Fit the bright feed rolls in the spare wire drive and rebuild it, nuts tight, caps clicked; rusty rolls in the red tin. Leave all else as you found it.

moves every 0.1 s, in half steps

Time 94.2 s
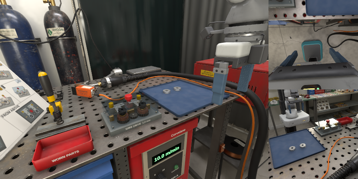C521 R563540328500600501586500550110e594443248

hold
B504500500
B513500500
B525500500
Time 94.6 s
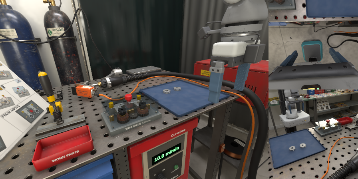C521 R561540331500600501586500550110e593443250

B535500500
B540500500
B541500500
B538500499
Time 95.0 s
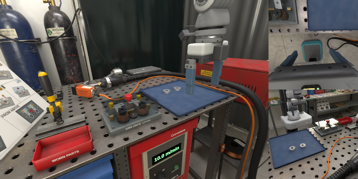C521 R554540344500600501586500550110e585443264

B530500499
B519500499
hold
hold
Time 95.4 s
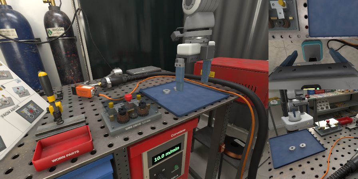C521 R549540351500600501586500550110e580443272

hold
R476500505500500500460 B500500500
R447498509500502500460
R421498514500504500460
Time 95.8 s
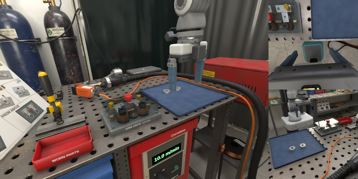C521 R542540353500600501587500549104e579444274

R405496517
R397498518500502500460
R393498518498504500460
R393496518498504502468
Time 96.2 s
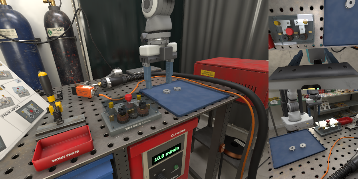C521 R520539357501600500588500547068e570446284

R393496520500504502500
R397496518
R403498516500504502500
R423498514
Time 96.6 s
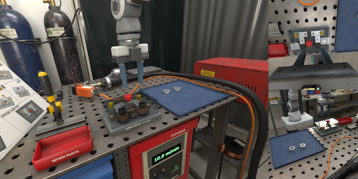C521 R499538361500600500590500545050e558450293

R447498509
R476498505
R492500502
R500500500
hold
R502502500
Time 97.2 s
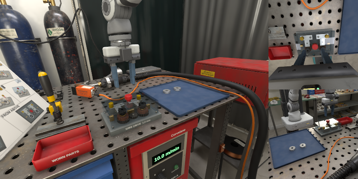C521 R494538362499600500590501545050e554452296

R506518500
R508538502
R508550502
R508552502502502500500
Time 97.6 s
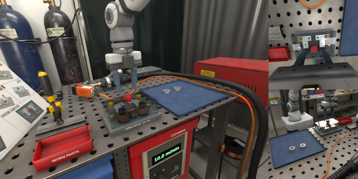C521 R495545362499600500590501545050e553453297

R504544500
R502532500
R500516500
hold
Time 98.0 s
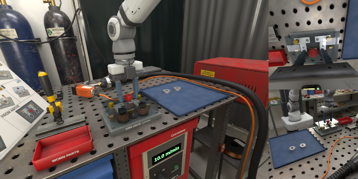C521 R496552362499600501590500544050e552454299

hold
R500498500500500500466
hold
R500500500
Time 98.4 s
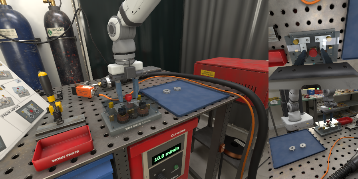C521 R496552362499600501590500544048e552454299

hold
hold
hold
hold
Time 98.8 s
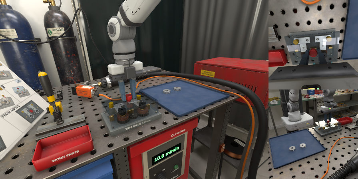C521 R496552362499600501590500544027e552454299

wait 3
R500478500
R500456500
R502436498
R504432500
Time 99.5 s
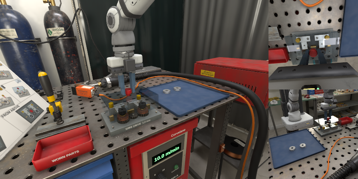C521 R496545362499600501590500544027e554453297

R523444513
R547462527
R574482540
R591492547
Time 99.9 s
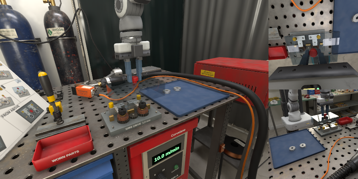C521 R505536367499600500590501544027e559451296

R601498552500500500500
R601500554
R601498554
R601498554
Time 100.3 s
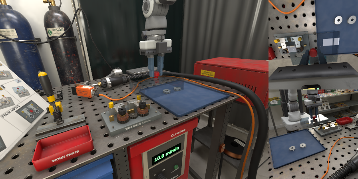C521 R527536378499600500590501544027e566450298

R601498554
R601500554
R601498554
R599500554
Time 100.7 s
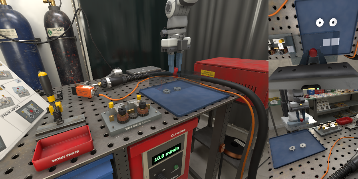C521 R548536389499600500590501544027e572451303

R599508554
R595520550
R576542540500500500500
R551564527
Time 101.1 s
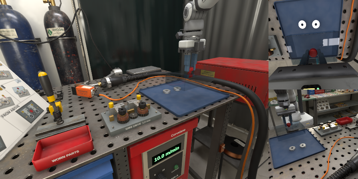C521 R568541399499600500590501544027e578454311

R525574515
R508570504
R500550500
R498530498
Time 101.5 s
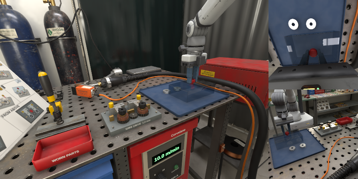C521 R571554401499600500590501544027e578458317

R500512498
R500504498
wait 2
R500504498500500500510
R500504500500500500509
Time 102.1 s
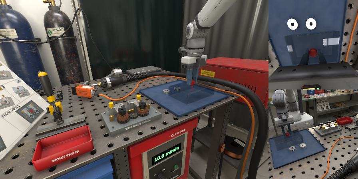C521 R571556401499600501590500544027e578458317

hold
R500496500
R500476498
R496458498
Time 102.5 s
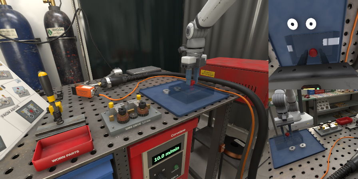C521 R571555401499600501590500544036e578458317

R476458491
R451468481
R424484470
R404494462
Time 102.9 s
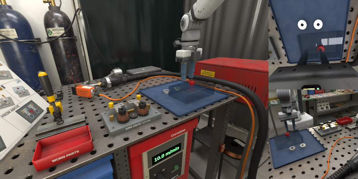C521 R564548399500600501590500544036e575455312

R394498458
R394500458
R394498460
R394500460
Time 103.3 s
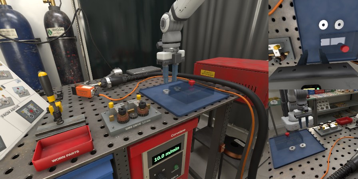C521 R539548389500600501590500544036e567454308

R394500458
R396500458
R396502460
R402506462
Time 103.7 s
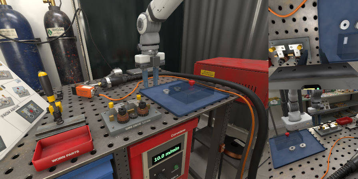C521 R516548381500600501590500544036e559455305

R427516472
R457522484
R482516495
hold
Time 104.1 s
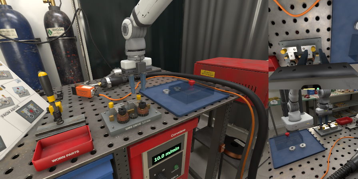C521 R505552377499600501590500544036e554456306

R500500498
hold
hold
hold
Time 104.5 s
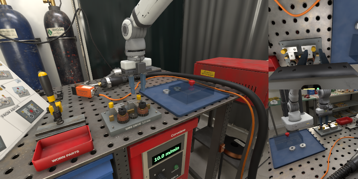C521 R505552377499600501590501544036e554456306

R502516500
R502534500
R502536500
R500526500
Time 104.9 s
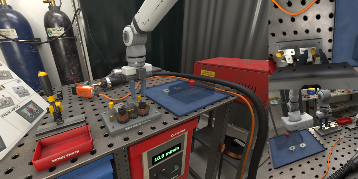C521 R505558377499600501590501544036e553458307

R500512500
hold
hold
R500500500500500500472
hold
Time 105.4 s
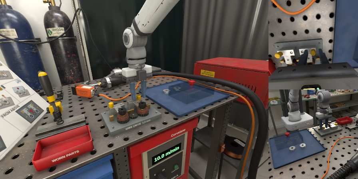C521 R505559377499600501590501544036e553458308

hold
hold
hold
hold
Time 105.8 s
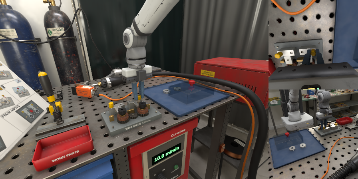C521 R505559377499600501590501544017e552458308

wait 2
R502484500
R506470504
R523466519
R542476538
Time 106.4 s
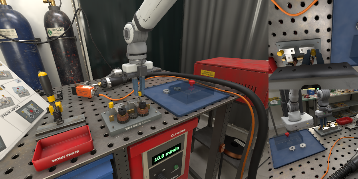C521 R507554378499600501590501544017e554457307

R561488554
R571496562
R574510564
R571524562
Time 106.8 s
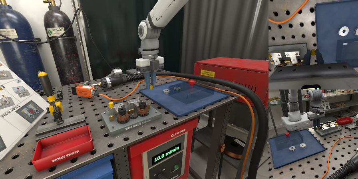C521 R520553389499600500590501544017e559459313

R555544547
R536558532
R517562517
R506554506
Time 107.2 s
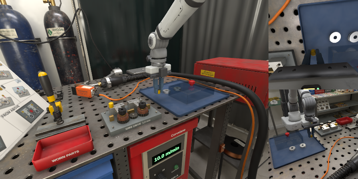C521 R530565398499600500590501544017e560463321

R502538500
R500524498500500500500
R500512500
hold
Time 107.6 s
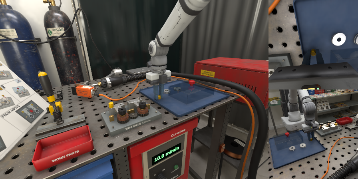C521 R530571398499600500590500544017e559465323

hold
hold
R500502500500500500510
R500500500500500500509
hold
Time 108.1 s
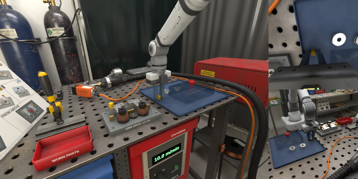C521 R530571398499600501590500544024e559465323

R500494500
R500472498
R498448498
R494424496
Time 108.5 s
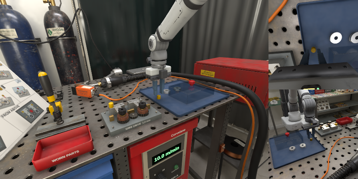C521 R530563398499600501590500544026e560463321

R485414489500500500510
R460426472
R435448454
R419472443
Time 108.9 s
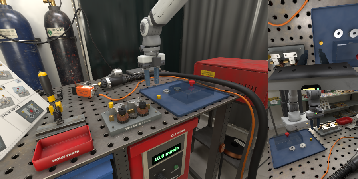C521 R520549391499600501590500544036e559459313

R413488439
R409498437
R407500437
R409500437
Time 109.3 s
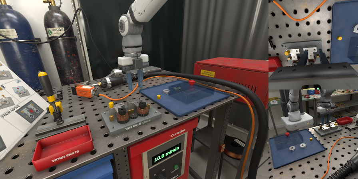C521 R503549380499600501590500544036e553458307

R409500439
R411502439
R417506443
R438512456
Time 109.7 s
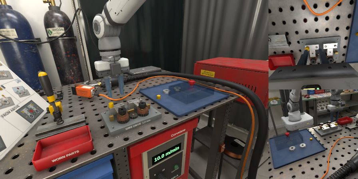C521 R484549367499600501590500544036e545459304

R461518474
R483514489
hold
R500498500500500500500
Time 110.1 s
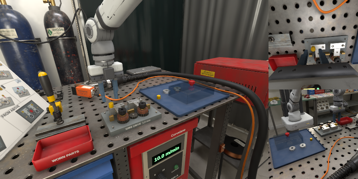C521 R478552363499600500590501544036e542460303

hold
R500502500
R500518500
R500532500
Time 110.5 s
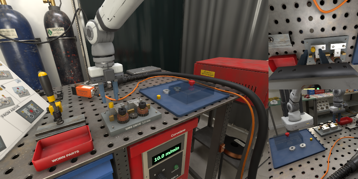C521 R478554363499600500590500544036e541461304

R500534500
R500526502
R502514500
hold
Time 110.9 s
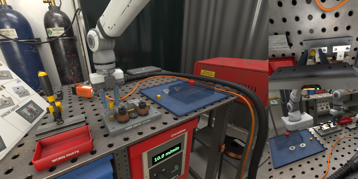C521 R478559364499600500590500544036e540462305

hold
R500498500500500500472
hold
R500500500
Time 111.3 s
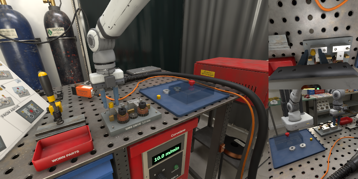C521 R478559364499600500590500544029e540462305

hold
hold
hold
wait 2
R504484502
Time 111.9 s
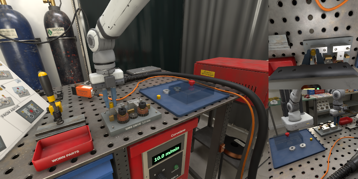C521 R478559364499600500590500544017e540462305

R510468507
R531462526
R553474547
R569490562
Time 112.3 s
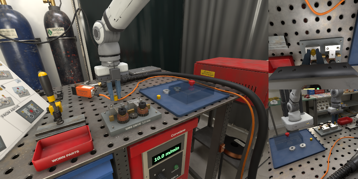C521 R485553369499600500590501544017e544460305

R578496569
R582498573
R584500573
R584500573
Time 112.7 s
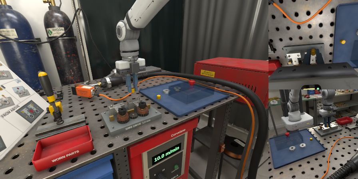C521 R502553384499600500590501544017e551461312

R582500573
R582506573
R580516571
R567534560
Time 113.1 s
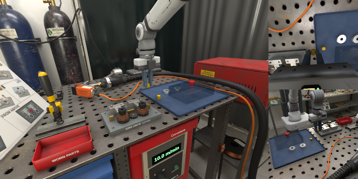C521 R520554399499600500590501544017e557463320

R552554545
R529566526
R512564509
R500548500
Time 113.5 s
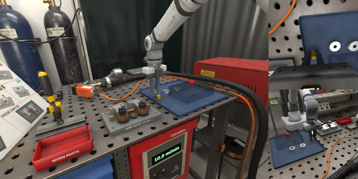C521 R527567405500600500590500544017e558468327

R498530498
R500514500
hold
hold
R500502500500500500510
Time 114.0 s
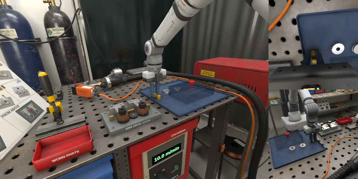C521 R527570405500600501590500544017e557469328

R500502500500500500509
hold
R500496500
R500474498
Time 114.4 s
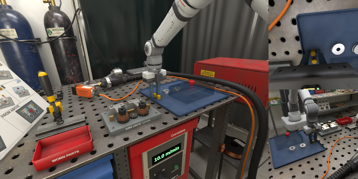C521 R527571406500600501590500544026e557470328

R498450496
R491432487
R479428475500500500540
R459444450498500500540
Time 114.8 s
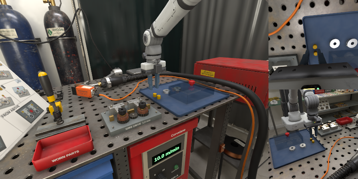C521 R525558403499600501590500544026e558465322

R444464431498500500540
R434482420500500500540
R434494420500500500533
R434502420
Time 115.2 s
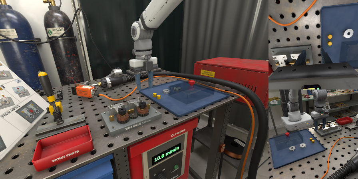C521 R511553387500600501590500544054e555459312

R440506426
R455512445
R474516466
R487514485
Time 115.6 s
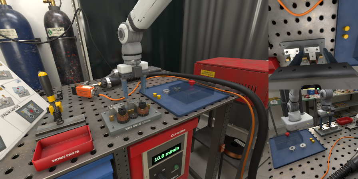C521 R501556375500600500590500544069e551458307

hold
hold
hold
R502516500
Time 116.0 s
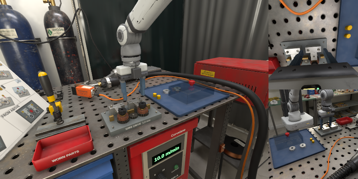C521 R501556375499600500590500544069e551458307

R502532498
R500536498
R500526500
R500512500
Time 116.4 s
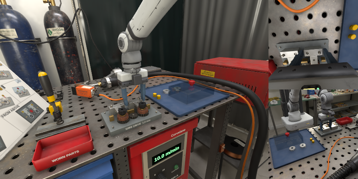C521 R501563374499600500590500544069e550459309

R500504500
hold
R500500500500500500479
hold
hold
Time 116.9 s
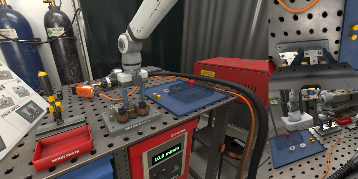C521 R501563375499600500590500544060e549460309

hold
hold
hold
R500482500
R500464500
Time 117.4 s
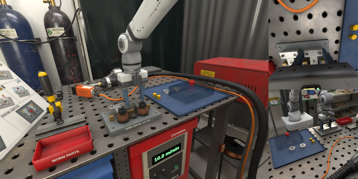C521 R501562375499600500590500544059e550459309

R500454498
R502452500
R504454506
R509458517
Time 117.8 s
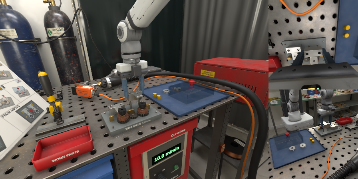C521 R501553375499600500590501544059e552457306

R519468545
R532480576
R541492596
R542498603
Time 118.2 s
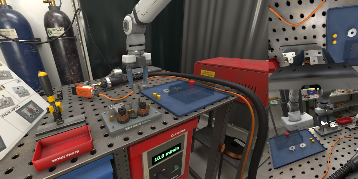C521 R506548386499600500590501544059e553460313

R544500603
R544502605
R544506605
R542516601
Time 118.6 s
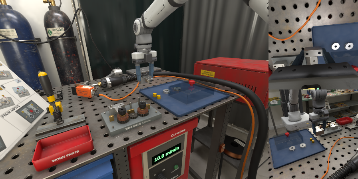C521 R517548411499600500590501544059e554471328

R535538582
R527560560
R512570533
R503566512
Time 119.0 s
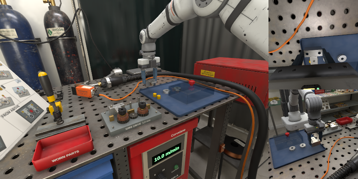C521 R523560425500600500590500544059e554482339

R500548500
R500530498
R500514498
hold
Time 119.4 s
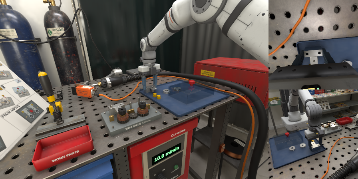C521 R523567425500600500590500544059e554484341

hold
R498502498500500500510
R498500498500500500509
hold
R500496500
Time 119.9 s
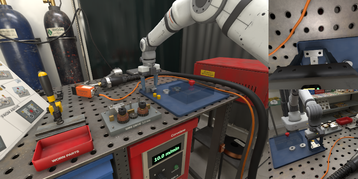C521 R523567425500600500590500544069e554484340

R500472498
R498448494
R484438473
R469442452
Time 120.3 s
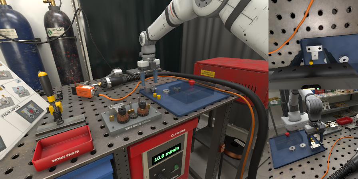C521 R522559423499600500590500544068e554480337

R452460427
R443478413
R439492406
R439498404
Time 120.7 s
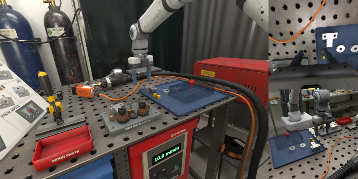C521 R512553408500600501590500544068e551470325

R439500406
R439498406
R439498404
R439500404
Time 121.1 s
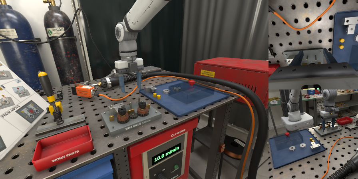C521 R498553388500600501590500544068e547463314

R439502408
R443504415
R458510435
R474516458
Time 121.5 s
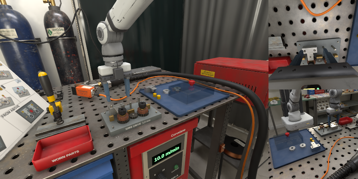C521 R485554368500600501590500544068e544460305

R489514483
R496506494
hold
hold
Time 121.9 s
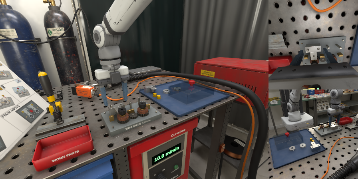C521 R483556365499600500590500544068e543460305

R500516502
R500532502
R498536502
R500528500
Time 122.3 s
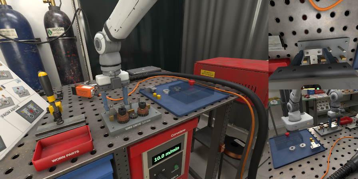C521 R483562366499600500590501544068e542462306

hold
hold
R500500500
R500500500500500500480
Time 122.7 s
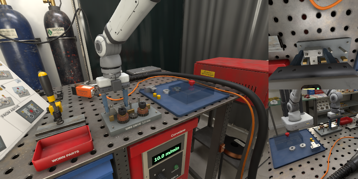C521 R483563366499600500590501544068e541462307

hold
hold
hold
hold
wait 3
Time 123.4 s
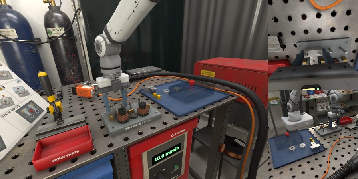C521 R483563366499600500590500544059e541462307

R500482500
R500464500
R500454498
R502456500
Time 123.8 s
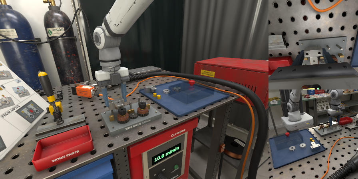C521 R483556366499600500590501544059e543461305

R506454504
R513456511
R536468530
R559482551
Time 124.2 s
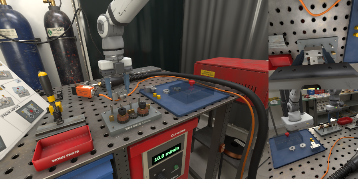C521 R486549369499600500590500544059e546459304

R576490564
R584496569
R586498571
R586500573
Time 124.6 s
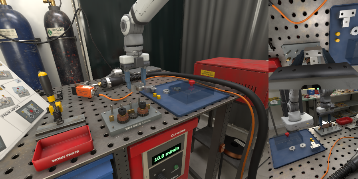C521 R506548385499600500590501544059e553459310

R584500571
R584500571
R584498571
R586498573
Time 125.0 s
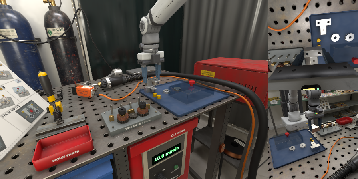C521 R525548400499600500590501544059e559461317

R586498573
R584500573
R584500571
R584500571
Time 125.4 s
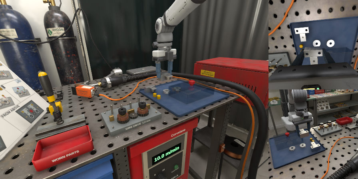C521 R543548416499600500590501544059e565466327

R586498571
R586500573
R584506571
R580518569
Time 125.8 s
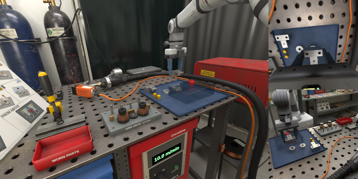C521 R561549431500600500590500544059e572475338

R565540556
R548560541
R525568521
R508564506
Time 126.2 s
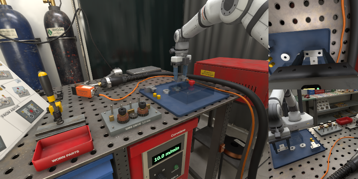C521 R570562438500600500590500544059e576485347

R498548500
R498530498
R500512498500500502500
R500502498
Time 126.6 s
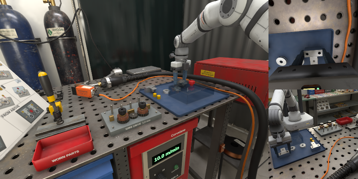C521 R570567438499600501590500544059e576486348

hold
hold
R500502498500500500510
R500500498500500500509
hold
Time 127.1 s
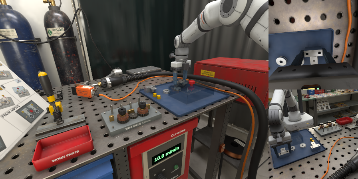C521 R570567438499600501590500544067e576486347

R500496500
R500472500
R498446498500504500476
R491430485500516500500
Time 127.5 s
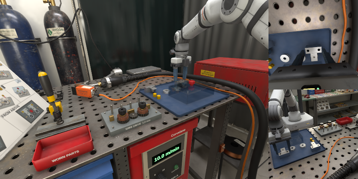C521 R570560437499600501591500542055e576485346

R480432473500526500500
R465446454500534500500
R455466439498538500500
R444484427498538500500
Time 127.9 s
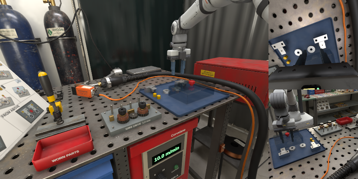C521 R563551429499600501598500521044e573475338

R435494416500538500500
R431496410500538500500
R431496408498538500500
R431500410498538500500
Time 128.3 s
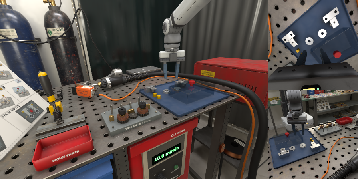C521 R547550408500600501599500489044e568463324

R431500410500538500500
R431498410500538500500
R431498410498536502500
R431500410498536502500
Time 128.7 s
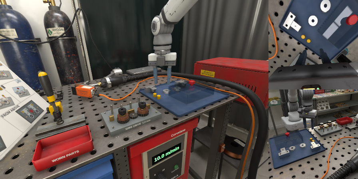C521 R533550392500600501594501466044e564456311

R431500410500538500500
R431498410500538500500
R431498412500538500500
R437500416498538500500
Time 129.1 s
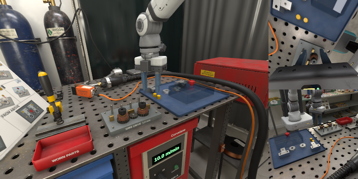C521 R516550370500600501579501438044e561452300

R442504425498536502500
R457512445500528502500
R474518466500518500500
R489514485498508500500
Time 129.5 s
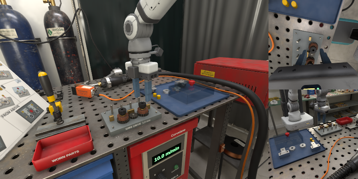C521 R508553360500600501566501425044e559451295

hold
hold
hold
R498516500
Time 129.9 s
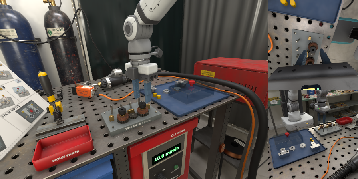C521 R508553360500600500566501425044e559451295

R498532500
R500536500
R500526500
R500514498
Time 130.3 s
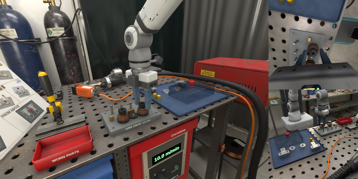C521 R508560360500600500566500425044e557452297

hold
R500500500
R502498500502502500470
hold
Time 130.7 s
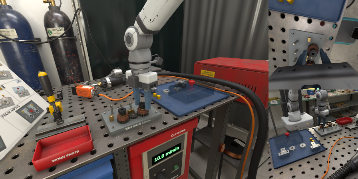C521 R508560360500600501566501424039e557452297

R500500500500500500500
hold
hold
hold
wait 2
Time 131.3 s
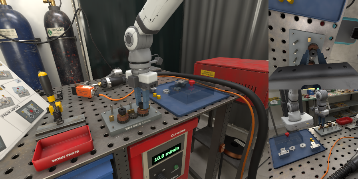C521 R508560360500600501566501425026e557452297

R500500500500456500500
R500500500500410500500
R500500500500390500500
R500500500500388500500
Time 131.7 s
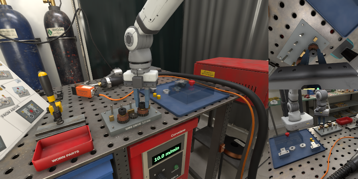C521 R508560360499600501597501477025e557452297

R500500500500390500500
R500500500500390500500
R500500500500390500500
R500500500500390500500
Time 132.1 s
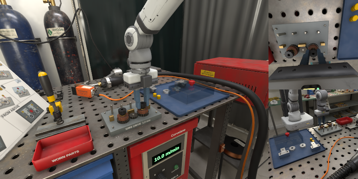C521 R508560360499600501584500555025e557452297

R500500500500390500500
R500500500500390500500
R500500500500390500500
R500500500500390500500
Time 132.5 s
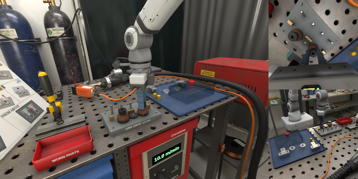C521 R508560360499600500528500596025e557452297

R500500500500390500500
R500500500500390500500
R500500500500390500500
R500500500500390500500
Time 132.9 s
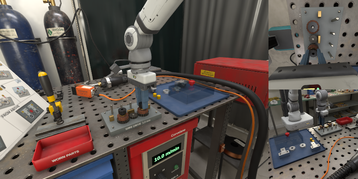C521 R508560360499600500441499581025e557452297

R500500500500390500500
R500500500500390500500
R500500500500390500500
R500500500500392500500
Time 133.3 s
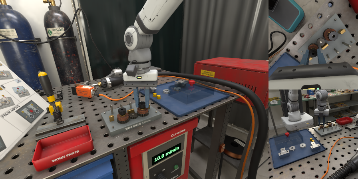C521 R508560360500600500401500513025e557452297

R500500500500392500500
R500500500500398500511
R500500500500440500500
R500500500500494500500
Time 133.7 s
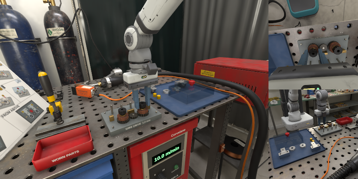C521 R508560360500600501409500459034e557452297

R500500500500550500500
R500500500500592500500
R500500500500610500500
R500500500500612500500
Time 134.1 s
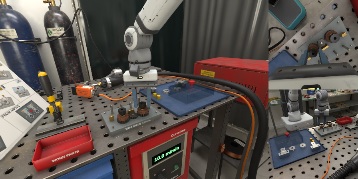C521 R508560360500600500403499523036e557452297

R500500500500612500500
R500500500500612500500
R500500500500612500500
R500498500500612500500
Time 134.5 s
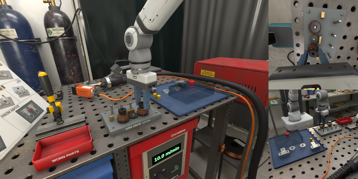C521 R508560360499600500451499587036e557452297

R500498500500612500500
R500500500500614500500
R500500500500614500500
R500500500500612500500
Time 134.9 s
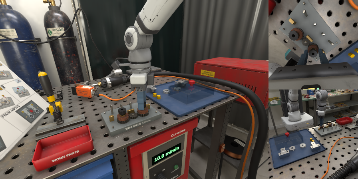C521 R508560360499600501532500595036e557452297

R500500498500612500500
R500500498500612500500
R500498500500612500500
R502498500500612500500
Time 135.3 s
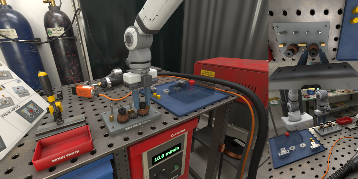C521 R508560360499600501587500550036e557452297

R502500500500612502500
R500500500500612502500
R500500500498612500500
R500500500498612500500
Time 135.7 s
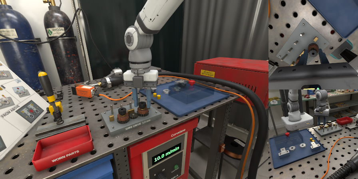C521 R508560360499600500592501461036e557452297

R500500500500612500500
R500500500500614500500
R500500500500614500500
R500500500500612500500
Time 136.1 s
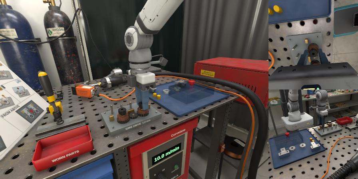C521 R508560360499600500532501405036e557452297

R500498500500612500500
R500498500500612500500
R500500500500612500500
R500500500500604500500
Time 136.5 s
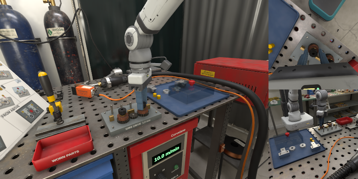C521 R508560360499600500462500408036e557452297

R500500500500566500500
R500500500500526500500
hold
R500500498500500500478
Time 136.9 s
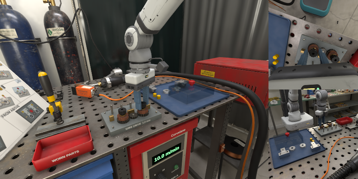C521 R508560360499600500436500423036e557452297

hold
R500498500
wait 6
R500496500
hold
hold
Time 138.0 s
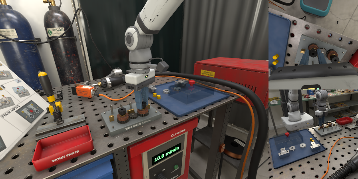C521 R508560360499600500436500423026e557452297

R500496500500452500500
R500496500500406500500
R500496500500388500500
R500496500500388500500
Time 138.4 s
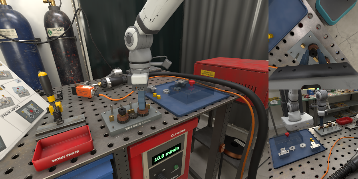C521 R508560360499600500495500400026e557452297

R500496500500386500500
R500496500500386500500
R500496500500386500500
R500496500500386500500
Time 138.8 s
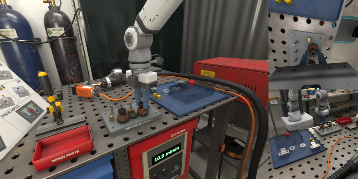C521 R508560360500600500563500423026e557452297

R500496500500386502500
R500496500500386502500
R500496500500386500500
R500496500502388500500
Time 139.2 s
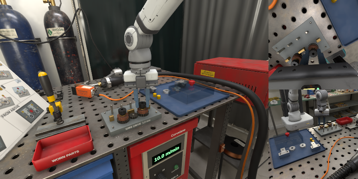C521 R508560360500600500600500506026e557452297

R500496500500388502500
R500496500500386500500
R500496500500386500500
R500496500500386502500
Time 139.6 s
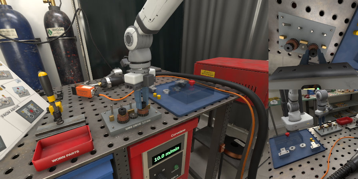C521 R508560360500600500563500578026e557452297

R500496500500386502500
R500496500500386500500
R500496500500386500500
R500496500500386502500
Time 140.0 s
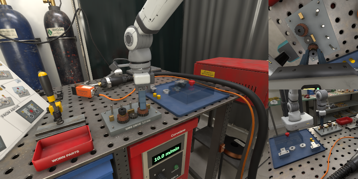C521 R508560360500600500494500600026e557452297

R500496500500388500500
R500496500500388500500
R500496500500386500500
R500496500500386500500
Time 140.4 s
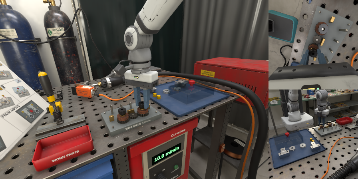C521 R508560360500600501416499554026e557452297

R500496500500386500500
R500496500500386500500
R500496500500386500500
R500496500500396500510
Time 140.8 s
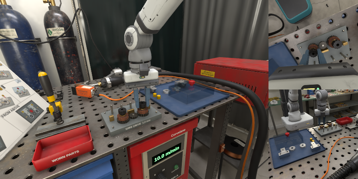C521 R508560360500600501403500474026e557452297

R500496500500440500500
R500498500500492500500
R500502500500550500500
R500502500500592500500
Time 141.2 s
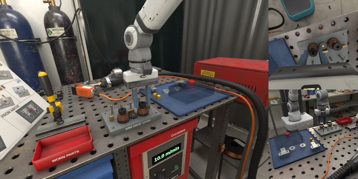C521 R508559360499600501402500482036e557452297

R502500498500610500500
R502500498500612500500
R500500500500612500500
R500500500500612500500
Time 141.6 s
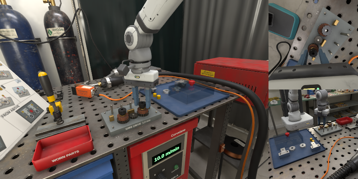C521 R508559360499600501420499560036e557452297

R500498500500612500500
R500498500500612500500
R500500500500612500500
R500500500498612500500
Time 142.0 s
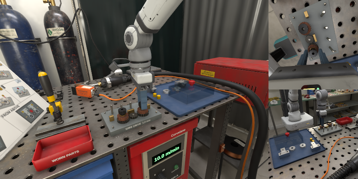C521 R508559360500600501490499600036e557452297

R500500500500612500500
R500500500500614500500
R500500498500614500500
R500498500500612500500
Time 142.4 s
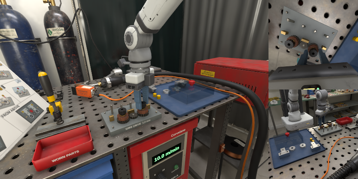C521 R508559360500600501567500574036e557452297

R500498500500612500500
R500500500500612500500
R500500500500612500500
R500500500500612500500
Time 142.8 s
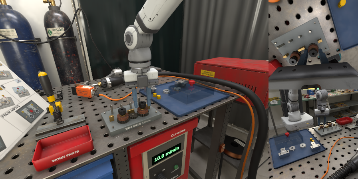C521 R508559360500600501600500501036e557452297

R500500500500612502500
R500500500500612502500
R500498500500612500500
R500498500500612500500
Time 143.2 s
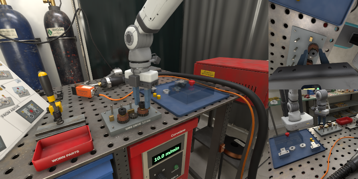C521 R508559360499600501575501434036e557452297

R500500498500612500500
R502500498500614500500
R500500500500614500500
R500500500500612500500
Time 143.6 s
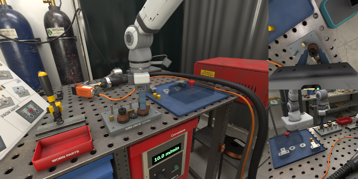C521 R508559360499600501491501400036e557452297

R500500500500612500500
R500500500500604500500
R500498500500566500500
R500498500500524500500
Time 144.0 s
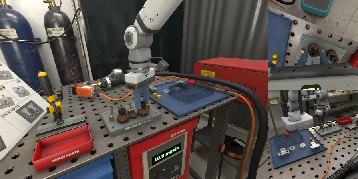C521 R508559360499600501438500422036e557452297

R500500500500504500500
R500500500500500500477
hold
hold
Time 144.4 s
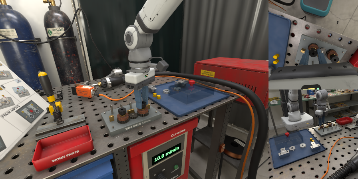C521 R508559360499600501436500423027e557452297

hold
hold
hold
R500500500500454500500
R500500500500406500500
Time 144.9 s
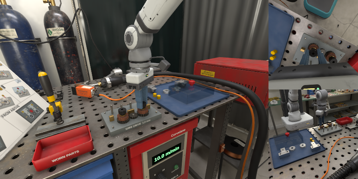C521 R508559360499600501455500411026e557452297

R500500500500388500500
R500500500500388500500
R500500500500386500500
R500500500500386500500
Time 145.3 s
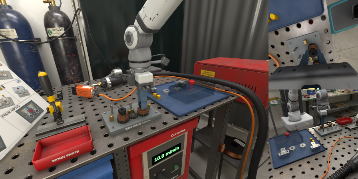C521 R508559360499600501536501407026e557452297

R500500500500386500500
R500500500500386500500
R500500500500386500500
R500500500500386500500
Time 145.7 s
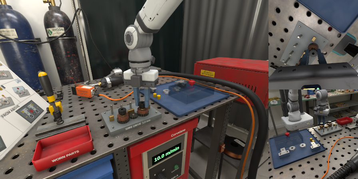C521 R508559360499600501589501455026e557452297

R500500500500386500500
R500500500500388500500
R500500500500388500500
R500500500500386500500
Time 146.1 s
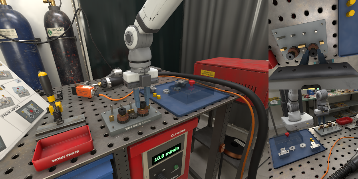C521 R508559360499600501589500545026e557452297

R500500500500386500500
R500500500500386500500
R500500500500386500500
R500500500500386500500
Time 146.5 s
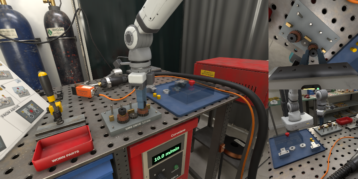C521 R508559360499600501536500593026e557452297

R500500500500386500500
R500500500500386500500
R500500500500386500500
R500500500500386500500
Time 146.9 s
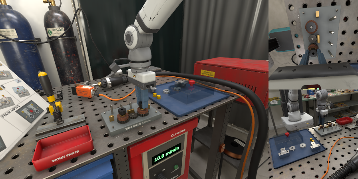C521 R508559360499600501454499589026e557452297

R500500500500388500500
R500500500500388500500
R500500500500386500500
R500500500500386500500
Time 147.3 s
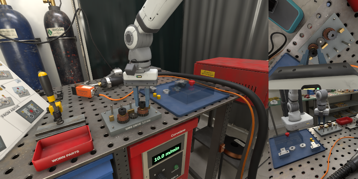C521 R508559360499600501403499526026e557452297

R500500500500386500500
R500500500500394500510
R500500500500438500500
R500500500500494500500
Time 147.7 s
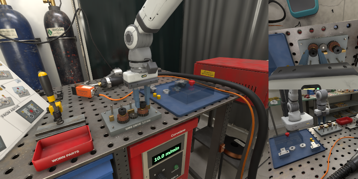C521 R508559360499600501409500459034e557452297

R500500500500552500500
R500500500500592500500
R500498500500608500500
R500498500500612500500
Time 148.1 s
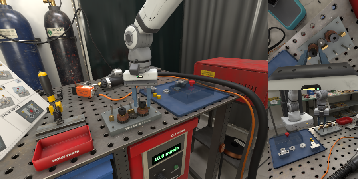C521 R508559360499600501403499523036e557452297

R500500500500612500500
R500500500500612500500
R500500500500612500500
R500500498500612500500
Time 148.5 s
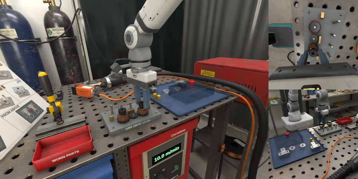C521 R508559360499600501451499587036e557452297

R500500498500612500500
R500500500500614500500
R500498500500614500500
R500498500498612500500
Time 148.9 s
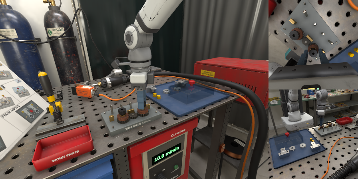C521 R508559360499600501522499598036e557452297

R500500500498612500500
R500500500500612500500
R500500500500612500500
R500500500500612500500
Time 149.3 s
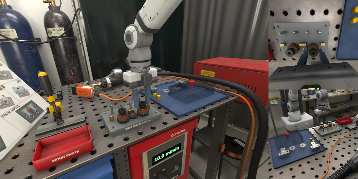C521 R508559360499600500591501541036e557452297

R502500500500612500500
R500500500500612500500
R500498500500612500500
R500500500500612500500
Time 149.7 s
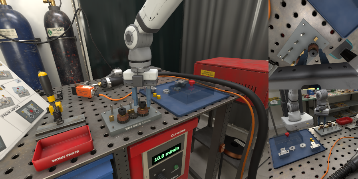C521 R508559360499600500592501460036e557452297

R500500500500612500500
R500500500500614500500
R500500500500614500500
R500500500500612500500
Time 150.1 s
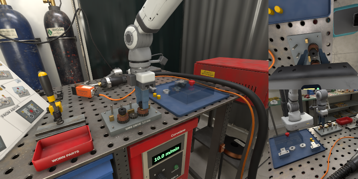C521 R508559360499600500532501405036e557452297

R500498498500612500500
R500498500500612500500
R500500500500612500500
R500500500500604500500
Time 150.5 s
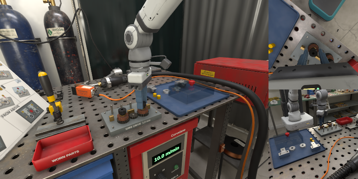C521 R508559360499600500453500412036e557452297

R500500500500566500500
R500500500500526500500
hold
R500500500500500500477
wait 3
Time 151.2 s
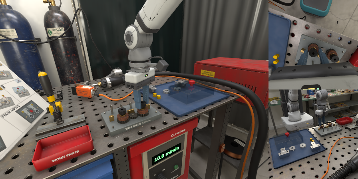C521 R508559360499600500436500423036e557452297

hold
hold
hold
hold
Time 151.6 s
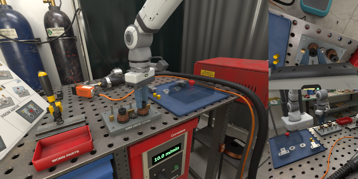C521 R508559360499600500436500423025e557452297

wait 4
R502500498
hold
hold
R502500498500452500500
R502500498500406500500
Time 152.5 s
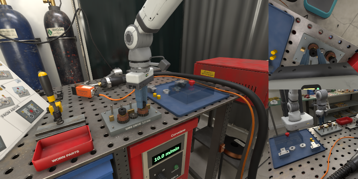C521 R508559360499600500455500411025e557452297

R502500498500388500500
R502500498500386500500
R502500498500384500500
R502500500500384500500
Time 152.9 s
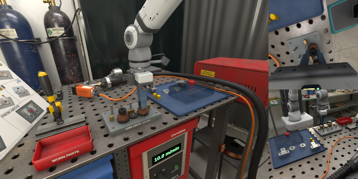C521 R508559360499600501536501407025e557452297

R502500500500386500500
R502500500500386500500
R502500500500386500500
R500500500500386500500
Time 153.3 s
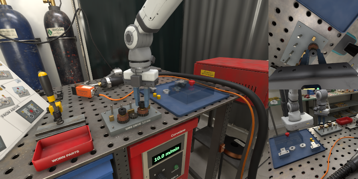C521 R508559360499600500593501464025e557452297

R500500500500386500500
R500500500500386500500
R500500500500386500500
R500500500500386500500
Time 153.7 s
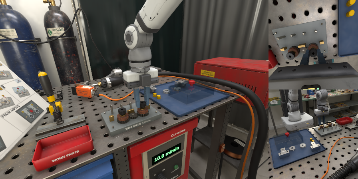C521 R508559360499600500589500545025e557452297

R500500500500386500500
R500500500500386500500
R500500500500386500500
R500500500500386500500
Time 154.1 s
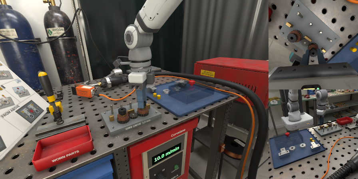C521 R508559360499600500526500597025e557452297

R500500500500386500500
R500500500500386500500
R500500498500388500500
R500500498500388500500
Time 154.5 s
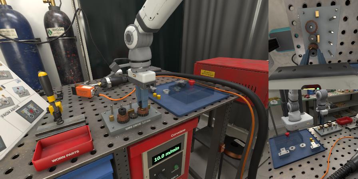C521 R508559360500600501446499584025e557452297

R500500498500386500500
R500500498500386500500
R500500498500386500500
R500500498500386500500
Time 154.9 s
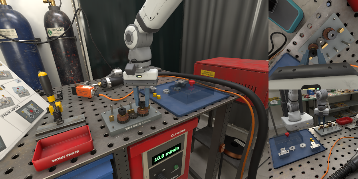C521 R508559360499600501401499515025e557452297

R500500498500386500500
R500500498500396500511
R500500498500440500500
R500500498500492500500
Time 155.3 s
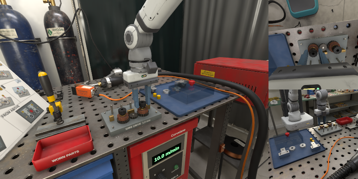C521 R508559360499600501409500459036e557452297

R500500500500550500500
R500500500500592500500
R500500500500610500500
R500500500500612500500
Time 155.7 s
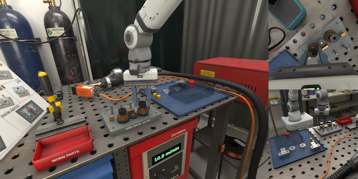C521 R508559360499600501403499523036e557452297

R500500500500612500500
R500498500500612500500
R500498500500612500500
R500500500500612500500
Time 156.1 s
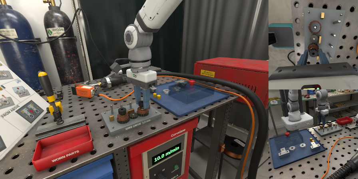C521 R508559360499600501451499587036e557452297

R500500500500612500500
R502500500500612500500
R502500500500614500500
R500500500500614500500
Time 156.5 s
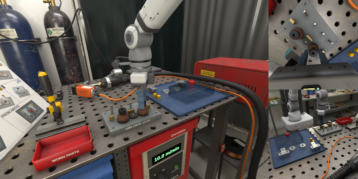C521 R508559360499600501532499595036e557452297

R500500500500612500500
R500498500500612500500
R500498500500612502500
R500500500500612502500
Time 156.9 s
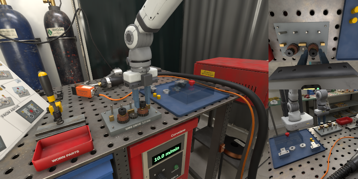C521 R508559360499600501591501541036e557452297

R500500500498612500500
R500500500498612500500
R500500500500612500500
R500500498500612500500
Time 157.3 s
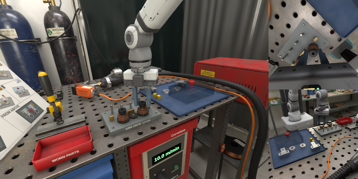C521 R508559360499600501592501460036e557452297

R500500498500612500500
R500500500500612500500
R500498500500612500500
R500498500500614500500
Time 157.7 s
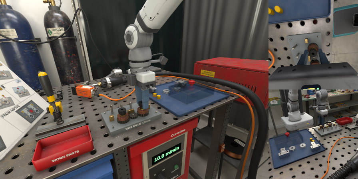C521 R508559360499600500533501405036e557452297

R500500500500614500500
R500500500500612500500
R500500500500612500500
R500500500500604500500
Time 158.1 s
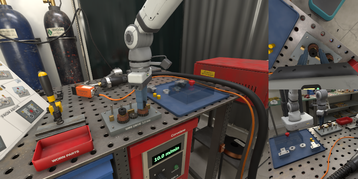C521 R508559360499600500452500412036e557452297

R500500500500566500500
R500500500500524500500
R500500500500504500500
R500500500500500500478
hold
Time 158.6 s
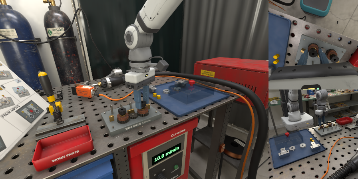C521 R508559360499600500436500423036e557452297

hold
hold
hold
hold
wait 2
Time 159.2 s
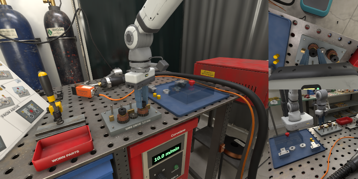C521 R508559360499600500436500423026e557452297

R500498500500456500500
R500498500500410500500
R500498500500392500500
R500498500500390500500
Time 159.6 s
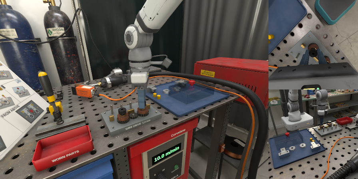C521 R508559360499600500492500400026e557452297

R500498500500390500500
R500496500500390500500
R500496500500390500500
R500496498500390502500
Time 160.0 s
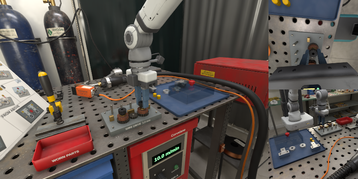C521 R508559360499600500567501426026e557452297

R500496498500390502500
R500496498500390500500
R500496498500390500500
R500496498500390500500
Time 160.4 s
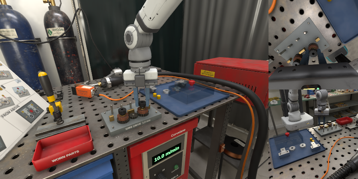C521 R508559360500600500600500498026e557452297

R500496498500392502500
R500496498500392502500
R500494498500390500500
R500494498500390502500
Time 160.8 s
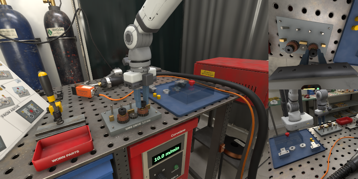C521 R508559360500600500571500571026e557452297

R500494498500390502500
R500494498500390500500
R500494498500390500500
R500494498500398500500
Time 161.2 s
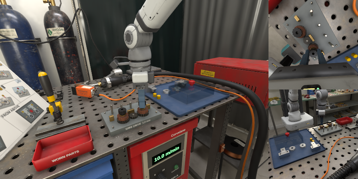C521 R508558360499600501498499600026e557452297

R502496500500436500500
R500500500500476500500
R500500500
hold
hold
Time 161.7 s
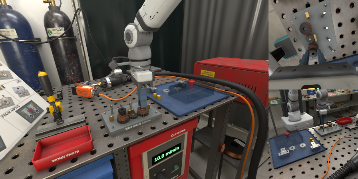C521 R508558360499600501479499598026e557452297

R504490502500506500500
R508482504500512500500
R518480507500520500500
R527486514500528500500
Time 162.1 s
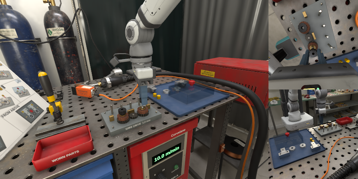C521 R510555361499600501487499599026e559451296

R533492518500534500500
R537496520500538500500
R543496522500538500500
R547498523500538500500
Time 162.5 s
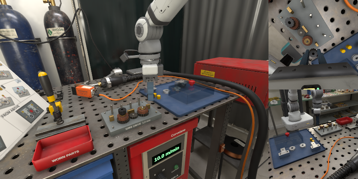C521 R518554365499600501514500599026e562450296

R549498525500540500500
R549500525500540500500
R547500525500538500500
R545502525500538498500
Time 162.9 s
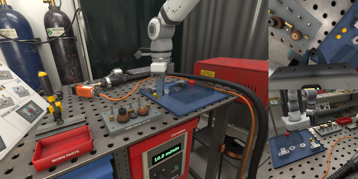C521 R528554370499600500542500591026e566450297

R541504522500538498500
R539508520500538500500
R535510518500538500500
R531512516500538500500
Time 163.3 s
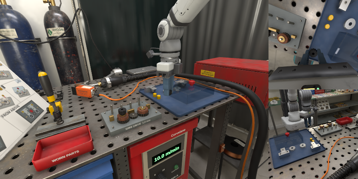C521 R536555374499600500563500578026e568450300

R527518514500536500500
R523524511500534500500
R519530511500532498500
R514534509500530498500
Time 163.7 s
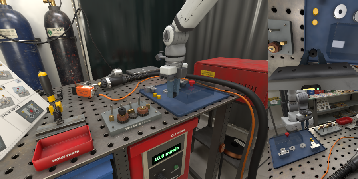C521 R542560377499600500583500556026e569452303

R508540504500524500500
R504544500500518500500
R500538500
R500528500
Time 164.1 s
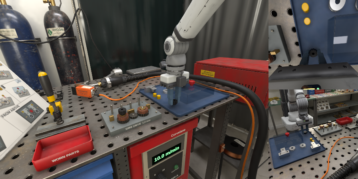C521 R543569378500600500590500544026e567454308

R500514500
hold
hold
R500502500500500502510
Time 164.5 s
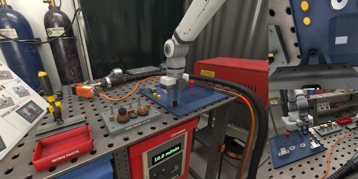C521 R543571378500600500590500544026e567454309

R500500500500500502508
R500500500500500500500
R500494500
R500474500
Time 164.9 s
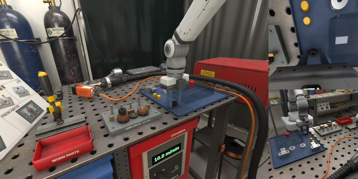C521 R543571378499600500590501544034e567454308

R500452500500502500500
R498436498500508500500
R496432496500518500500
R486440491500524500500
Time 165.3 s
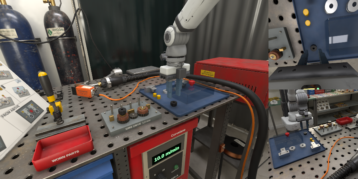C521 R542558377499600501592501538034e569451302

R477456487500528500510
R469470484498532500500
R463478482498534500500
R457484478500536500500
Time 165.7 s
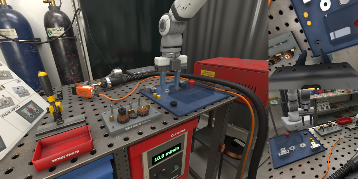C521 R536551374499600500599501516044e569450298

R451490473500536500500
R446494471500536500500
R440498469500536500500
R438500466500536500500
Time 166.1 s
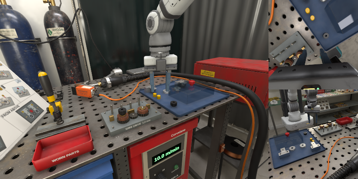C521 R524549368500600501599501489044e565449295

R438500466500538500500
R438500468500538502500
R436500468500536502500
R436500468500536502500
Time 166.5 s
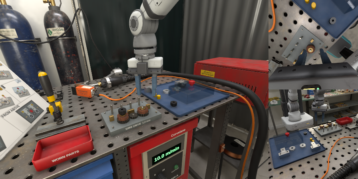C521 R513549362499600501594501465044e561450294

R438500466498536500500
R438500466498536500500
R440500469500536502500
R447504473500534502500
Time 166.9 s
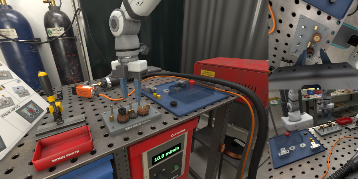C521 R497550354499600500579501439044e556451293

R459506480500532500500
R471512486500524500500
R481516489500516500500
hold
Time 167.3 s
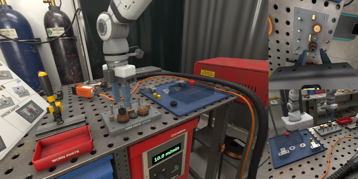C521 R490552351500600501567501425044e552453294

R498504498
R500500500500500502500
hold
R500502500
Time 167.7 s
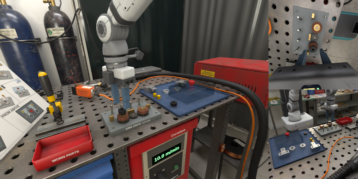C521 R490552351499600500566501425044e551453294

R500518500
R500534500
R498536500
R500528500
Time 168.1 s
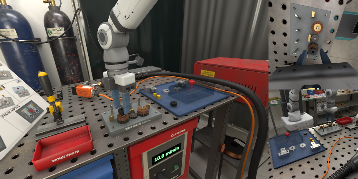C521 R490557351499600500566501425044e550454295

R500514500
hold
hold
R500500498500500500470
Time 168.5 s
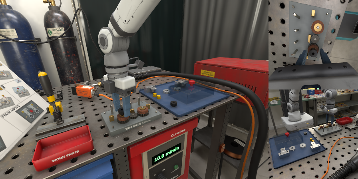C521 R490560351499600500566501425044e549454296

hold
R500500500
hold
hold
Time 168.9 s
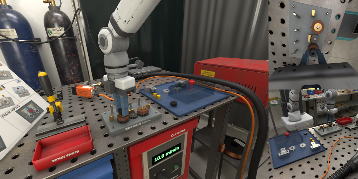C521 R490560351499600500566501425026e549454296

hold
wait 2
R502500500500454500500
R502500500500408500500
R500498500500388500500
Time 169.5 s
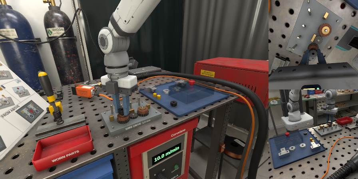C521 R490560351499600500591501459025e549454296

R500498500500386500500
R500500500502386500500
R500500500502386500500
R500500500500386500500
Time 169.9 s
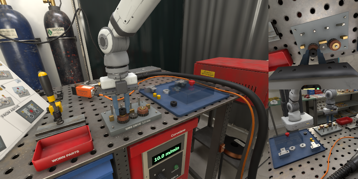C521 R490560351499600500591501540025e549454296

R500500500500386500500
R500500500500386500500
R500500500500386500500
R500498500500386500500
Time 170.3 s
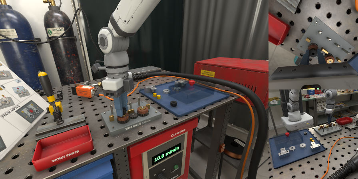C521 R490560351499600500531500595025e549454296

R500498500500386500500
R498498500500388502500
R498498498500388502500
R498498498500386500500
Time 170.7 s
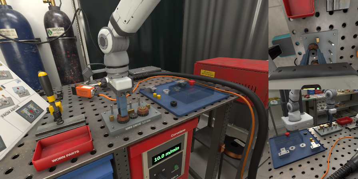C521 R490560351499600500451499587025e549454296

R500498498500386500500
R500500498500386502500
R500500498500386500500
R500500498500386500500
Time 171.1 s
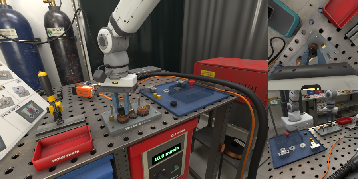C521 R490560351499600501402499521025e549454296

R500500498500386500500
R500500498500388500500
R500500498500396500511
R500500498500438500500
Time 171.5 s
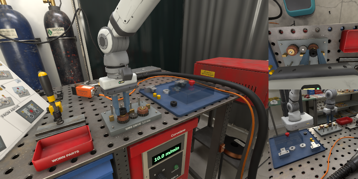C521 R490560351499600501415500447025e549454296

R500500498500492500500
R500500498500550500500
R500498500500592500500
R500498500500610500500
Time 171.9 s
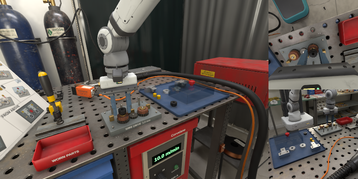C521 R490560351499600501401500487036e549454296

R500500500500614500500
R500500500500612500500
R500500500500612500500
R500500500500612500500
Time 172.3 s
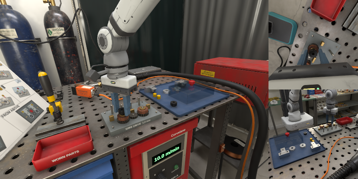C521 R490560351499600501417499556036e549454296

R500500500500612500500
R500500500500612500500
R502498500500614500500
R502498500500614500500
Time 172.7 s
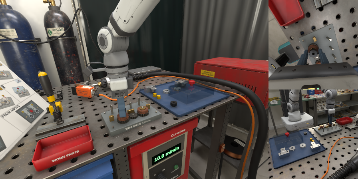C521 R490560351499600501497499600036e549454296

R500500500500612500500
R500500500500612500500
R500500500500612502500
R500500500500612502500
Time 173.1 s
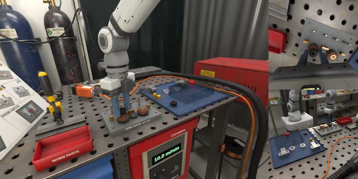C521 R490560351499600501571500570036e549454296

R500500500498612500500
R500500500498612500500
R500500500500612500500
R500498498500612500500
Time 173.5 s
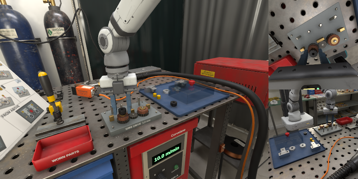C521 R490560351499600500600501495036e549454296

R500498498500612500500
R500500500500612500500
R500500500500612500500
R500500500500614500500
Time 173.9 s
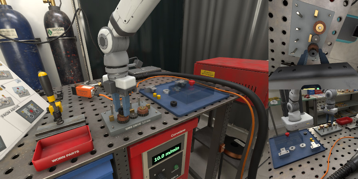C521 R490560351499600501564501423036e549454296

R500500500500614500500
R500500500500612500500
R500500500500612500500
R500498500500612500500
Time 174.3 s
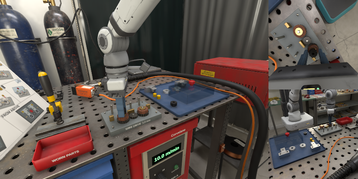C521 R490560351499600501496500400036e549454296

R500498500500604500500
R500500500500566500500
R500500500500526500500
hold
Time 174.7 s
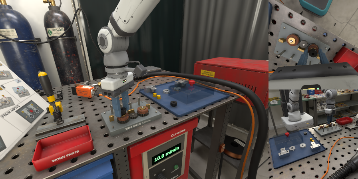C521 R490560351499600500448500415036e549454296

R500500500500500500478
hold
hold
hold
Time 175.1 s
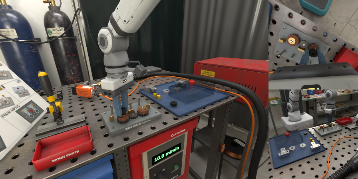C521 R490560351499600500448500415027e549454296

hold
hold
R500498498500452500500
R500498498500406500500
R500498498500388500500
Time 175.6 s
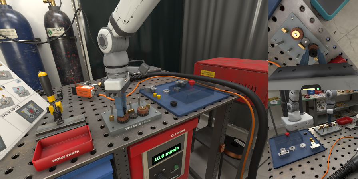C521 R490560351499600500489500401026e549454296

R500498498500388500500
R500498500500386500500
R500498500500386500500
R500498500500386502500
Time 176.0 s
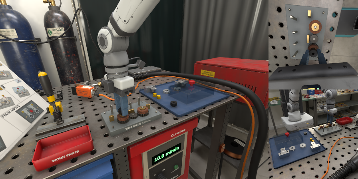C521 R490560351499600500567501425026e549454296

R500498500500386502500
R500498500500386500500
R500498500500386500500
R500498500500386500500
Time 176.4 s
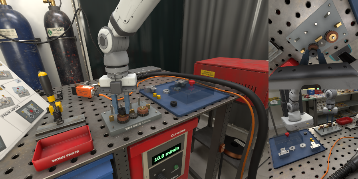C521 R490560351499600500599501489026e549454296

R500498500500388500500
R500498500500388502500
R500498500500386502500
R500498500500386500500
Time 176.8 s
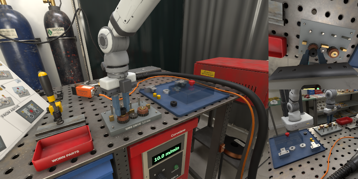C521 R490560351499600500567500574026e549454296

R500498500500386500500
R500498500500386502500
R498498500500386500500
R498498500500386500500
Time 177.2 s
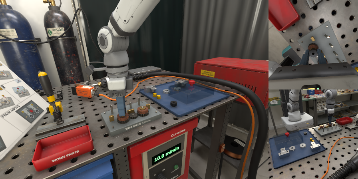C521 R490560351500600500490500599026e549454296

R498498498500386502500
R498498498500386500500
R498498498500386500500
R500498498500388502500
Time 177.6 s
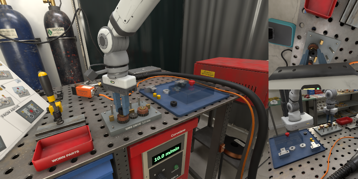C521 R490560351500600501426499567026e549454296

R500498498500388500500
R500498498500386500500
R500498498500386500500
R500498498500386500500
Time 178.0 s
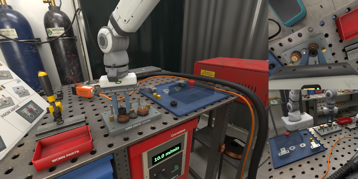C521 R490560351499600501400499490026e549454296

R500498498500394500510
R500498498500438500500
R500498498500494500500
R500500498500552500500
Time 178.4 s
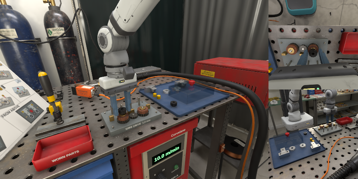C521 R490559351499600501412500452036e549454296

R500500500500592500500
R500500500500608500500
R500500500500612500500
R500500500500612500500
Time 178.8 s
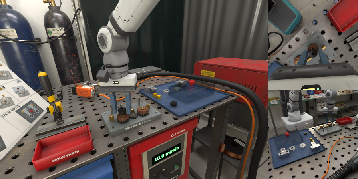C521 R490560351499600501404499529036e549454296

R500500500500612500500
R502500500500612500500
R502500500500612500500
R500498500500612500500
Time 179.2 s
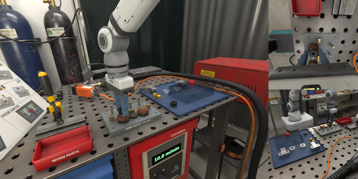C521 R490560351499600501456499590036e549454296

R500498500500612500500
R500500500500612500500
R500500500500612500500
R500500500498612502500
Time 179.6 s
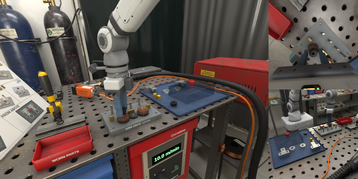C521 R490559351500600501527499596036e549454296

R500500500500612502500
R500500500500612500500
R500498498500612500500
R500500500498614500500
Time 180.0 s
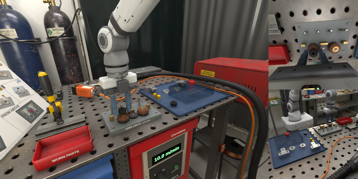C521 R490559351499600501593501536036e549454296

R500500500498612500500
R500500500500612500500
R500498500500612500500
R500498500500612500500
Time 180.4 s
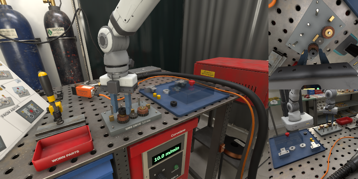C521 R490559351499600500594501465036e549454296

R500500500500612500500
R500500498500612500500
R500500500500612500500
R500500500500612500500
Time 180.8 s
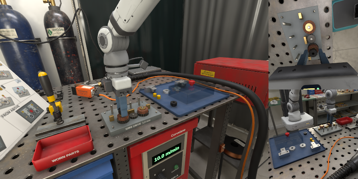C521 R490560351499600500528501404036e549454296

R500500500500612500500
R500498500500612500500
R500500500500606500500
R500500500500566500500
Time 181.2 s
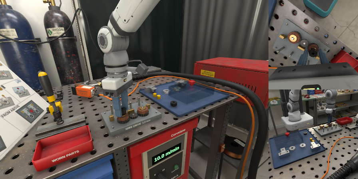C521 R490560351499600500453500412036e549454296

R502500500500524500500
hold
R500500500500500500477
hold
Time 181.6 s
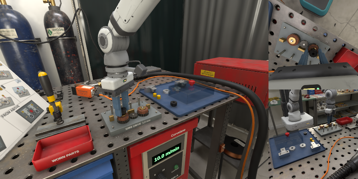C521 R490560351499600500449500414028e549454296

hold
hold
hold
hold
R500498498500454500500
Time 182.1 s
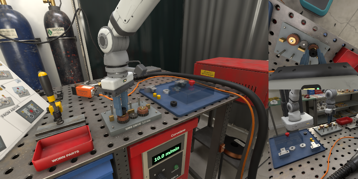C521 R490560351499600500452500412025e549454296

R500498498500406500500
R500498498500388500500
R500498500500388500500
R500498500500386500500
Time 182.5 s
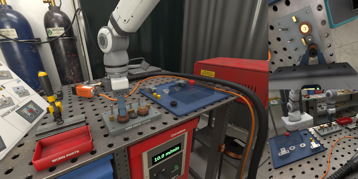C521 R490559351499600500531501405025e549454296

R500498500500386500500
R500498500500386500500
R500498500500386502500
R500498500500386502500
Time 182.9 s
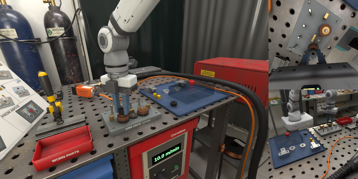C521 R490559351499600500592501460025e549454296

R500498500500388500500
R500498500502388500500
R500498500500386502500
R500498500500386500500
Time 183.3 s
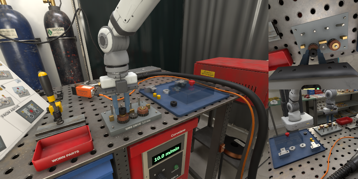C521 R490559351499600500595501531025e549454296

R500498500500386500500
R500498500500386500500
R500498500500386500500
R500498500500388500500
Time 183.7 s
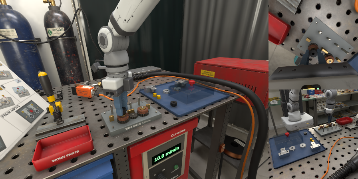C521 R490559351499600500531500595025e549454296

R500498500500388500500
R500498500500386500500
R500498498500386500500
R500498498500386500500
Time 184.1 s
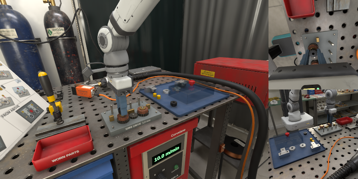C521 R490559351499600500450499587025e549454296

R500498498500386500500
R500498498500386500500
R500498498500386500500
R500498498500388500500
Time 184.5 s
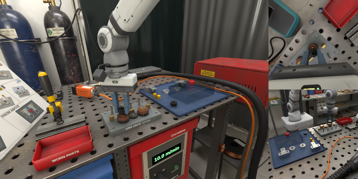C521 R490559351500600501405499531025e549454296

R500498498500388500500
R500498498500386500500
R500498498500394500510
R500498498500438500500
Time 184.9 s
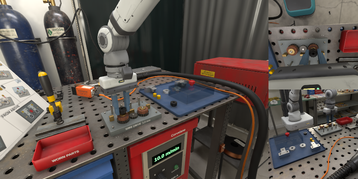C521 R490559351499600501415500447032e549454296

R500498500500494500500
R500500500500550500500
R500502500500592500500
R500500500500610500500
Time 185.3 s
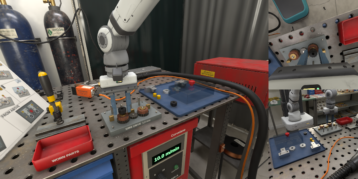C521 R490559351499600501401499487035e549454296

R500500500500612500500
R500500500500612500500
R500500500500612500500
R502500500500612500500
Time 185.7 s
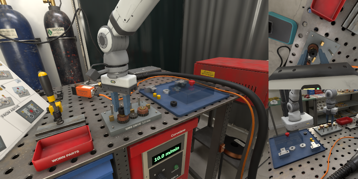C521 R490559351499600501423499564035e549454296

R502500500500612500500
R500498500500614500500
R500498500498614500500
R500500498498612500500
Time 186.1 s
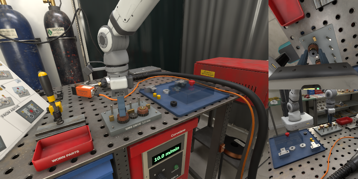C521 R490559351499600500486500599035e549454296

R500500500500612500500
R500500500500612500500
R500500500500612500500
R500500500500612500500
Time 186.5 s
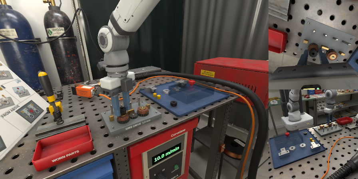C521 R490559351499600500563500577035e549454296

R500498500500612500500
R500498500500612500500
R500500500500612500500
R500500498500612500500
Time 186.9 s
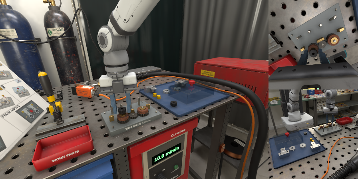C521 R490559351499600501600501506035e549454296

R500500498500612500500
R500500500500614500500
R500500500500614502500
R500500500500612502500
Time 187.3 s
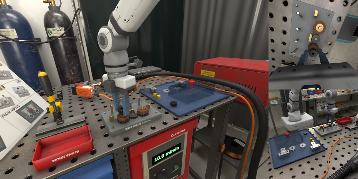C521 R490559351499600501563501423035e549454296

R502498500500612500500
R500500500500612500500
R500500500500612500500
R500498500500612500500
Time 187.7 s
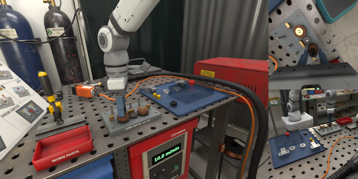C521 R490559351499600501486501401035e549454296

R500498500500604500500
R500500500500566500500
R500500500500526500500
R500500500
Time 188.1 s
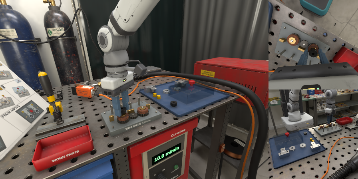C521 R490559351499600501448500414035e549454296

R500500500500500500478
hold
hold
hold
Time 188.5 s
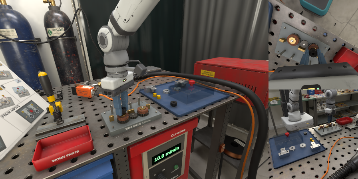C521 R490559351499600501448500414026e549454296

hold
hold
R500500498500452500500
R500500498500406500500
R500500498500388500500
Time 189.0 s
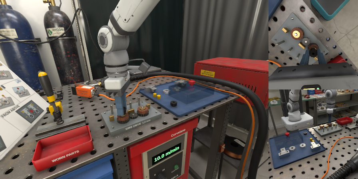C521 R490559351499600501489501401026e549454296

R500500500500388500500
R500500500500386500500
R500500500500386500500
R500500500500386500500
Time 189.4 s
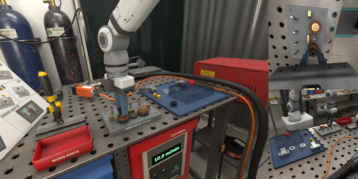C521 R490559351499600500567501426026e549454296

R500500500500386500500
R500500500500386500500
R500500500500386500500
R500500500500386500500
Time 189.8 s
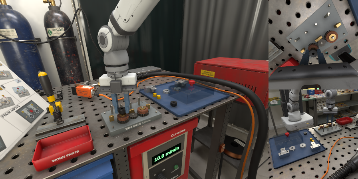C521 R490559351499600500600501500026e549454296

R500500500500386500500
R500500500500386500500
R500500500500388502500
R500500500500388502500
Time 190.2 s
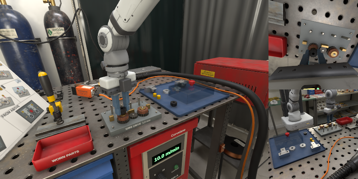C521 R490559351499600500574500567026e549454296

R500500500500386500500
R500500500500386500500
R500500500500386500500
R500500500500386500500
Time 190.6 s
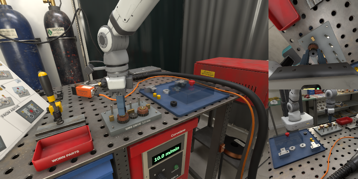C521 R490559351500600500490500599026e549454296

R500500498500386502500
R500500498500386502500
R500500498500386500500
R500500498500386500500
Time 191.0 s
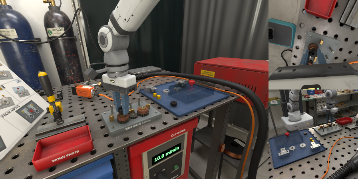C521 R490559351499600500426499567026e549454296

R500500498500386500500
R500500498500388500500
R500500498500388500500
R500500500500386500500
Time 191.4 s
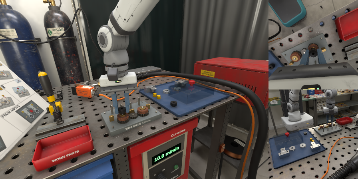C521 R490559351499600500402500480025e549454296

R500500500500394500510
R500500500500438500500
R500500500500494500500
R500498500500550500500
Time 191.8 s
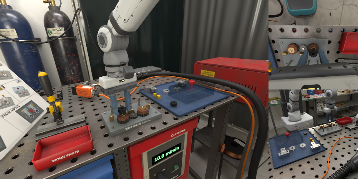C521 R490559351500600500412500452035e549454296

R500498500500592500500
R500500500500610500500
R500500500500612500500
R500500500500612500500
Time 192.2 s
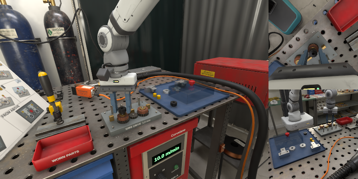C521 R490559351499600500402499518035e549454296

R500498498500612500500
R500500498500612500500
R500500500500612500500
R500500500500612500500
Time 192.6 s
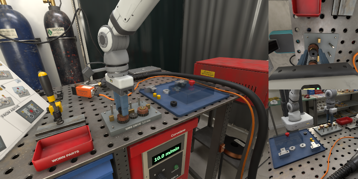C521 R490559351499600500447499585035e549454296

R500500500500612500500
R500500500500612500500
R500500500500612500500
R500500500498612500500
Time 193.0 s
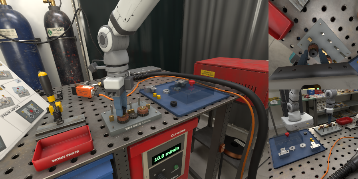C521 R490559351499600501536500593035e549454296

R500498498498612500500
R502498500500612500500
R500500500500612500500
R500500500500612500500
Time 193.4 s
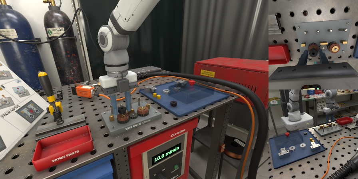C521 R490559351499600501593501536035e549454296

R500500500500614500500
R500498500500614500500
R500500500500612500500
R500500500500612500500
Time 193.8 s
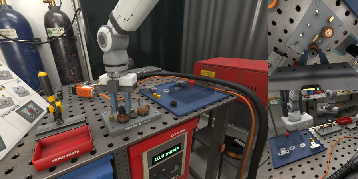C521 R490559351499600501590501455035e549454296

R500500500500612502500
R500498500500612502500
R500500500500612500500
R500500500500612500500
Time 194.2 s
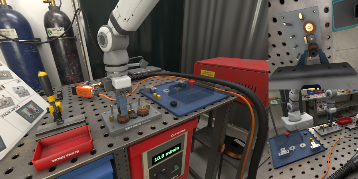C521 R490559351499600501528501404035e549454296

R500500498500612500500
R502498498500612500500
R500500500500604500500
R500500500500566500500
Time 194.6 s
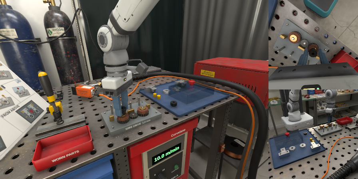C521 R490559351499600501453500412035e549454296

R500500500500526500500
hold
R500500500500500500478
hold
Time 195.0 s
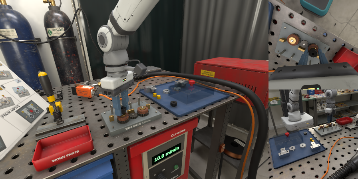C521 R490559351499600501449500414029e549454296

hold
hold
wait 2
R500498500500456500500
R500498500500412500500
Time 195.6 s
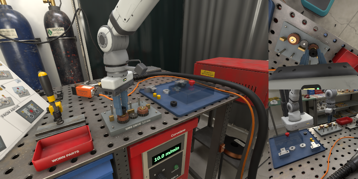C521 R490559351500600501459500409026e549454296

R500498500500394500500
R500498500500394500500
R500498500500394500500
R500498498500396500500
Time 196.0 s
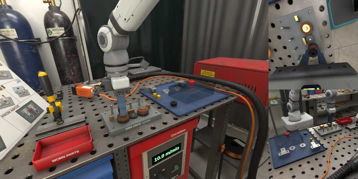C521 R490559351499600501526501403026e549454296

R500498498500396500500
R500496498500394500500
R500496498500394500500
R500496498500394500500
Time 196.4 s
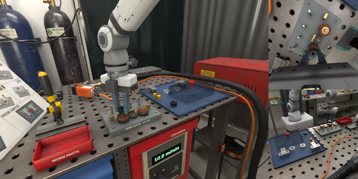C521 R490559351499600501591501458026e549454295

R500496498500394500500
R500496498500394500500
R500496498500394500500
R500496498500394500500
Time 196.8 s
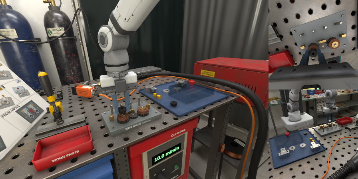C521 R490559351499600501594501534026e549454296

R500496498500394500500
R500494498500394500500
R500494498500394500500
R500494498500394500500
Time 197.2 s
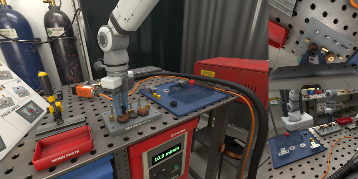C521 R490559351499600500543500590026e549454296

R500494498500394500500
R500496500500402500500
R500500500500438500500
hold
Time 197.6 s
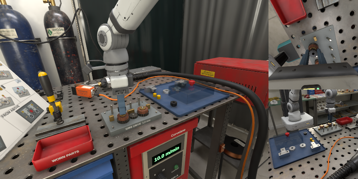C521 R490558351499600500479500598026e549454295

R500500500500496500500
hold
hold
R508488504500506500500
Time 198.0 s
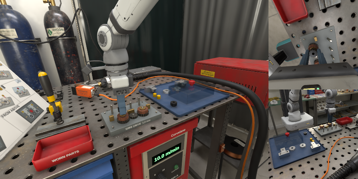C521 R490558351499600500477500597026e549454296

R515476511500514500500
R525478517500524500500
R535488526500532500500
R544494535500536500500
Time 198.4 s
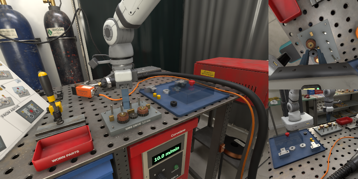C521 R495555355499600500493500600026e553453295

R554496539500538500500
R558498543500538500500
R560500543500538500500
R560500543500538498500
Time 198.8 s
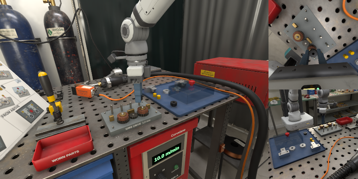C521 R507554363499600500521500598026e557452298

R560500543500538498500
R560500545500538500500
R560500545500538500500
R560500543502538498500
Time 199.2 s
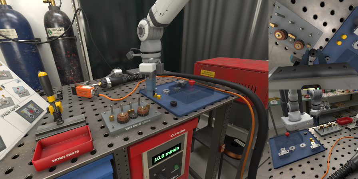C521 R520554373499600500548501588026e561452301

R558502541502538498500
R552504539500538500500
R548508537500538500500
R540516532500538500500
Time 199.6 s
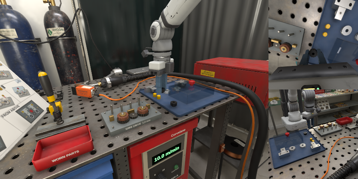C521 R531555381499600500571501571026e565453305

R535522526500536500500
R529532522500534500500
R523540515500530498500
R514548509500524498500
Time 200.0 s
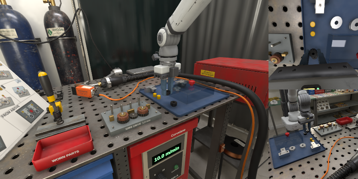C521 R538562386499600500586501551026e565456311

R504548504500516500500
R500538500
R500526500
R500514498
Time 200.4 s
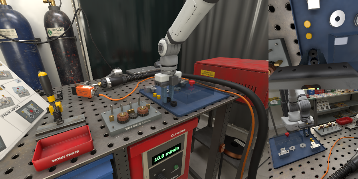C521 R538570387499600500590501544026e564458315

hold
hold
R500500500500502500510
R500500500500502500507
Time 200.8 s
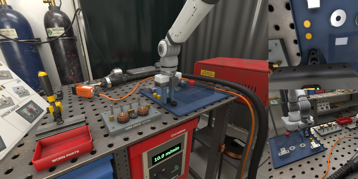C521 R538571386499600500590501544029e564458315

hold
R500494500
R500474500
R498452498500500500504
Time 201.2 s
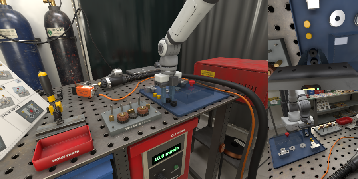C521 R538569387499600500590501544033e565458314

R487438487
R471434474
R448448455
R433468440
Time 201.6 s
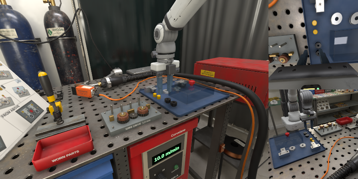C521 R532556381499600501590501544037e565453306

R424486432
R424496430
R426500432
R429504438
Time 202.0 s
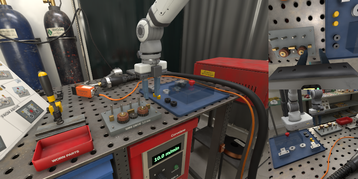C521 R518554368499600501590500544037e561451298

R449512453
R468518472
R487514487
R496506496
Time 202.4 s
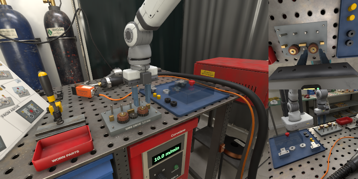C521 R508557360499600500590501544037e558452296

hold
hold
R502508500500498500500
R502516500
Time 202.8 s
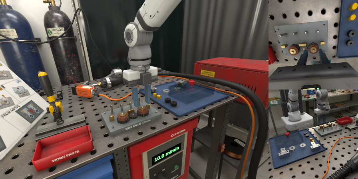C521 R508557360499600500590501544037e558452297

R500520502
R500516502
R500510500
hold
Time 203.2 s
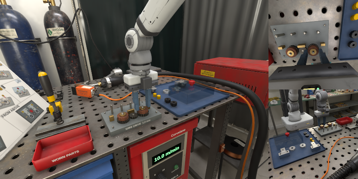C521 R508561360499600500590501544037e556452298

hold
R500500500500500500474
hold
hold
hold
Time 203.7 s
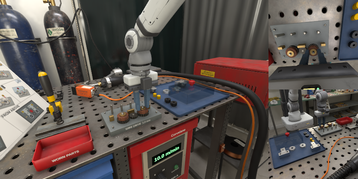C521 R508562360499600500590501544024e556453298

hold
hold
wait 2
R502482500
R508466500
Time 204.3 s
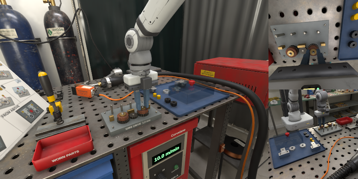C521 R508560360499600500590501544022e557452298

R532466506
R559476513
R583486521
R599494522
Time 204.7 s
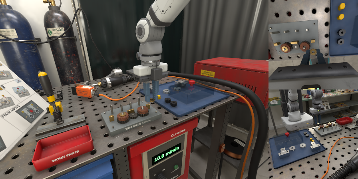C521 R517555362499600500590501544022e563450295

R605504524
R603512524
R589530521
R571550516
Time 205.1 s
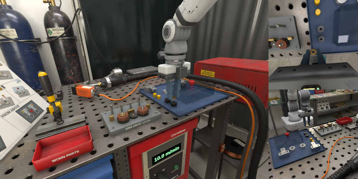C521 R540558367498600500590501544022e570448295

R543562510
R518560505
R504544500
R500528500
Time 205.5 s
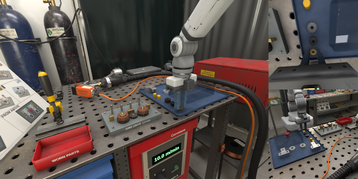C521 R546570368499600500590500544022e570451301

R500514500
hold
hold
R500500500500500500510
hold
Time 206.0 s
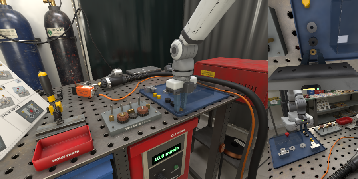C521 R546571368499600500590500544022e569451302

hold
R500496500
R500476500
R498454498
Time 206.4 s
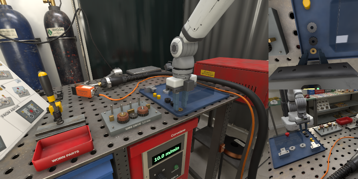C521 R546568368499600500590500544032e570451301

R488438495
R473432490500500500505
R445444483
R421462475
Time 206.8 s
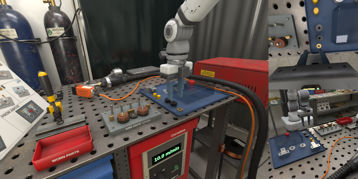C521 R538555366499600501590500544037e571448293

R409482473
R406494471
R404498468
R404500468
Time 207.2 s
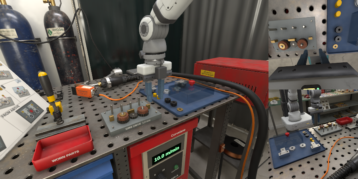C521 R517554359500600501590500544037e564449293

R404502468
R406502471
R408502471
R415504473
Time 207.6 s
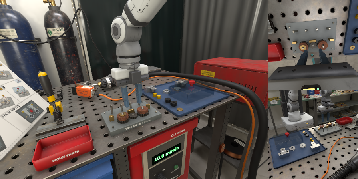C521 R497554353500600500590500544037e555451294

R437512480
R463518488
R484514495
hold
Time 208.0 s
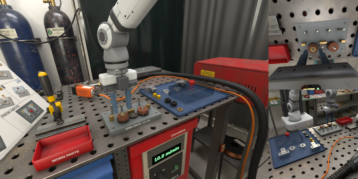C521 R490557351499600500590500544037e550454295

hold
hold
R500510500
R498520500
R498522500
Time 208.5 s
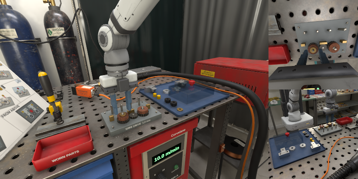C521 R490559351499600500590501544037e549454296

R500516500
R502510500
hold
R500500500
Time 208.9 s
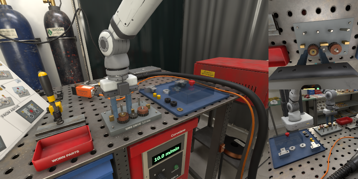C521 R490562351499600500590501544037e548455297

R500498500500500500474
hold
R500500500
hold
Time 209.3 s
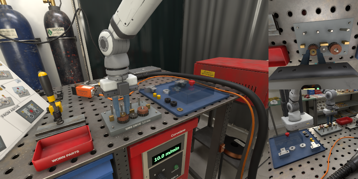C521 R490561351499600500590501544023e548455297

hold
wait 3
R502484500
R506468500
R530464508
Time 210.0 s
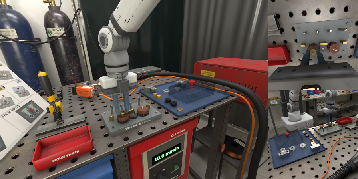C521 R490558351499600500590501544022e550454296

R557474517
R581486525
R594494529
R602498532500500500500
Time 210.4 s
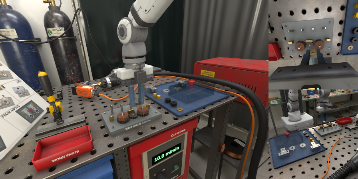C521 R506555356499600500590501544022e559450294

R604500532
R604500530
R604498530
R604498532
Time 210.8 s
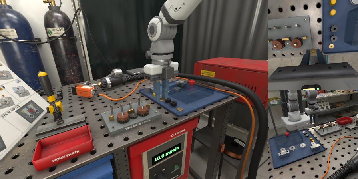C521 R526555361498600500590502544022e568448292

R604500532
R604506532
R600514530
R583530527
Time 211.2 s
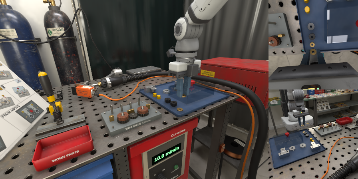C521 R548555368498600500590502544022e574448293

R563548520
R535558512
R512558505
R500546500
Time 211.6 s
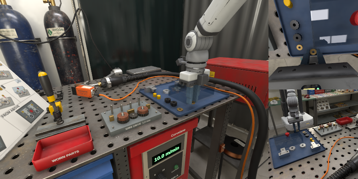C521 R559566371499600500590501544022e575450301

R500530500
R500512500
hold
hold
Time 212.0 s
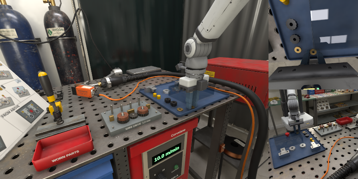C521 R559571371499600501590500544022e574451303

R500500500500500502510
hold
hold
R500496500
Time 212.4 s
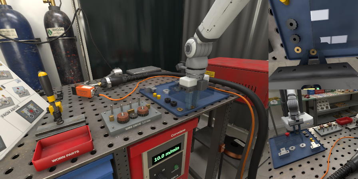C521 R559571371498600501590501545028e574451303

R500474500
R500450500
R500434500
R498432500500500500520
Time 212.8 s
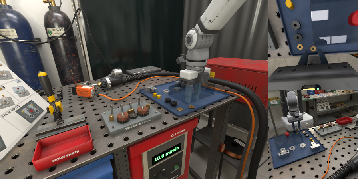C521 R559562371498600501590501544032e576449297

R482446495
R459464490
R429482484
R409492481
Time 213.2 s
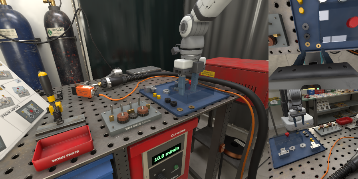C521 R553554370498600501590501544052e574447292

R399498476
R397500474
R395502476500500500500
R397502476
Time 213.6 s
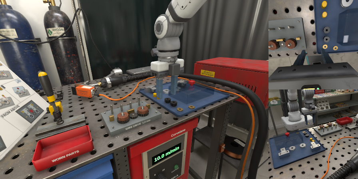C521 R529553365499600501590501544052e567448293

R399506476
R407512477
R433520484
R460524492
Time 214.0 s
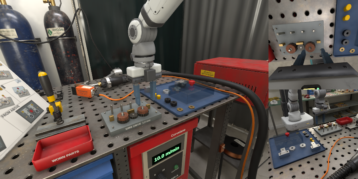C521 R510556360499600501590500544052e559451296

R484516497
hold
hold
R500500500
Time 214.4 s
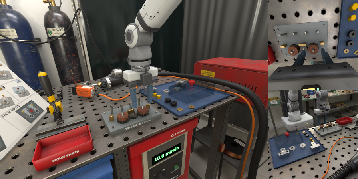C521 R508558360499600501590501544052e558452297

R500504500
R500514500
R502526500
R502528500
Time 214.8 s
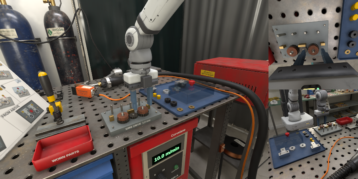C521 R508561360499600501590501544052e557452298

R500522500
R500512498
hold
hold
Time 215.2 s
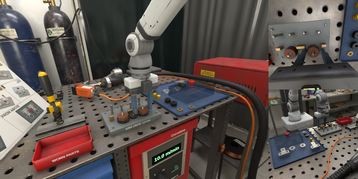C521 R508564360499600500590501544052e556453299

R500500500500500498476
hold
hold
hold
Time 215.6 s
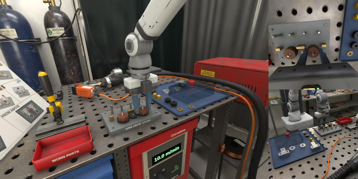C521 R508564360499600501590500544039e556453299

hold
hold
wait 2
R500482500
R500464500
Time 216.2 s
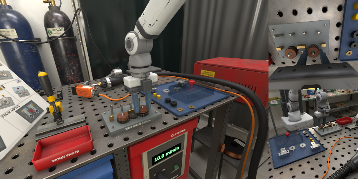C521 R508563360499600500590500544039e556453299

R494456496
R483462489
R456474471
R433484454
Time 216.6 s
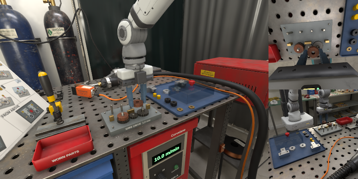C521 R502555356500600501590500544039e557451295

R417492443
R411498441
R409500439
R407500439
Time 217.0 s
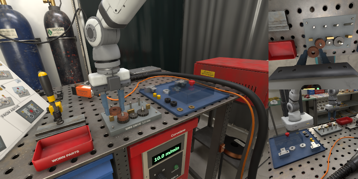C521 R482555343500600501590500544039e549453292

R409498439
R409500439
R409500441
R409500441
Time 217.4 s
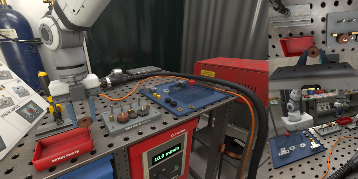C521 R463555330500600500590500544039e538457290

R411504441
R417510445500502502500
R440520461
R465526476
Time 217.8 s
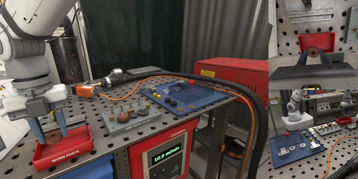C521 R447558320499600500590500544039e528463287

R486518491
hold
hold
hold
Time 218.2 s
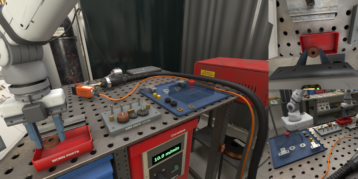C521 R446559320499600500590501544039e526464287

R498514500500498500500
R498532502
R498544502
R500544502
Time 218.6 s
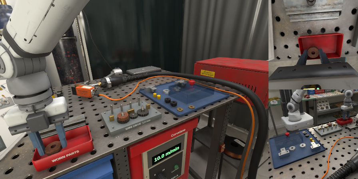C521 R446566320499600500590501544039e524466288

R500536500
R500524500
R500512500
hold
hold
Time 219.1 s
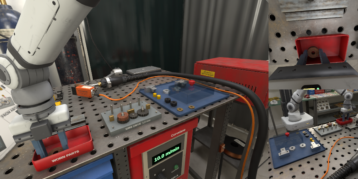C521 R446571320499600500590501544039e522467289

R500502500500500500510
R500502500500500500507
hold
R500496500
R502472500
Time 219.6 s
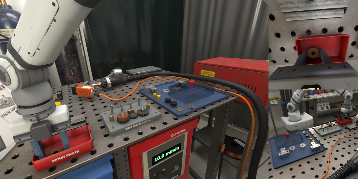C521 R446571320499600500590501544046e522468289

R504448500
R512436509
R525436519500500500506
R552452537
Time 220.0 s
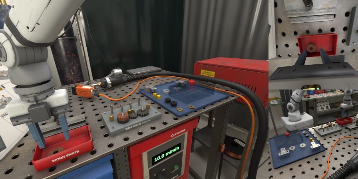C521 R447560321499600500590501544046e527463288

R575470552
R589486561
R591494563
R591498563
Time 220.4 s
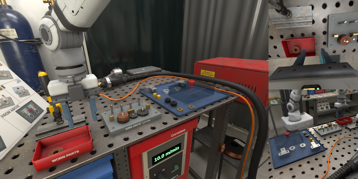C521 R466555334498600500590501544052e539457291

R590500565
R589502563
R583504559
R562512544
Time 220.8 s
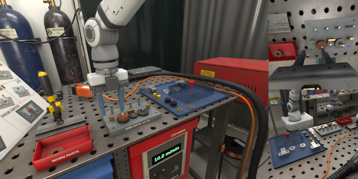C521 R485555347499600500590501544052e549454294

R538518528
R517514511
hold
R500500500
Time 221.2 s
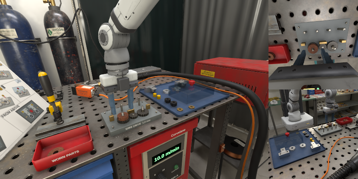C521 R490558351499600500590501544052e550454295

hold
hold
hold
R498514500
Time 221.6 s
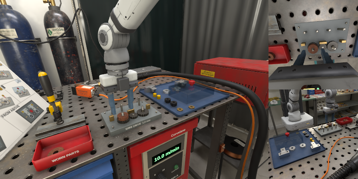C521 R490558351499600501590501544052e550454295

R498530500
R498534500
R500524500
R500512500
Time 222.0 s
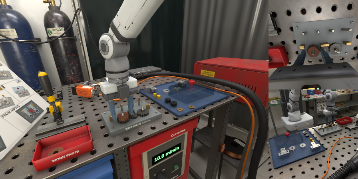C521 R490564351499600500590501544052e548455297

hold
hold
R500498500500500500476
hold
R500500500
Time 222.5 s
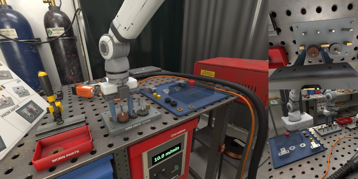C521 R490564351499600500590501544046e547455297

hold
hold
hold
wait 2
R500482500
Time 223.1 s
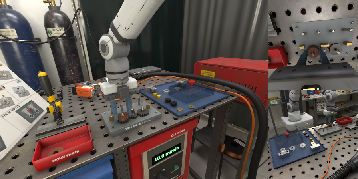C521 R490564351499600500590501544039e547455297

R498466498
R492456496
R481460489
R453472473
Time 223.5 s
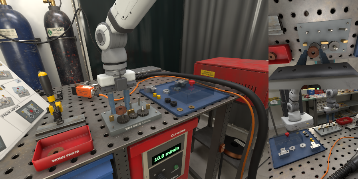C521 R488556350499600500590501544039e549454295

R426484458
R407494449
R403500444
R405506444
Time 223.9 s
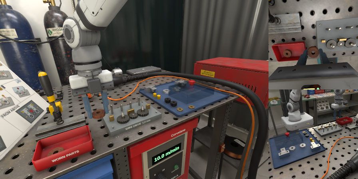C521 R472554342500600501590500544039e540457293

R411512449
R434520462
R461526478
R484518491
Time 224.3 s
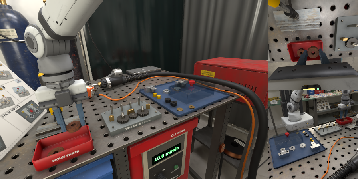C521 R455559332500600500590500544039e531462292

hold
hold
hold
hold
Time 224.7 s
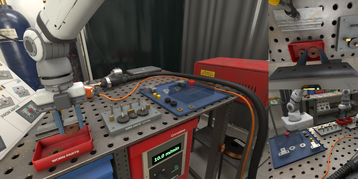C521 R455559332499600500590501544039e530462292

R500516500
R500532500
R500544500
R500544500
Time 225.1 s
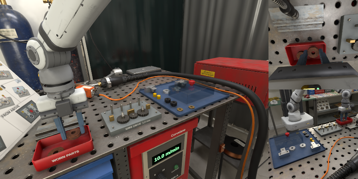C521 R455565332499600500590501544039e528464293

R500534500
R500522500
R502512498
hold
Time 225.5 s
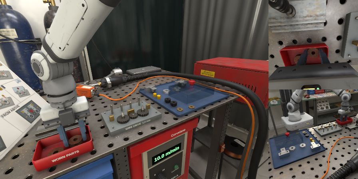C521 R454571332499600500590501544039e526466294

hold
hold
R500502500500500500510
R500500500500500500507
hold
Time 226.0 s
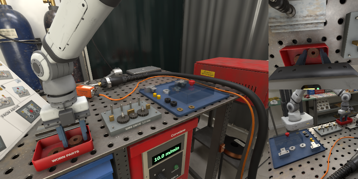C521 R454571332499600500590501544046e526466294

R500496500
R502474500
R504450500
R512432509
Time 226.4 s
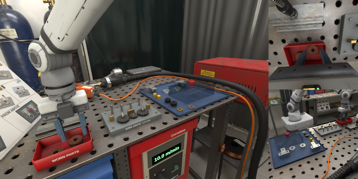C521 R455566332499600500590501544046e528464293

R521428521500500500510
R544444543
R565464562
R576484572
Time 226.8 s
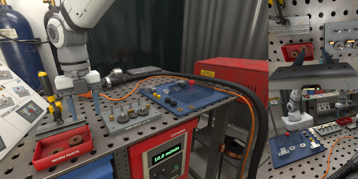C521 R466553342499600500590501544056e537459294

R578494575
R578500575
R578500577
R578500577
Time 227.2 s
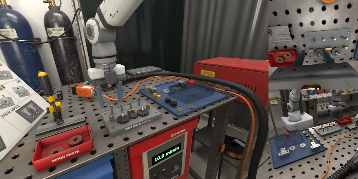C521 R483553358499600500590501544056e544457299

R578498577
R580498575
R580500575
R578500577
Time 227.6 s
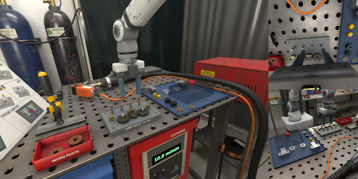C521 R500553374499600500590501544056e551457305

R578500577
R578500575
R578500575500500500500
R578500577
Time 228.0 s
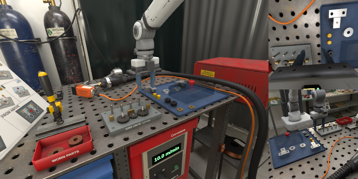C521 R515553388499600500590501545056e556459312

R578500577
R580500575
R578500575
R576502574
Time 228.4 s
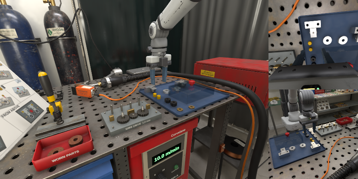C521 R534553406499600500590501545056e562463322

R570504570
R553512551
R532518530
R515514515
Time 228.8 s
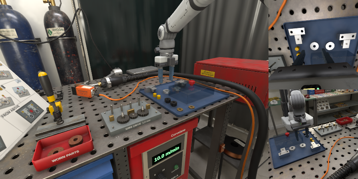C521 R544556416499600500590501545056e566468329

hold
hold
hold
R500520498
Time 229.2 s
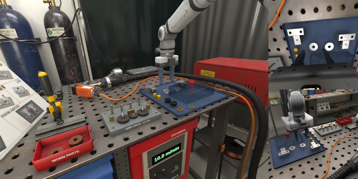C521 R544556416499600500590501545056e566469330

R502540498
R502554498
R502554498
R502544498
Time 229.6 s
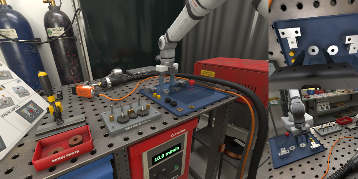C521 R544567416499600500590501544056e565471332

R502532500
R500518500
hold
hold
R500498500500500500472
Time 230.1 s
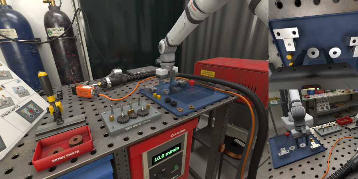C521 R544571416499600500590501544056e565472334

hold
hold
hold
hold
hold
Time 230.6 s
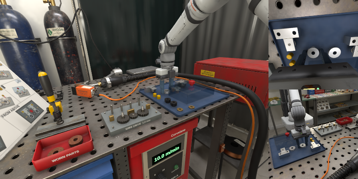C521 R544571416499600500590501544046e565473334

hold
hold
hold
hold
R502472498
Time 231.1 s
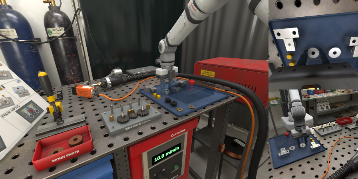C521 R544571416499600500590501544038e565473334

R500446496
R491428485
R480430469
R463444442
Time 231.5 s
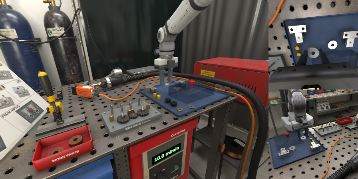C521 R542556411499600501590501544038e565467328

R449464419
R441484408
R441494407
R441498405
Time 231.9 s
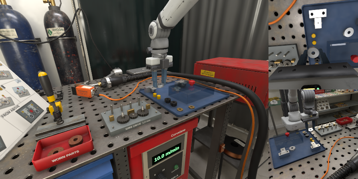C521 R531553395499600501590500544038e562458314

R441498405
R439498406
R439500406
R441500408
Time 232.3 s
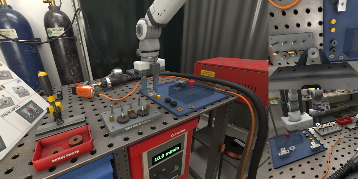C521 R517553374499600501590500544038e560453302

R447502415
R459510438
R474518460
R489514481
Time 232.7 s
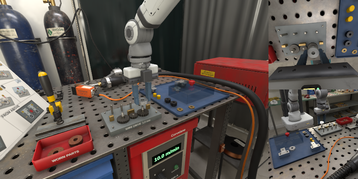C521 R508556360499600500590501544038e558451296

hold
hold
hold
hold
R500508500
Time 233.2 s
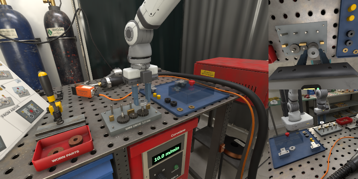C521 R508556360499600500590501544038e558451296

R500518500502502500500
R500522500
R500520500
R500518500
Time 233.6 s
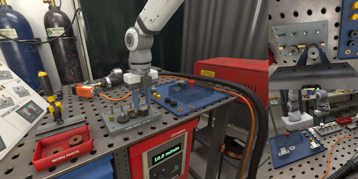C521 R508561360499600501590501544038e557452297

R500518500
R500516500
R500514500
R500508500
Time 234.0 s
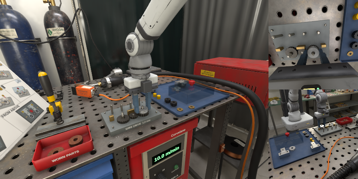C521 R508564360499600501590501544038e556453299

hold
hold
R500500498500500500510
hold
hold
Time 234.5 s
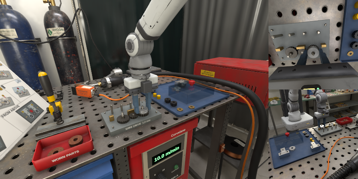C521 R508564360499600501590501544039e556453299

R500496500
R500476500
R504454504
R517450519
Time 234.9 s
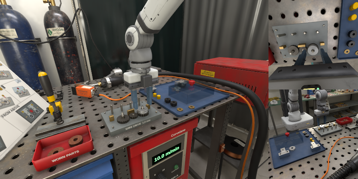C521 R508558361499600501590501544048e557452297

R532458538
R548474563498500500503
R564486578
R571496586
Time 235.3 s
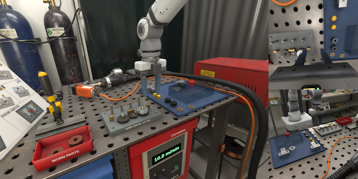C521 R520553374498600500590501544048e561452301

R571500586
R571500586500500498503
R571500588500500498503
R571500588
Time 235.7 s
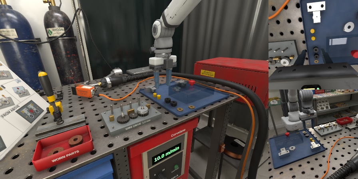C521 R535553393499600500590501544051e564456311

R571500586502500500500
R571500586
R569500586
R569502584
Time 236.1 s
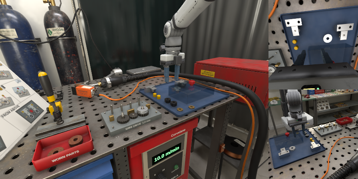C521 R551553411499600500590501544051e569463323

R566506580
R549512561
R530518538
R513514515
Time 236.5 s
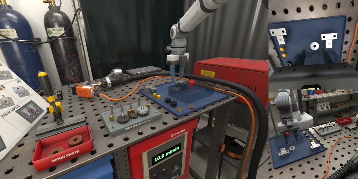C521 R560556422499600500590501544051e572471333

R504504504
hold
hold
R500520500
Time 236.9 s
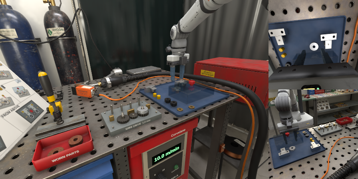C521 R560556422499600501590501544051e572471334

R502542500
R504554500
R504554500
R502544498
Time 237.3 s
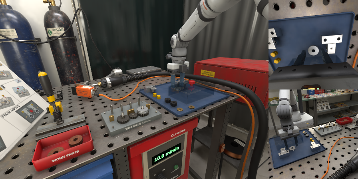C521 R561567422499600500590501544051e572474336

R500532498
R500516500
R500504500
hold
R500498500500500500477
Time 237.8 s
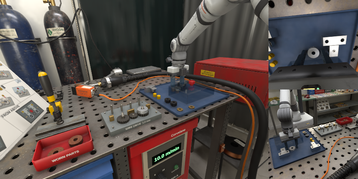C521 R561571422499600501590501544051e572475338

hold
hold
hold
hold
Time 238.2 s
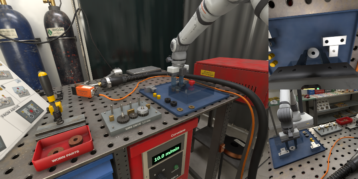C521 R561571423499600501590501544039e572475338

hold
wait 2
R500476498
R500450498
R500430500
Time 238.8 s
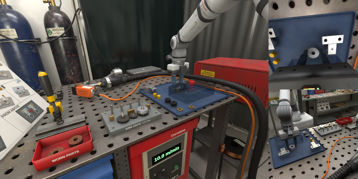C521 R561566422499600501590500544039e572473336

R498430498
R485444483
R468462464
R447478445
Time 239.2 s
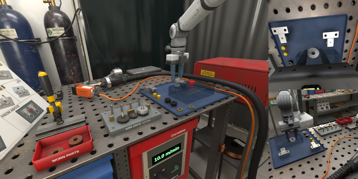C521 R557554419499600501590500544039e571468330

R434490430
R426496422
R424498422
R426500424498500500500
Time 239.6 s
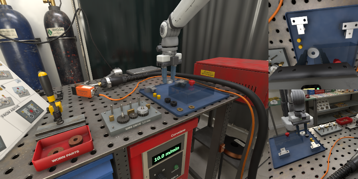C521 R542553403499600501590500544039e566461319

R426500424
R426498424
R426498422
R426498422
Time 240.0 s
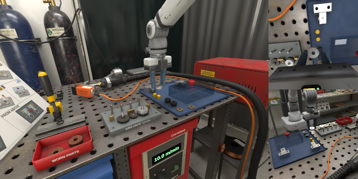C521 R526553387500600500590500544039e562456310

R424498424
R426498424
R426500424
R426498424
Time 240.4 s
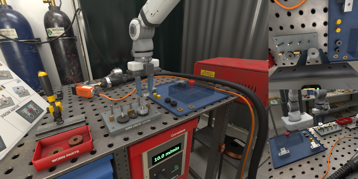C521 R510553371500600500590500544039e557454302

R426498424500500500500
R428502426
R432504430
R451510449
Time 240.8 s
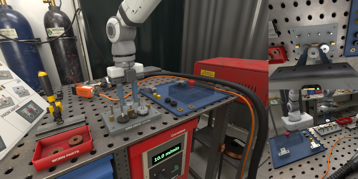C521 R494553355500600501590500544039e552453296

R470516468
R487514487
R496506496
hold
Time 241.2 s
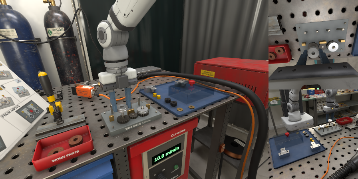C521 R490556351500600500590500544039e550453295

hold
R500508502502500502500
R498516502
R500522500
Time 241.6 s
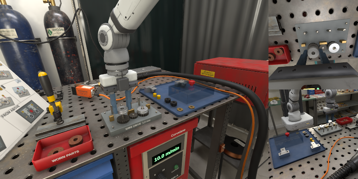C521 R490558351498600501590501544039e550454295

R500522500
R500520500
R500516500
R500516500
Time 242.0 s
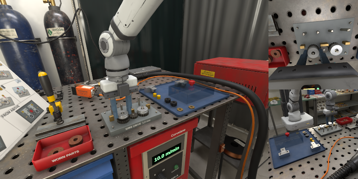C521 R490563351499600501590501544039e548455297

R500514500
R500508500
hold
hold
R500500500500500500510
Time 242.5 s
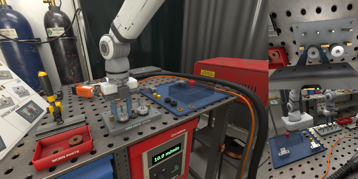C521 R490564351499600501590501544039e548455297

R500500500500500500509
hold
R500496500
R500478498
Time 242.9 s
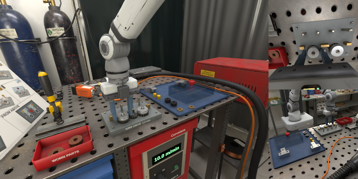C521 R490564351499600501590501544048e548455297

R504460500500500500490
R518456505
R537466512
R565480520
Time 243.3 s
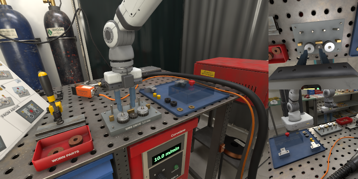C521 R494556352499600501590501544038e552453295

R587490527
R598498530
R600500532
R602500532
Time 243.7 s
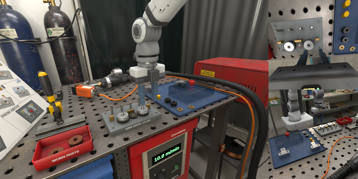C521 R516555359498600501590501544038e562449293

R602500532
R600502532
R598508530498498498500
R590522529
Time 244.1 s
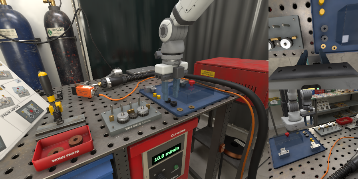C521 R538556366498600500589501545038e569448293

R575538524
R547544515
R522540505
R506524500
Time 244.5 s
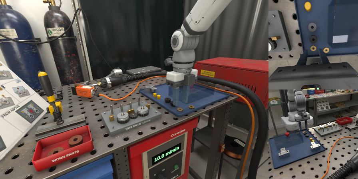C521 R546565368499600500589501545038e571449298

R502508502
hold
R500500500
R500502500
R500514500
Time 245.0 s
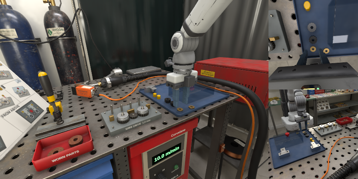C521 R546566368499600500589501545038e571450299

R500526500
R498528500
R498520500
R500512500
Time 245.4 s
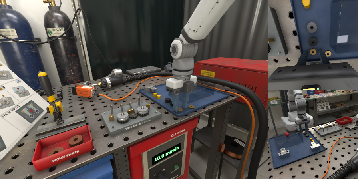C521 R546571368499600500589501545038e570451302

hold
hold
R500498500500502500474
hold
hold
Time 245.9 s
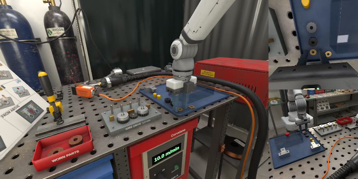C521 R546571369499600500590501544033e569451302

hold
hold
hold
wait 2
R500476498
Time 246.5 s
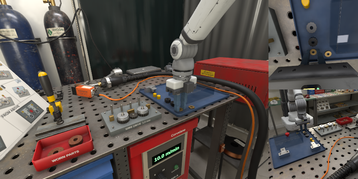C521 R546571369499600500590501544022e569451302

R498450498
R486432495
R470430494
R441444489
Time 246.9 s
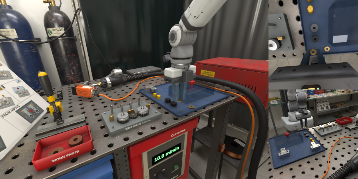C521 R543558368499600500590501544022e571448295

R415464481
R401484476
R399494476
R401502476
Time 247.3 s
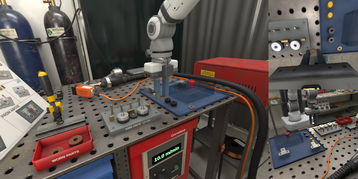C521 R524553363500600500590500544022e565449294

R407506479
R431512484
R459518490
R482514495
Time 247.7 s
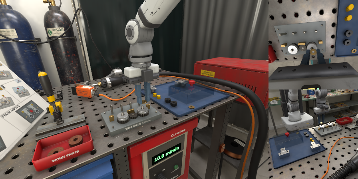C521 R508556360499600500590501544022e558451296

hold
hold
hold
hold
R500508500
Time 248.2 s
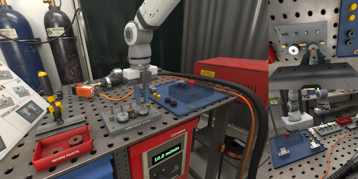C521 R508557360499600500590501544022e558451296

R500516500
R500518500
R502516500
R502516500
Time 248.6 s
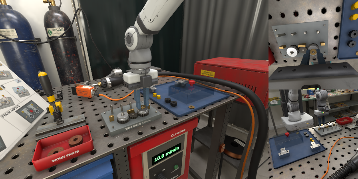C521 R508560360499600500590501544022e557452298

R500514500
R500508500
hold
hold
R500502500500498500510
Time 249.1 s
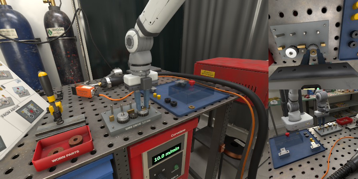C521 R508562360499600500590501544022e556453298

R500500500
R500500500500500500500
R500498500
R502482500
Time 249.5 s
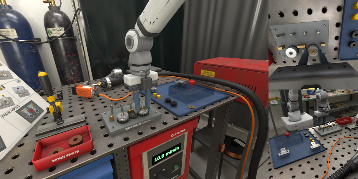C521 R508562360499600500590501544032e556453298

R508464502500500500505
R532460508
R555468513
R579480519
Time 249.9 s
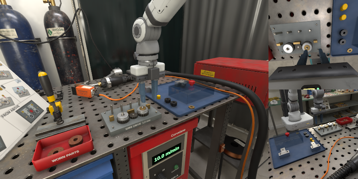C521 R516554362499600500590501544037e561450295

R591490521
R597498522
R597498522
R599500522
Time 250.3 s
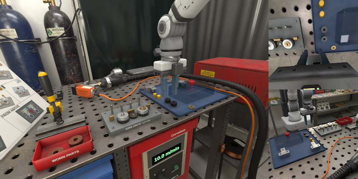C521 R537553366499600500590501544037e569448293

R597500522
R593502521
R585504521
R563512516
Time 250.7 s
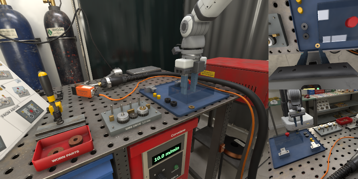C521 R556554371499600500590501544037e575447293

R540518508
R516514503
hold
R500500500
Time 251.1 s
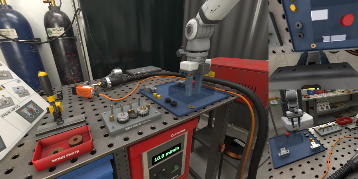C521 R559556371499600500590501544037e576448295

hold
R500504500
R500522500
R500542500
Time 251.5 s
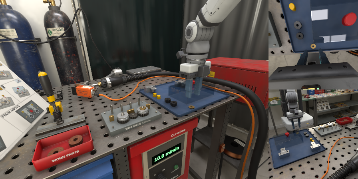C521 R559558371499600500590501544037e576448296

R500554500
R500554500
R498544500
R500532498
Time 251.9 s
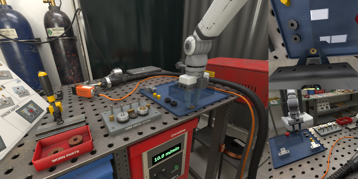C521 R559570371499600500590501544037e574451302

R500516498
hold
hold
R500498500500500500474
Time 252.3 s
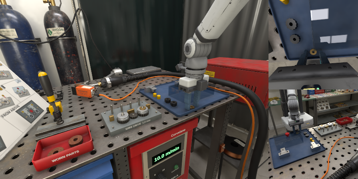C521 R559571371499600500590501544037e574451303

hold
hold
R500500500
hold
hold
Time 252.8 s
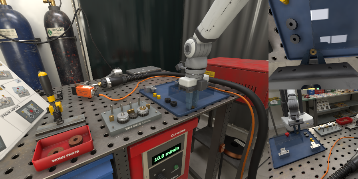C521 R559571371499600500590501544022e574451303

R500476500
R498452500
R488432495
R474430493
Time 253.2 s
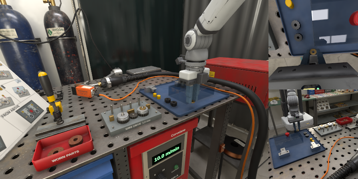C521 R558562371499600500590501544022e575449298

R447442485
R421462475500500500500
R406482471
R400492470
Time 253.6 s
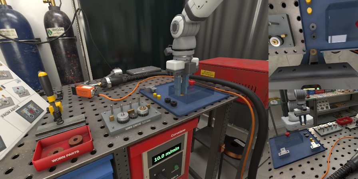C521 R543553367500600501590500544022e572447292

R400498470
R400500468
R400502468
R400502468
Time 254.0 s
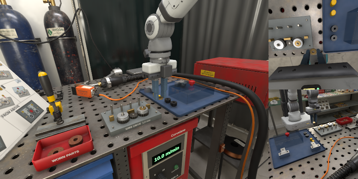C521 R524553361500600500590500544022e565448292

R400500470
R400502470500500500500
R404502470
R409506473
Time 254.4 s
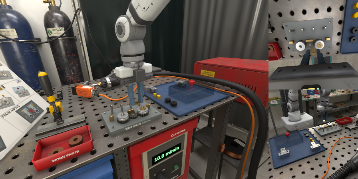C521 R500553354500600500590500544022e556451293

R433512480
R459518488
R482514495
hold
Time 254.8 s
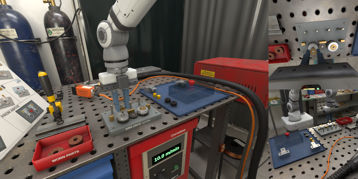C521 R490556351500600500590500544022e550453295

hold
hold
R500506500
R500514500
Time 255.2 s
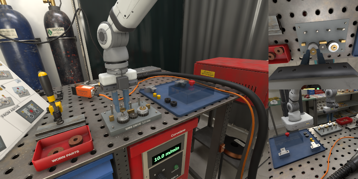C521 R490557351500600500590500544022e550454295

R500520500500500502500
R500518500
R500516500
R500514500
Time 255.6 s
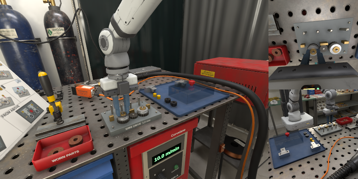C521 R490561351499600500590501544022e549454296

R500508500
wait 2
R500502500500500500510
R500500500
hold
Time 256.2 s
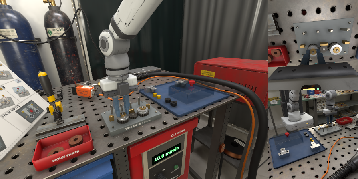C521 R490562351499600500590501544025e548455297

R500498500
R504482502
R512466507500500500511
R537466518
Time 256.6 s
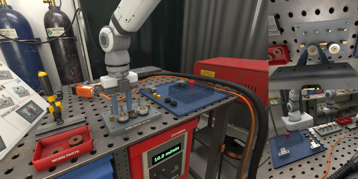C521 R491558352499600500590501544041e550454296

R564478532
R586490545
R597496550
R601500552
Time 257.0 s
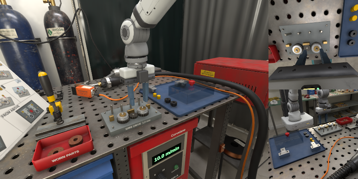C521 R505555359498600500590501544043e558451296

R601498552
R599500552
R599504552
R595514550
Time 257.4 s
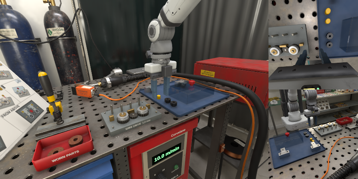C521 R529555371498600500590501544043e566450299

R586526543
R558536529
R531538516
R510524505
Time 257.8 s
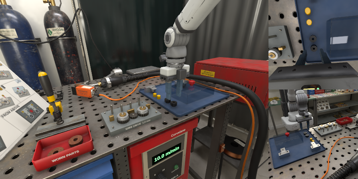C521 R543562377499600500590501544043e569452304

R502508502500500500500
R500500500
hold
R500502500
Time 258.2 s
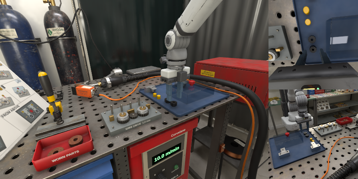C521 R543563378499600500590501544043e569452305

R500516500
R500532500
R498536500
R498528500
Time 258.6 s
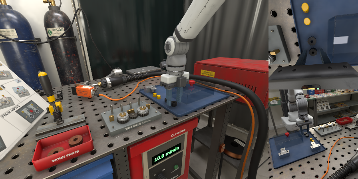C521 R543569378499600500590501544043e568454308

R500514500
hold
hold
R500500500500500500470
hold
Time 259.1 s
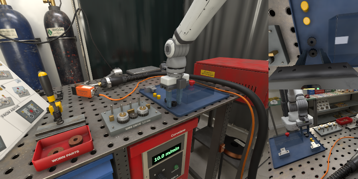C521 R543571378499600500590501544043e567454309

hold
hold
hold
hold
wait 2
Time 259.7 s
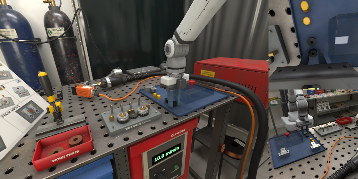C521 R543571378499600500590501544026e567454309

R500476500
R500452500500496500500
R498446498500486500500
R494456496500474500500
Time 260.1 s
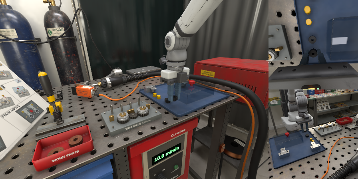C521 R543564378499600500589501546026e568452305

R488464495500470500500
R484470491500468500500
R481476489500468500500
R475480487500466500500
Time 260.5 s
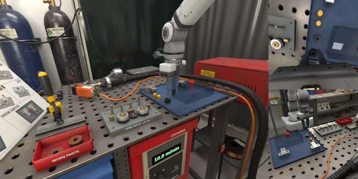C521 R539556376499600500574501567026e569451301

R473486484500464500500
R471488484500464500500
R467490484500464500500
R463492482500462500500
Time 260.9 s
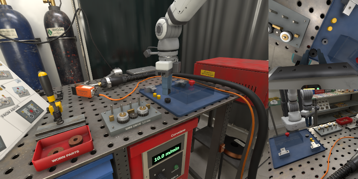C521 R533554373499600500554500584026e567450299

R459496478500462500500
R457498476500462502500
R457500476498462502500
R455500477498464500500
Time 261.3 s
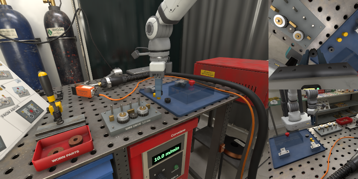C521 R524553368499600500527501596026e564450297

R453500477500464500500
R455500475500462500500
R459500478500462502500
R463502482500464502500
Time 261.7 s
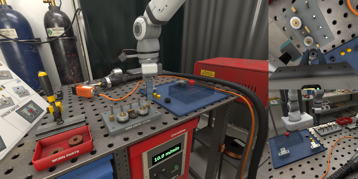C521 R514553363499600499500501600026e561451296

R467506484500466502500
R473510484500470500500
R483512489500478500500
R490512495500486500500
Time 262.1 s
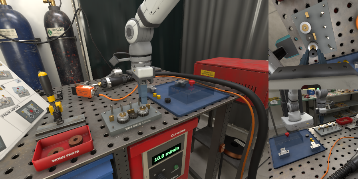C521 R509555360499600499480501598026e558451296

hold
R498502500500498500500
hold
hold
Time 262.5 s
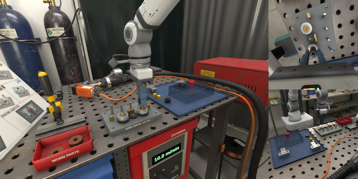C521 R508556360499600499475501597026e558452297

R500506500
R500512498
R500514498
R500512500
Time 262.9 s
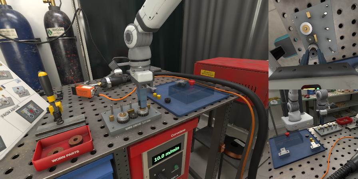C521 R508559360500600499475501597026e557452297

R500508500
hold
hold
R500504500500546500500
R500504500500590500500
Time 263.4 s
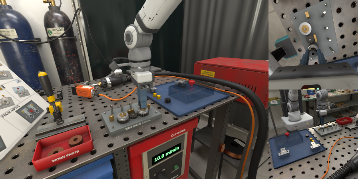C521 R508559360500600499479501598026e557452298

R500504500500610500500
R500504500500612498500
R500504500500612498500
R500504500500612498500
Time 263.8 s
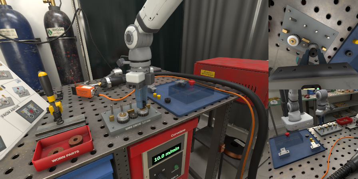C521 R508559360499600499563501578026e557452297

R500504500498612498500
R500504500498612498500
R500504500498612498500
R500504500498614498500
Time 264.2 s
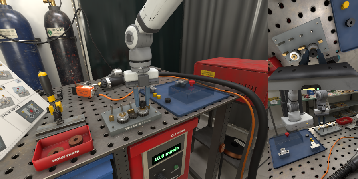C521 R508559360499600499598501518026e557452298

R500504500498614498500
R500504500498612498500
R498504500498612496500
R498504500498612496500
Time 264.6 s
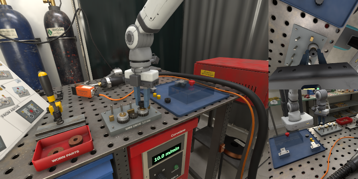C521 R508559360499600499574500432026e557452298

R498504500498612498500
R498504500498612498500
R498504500498614498500
R498504500498614498500
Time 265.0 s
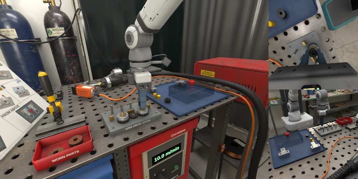C521 R508559360499600499501499400026e557452297

R498504500498612500500
R498504500498604500500
R498504500498566500500
R498504500498526500500
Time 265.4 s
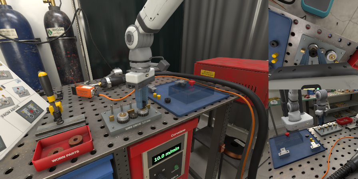C521 R508559360499600500440499420026e557452297

hold
hold
R498504500498494500510
R498504500500482500500
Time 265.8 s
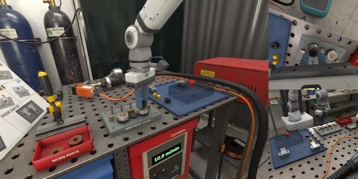C521 R508559360499600499437499422029e557452298

R498502500500446502500
R502498500500410502500
R502498500500392502500
R500500500500388502500
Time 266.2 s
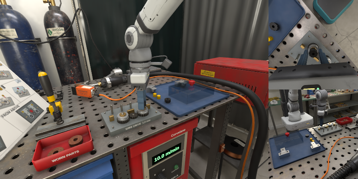C521 R508559360499600499488499401036e557452298

R500500500500388502500
R500500500500388502500
R500500500500388502500
R500500500502388502500
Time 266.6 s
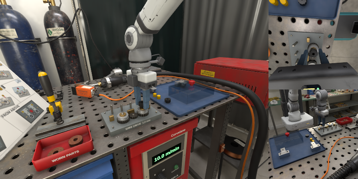C521 R508559360499600499565500424036e557452298

R500500500502388502500
R500498498500388500500
R500498500500388500500
R500500500500386502500
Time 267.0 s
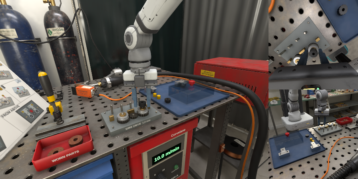C521 R508559360499600499600501497036e557452298

R502500500500386502500
R502500500500388502500
R500500500502388502500
R500500500502388502500
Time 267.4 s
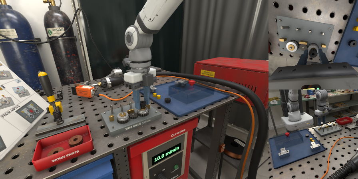C521 R508559360499600499577501564036e557452298

R500498500500388502500
R500498500500388500500
R500500500502388500500
R500500498502388502500
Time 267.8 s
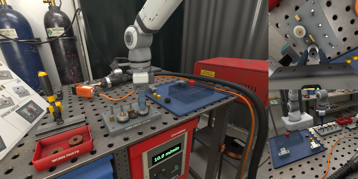C521 R508559360499600499494500600036e557452298

R500500500500388502500
R500500500500388502500
R500500500500388502500
R500498500502388502500
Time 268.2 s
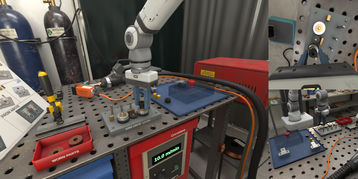C521 R508559360499600499429500571036e557452298

R500498500502388502500
R500500500500388502500
R500500500500388502500
R500500500500396502500
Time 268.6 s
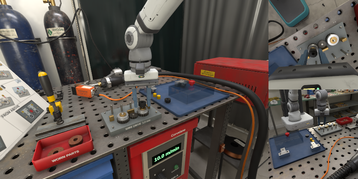C521 R508559360499600499401498486036e557452298

R500500500502434500500
R500500500500474500500
R500500500500496500500
R500498500500500500478
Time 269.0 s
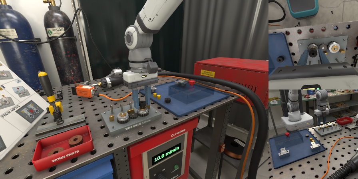C521 R508559360499600499410498457036e557452298

hold
hold
hold
hold
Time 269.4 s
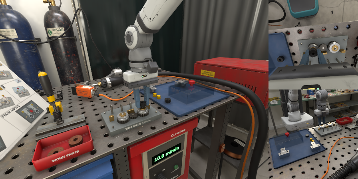C521 R508559360499600499410499457026e557452298

hold
R500500500500548500500
R500500500500594500500
R500500500500612498500
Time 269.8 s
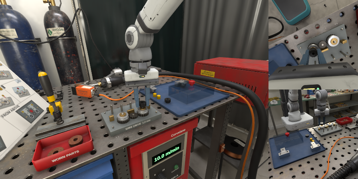C521 R508559360498600499400498499026e557452297

R500500498498614498500
R498500498498614498500
R498500500500614498500
R498500500500614498500
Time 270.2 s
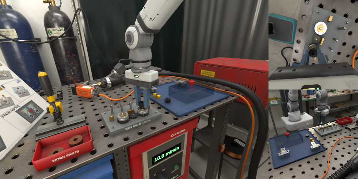C521 R508559360499600500433499574026e557452297

R498500500498614498500
R498500500498612498500
R498500500498612498500
R500500500498614498500
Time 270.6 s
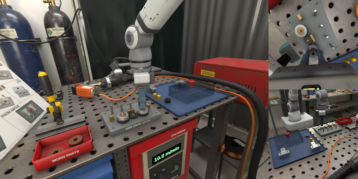C521 R508559360499600500509500600025e557452297

R500500500498614498500
R500502500498614498500
R500502500498614498500
R500502500496614498500
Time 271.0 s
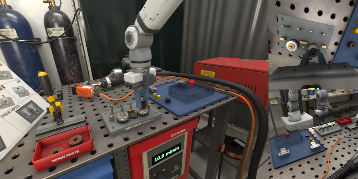C521 R508559360499600500580501559025e557452297

R500502500496614498500
R500502500498614498500
R500502500498614500500
R500500500498612500500
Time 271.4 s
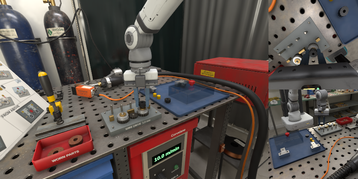C521 R508559360499600499598501480025e557452298

R500500500498612498500
R498500500498614498500
R498500500498614498500
R498500500498614498500
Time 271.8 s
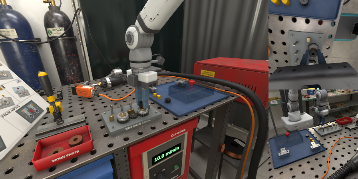C521 R508559360498600499551500414025e557452298

R498500500498614498500
R498500500498614496500
R498500500496614496500
R498500500496614498500
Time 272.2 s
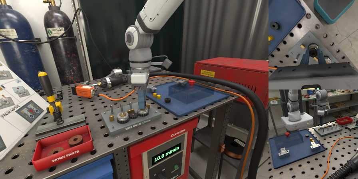C521 R508559360499600500470499405025e557452297

R498502500498604498511
R498500500498560500500
R498500500498506500500
R498500500498450500500
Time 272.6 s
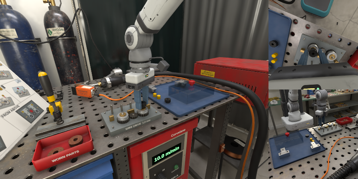C521 R508559360499600500443499418036e557452297

R500500500498408500500
R502500500500390502500
R502500500500388502500
R500500498500388502500
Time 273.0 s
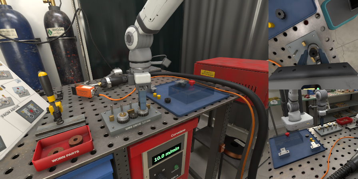C521 R508559360499600499519499402036e557452298

R500500500500388502500
R500500500500388502500
R500500500500388502500
R500500500502388502500
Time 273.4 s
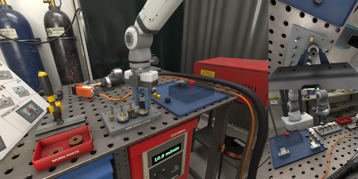C521 R508560360499600499585500447036e557452298

R500500500502388502500
R500498500500386500500
R500498500500386500500
R500500500500388502500
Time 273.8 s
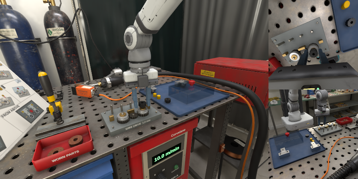C521 R508559360499600499596501528036e557452298

R502500498500388502500
R500500500500388502500
R500500500502388502500
R500500500502388502500
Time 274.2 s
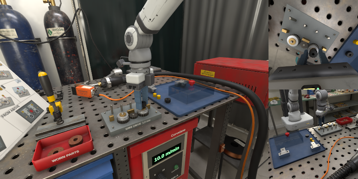C521 R508560360499600499545501589036e557452298

R500500500500388502500
R500500500500388502500
R500500500502388502500
R500498500502388502500
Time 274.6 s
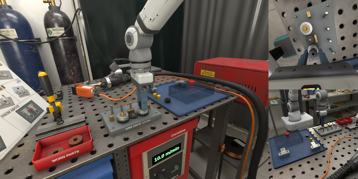C521 R508560360499600499464500593036e557452298

R500498500502388500500
R500500500500388500500
R500500500500386502500
R500500500500386502500
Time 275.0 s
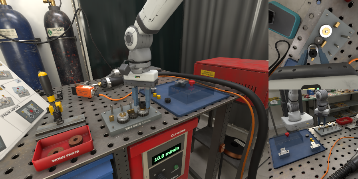C521 R508560360499600499407499536036e557452298

R500500500502388502500
R500500498502388502500
R500500500500396502500
R500498500500434502500
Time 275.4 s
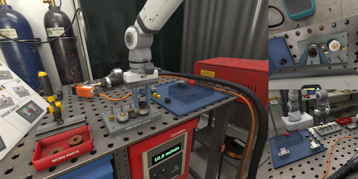C521 R508560360499600499408498462036e557452298

R500498500500476500500
R502500500500496500500
R500500500500500500478
hold
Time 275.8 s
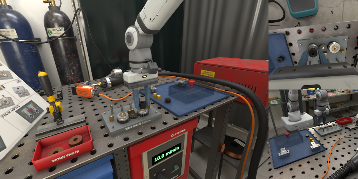C521 R508560360499600499410498457029e557452298

hold
hold
hold
hold
R500500500500546500500
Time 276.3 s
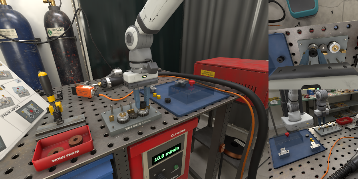C521 R508560360499600499408499460027e557452298

R500500500500594500500
R500500500500612498500
R500500500498612498500
R500500500498614498500
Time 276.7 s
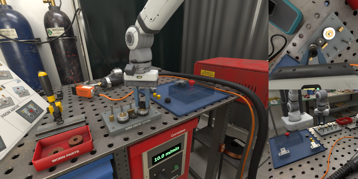C521 R508560360498600500408498540027e557452298

R498500500498614498500
R498500500498614498500
R498500500498614498500
R498500500498614496500
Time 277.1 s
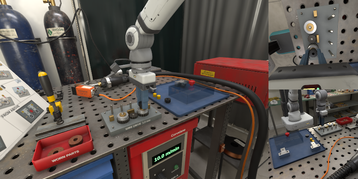C521 R508560360498600500459499591026e557452297

R498500500496614498500
R498500500496614498500
R498500500498612498500
R498500500498612498500
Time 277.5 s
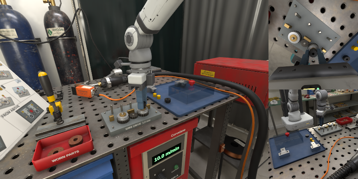C521 R508560360499600500549500587026e557452297

R498500500498614500500
R498500500498614500500
R498500500498614500500
R498500500498614500500
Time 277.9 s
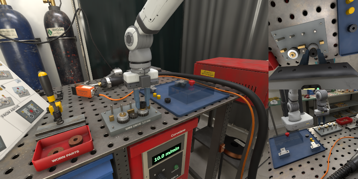C521 R508560360499600500598501522026e557452297

R498500500498614498500
R500500500498614498500
R500500500498614500500
R500500500498614498500
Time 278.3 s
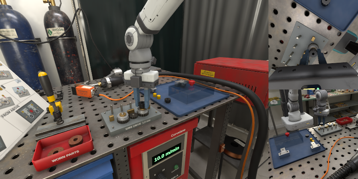C521 R508560360499600499581501442026e557452298

R500500500498614498500
R500500500498612498500
R500500500498612498500
R500500500498614498500
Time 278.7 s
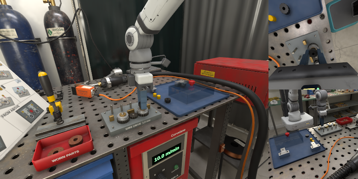C521 R508560360498600500522500402026e557452297

R500500500496614498500
R500500500496614498500
R500500500496606498510
R500500500498562500500
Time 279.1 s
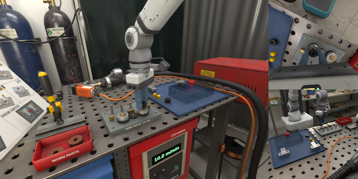C521 R508560360499600500439499421034e557452298

R500500500498506500500
R500498498498448500500
R500500498500408500500
R500500500500392502500
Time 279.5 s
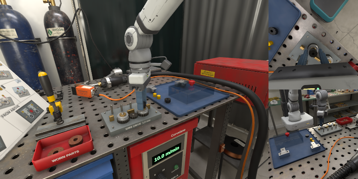C521 R508560360499600499478499403036e557452298

R500500500500388502500
R500500500500388502500
R500500500500388502500
R500498500500388502500
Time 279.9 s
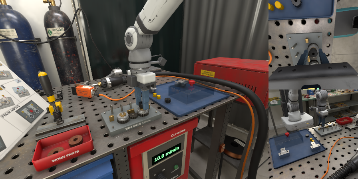C521 R508560360499600499557499418036e557452298

R500500500500388502500
R500500500502386502500
R502500500502386502500
R502498500500388502500
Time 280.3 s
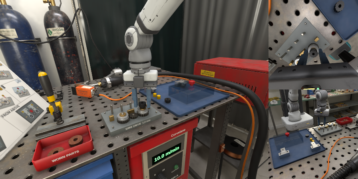C521 R508560360499600499599501487036e557452298

R500500500500388500500
R500500500500388500500
R500500498500388502500
R500498500500388502500
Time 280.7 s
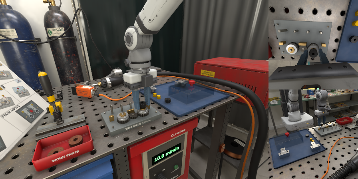C521 R508560360499600499577501564036e557452298

R500500500502388502500
R500500500502388502500
R500500500500388502500
R500500500500388502500
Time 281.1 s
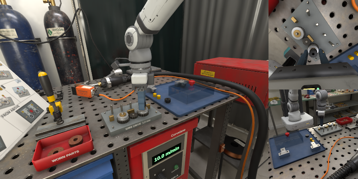C521 R508560360499600499505501600036e557452298

R500500500500388502500
R500498500502386502500
R500498500502386502500
R500500500502388500500
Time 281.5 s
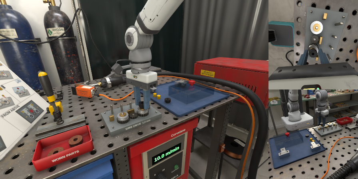C521 R508560360499600499429499571036e557452298

R500500500500388500500
R500500500500388502500
R500500500500388502500
R500500500502388502500
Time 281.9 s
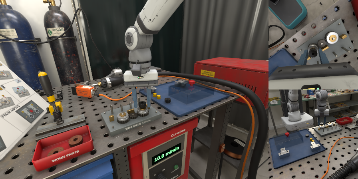C521 R508560360499600499400499506036e557452298

R500500500500396502500
R500500498500434502500
R500498500500474500500
R500498500500496500500
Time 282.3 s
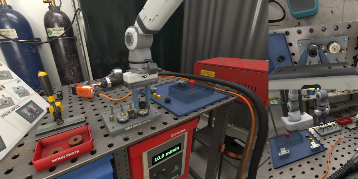C521 R508560360499600499410499457036e557452298

R500500500500500500477
hold
hold
hold
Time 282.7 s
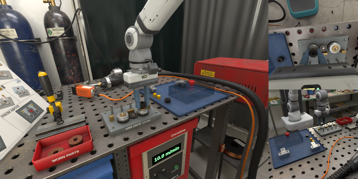C521 R508560360499600499410499457027e557452298

hold
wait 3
R500500500500548500500
R500500500500594500500
R500500500500612498500
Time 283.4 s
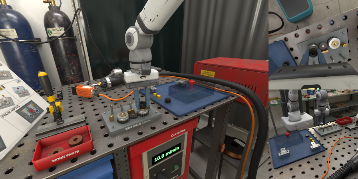C521 R508560360498600499401498489026e557452298

R500500500498612498500
R500500500498614498500
R500500500498614498500
R498500500498614498500
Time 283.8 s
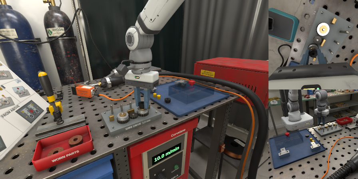C521 R508560360498600500425499566026e557452298

R498500500498614496500
R498500500498614496500
R498500500498614498500
R498500500498614500500
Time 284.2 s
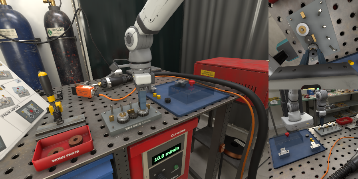C521 R508560360499600500499500600026e557452298

R498500500498614500500
R498500500498612498500
R498500500498612498500
R498500500498614500500
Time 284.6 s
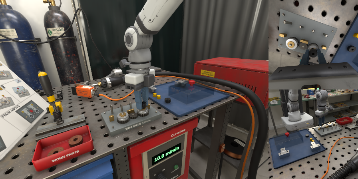C521 R508560360500600500573501568026e557452298

R498500500498614500500
R498500500498614498500
R500500500500614498500
R500500500500614498500
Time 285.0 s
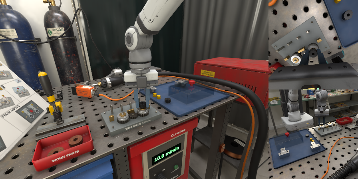C521 R508560360499600499600501490026e557452298

R500500500500614498500
R500500500498614498500
R500500500498614498500
R500500500498614498500
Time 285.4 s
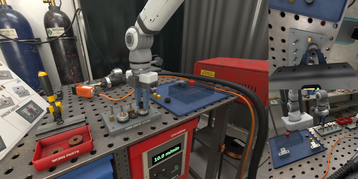C521 R508560360498600500559501419026e557452298

R500500500498614498500
R500500500498612498500
R500500500496612498500
R500500500496614498500
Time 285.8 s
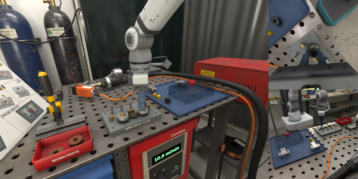C521 R508560360499600500491500400026e557452298

R500500500498606498510
R500500500498562500500
R500500500498506502500
R500500500500450502500
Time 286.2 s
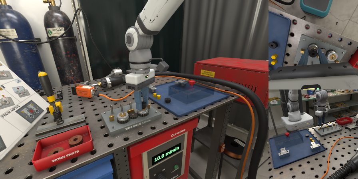C521 R508560360499600499438498422032e557452298

R500498500500410500500
R500498498500390500500
R500500500500388502500
R500500500500388502500
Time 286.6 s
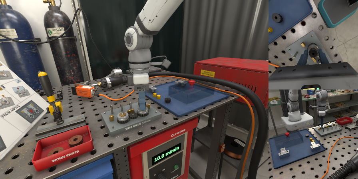C521 R508560360499600499498499400036e557452298

R500500500500388502500
R500500500500386502500
R500500500500388502500
R500500500502388502500
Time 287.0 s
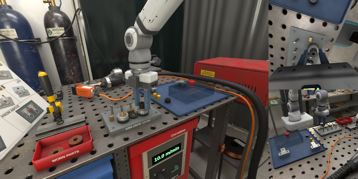C521 R508560360499600499573500431036e556452298

R500500500502388502500
R500498498500388502500
R500498500500388502500
R500500500500388502500
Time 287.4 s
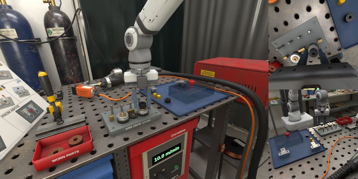C521 R508560360499600499599501517036e557452298

R502500500500388500500
R500500500500386500500
R500500500502386502500
R500500500502388502500
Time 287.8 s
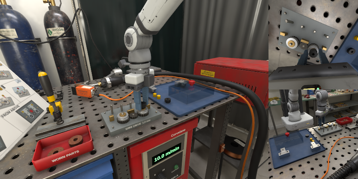C521 R508560360499600499553501585036e557452298

R500498500500388502500
R500500500500388502500
R500500500500388502500
R500500500502388502500
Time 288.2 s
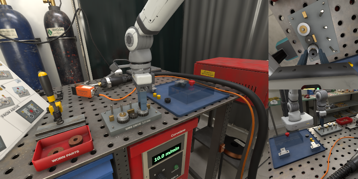C521 R508560360499600499474501597036e557452298

R500500500502388502500
R500500500500388500500
R500498500500388500500
R500500500500388502500
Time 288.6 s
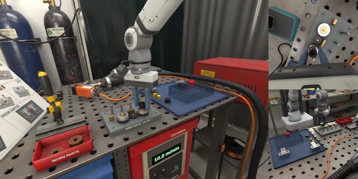C521 R508560360499600499417500555036e557452298

R502500498502388502500
R500500500502388502500
R500498500500394502500
R500500500500432502500
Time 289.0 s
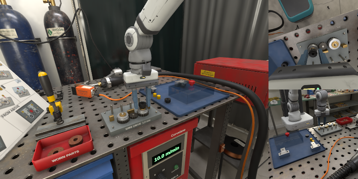C521 R508560360499600499405499468036e557452298

hold
hold
R500498500500500500478
hold
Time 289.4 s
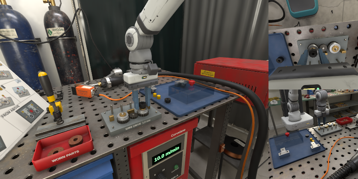C521 R508560360498600499410498457036e557452298

hold
hold
hold
hold
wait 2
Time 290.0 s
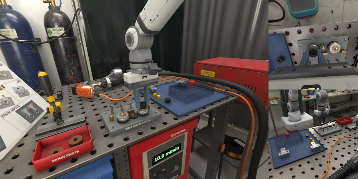C521 R508560360498600499410498457026e557452298

R500500500500546500500
R500500500498592498500
R500500500498610498500
R500500500500612498500
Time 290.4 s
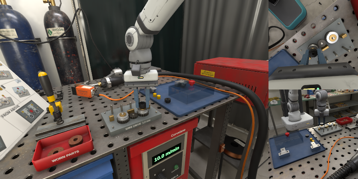C521 R508560360498600499402499519026e557452298

R500500500500612498500
R498500500498612498500
R498500500498612498500
R498500500500612498500
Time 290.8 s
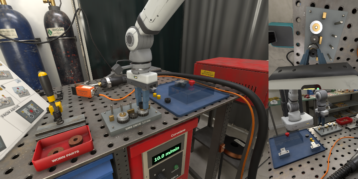C521 R508560360498600500448499585025e557452298

R500500500500612498500
R500500500498612498500
R500500500498612498500
R500500500498612498500
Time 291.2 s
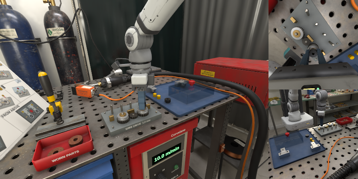C521 R508560360499600500527500596025e557452298

R498500500498612498500
R498500500498612498500
R500500500498612500500
R500500500498612500500
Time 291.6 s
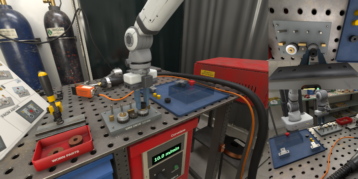C521 R508560360499600500589501545025e557452298

R500500500498612500500
R500500500498612500500
R500500500498612498500
R500500500498612498500
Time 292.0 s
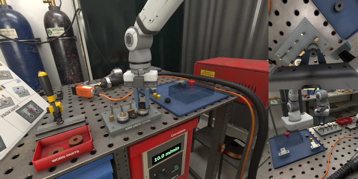C521 R508560360499600499597500476025e557452298

R500500500500612498500
R500500500500608498500
R498500500500572500500
R500500500500530500500
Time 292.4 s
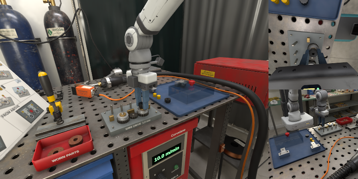C521 R508560360499600499559500419026e557452298

hold
R500500500
R500500500500500500510
R500498500500500500508
hold
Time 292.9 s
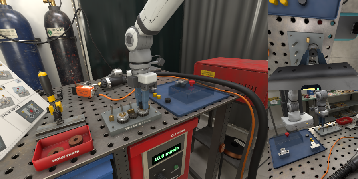C521 R508560360499600499558500418029e557452298

hold
R500496500
R500482500
R502466500500498500500
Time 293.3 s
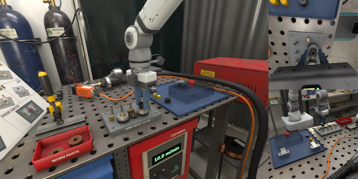C521 R508559360499600499558500418034e557452297

R506466502500492500500
R510476509500484500510
R515486515500476500500
R523490519500470500500
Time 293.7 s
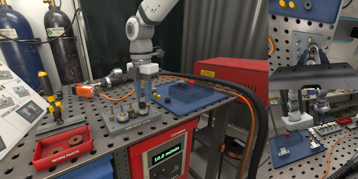C521 R510553362499600499566500425042e559451296

R527494524500466500500
R529496526500464500500
R532500528500464500500
R536500532500464500500
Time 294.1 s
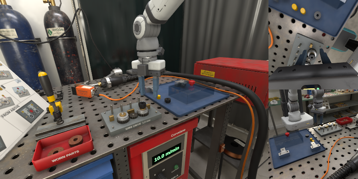C521 R516552367499600499583500445044e561451298

R538500534500464500500
R538498532502464500500
R536498532502464500500
R536500532500464500500
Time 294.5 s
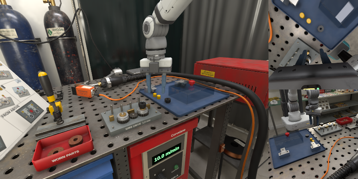C521 R524552374499600500595501469044e563452301

R534504532500464500500
R532504528502464500500
R531504526502464500500
R527508524500464500500
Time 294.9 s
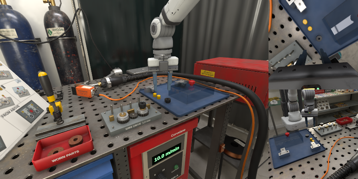C521 R531553380499600500600501496044e565453304

R523512521500464500500
R521514519502464500500
R521518517502466500500
R519522515500470500500
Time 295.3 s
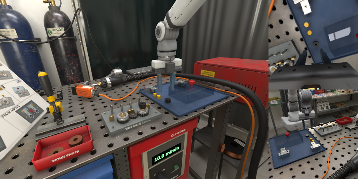C521 R536555384499600500598501519044e566454307

R513528513500472500500
R510530509500472500500
R506526504500476500500
R502518502502484500500
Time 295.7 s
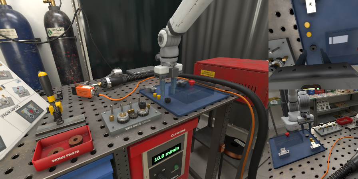C521 R538562386499600500591501541044e566456311

R500510500502492500500
hold
hold
hold
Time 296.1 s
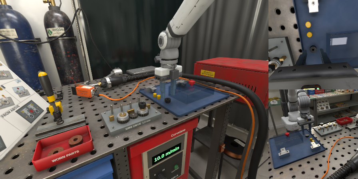C521 R538563386499600501590501544044e566456311

R500518500
R500534500
R500536500498500500500
R500526500
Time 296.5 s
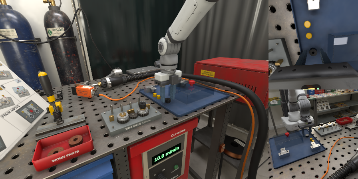C521 R538569387499600500590501544044e565458314

R500514498
hold
R500500500
R502500500500500500470
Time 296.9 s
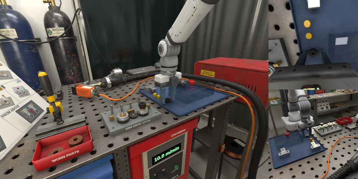C521 R538571386499600500590501544044e564458315

hold
hold
hold
hold
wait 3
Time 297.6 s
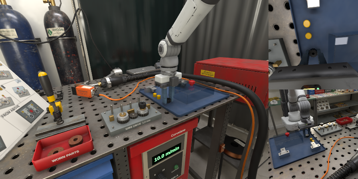C521 R539571386499600500590501544027e564458315

R500474500
R498450500500498500500
R496442496500486500500
R492448494500474500500
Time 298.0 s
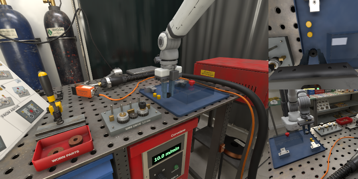C521 R538563386499600500588501548027e566456311

R483456487500470500500
R475464481500468500500
R469474476500466500500
R465482474500464500500
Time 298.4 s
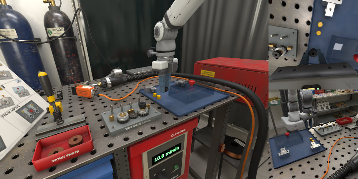C521 R533555383499600500574500567027e565454306

R460488470500464500500
R454492465500464500500
R450496461500464500500
R446498459500464500500
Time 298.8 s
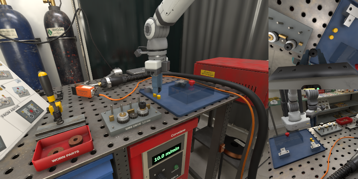C521 R525553377500600500556500583027e563452302

R444500459500464502500
R444500459500464502500
R444500457500464500500
R444500457500462500500
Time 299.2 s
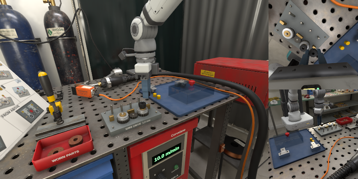C521 R512553367500600501529499596027e559452298

R444500459498462500500
R444498459498464500500
R444500459500464500500
R448500461500464502500
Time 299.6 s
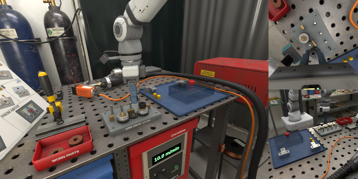C521 R499553358500600500501500600027e555452296

R456502465500466502500
R464506472500468500500
R473512480500476500500
R483516489500484500500
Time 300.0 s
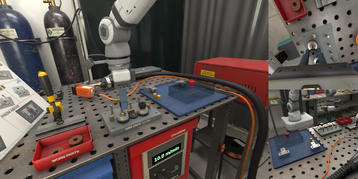C521 R491554352500600500479500598027e551453295

R492512496
R498504498
hold
hold
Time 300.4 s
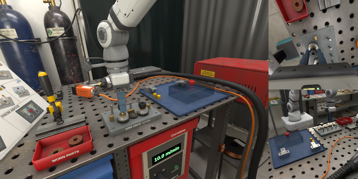C521 R490556351500600500476499597027e550453295

R500506500500498500500
R500512500
R500516500
R500514500
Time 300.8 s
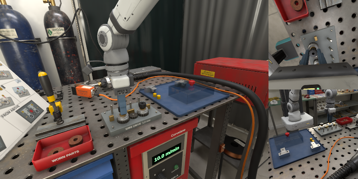C521 R490559351500600500475500597027e549454296

hold
R500502500500500502500
hold
hold
R500502500500544500500
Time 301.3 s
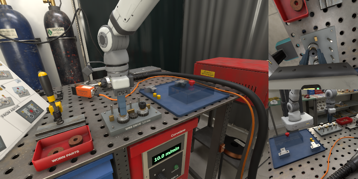C521 R490559351500600500475500597027e549454296

R500502500500588500500
R500502500500606500500
R500502500500608500500
R500502500500608500500
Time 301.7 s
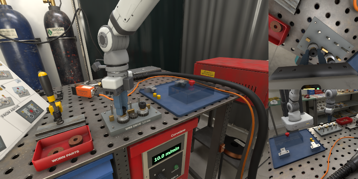C521 R490559351499600500552500586027e549454296

R500502500500608500500
R500502500500608500500
R502502502500608500500
R502502502500608500500
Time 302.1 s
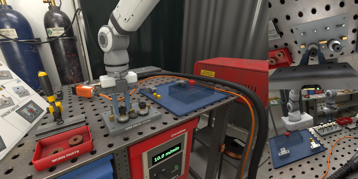C521 R490559351499600500594501534027e549454296

R502502502500608498500
R502502502500608498500
R502502502500608498500
R502502502500608498500
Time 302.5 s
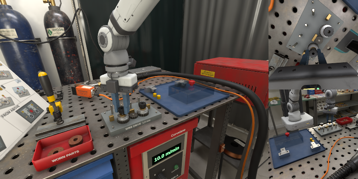C521 R490559351499600500586501448027e549454296

R502502502500608498500
R504502502500608498500
R504502500498608498500
R504502500498608498500
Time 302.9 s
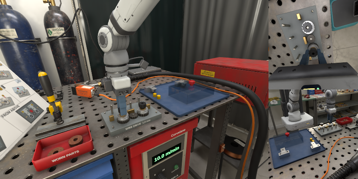C521 R490559351499600500524501403027e549454296

R504502500498608498500
R504502500498608498500
R504502500498602498500
R504502500498564500500
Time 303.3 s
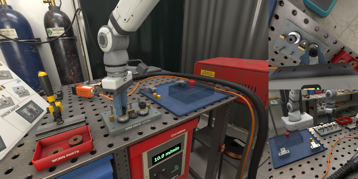C521 R490559351499600501453500412027e549454296

R504502500498524500500
hold
hold
R504502500498494500510
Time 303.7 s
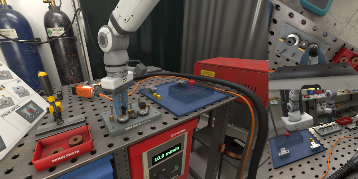C521 R490559351499600501449500414026e549454296

R504502500498482500500
R504502500498446500500
R502502500498410500500
R500500498500392500500
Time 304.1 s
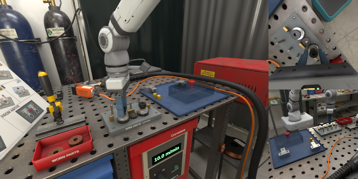C521 R490560351499600500494500400037e549454296

R500498498500388500500
R500498500500388500500
R500498500500388502500
R500500500500388502500
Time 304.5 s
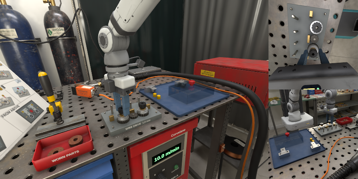C521 R490559351499600500570501428037e549454296

R500500500500388500500
R500500500500386500500
R500500500500386500500
R500498500500388500500
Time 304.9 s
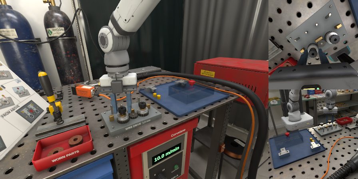C521 R490559351499600500600501504037e549454296

R500500500500388500500
R500500500500388500500
R500500500500388500500
R500498500500388500500
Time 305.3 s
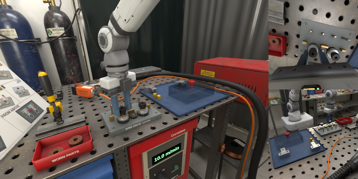C521 R490559351499600500573500569037e549454296

R500498500500388500500
R500498500500388500500
R500500500500388500500
R500500500500388500500
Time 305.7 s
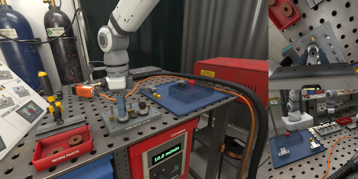C521 R490559351500600500488500599037e549454296

R500500500500388500500
R500500498500388502500
R500500498500388502500
R502498500500388500500
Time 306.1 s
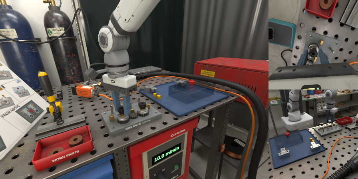C521 R490559351499600500419499558037e549454296

R502498500500388500500
R500500500500388500500
R500500500500388500500
R500500500500388500500
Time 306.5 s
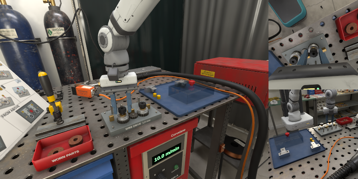C521 R490559351500600500402500480037e549454296

R500500500500394502500
R500500500500432502500
hold
hold
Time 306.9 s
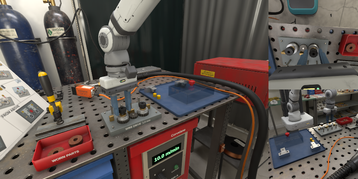C521 R490559351499600500418499443036e549454296

R500498500500500500477
hold
hold
hold
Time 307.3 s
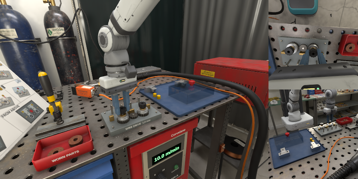C521 R490559351499600500418499443026e549454296

hold
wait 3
R502500500500548498500
R502500500500594498500
R502500500500612500500
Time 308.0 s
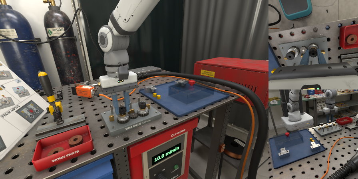C521 R490559351499600500404499473025e549454296

R502500500500614498500
R502500500500614498500
R502500500500614498500
R502500500500614500500
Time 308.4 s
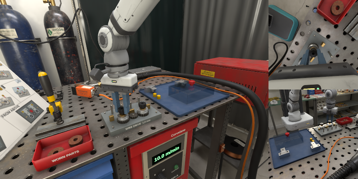C521 R490559351499600500415499553025e549454296

R502500500500614500500
R502500500500612498500
R502500500500612498500
R502500500500614500500
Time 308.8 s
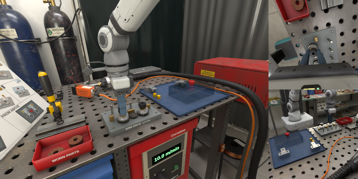C521 R490559351499600500482499598025e549454296

R502500500500614500500
R502500500498614498500
R502500500498614498500
R502500500500614500500
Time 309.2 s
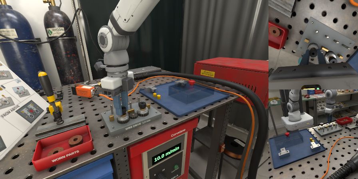C521 R490559351499600500562500579025e549454296

R502500500500614500500
R502500500500614498500
R502500500500614498500
R502500500500612500500
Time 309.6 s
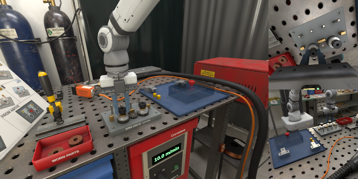C521 R490559351499600500600501506025e549454296

R502500500500612500500
R502500500498614498500
R502500500498614500500
R502500500500614500500
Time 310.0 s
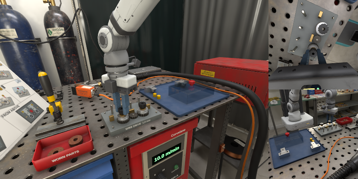C521 R490559351499600500572501430025e549454296

R502500500500614498500
R502500500498614498500
R502500500498614500500
R502500500500612498500
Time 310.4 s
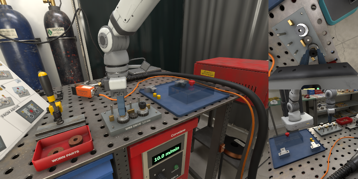C521 R490559351499600500496500400025e549454296

R502500500498604498511
R502500500498562500500
R502500500500508500500
R502500500500448500500
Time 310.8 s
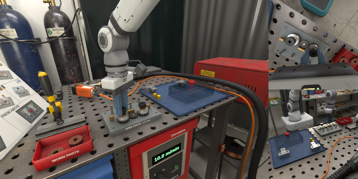C521 R490559351499600500453500412025e549454296

R502500500500406500500
R502500500500390500500
R502500500500386500500
R502500500500384500500
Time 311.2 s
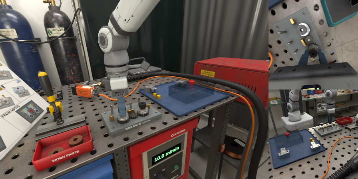C521 R490559351499600500524500403035e549454296

R500500500500386500500
R500500500500388500500
R500500500498388500500
R500500498498386500500
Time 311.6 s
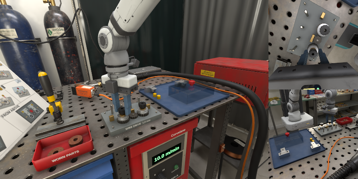C521 R490559351500600500588500453036e549454296

R500500500500386502500
R500498500500388502500
R500498500500388500500
R500500500500388500500
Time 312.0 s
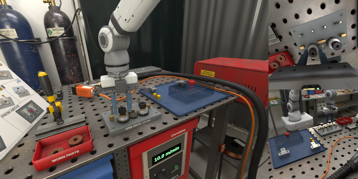C521 R490559351499600500594501533036e549454296

R500500500500388500500
R500500500500388500500
R500500500500388500500
R500500500500388500500
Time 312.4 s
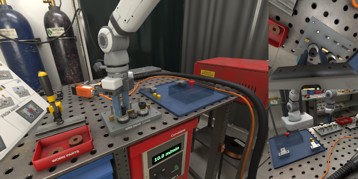C521 R490559351500600500539500592036e549454296

R500500500500388502500
R500500500500388502500
R500498500500388500500
R500498500500388500500
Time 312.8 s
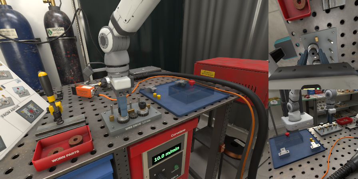C521 R490559351499600500469500595036e549454296

R500500500500386500500
R500500500500388502500
R500500500500388502500
R500500500500388500500
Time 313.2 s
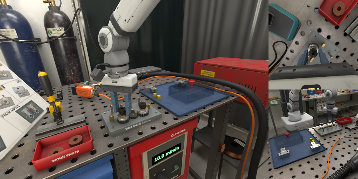C521 R490559351499600500405499531036e549454296

R500500500502388500500
R500500500500388502500
R502498498500394502500
R500500500500434500500
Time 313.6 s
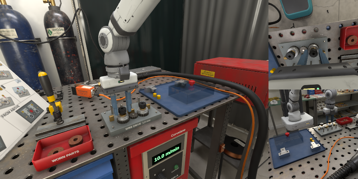C521 R490559351499600500408499461036e549454296

R500500500500476500500
R500500500500496500500
R502498500500500500478
hold
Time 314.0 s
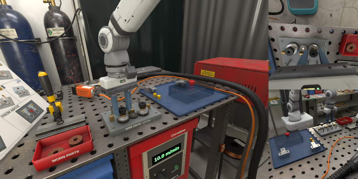C521 R490559351499600500418499443036e549454296

R500500500
hold
hold
hold
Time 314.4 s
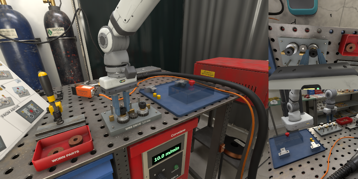C521 R490559351499600500418499443026e549454296

R502500500500546500500
R502500500500594500500
R502500502500612498500
R502500502500614498500
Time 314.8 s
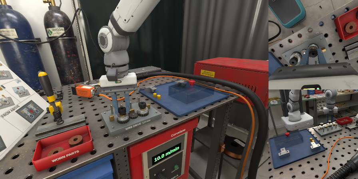C521 R490559351499600500400499503026e549454296

R502500502500616498500
R502500502500616498500
R502500502500614498500
R502500500500614498500
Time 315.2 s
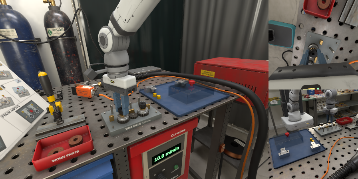C521 R490559351499600500435499576026e549454296

R502500500500614498500
R504500500498616498500
R504500500498614498500
R504500500498614498500
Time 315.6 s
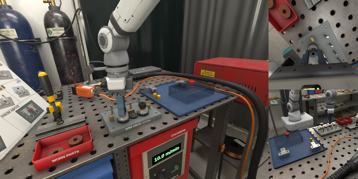C521 R490559351499600501514500599026e549454296

R504500500498614498500
R504500500498614498500
R502500500498614500500
R502500500498614500500
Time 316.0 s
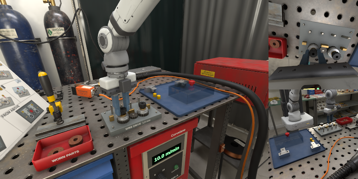C521 R490559351499600500576500564026e549454296

R502500500498614500500
R502500498500614500500
R502500498500614500500
R502500498498614500500
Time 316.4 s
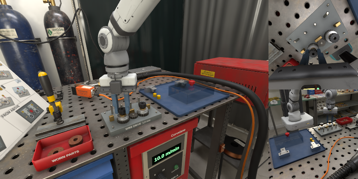C521 R490560351499600500597501476026e549454296

R502500498498614500500
R502500498500614500500
R502500500500614498500
R502500500498614498500
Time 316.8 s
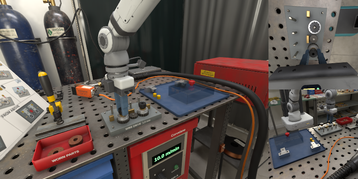C521 R490560351499600500547500412026e549454296

R502500500500614500500
R500500500500614500500
R500500500500614498500
R500500500500604500510
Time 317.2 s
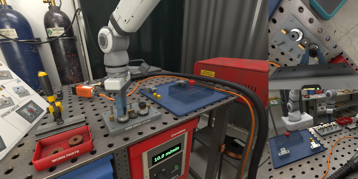C521 R490560351499600500466500406026e549454296

R500500500500560500500
R502500500500508500500
R500500500498450500500
R500500500500408500500
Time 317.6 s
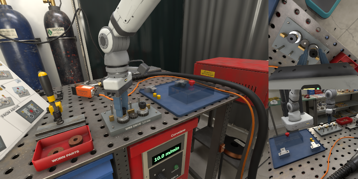C521 R490560351499600500474500403036e549454296

R500500500500390500500
R500498500500388500500
R500500500500388500500
R500500500500388502500
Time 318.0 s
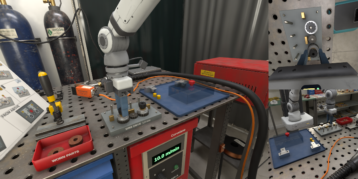C521 R490560351500600500553500415036e549454296

R500500498500388502500
R500498500500388500500
R500500500500388500500
R500500500500388500500
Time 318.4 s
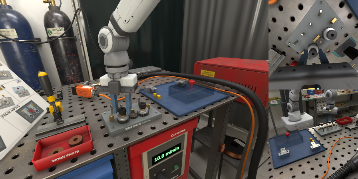C521 R490560351499600500598501482036e549454296

R502500500500386500500
R500500500500386500500
R500500500500388500500
R500498500500388500500
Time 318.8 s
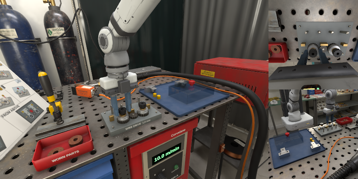C521 R490560351499600500585501552036e549454296

R500498500500388500500
R500500500500388500500
R500500500500388500500
R500500500500388500500
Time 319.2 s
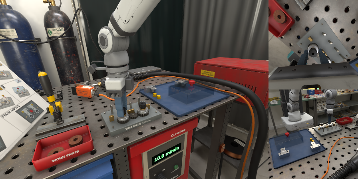C521 R490560351499600500509500600036e549454296

R500500500500388500500
R500500500500388500500
R500500498500388502500
R500500498500388502500
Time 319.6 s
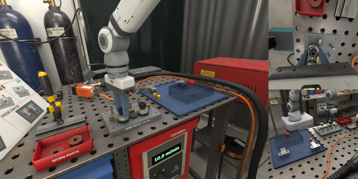C521 R490560351499600500441500581036e549454296

R502498500500388500500
R500498500500386500500
R500500500500386500500
R500500500500388500500
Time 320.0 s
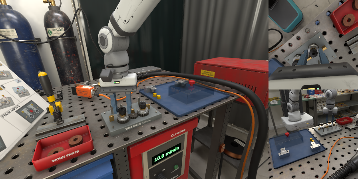C521 R490560351500600500400500500036e549454296

R500500500500388502500
R500500500500396502500
R502500500500434500500
R500500500500474500500
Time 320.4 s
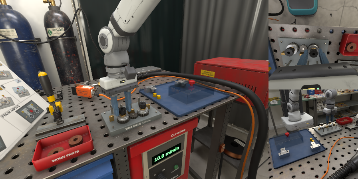C521 R490560351500600500418500443036e549454296

hold
R500498500500502500478
R500498500500502500500
hold
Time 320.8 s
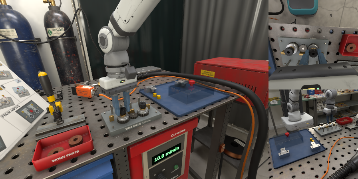C521 R490560351499600500418499443026e549454296

hold
R502500500
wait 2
R502500500500546500500
R502500500500592500500
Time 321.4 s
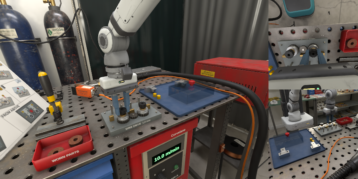C521 R490560351499600500407499463025e549454296

R502500500500612500500
R502500500500614498500
R502500500500616498500
R502500500500614498500
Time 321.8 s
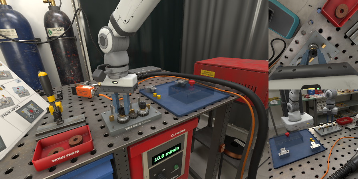C521 R490560351499600500410499544025e549454296

R502500500500614500500
R502500500500614500500
R502500500500614498500
R502500500500614498500
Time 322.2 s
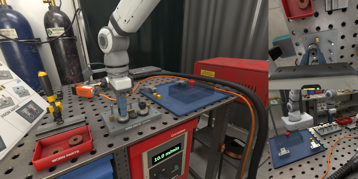C521 R490560351499600500473499596025e549454296

R502500500500614500500
R502500500498612500500
R502500500498612498500
R502500500498614498500
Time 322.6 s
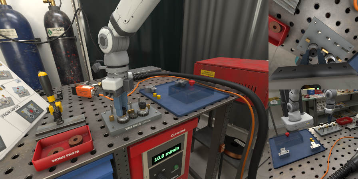C521 R490560351499600500553500585025e549454296

R502500500500614500500
R502500500500614500500
R502500500498614500500
R502500500498614500500
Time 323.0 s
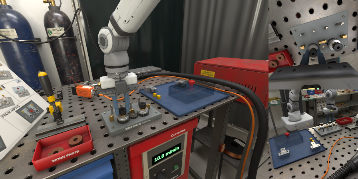C521 R490560351499600500598501517025e549454296

R502500500498614500500
R502500500498614500500
R502500500500614500500
R502500500500614498500
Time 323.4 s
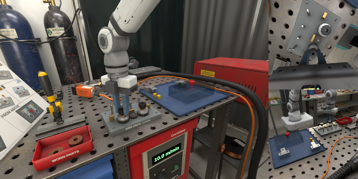C521 R490560351499600500579501438025e549454296

R502500500498612498500
R502500500500612500500
R502500500500614498500
R502500500498614498500
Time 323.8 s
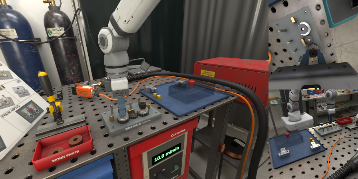C521 R490560351499600500507500400025e549454296

R502500500500614500500
R502500500500604498511
R502500500498560498500
R502500500498508500500
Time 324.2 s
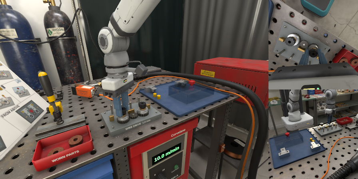C521 R490560351499600500452500412029e549454296

R500500500500450500500
R500500500500408500500
R500500500500390500500
R500500500500388500500
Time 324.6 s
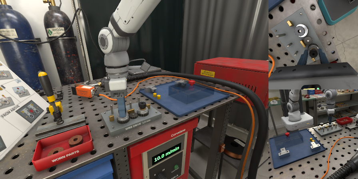C521 R490560351500600500515500401036e549454296

R500500498500388500500
R500498498500388502500
R500498500500388502500
R500500500500388500500
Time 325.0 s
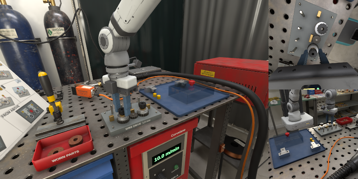C521 R490560351499600500577501436036e549454296

R500500500500388500500
R500500500500388500500
R502500500500388500500
R500500500500386500500
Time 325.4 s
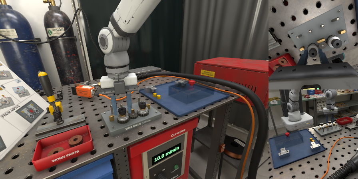C521 R490560351499600500599501513036e549454296

R500500500500386500500
R500498500500388500500
R500500500500388500500
R500500500500388500500
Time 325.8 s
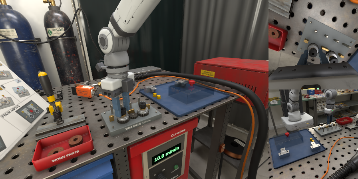C521 R490560351499600500548500588036e549454296

R500500500500388500500
R500498500500388500500
R500500500500388500500
R500500500500388500500
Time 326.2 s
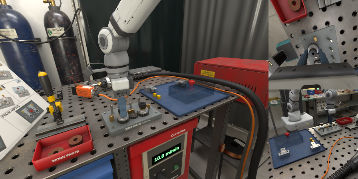C521 R490560351500600500468500595036e549454296

R500500500500388500500
R500498500500388500500
R500500500500388502500
R500500500500386502500
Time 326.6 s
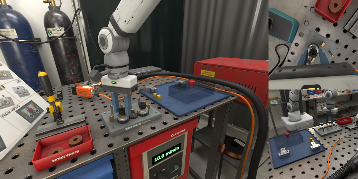C521 R490560351499600500409499541036e549454296

R502500500500386500500
R500498500500388500500
R500500498500388500500
R500500500500396500500
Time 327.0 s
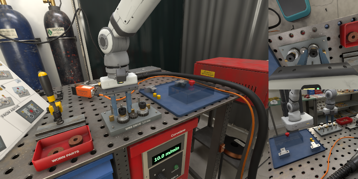C521 R490560351500600500408500460036e549454296

R500500500500434500500
hold
R500500500500496500500
R500498500500500500478
hold
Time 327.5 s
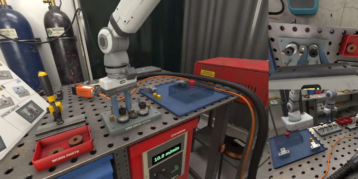C521 R490560351500600500418500443036e549454296

hold
hold
R502500500
hold
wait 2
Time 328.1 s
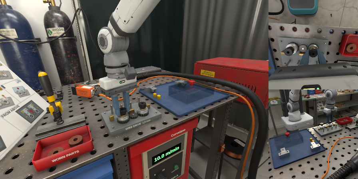C521 R490560351500600500418500443026e549454296

R502500500500544500500
R502500500500586500500
R502500500500604500500
R502500500500606500500
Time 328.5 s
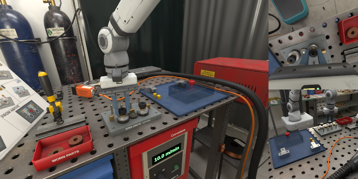C521 R490560351499600500401499489026e549454296

R502500500500608500500
R502500500500608500500
R502500500500606498500
R502500500500606498500
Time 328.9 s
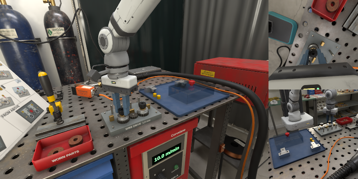C521 R490560351499600500422499563026e549454296

R502500500500606500500
R502500500500606498500
R502500500500606498500
R502500500500606498500
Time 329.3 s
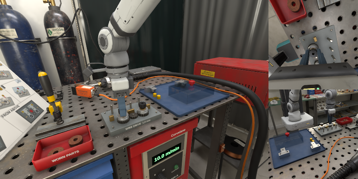C521 R490560351499600500480499598026e549454296

R502500500500606498500
R502500500500606500500
R502500500498606500500
R502500500498606498500
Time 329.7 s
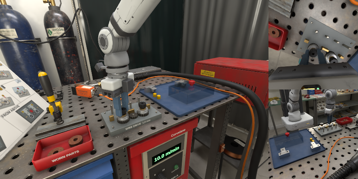C521 R490560351499600500563500578026e549454296

R502500500500606498500
R502500500500608500500
R502500500498608500500
R502500500498606498500
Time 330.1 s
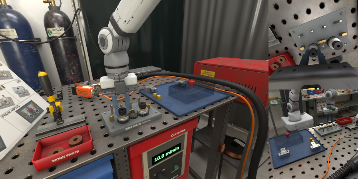C521 R490560351499600500598501520026e549454296

R502500500500606500500
R502500500500606500500
R502500500500606498500
R502500500500608498500
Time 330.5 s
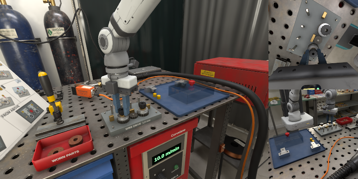C521 R490560351499600500579501438027e549454296

R502500500500608500500
R500500498500600500500
R500500498500566500500
R500500500500528500500
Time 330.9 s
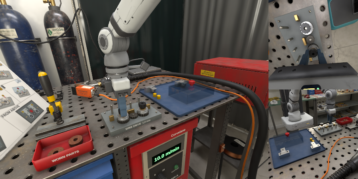C521 R490560351499600500525500403027e549454296

hold
hold
R500498500500502500510
R500498500500502500507
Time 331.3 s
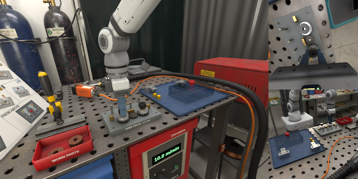C521 R490560351499600500523500403027e549454296

hold
R500496500
R502480500
R502464502500498500535
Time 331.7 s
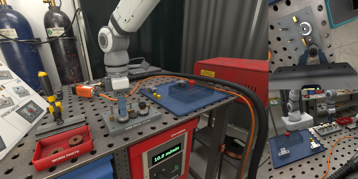C521 R490558351499600500522500402034e550454296

R505464510500490500500
R509474523500482500500
R514486533500472500500
R520492541500466500500
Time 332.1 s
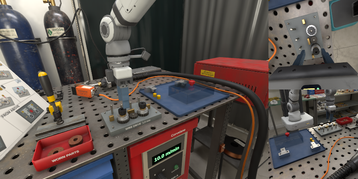C521 R492552355499600500534501406060e552453296

R521496549500464500500
R525498558500462500500
R527498562500462500500
R527500562500462500500
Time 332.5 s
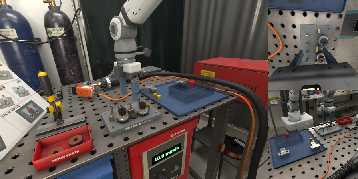C521 R497552365499600500556501417069e552455302

R527502562500462500500
R527500562500462500500
R529500562502462500500
R526500564502462500500
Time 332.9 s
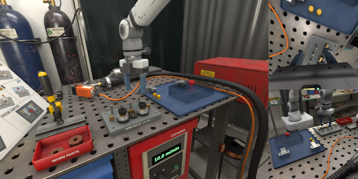C521 R503552380499600500579501439069e552458309

R527500562500462500500
R527500562500462500500
R529500562502462500500
R529500562502462500500
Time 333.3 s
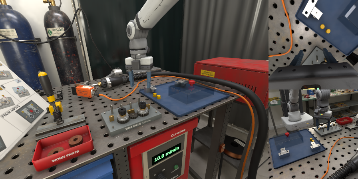C521 R508552392499600500592501461069e553463317

R526500564502464500500
R527500562500464500500
R527500562500462500500
R527500562502462500500
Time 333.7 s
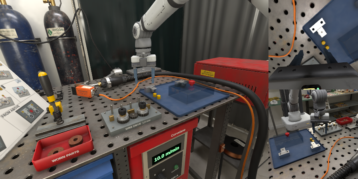C521 R515552407499600500600501491069e554469326

R525502558502462500500
R523504551500462500500
R519508545500462500500
R518514539502462500500
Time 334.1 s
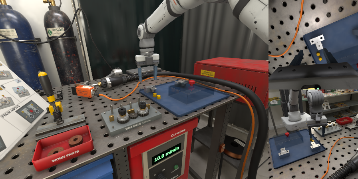C521 R520553417499600500599501516069e554476333

R514520535502466500500
R514528533500472500500
R509530523500478500500
R503524510502482500500
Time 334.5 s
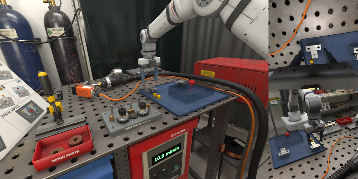C521 R523558425499600500592501540069e555481339

R500512500
R500504500
R500500500500500500500
hold
R500502500
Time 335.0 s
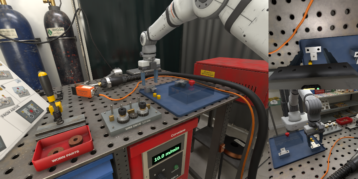C521 R523560425499600501590501544069e555482339

R500516500
R500530500
R500534500
R500526498
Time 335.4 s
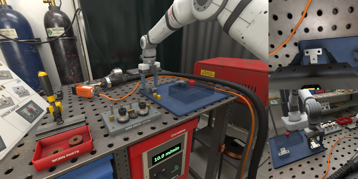C521 R523564425499600501590501544069e554483340

R500514498
hold
R500500500
R500500500500500500479
hold
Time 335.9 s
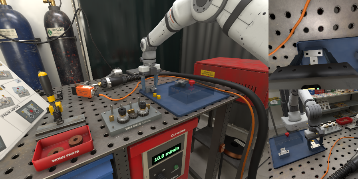C521 R523567425499600501590501544068e554483340

hold
hold
hold
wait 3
R500472500
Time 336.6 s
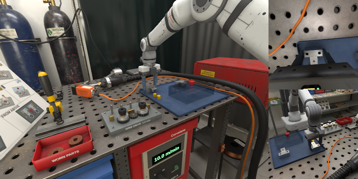C521 R523567425499600501590501544059e554483340

R500444498
R495422486
R488418467
R473434438
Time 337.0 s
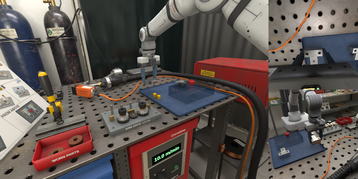C521 R522556423499600501590501544059e555478336

R465458414
R458482399
R456492395
R456498395
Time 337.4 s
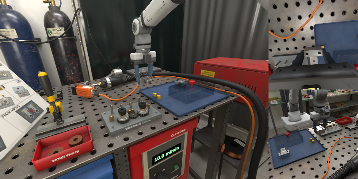C521 R513548402499600501590500544059e554465321

R456498395
R458500397
R461502404
R470510428
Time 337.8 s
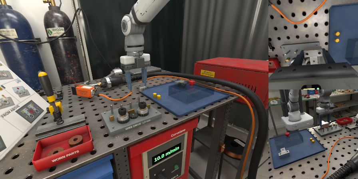C521 R504549380499600501590500544059e553458308

R481516455
R491514479
hold
hold
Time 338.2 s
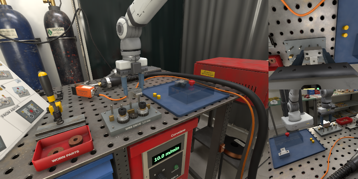C521 R501551374499600501590501544059e552457305

hold
R500506500
R502516500
R502520500
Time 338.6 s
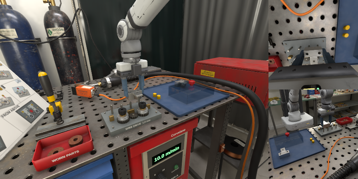C521 R501554374499600500590501544059e552457306

R500518500
R500518500
R500520500
R500526500
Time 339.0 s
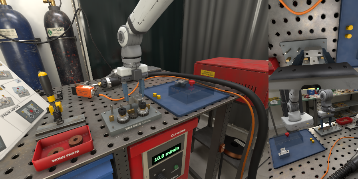C521 R501557375499600501590501544059e551458307

R500532500
R500528500
R500518500
R500508498
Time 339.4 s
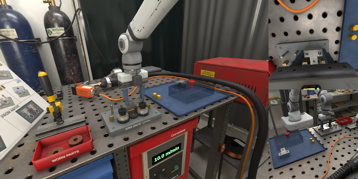C521 R501563375499600501590501544059e550459309

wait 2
R500500500500500500510
R500500500500500500509
hold
R500496500
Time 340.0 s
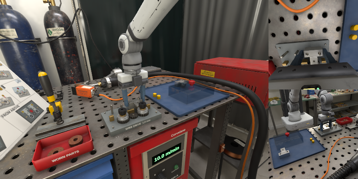C521 R501563375499600501590501544068e550459309

R500478500
R502458502
R512454509
R525464521
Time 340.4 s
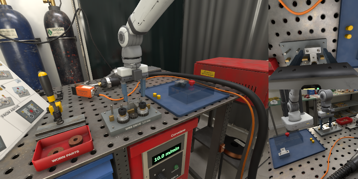C521 R502557375499600501590501544068e552458307

R546478543
R563488560
R572496568
R576500570
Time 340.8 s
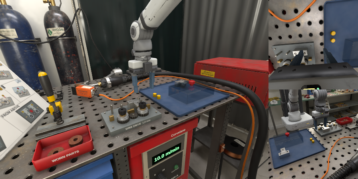C521 R514553386499600501590501544068e556458311

R576500572
R576500572
R576500572
R578500573
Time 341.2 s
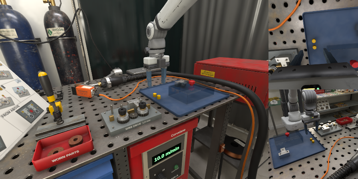C521 R530553402499600500590501544068e561462320

R578500571500500500500
R576500570
R576500572
R576500572
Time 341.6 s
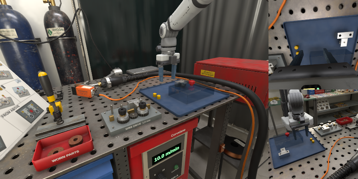C521 R545553415498600500590501544068e567468330

R576502572
R576504570
R572512568
R567520562
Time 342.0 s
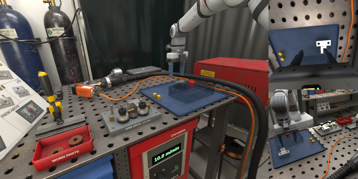C521 R563555432498600500590501544068e574478341

R546528543
R525530523
R508520508
hold
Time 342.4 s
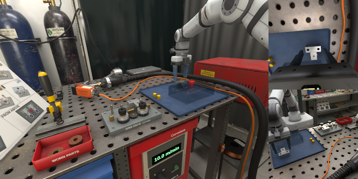C521 R570560438499600500590501544068e576485347

hold
hold
hold
R500516500
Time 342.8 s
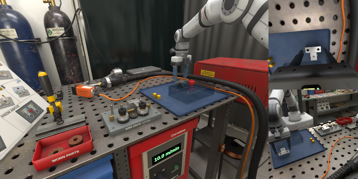C521 R570560438499600501590501544068e576485347

R498532498
R498536498
R500526500500498498500
R500512500
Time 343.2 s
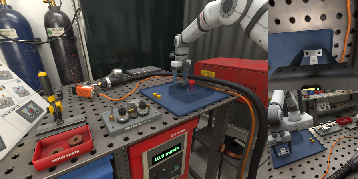C521 R570567438500600500589500545068e576486347

R500504500500500500500
hold
R500500500500500500480
R500500500
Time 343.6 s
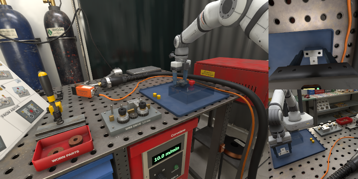C521 R570567438500600500589500545068e576487348

hold
hold
hold
hold
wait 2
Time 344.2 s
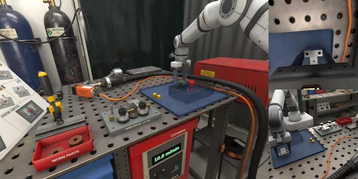C521 R570567438500600500589500545059e576487348

R500472500
R498446498
R491424489
R477420479
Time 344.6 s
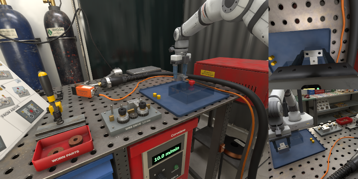C521 R569556437500600501589500545059e576484346

R454434459
R433456440
R420478431
R416492429
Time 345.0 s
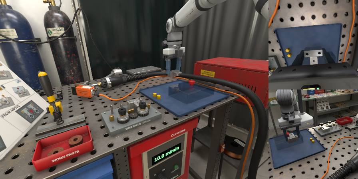C521 R554548425500600501589500545059e570473335

R416498427
R416498427
R416498427
R416498427
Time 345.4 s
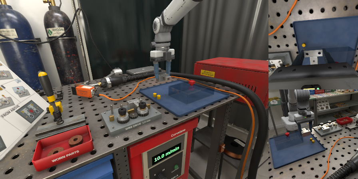C521 R538548411500600501589500545059e564465325

R416498427
R416498427
R416498427
R416498427
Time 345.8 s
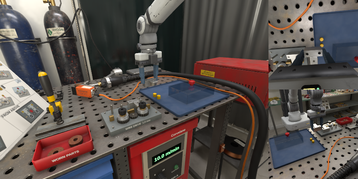C521 R517548394500600500589500545059e558461316

R416498427
R416498429
R416498429
R416498427
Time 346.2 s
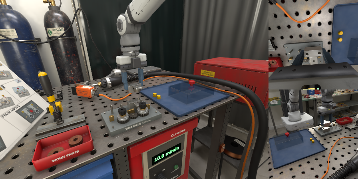C521 R501548381500600500589500545059e552459308

R418500429500500500500
R424502434
R443510451
R464518470
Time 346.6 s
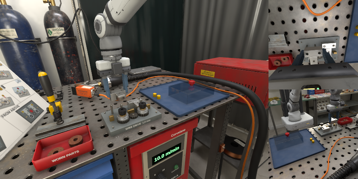C521 R484550367500600501589500545059e545459303

R485514487
hold
hold
hold
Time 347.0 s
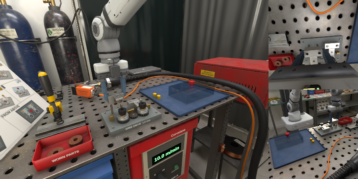C521 R483551366499600500589500545059e544459303

R500508500
R500516502
R500520502
R500518500
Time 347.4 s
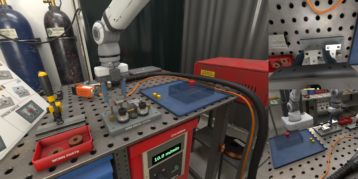C521 R483554366499600500589500545059e543460304

R500518498
R500520500
R500526500
R500532500
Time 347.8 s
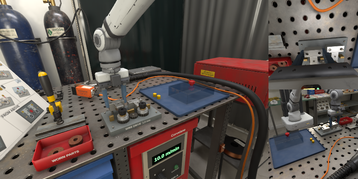C521 R483560366499600500589500545059e542461305

R500528500
R500520500
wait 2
R500500500
hold
R500500500500500500510
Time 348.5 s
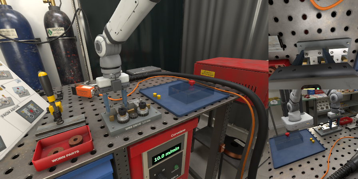C521 R483563366499600500589500545059e541462307

R500500500500500500509
R500498500
hold
R500494500
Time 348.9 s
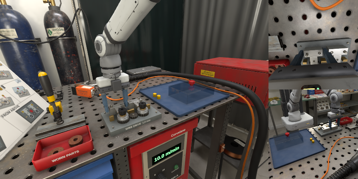C521 R483563366499600500589501545068e541462307

R502478500
R504460500500500500468
R514456507
R525464517
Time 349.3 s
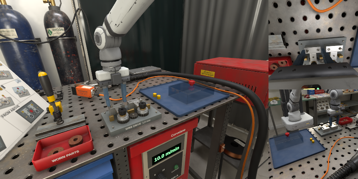C521 R483558366499600500589501545055e543460305

R548476535
R571488548
R585496559
R587500561
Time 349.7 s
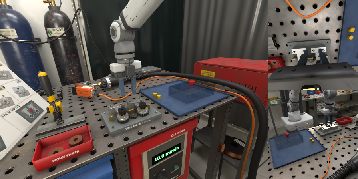C521 R498553376499600500589501545036e550459307

R587500559
R587500559
R585502561
R583508559
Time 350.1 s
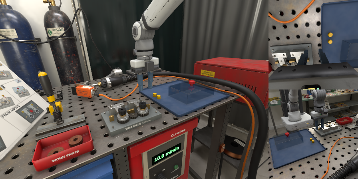C521 R516554389499600500589501545036e557459313

R577524552
R565538546
R540544528500502500500
R517540513
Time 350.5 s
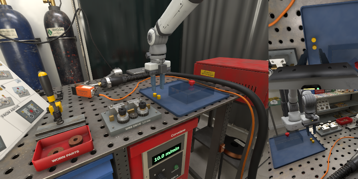C521 R529559398499600500589501545036e561462319

R506524502
hold
hold
hold
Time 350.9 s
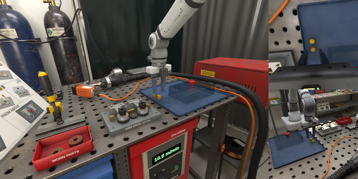C521 R531564398499600500590501544036e561463321

R498516500
R498532500
R500536500
R500526500
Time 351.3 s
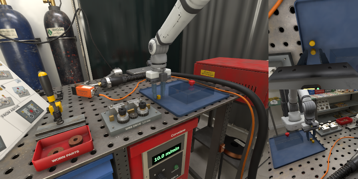C521 R530569398499600500590501544036e560465323

R500514500
hold
hold
R500498498500500500472
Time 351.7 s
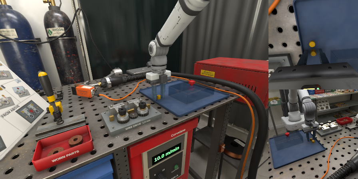C521 R530571398499600500590501544036e559465323

hold
hold
hold
hold
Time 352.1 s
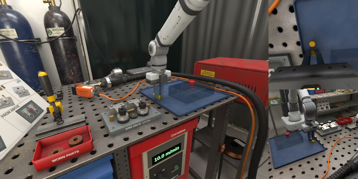C521 R530571398499600500590501544017e559465323

hold
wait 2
R502478500
R500454500
R496432496
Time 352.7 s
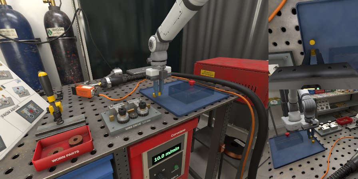C521 R530564398499600500590501544017e560464322

R487426487
R468436470
R448452455
R435472444
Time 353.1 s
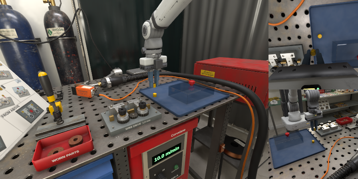C521 R522552391499600500590500544017e560459314

R429488440
R429498438
R435504442500500500500
R454512459
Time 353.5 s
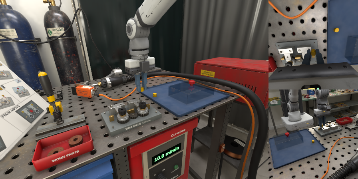C521 R508552379500600501590500544017e555457307

R473518474
R489514489
hold
hold
hold
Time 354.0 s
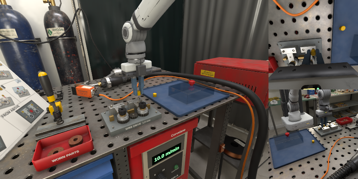C521 R505554377499600500590500544017e553457307

R500508498
R500518498498500502500
R500522498
R500520500
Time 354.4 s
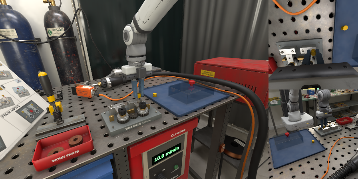C521 R505557377499600499590502544017e553458308

R500520500
R500520500
hold
hold
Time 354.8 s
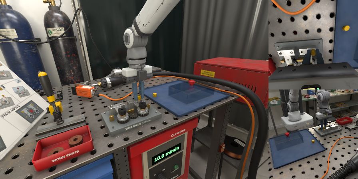C521 R505559377498600500590502544017e553458309

R500506498
R500498498
R500496498
hold
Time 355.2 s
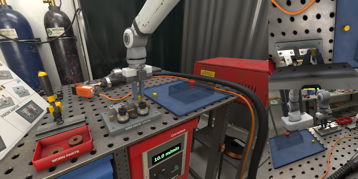C521 R505559377498600500590502544017e553458308

hold
R500496498500498500510
R500496498500498500509
R500496498500500500500
R500498500
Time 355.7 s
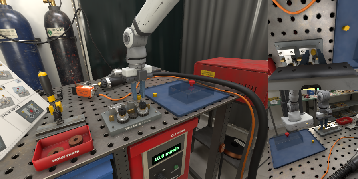C521 R505559376498600500590502544026e553458308

R500490502
R502472502
R509462513500500500510
R522468531
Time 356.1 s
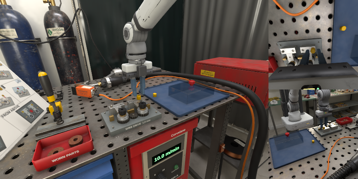C521 R506554378498600500590502544027e554457307

R539480552
R552490571
R559500582
R561510584502500498500
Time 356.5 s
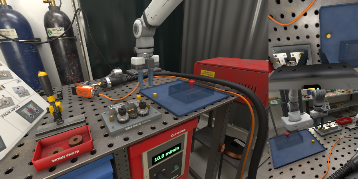C521 R516551391498600499590502544036e557460314

R554524575
R545540563
R532550544
R517548521
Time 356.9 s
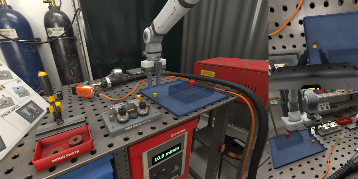C521 R526559405499600500590501544036e558466324

R504532504
R500514500
hold
hold
hold
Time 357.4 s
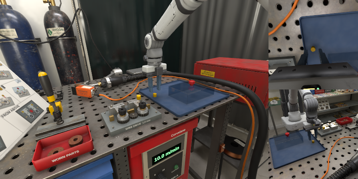C521 R527563405499600500590500544036e558467326

R500516500
R500532500
R500536500
R500526498
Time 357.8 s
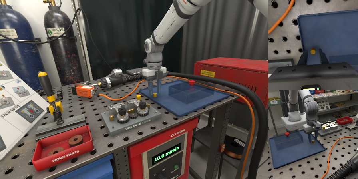C521 R527569406499600500590500544036e557469327

R500514498
hold
hold
R500500500500500500472
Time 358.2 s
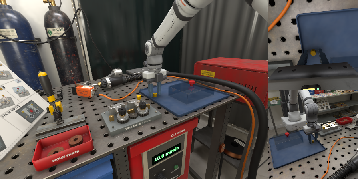C521 R527571405499600500590500544036e557469328

hold
hold
R500498500
hold
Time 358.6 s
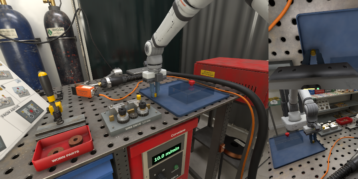C521 R527571405499600500590500544017e557470328

hold
hold
hold
R500474500
R498448498
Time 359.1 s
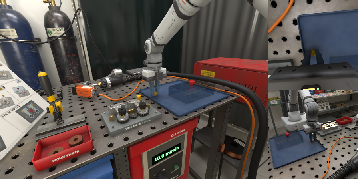C521 R527569406499600500590500544017e557469327

R490426491
R479422481
R456436459
R437456440
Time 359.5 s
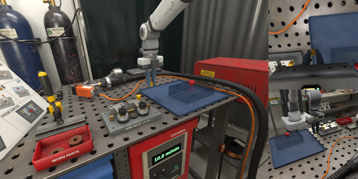C521 R520553399499600501590500544017e557464321

R424478432
R420494429
R418500427
R418500425
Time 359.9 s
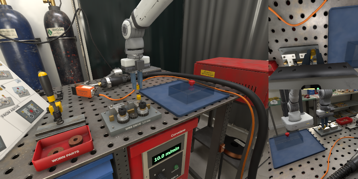C521 R503551384500600501590500544017e552460312

R418498427
R418500427
R420502429
R426504434500500500500
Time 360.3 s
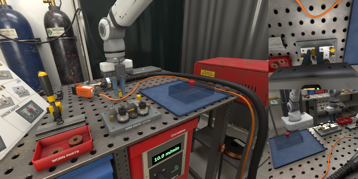C521 R485551369500600501590500544017e545460306

R445512451
R466518470
R485514487
hold
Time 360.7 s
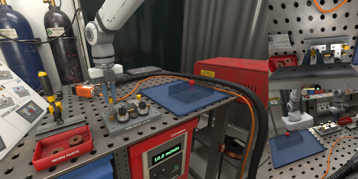C521 R478554363500600501590500544017e541461304

hold
hold
hold
R500508500
R500518500
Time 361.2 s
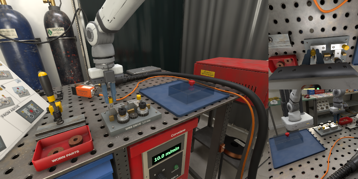C521 R478554364499600501590500544017e541461304

R500524500
R500522500
R500520500
R500518500
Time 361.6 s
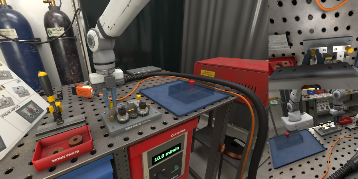C521 R478559364499600501590500544017e540462305

R500514500
hold
hold
R500504500
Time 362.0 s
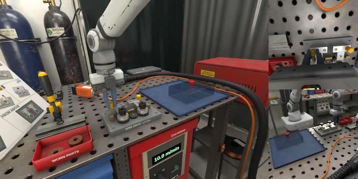C521 R478559364499600501590500544017e540462305

R500498500
R500496500
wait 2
R500496500500500500510
R500496500500500500509
hold
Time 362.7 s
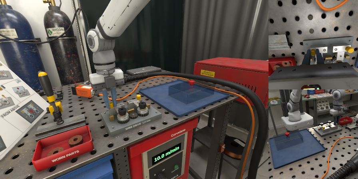C521 R478559364499600500590500544020e540462305

hold
hold
hold
R502488500
R502464500
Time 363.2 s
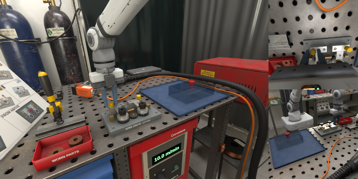C521 R478558364500600500590500544026e540462305

R516448505500500502524
R539444514
R565456526500500500500
R582472535
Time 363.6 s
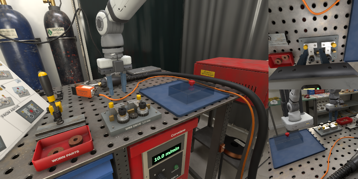C521 R486547366499600501590501544038e547458302

R592488539
R598496542
R598500542
R598500542
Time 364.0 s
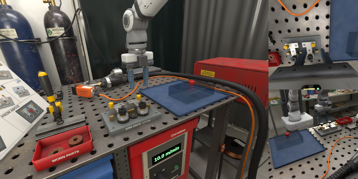C521 R509546376499600500590501544050e556454303

R598500542
R598498540
R598498540
R598500542
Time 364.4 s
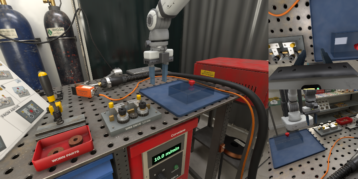C521 R530546385499600500590501544050e564453304

R598500542
R596500542
R596500542
R598500542
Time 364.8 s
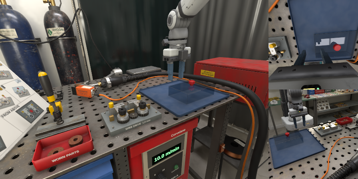C521 R551546393499600501590501544050e571454308

R596502540
R592502539
R576508532
R553516523
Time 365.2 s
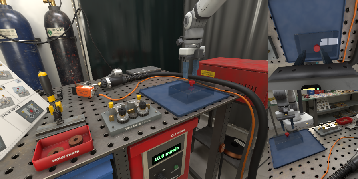C521 R569547401499600500590501544050e577456313

R527516512
R510508505
hold
hold
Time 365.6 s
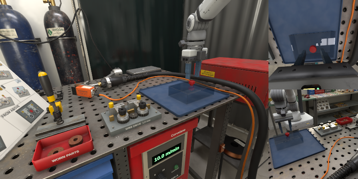C521 R571549402499600501590500544050e578456315

R500518500
R500534500
R500538500498498500500
R500528498
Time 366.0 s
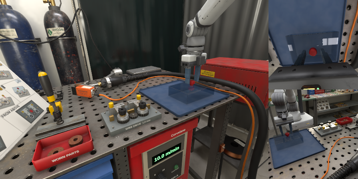C521 R571554402499600500589500545050e578458317

R500514498500500500500
R500504500
hold
R500500500500500500466
hold
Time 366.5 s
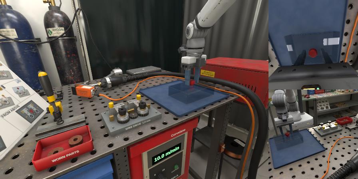C521 R571556402500600500589500545049e578458318

hold
hold
hold
hold
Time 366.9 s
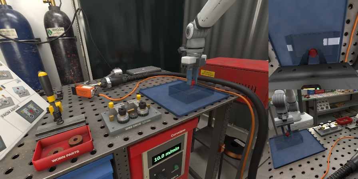C521 R571556402499600500589500545027e578458318

hold
hold
R500474500
R500446500
R494422496
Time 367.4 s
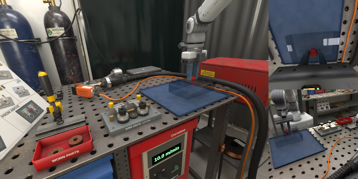C521 R571549401500600500589500545027e578457316

R483414489
R455426477
R432448464
R413472453
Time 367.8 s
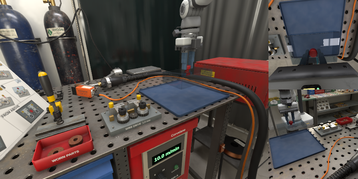C521 R560536396500600500589500545027e576453308

R407488449
R405496448
R405498448
R403498448
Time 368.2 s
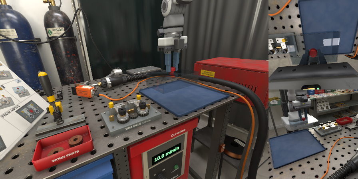C521 R542535386500600500589500545027e570451301

R403498448
R405500448
R405500448
R405498448
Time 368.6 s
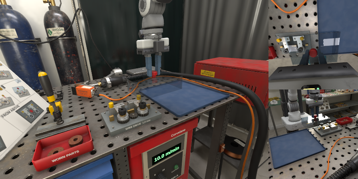C521 R519535374500600500589500545027e565450297

R405498448
R407500449
R413504453
R434512466
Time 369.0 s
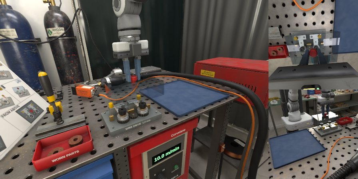C521 R501535365500600500589500545027e558451295

R459516480
R482512491
hold
hold
R502498500500502500500
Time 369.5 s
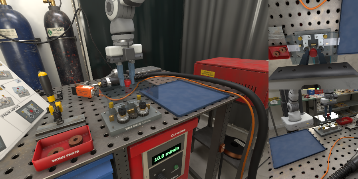C521 R496538362499600500589501545027e555452296

hold
hold
R500514500
R498530498498498500500
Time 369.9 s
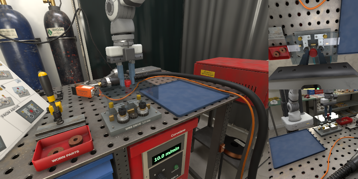C521 R496539362499600500590501544027e555452296

R498546498
R500550500
R502542500
R500530500
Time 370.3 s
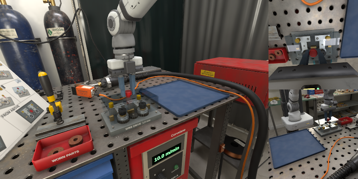C521 R496549362499600499589501545027e552454299

R500522498
R500520498
R500520500
R500526500
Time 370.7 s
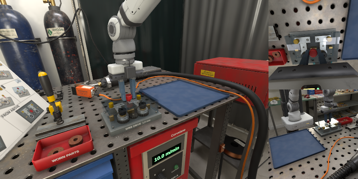C521 R496552362499600499589501545027e552454300

R500528500
hold
hold
R500516500
R500508500
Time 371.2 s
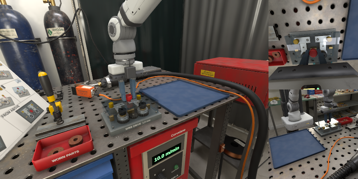C521 R496552362499600500589501545027e552455300

R500500500
R500494500
R500492500
hold
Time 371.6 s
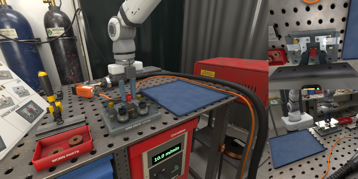C521 R496552362499600499589501545027e552455299

hold
R500492500500500500510
R500492500500500500509
hold
hold
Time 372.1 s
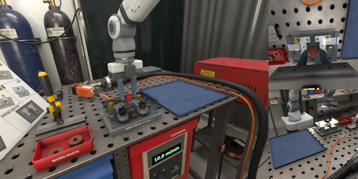C521 R496551362499600499589501545036e552454299

R500490500500500500534
R500468498
R502442498
R502424500
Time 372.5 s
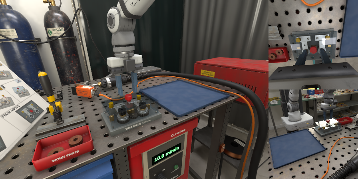C521 R496545362499600499589501545049e554453297

R500424500
R500440500
R500464500
R500484500
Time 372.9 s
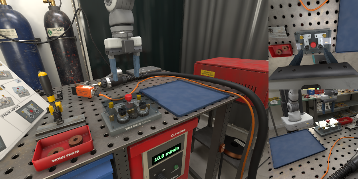C521 R496532362499600499589501545070e556451295

hold
hold
hold
hold
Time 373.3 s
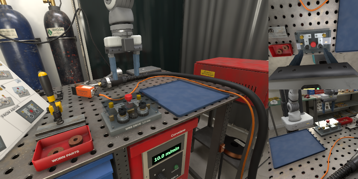C521 R496531362499600499589501545070e556451295

hold
hold
hold
hold
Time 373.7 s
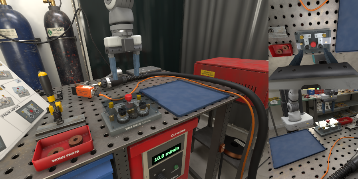C521 R496531362499600499589501545070e556451295

done
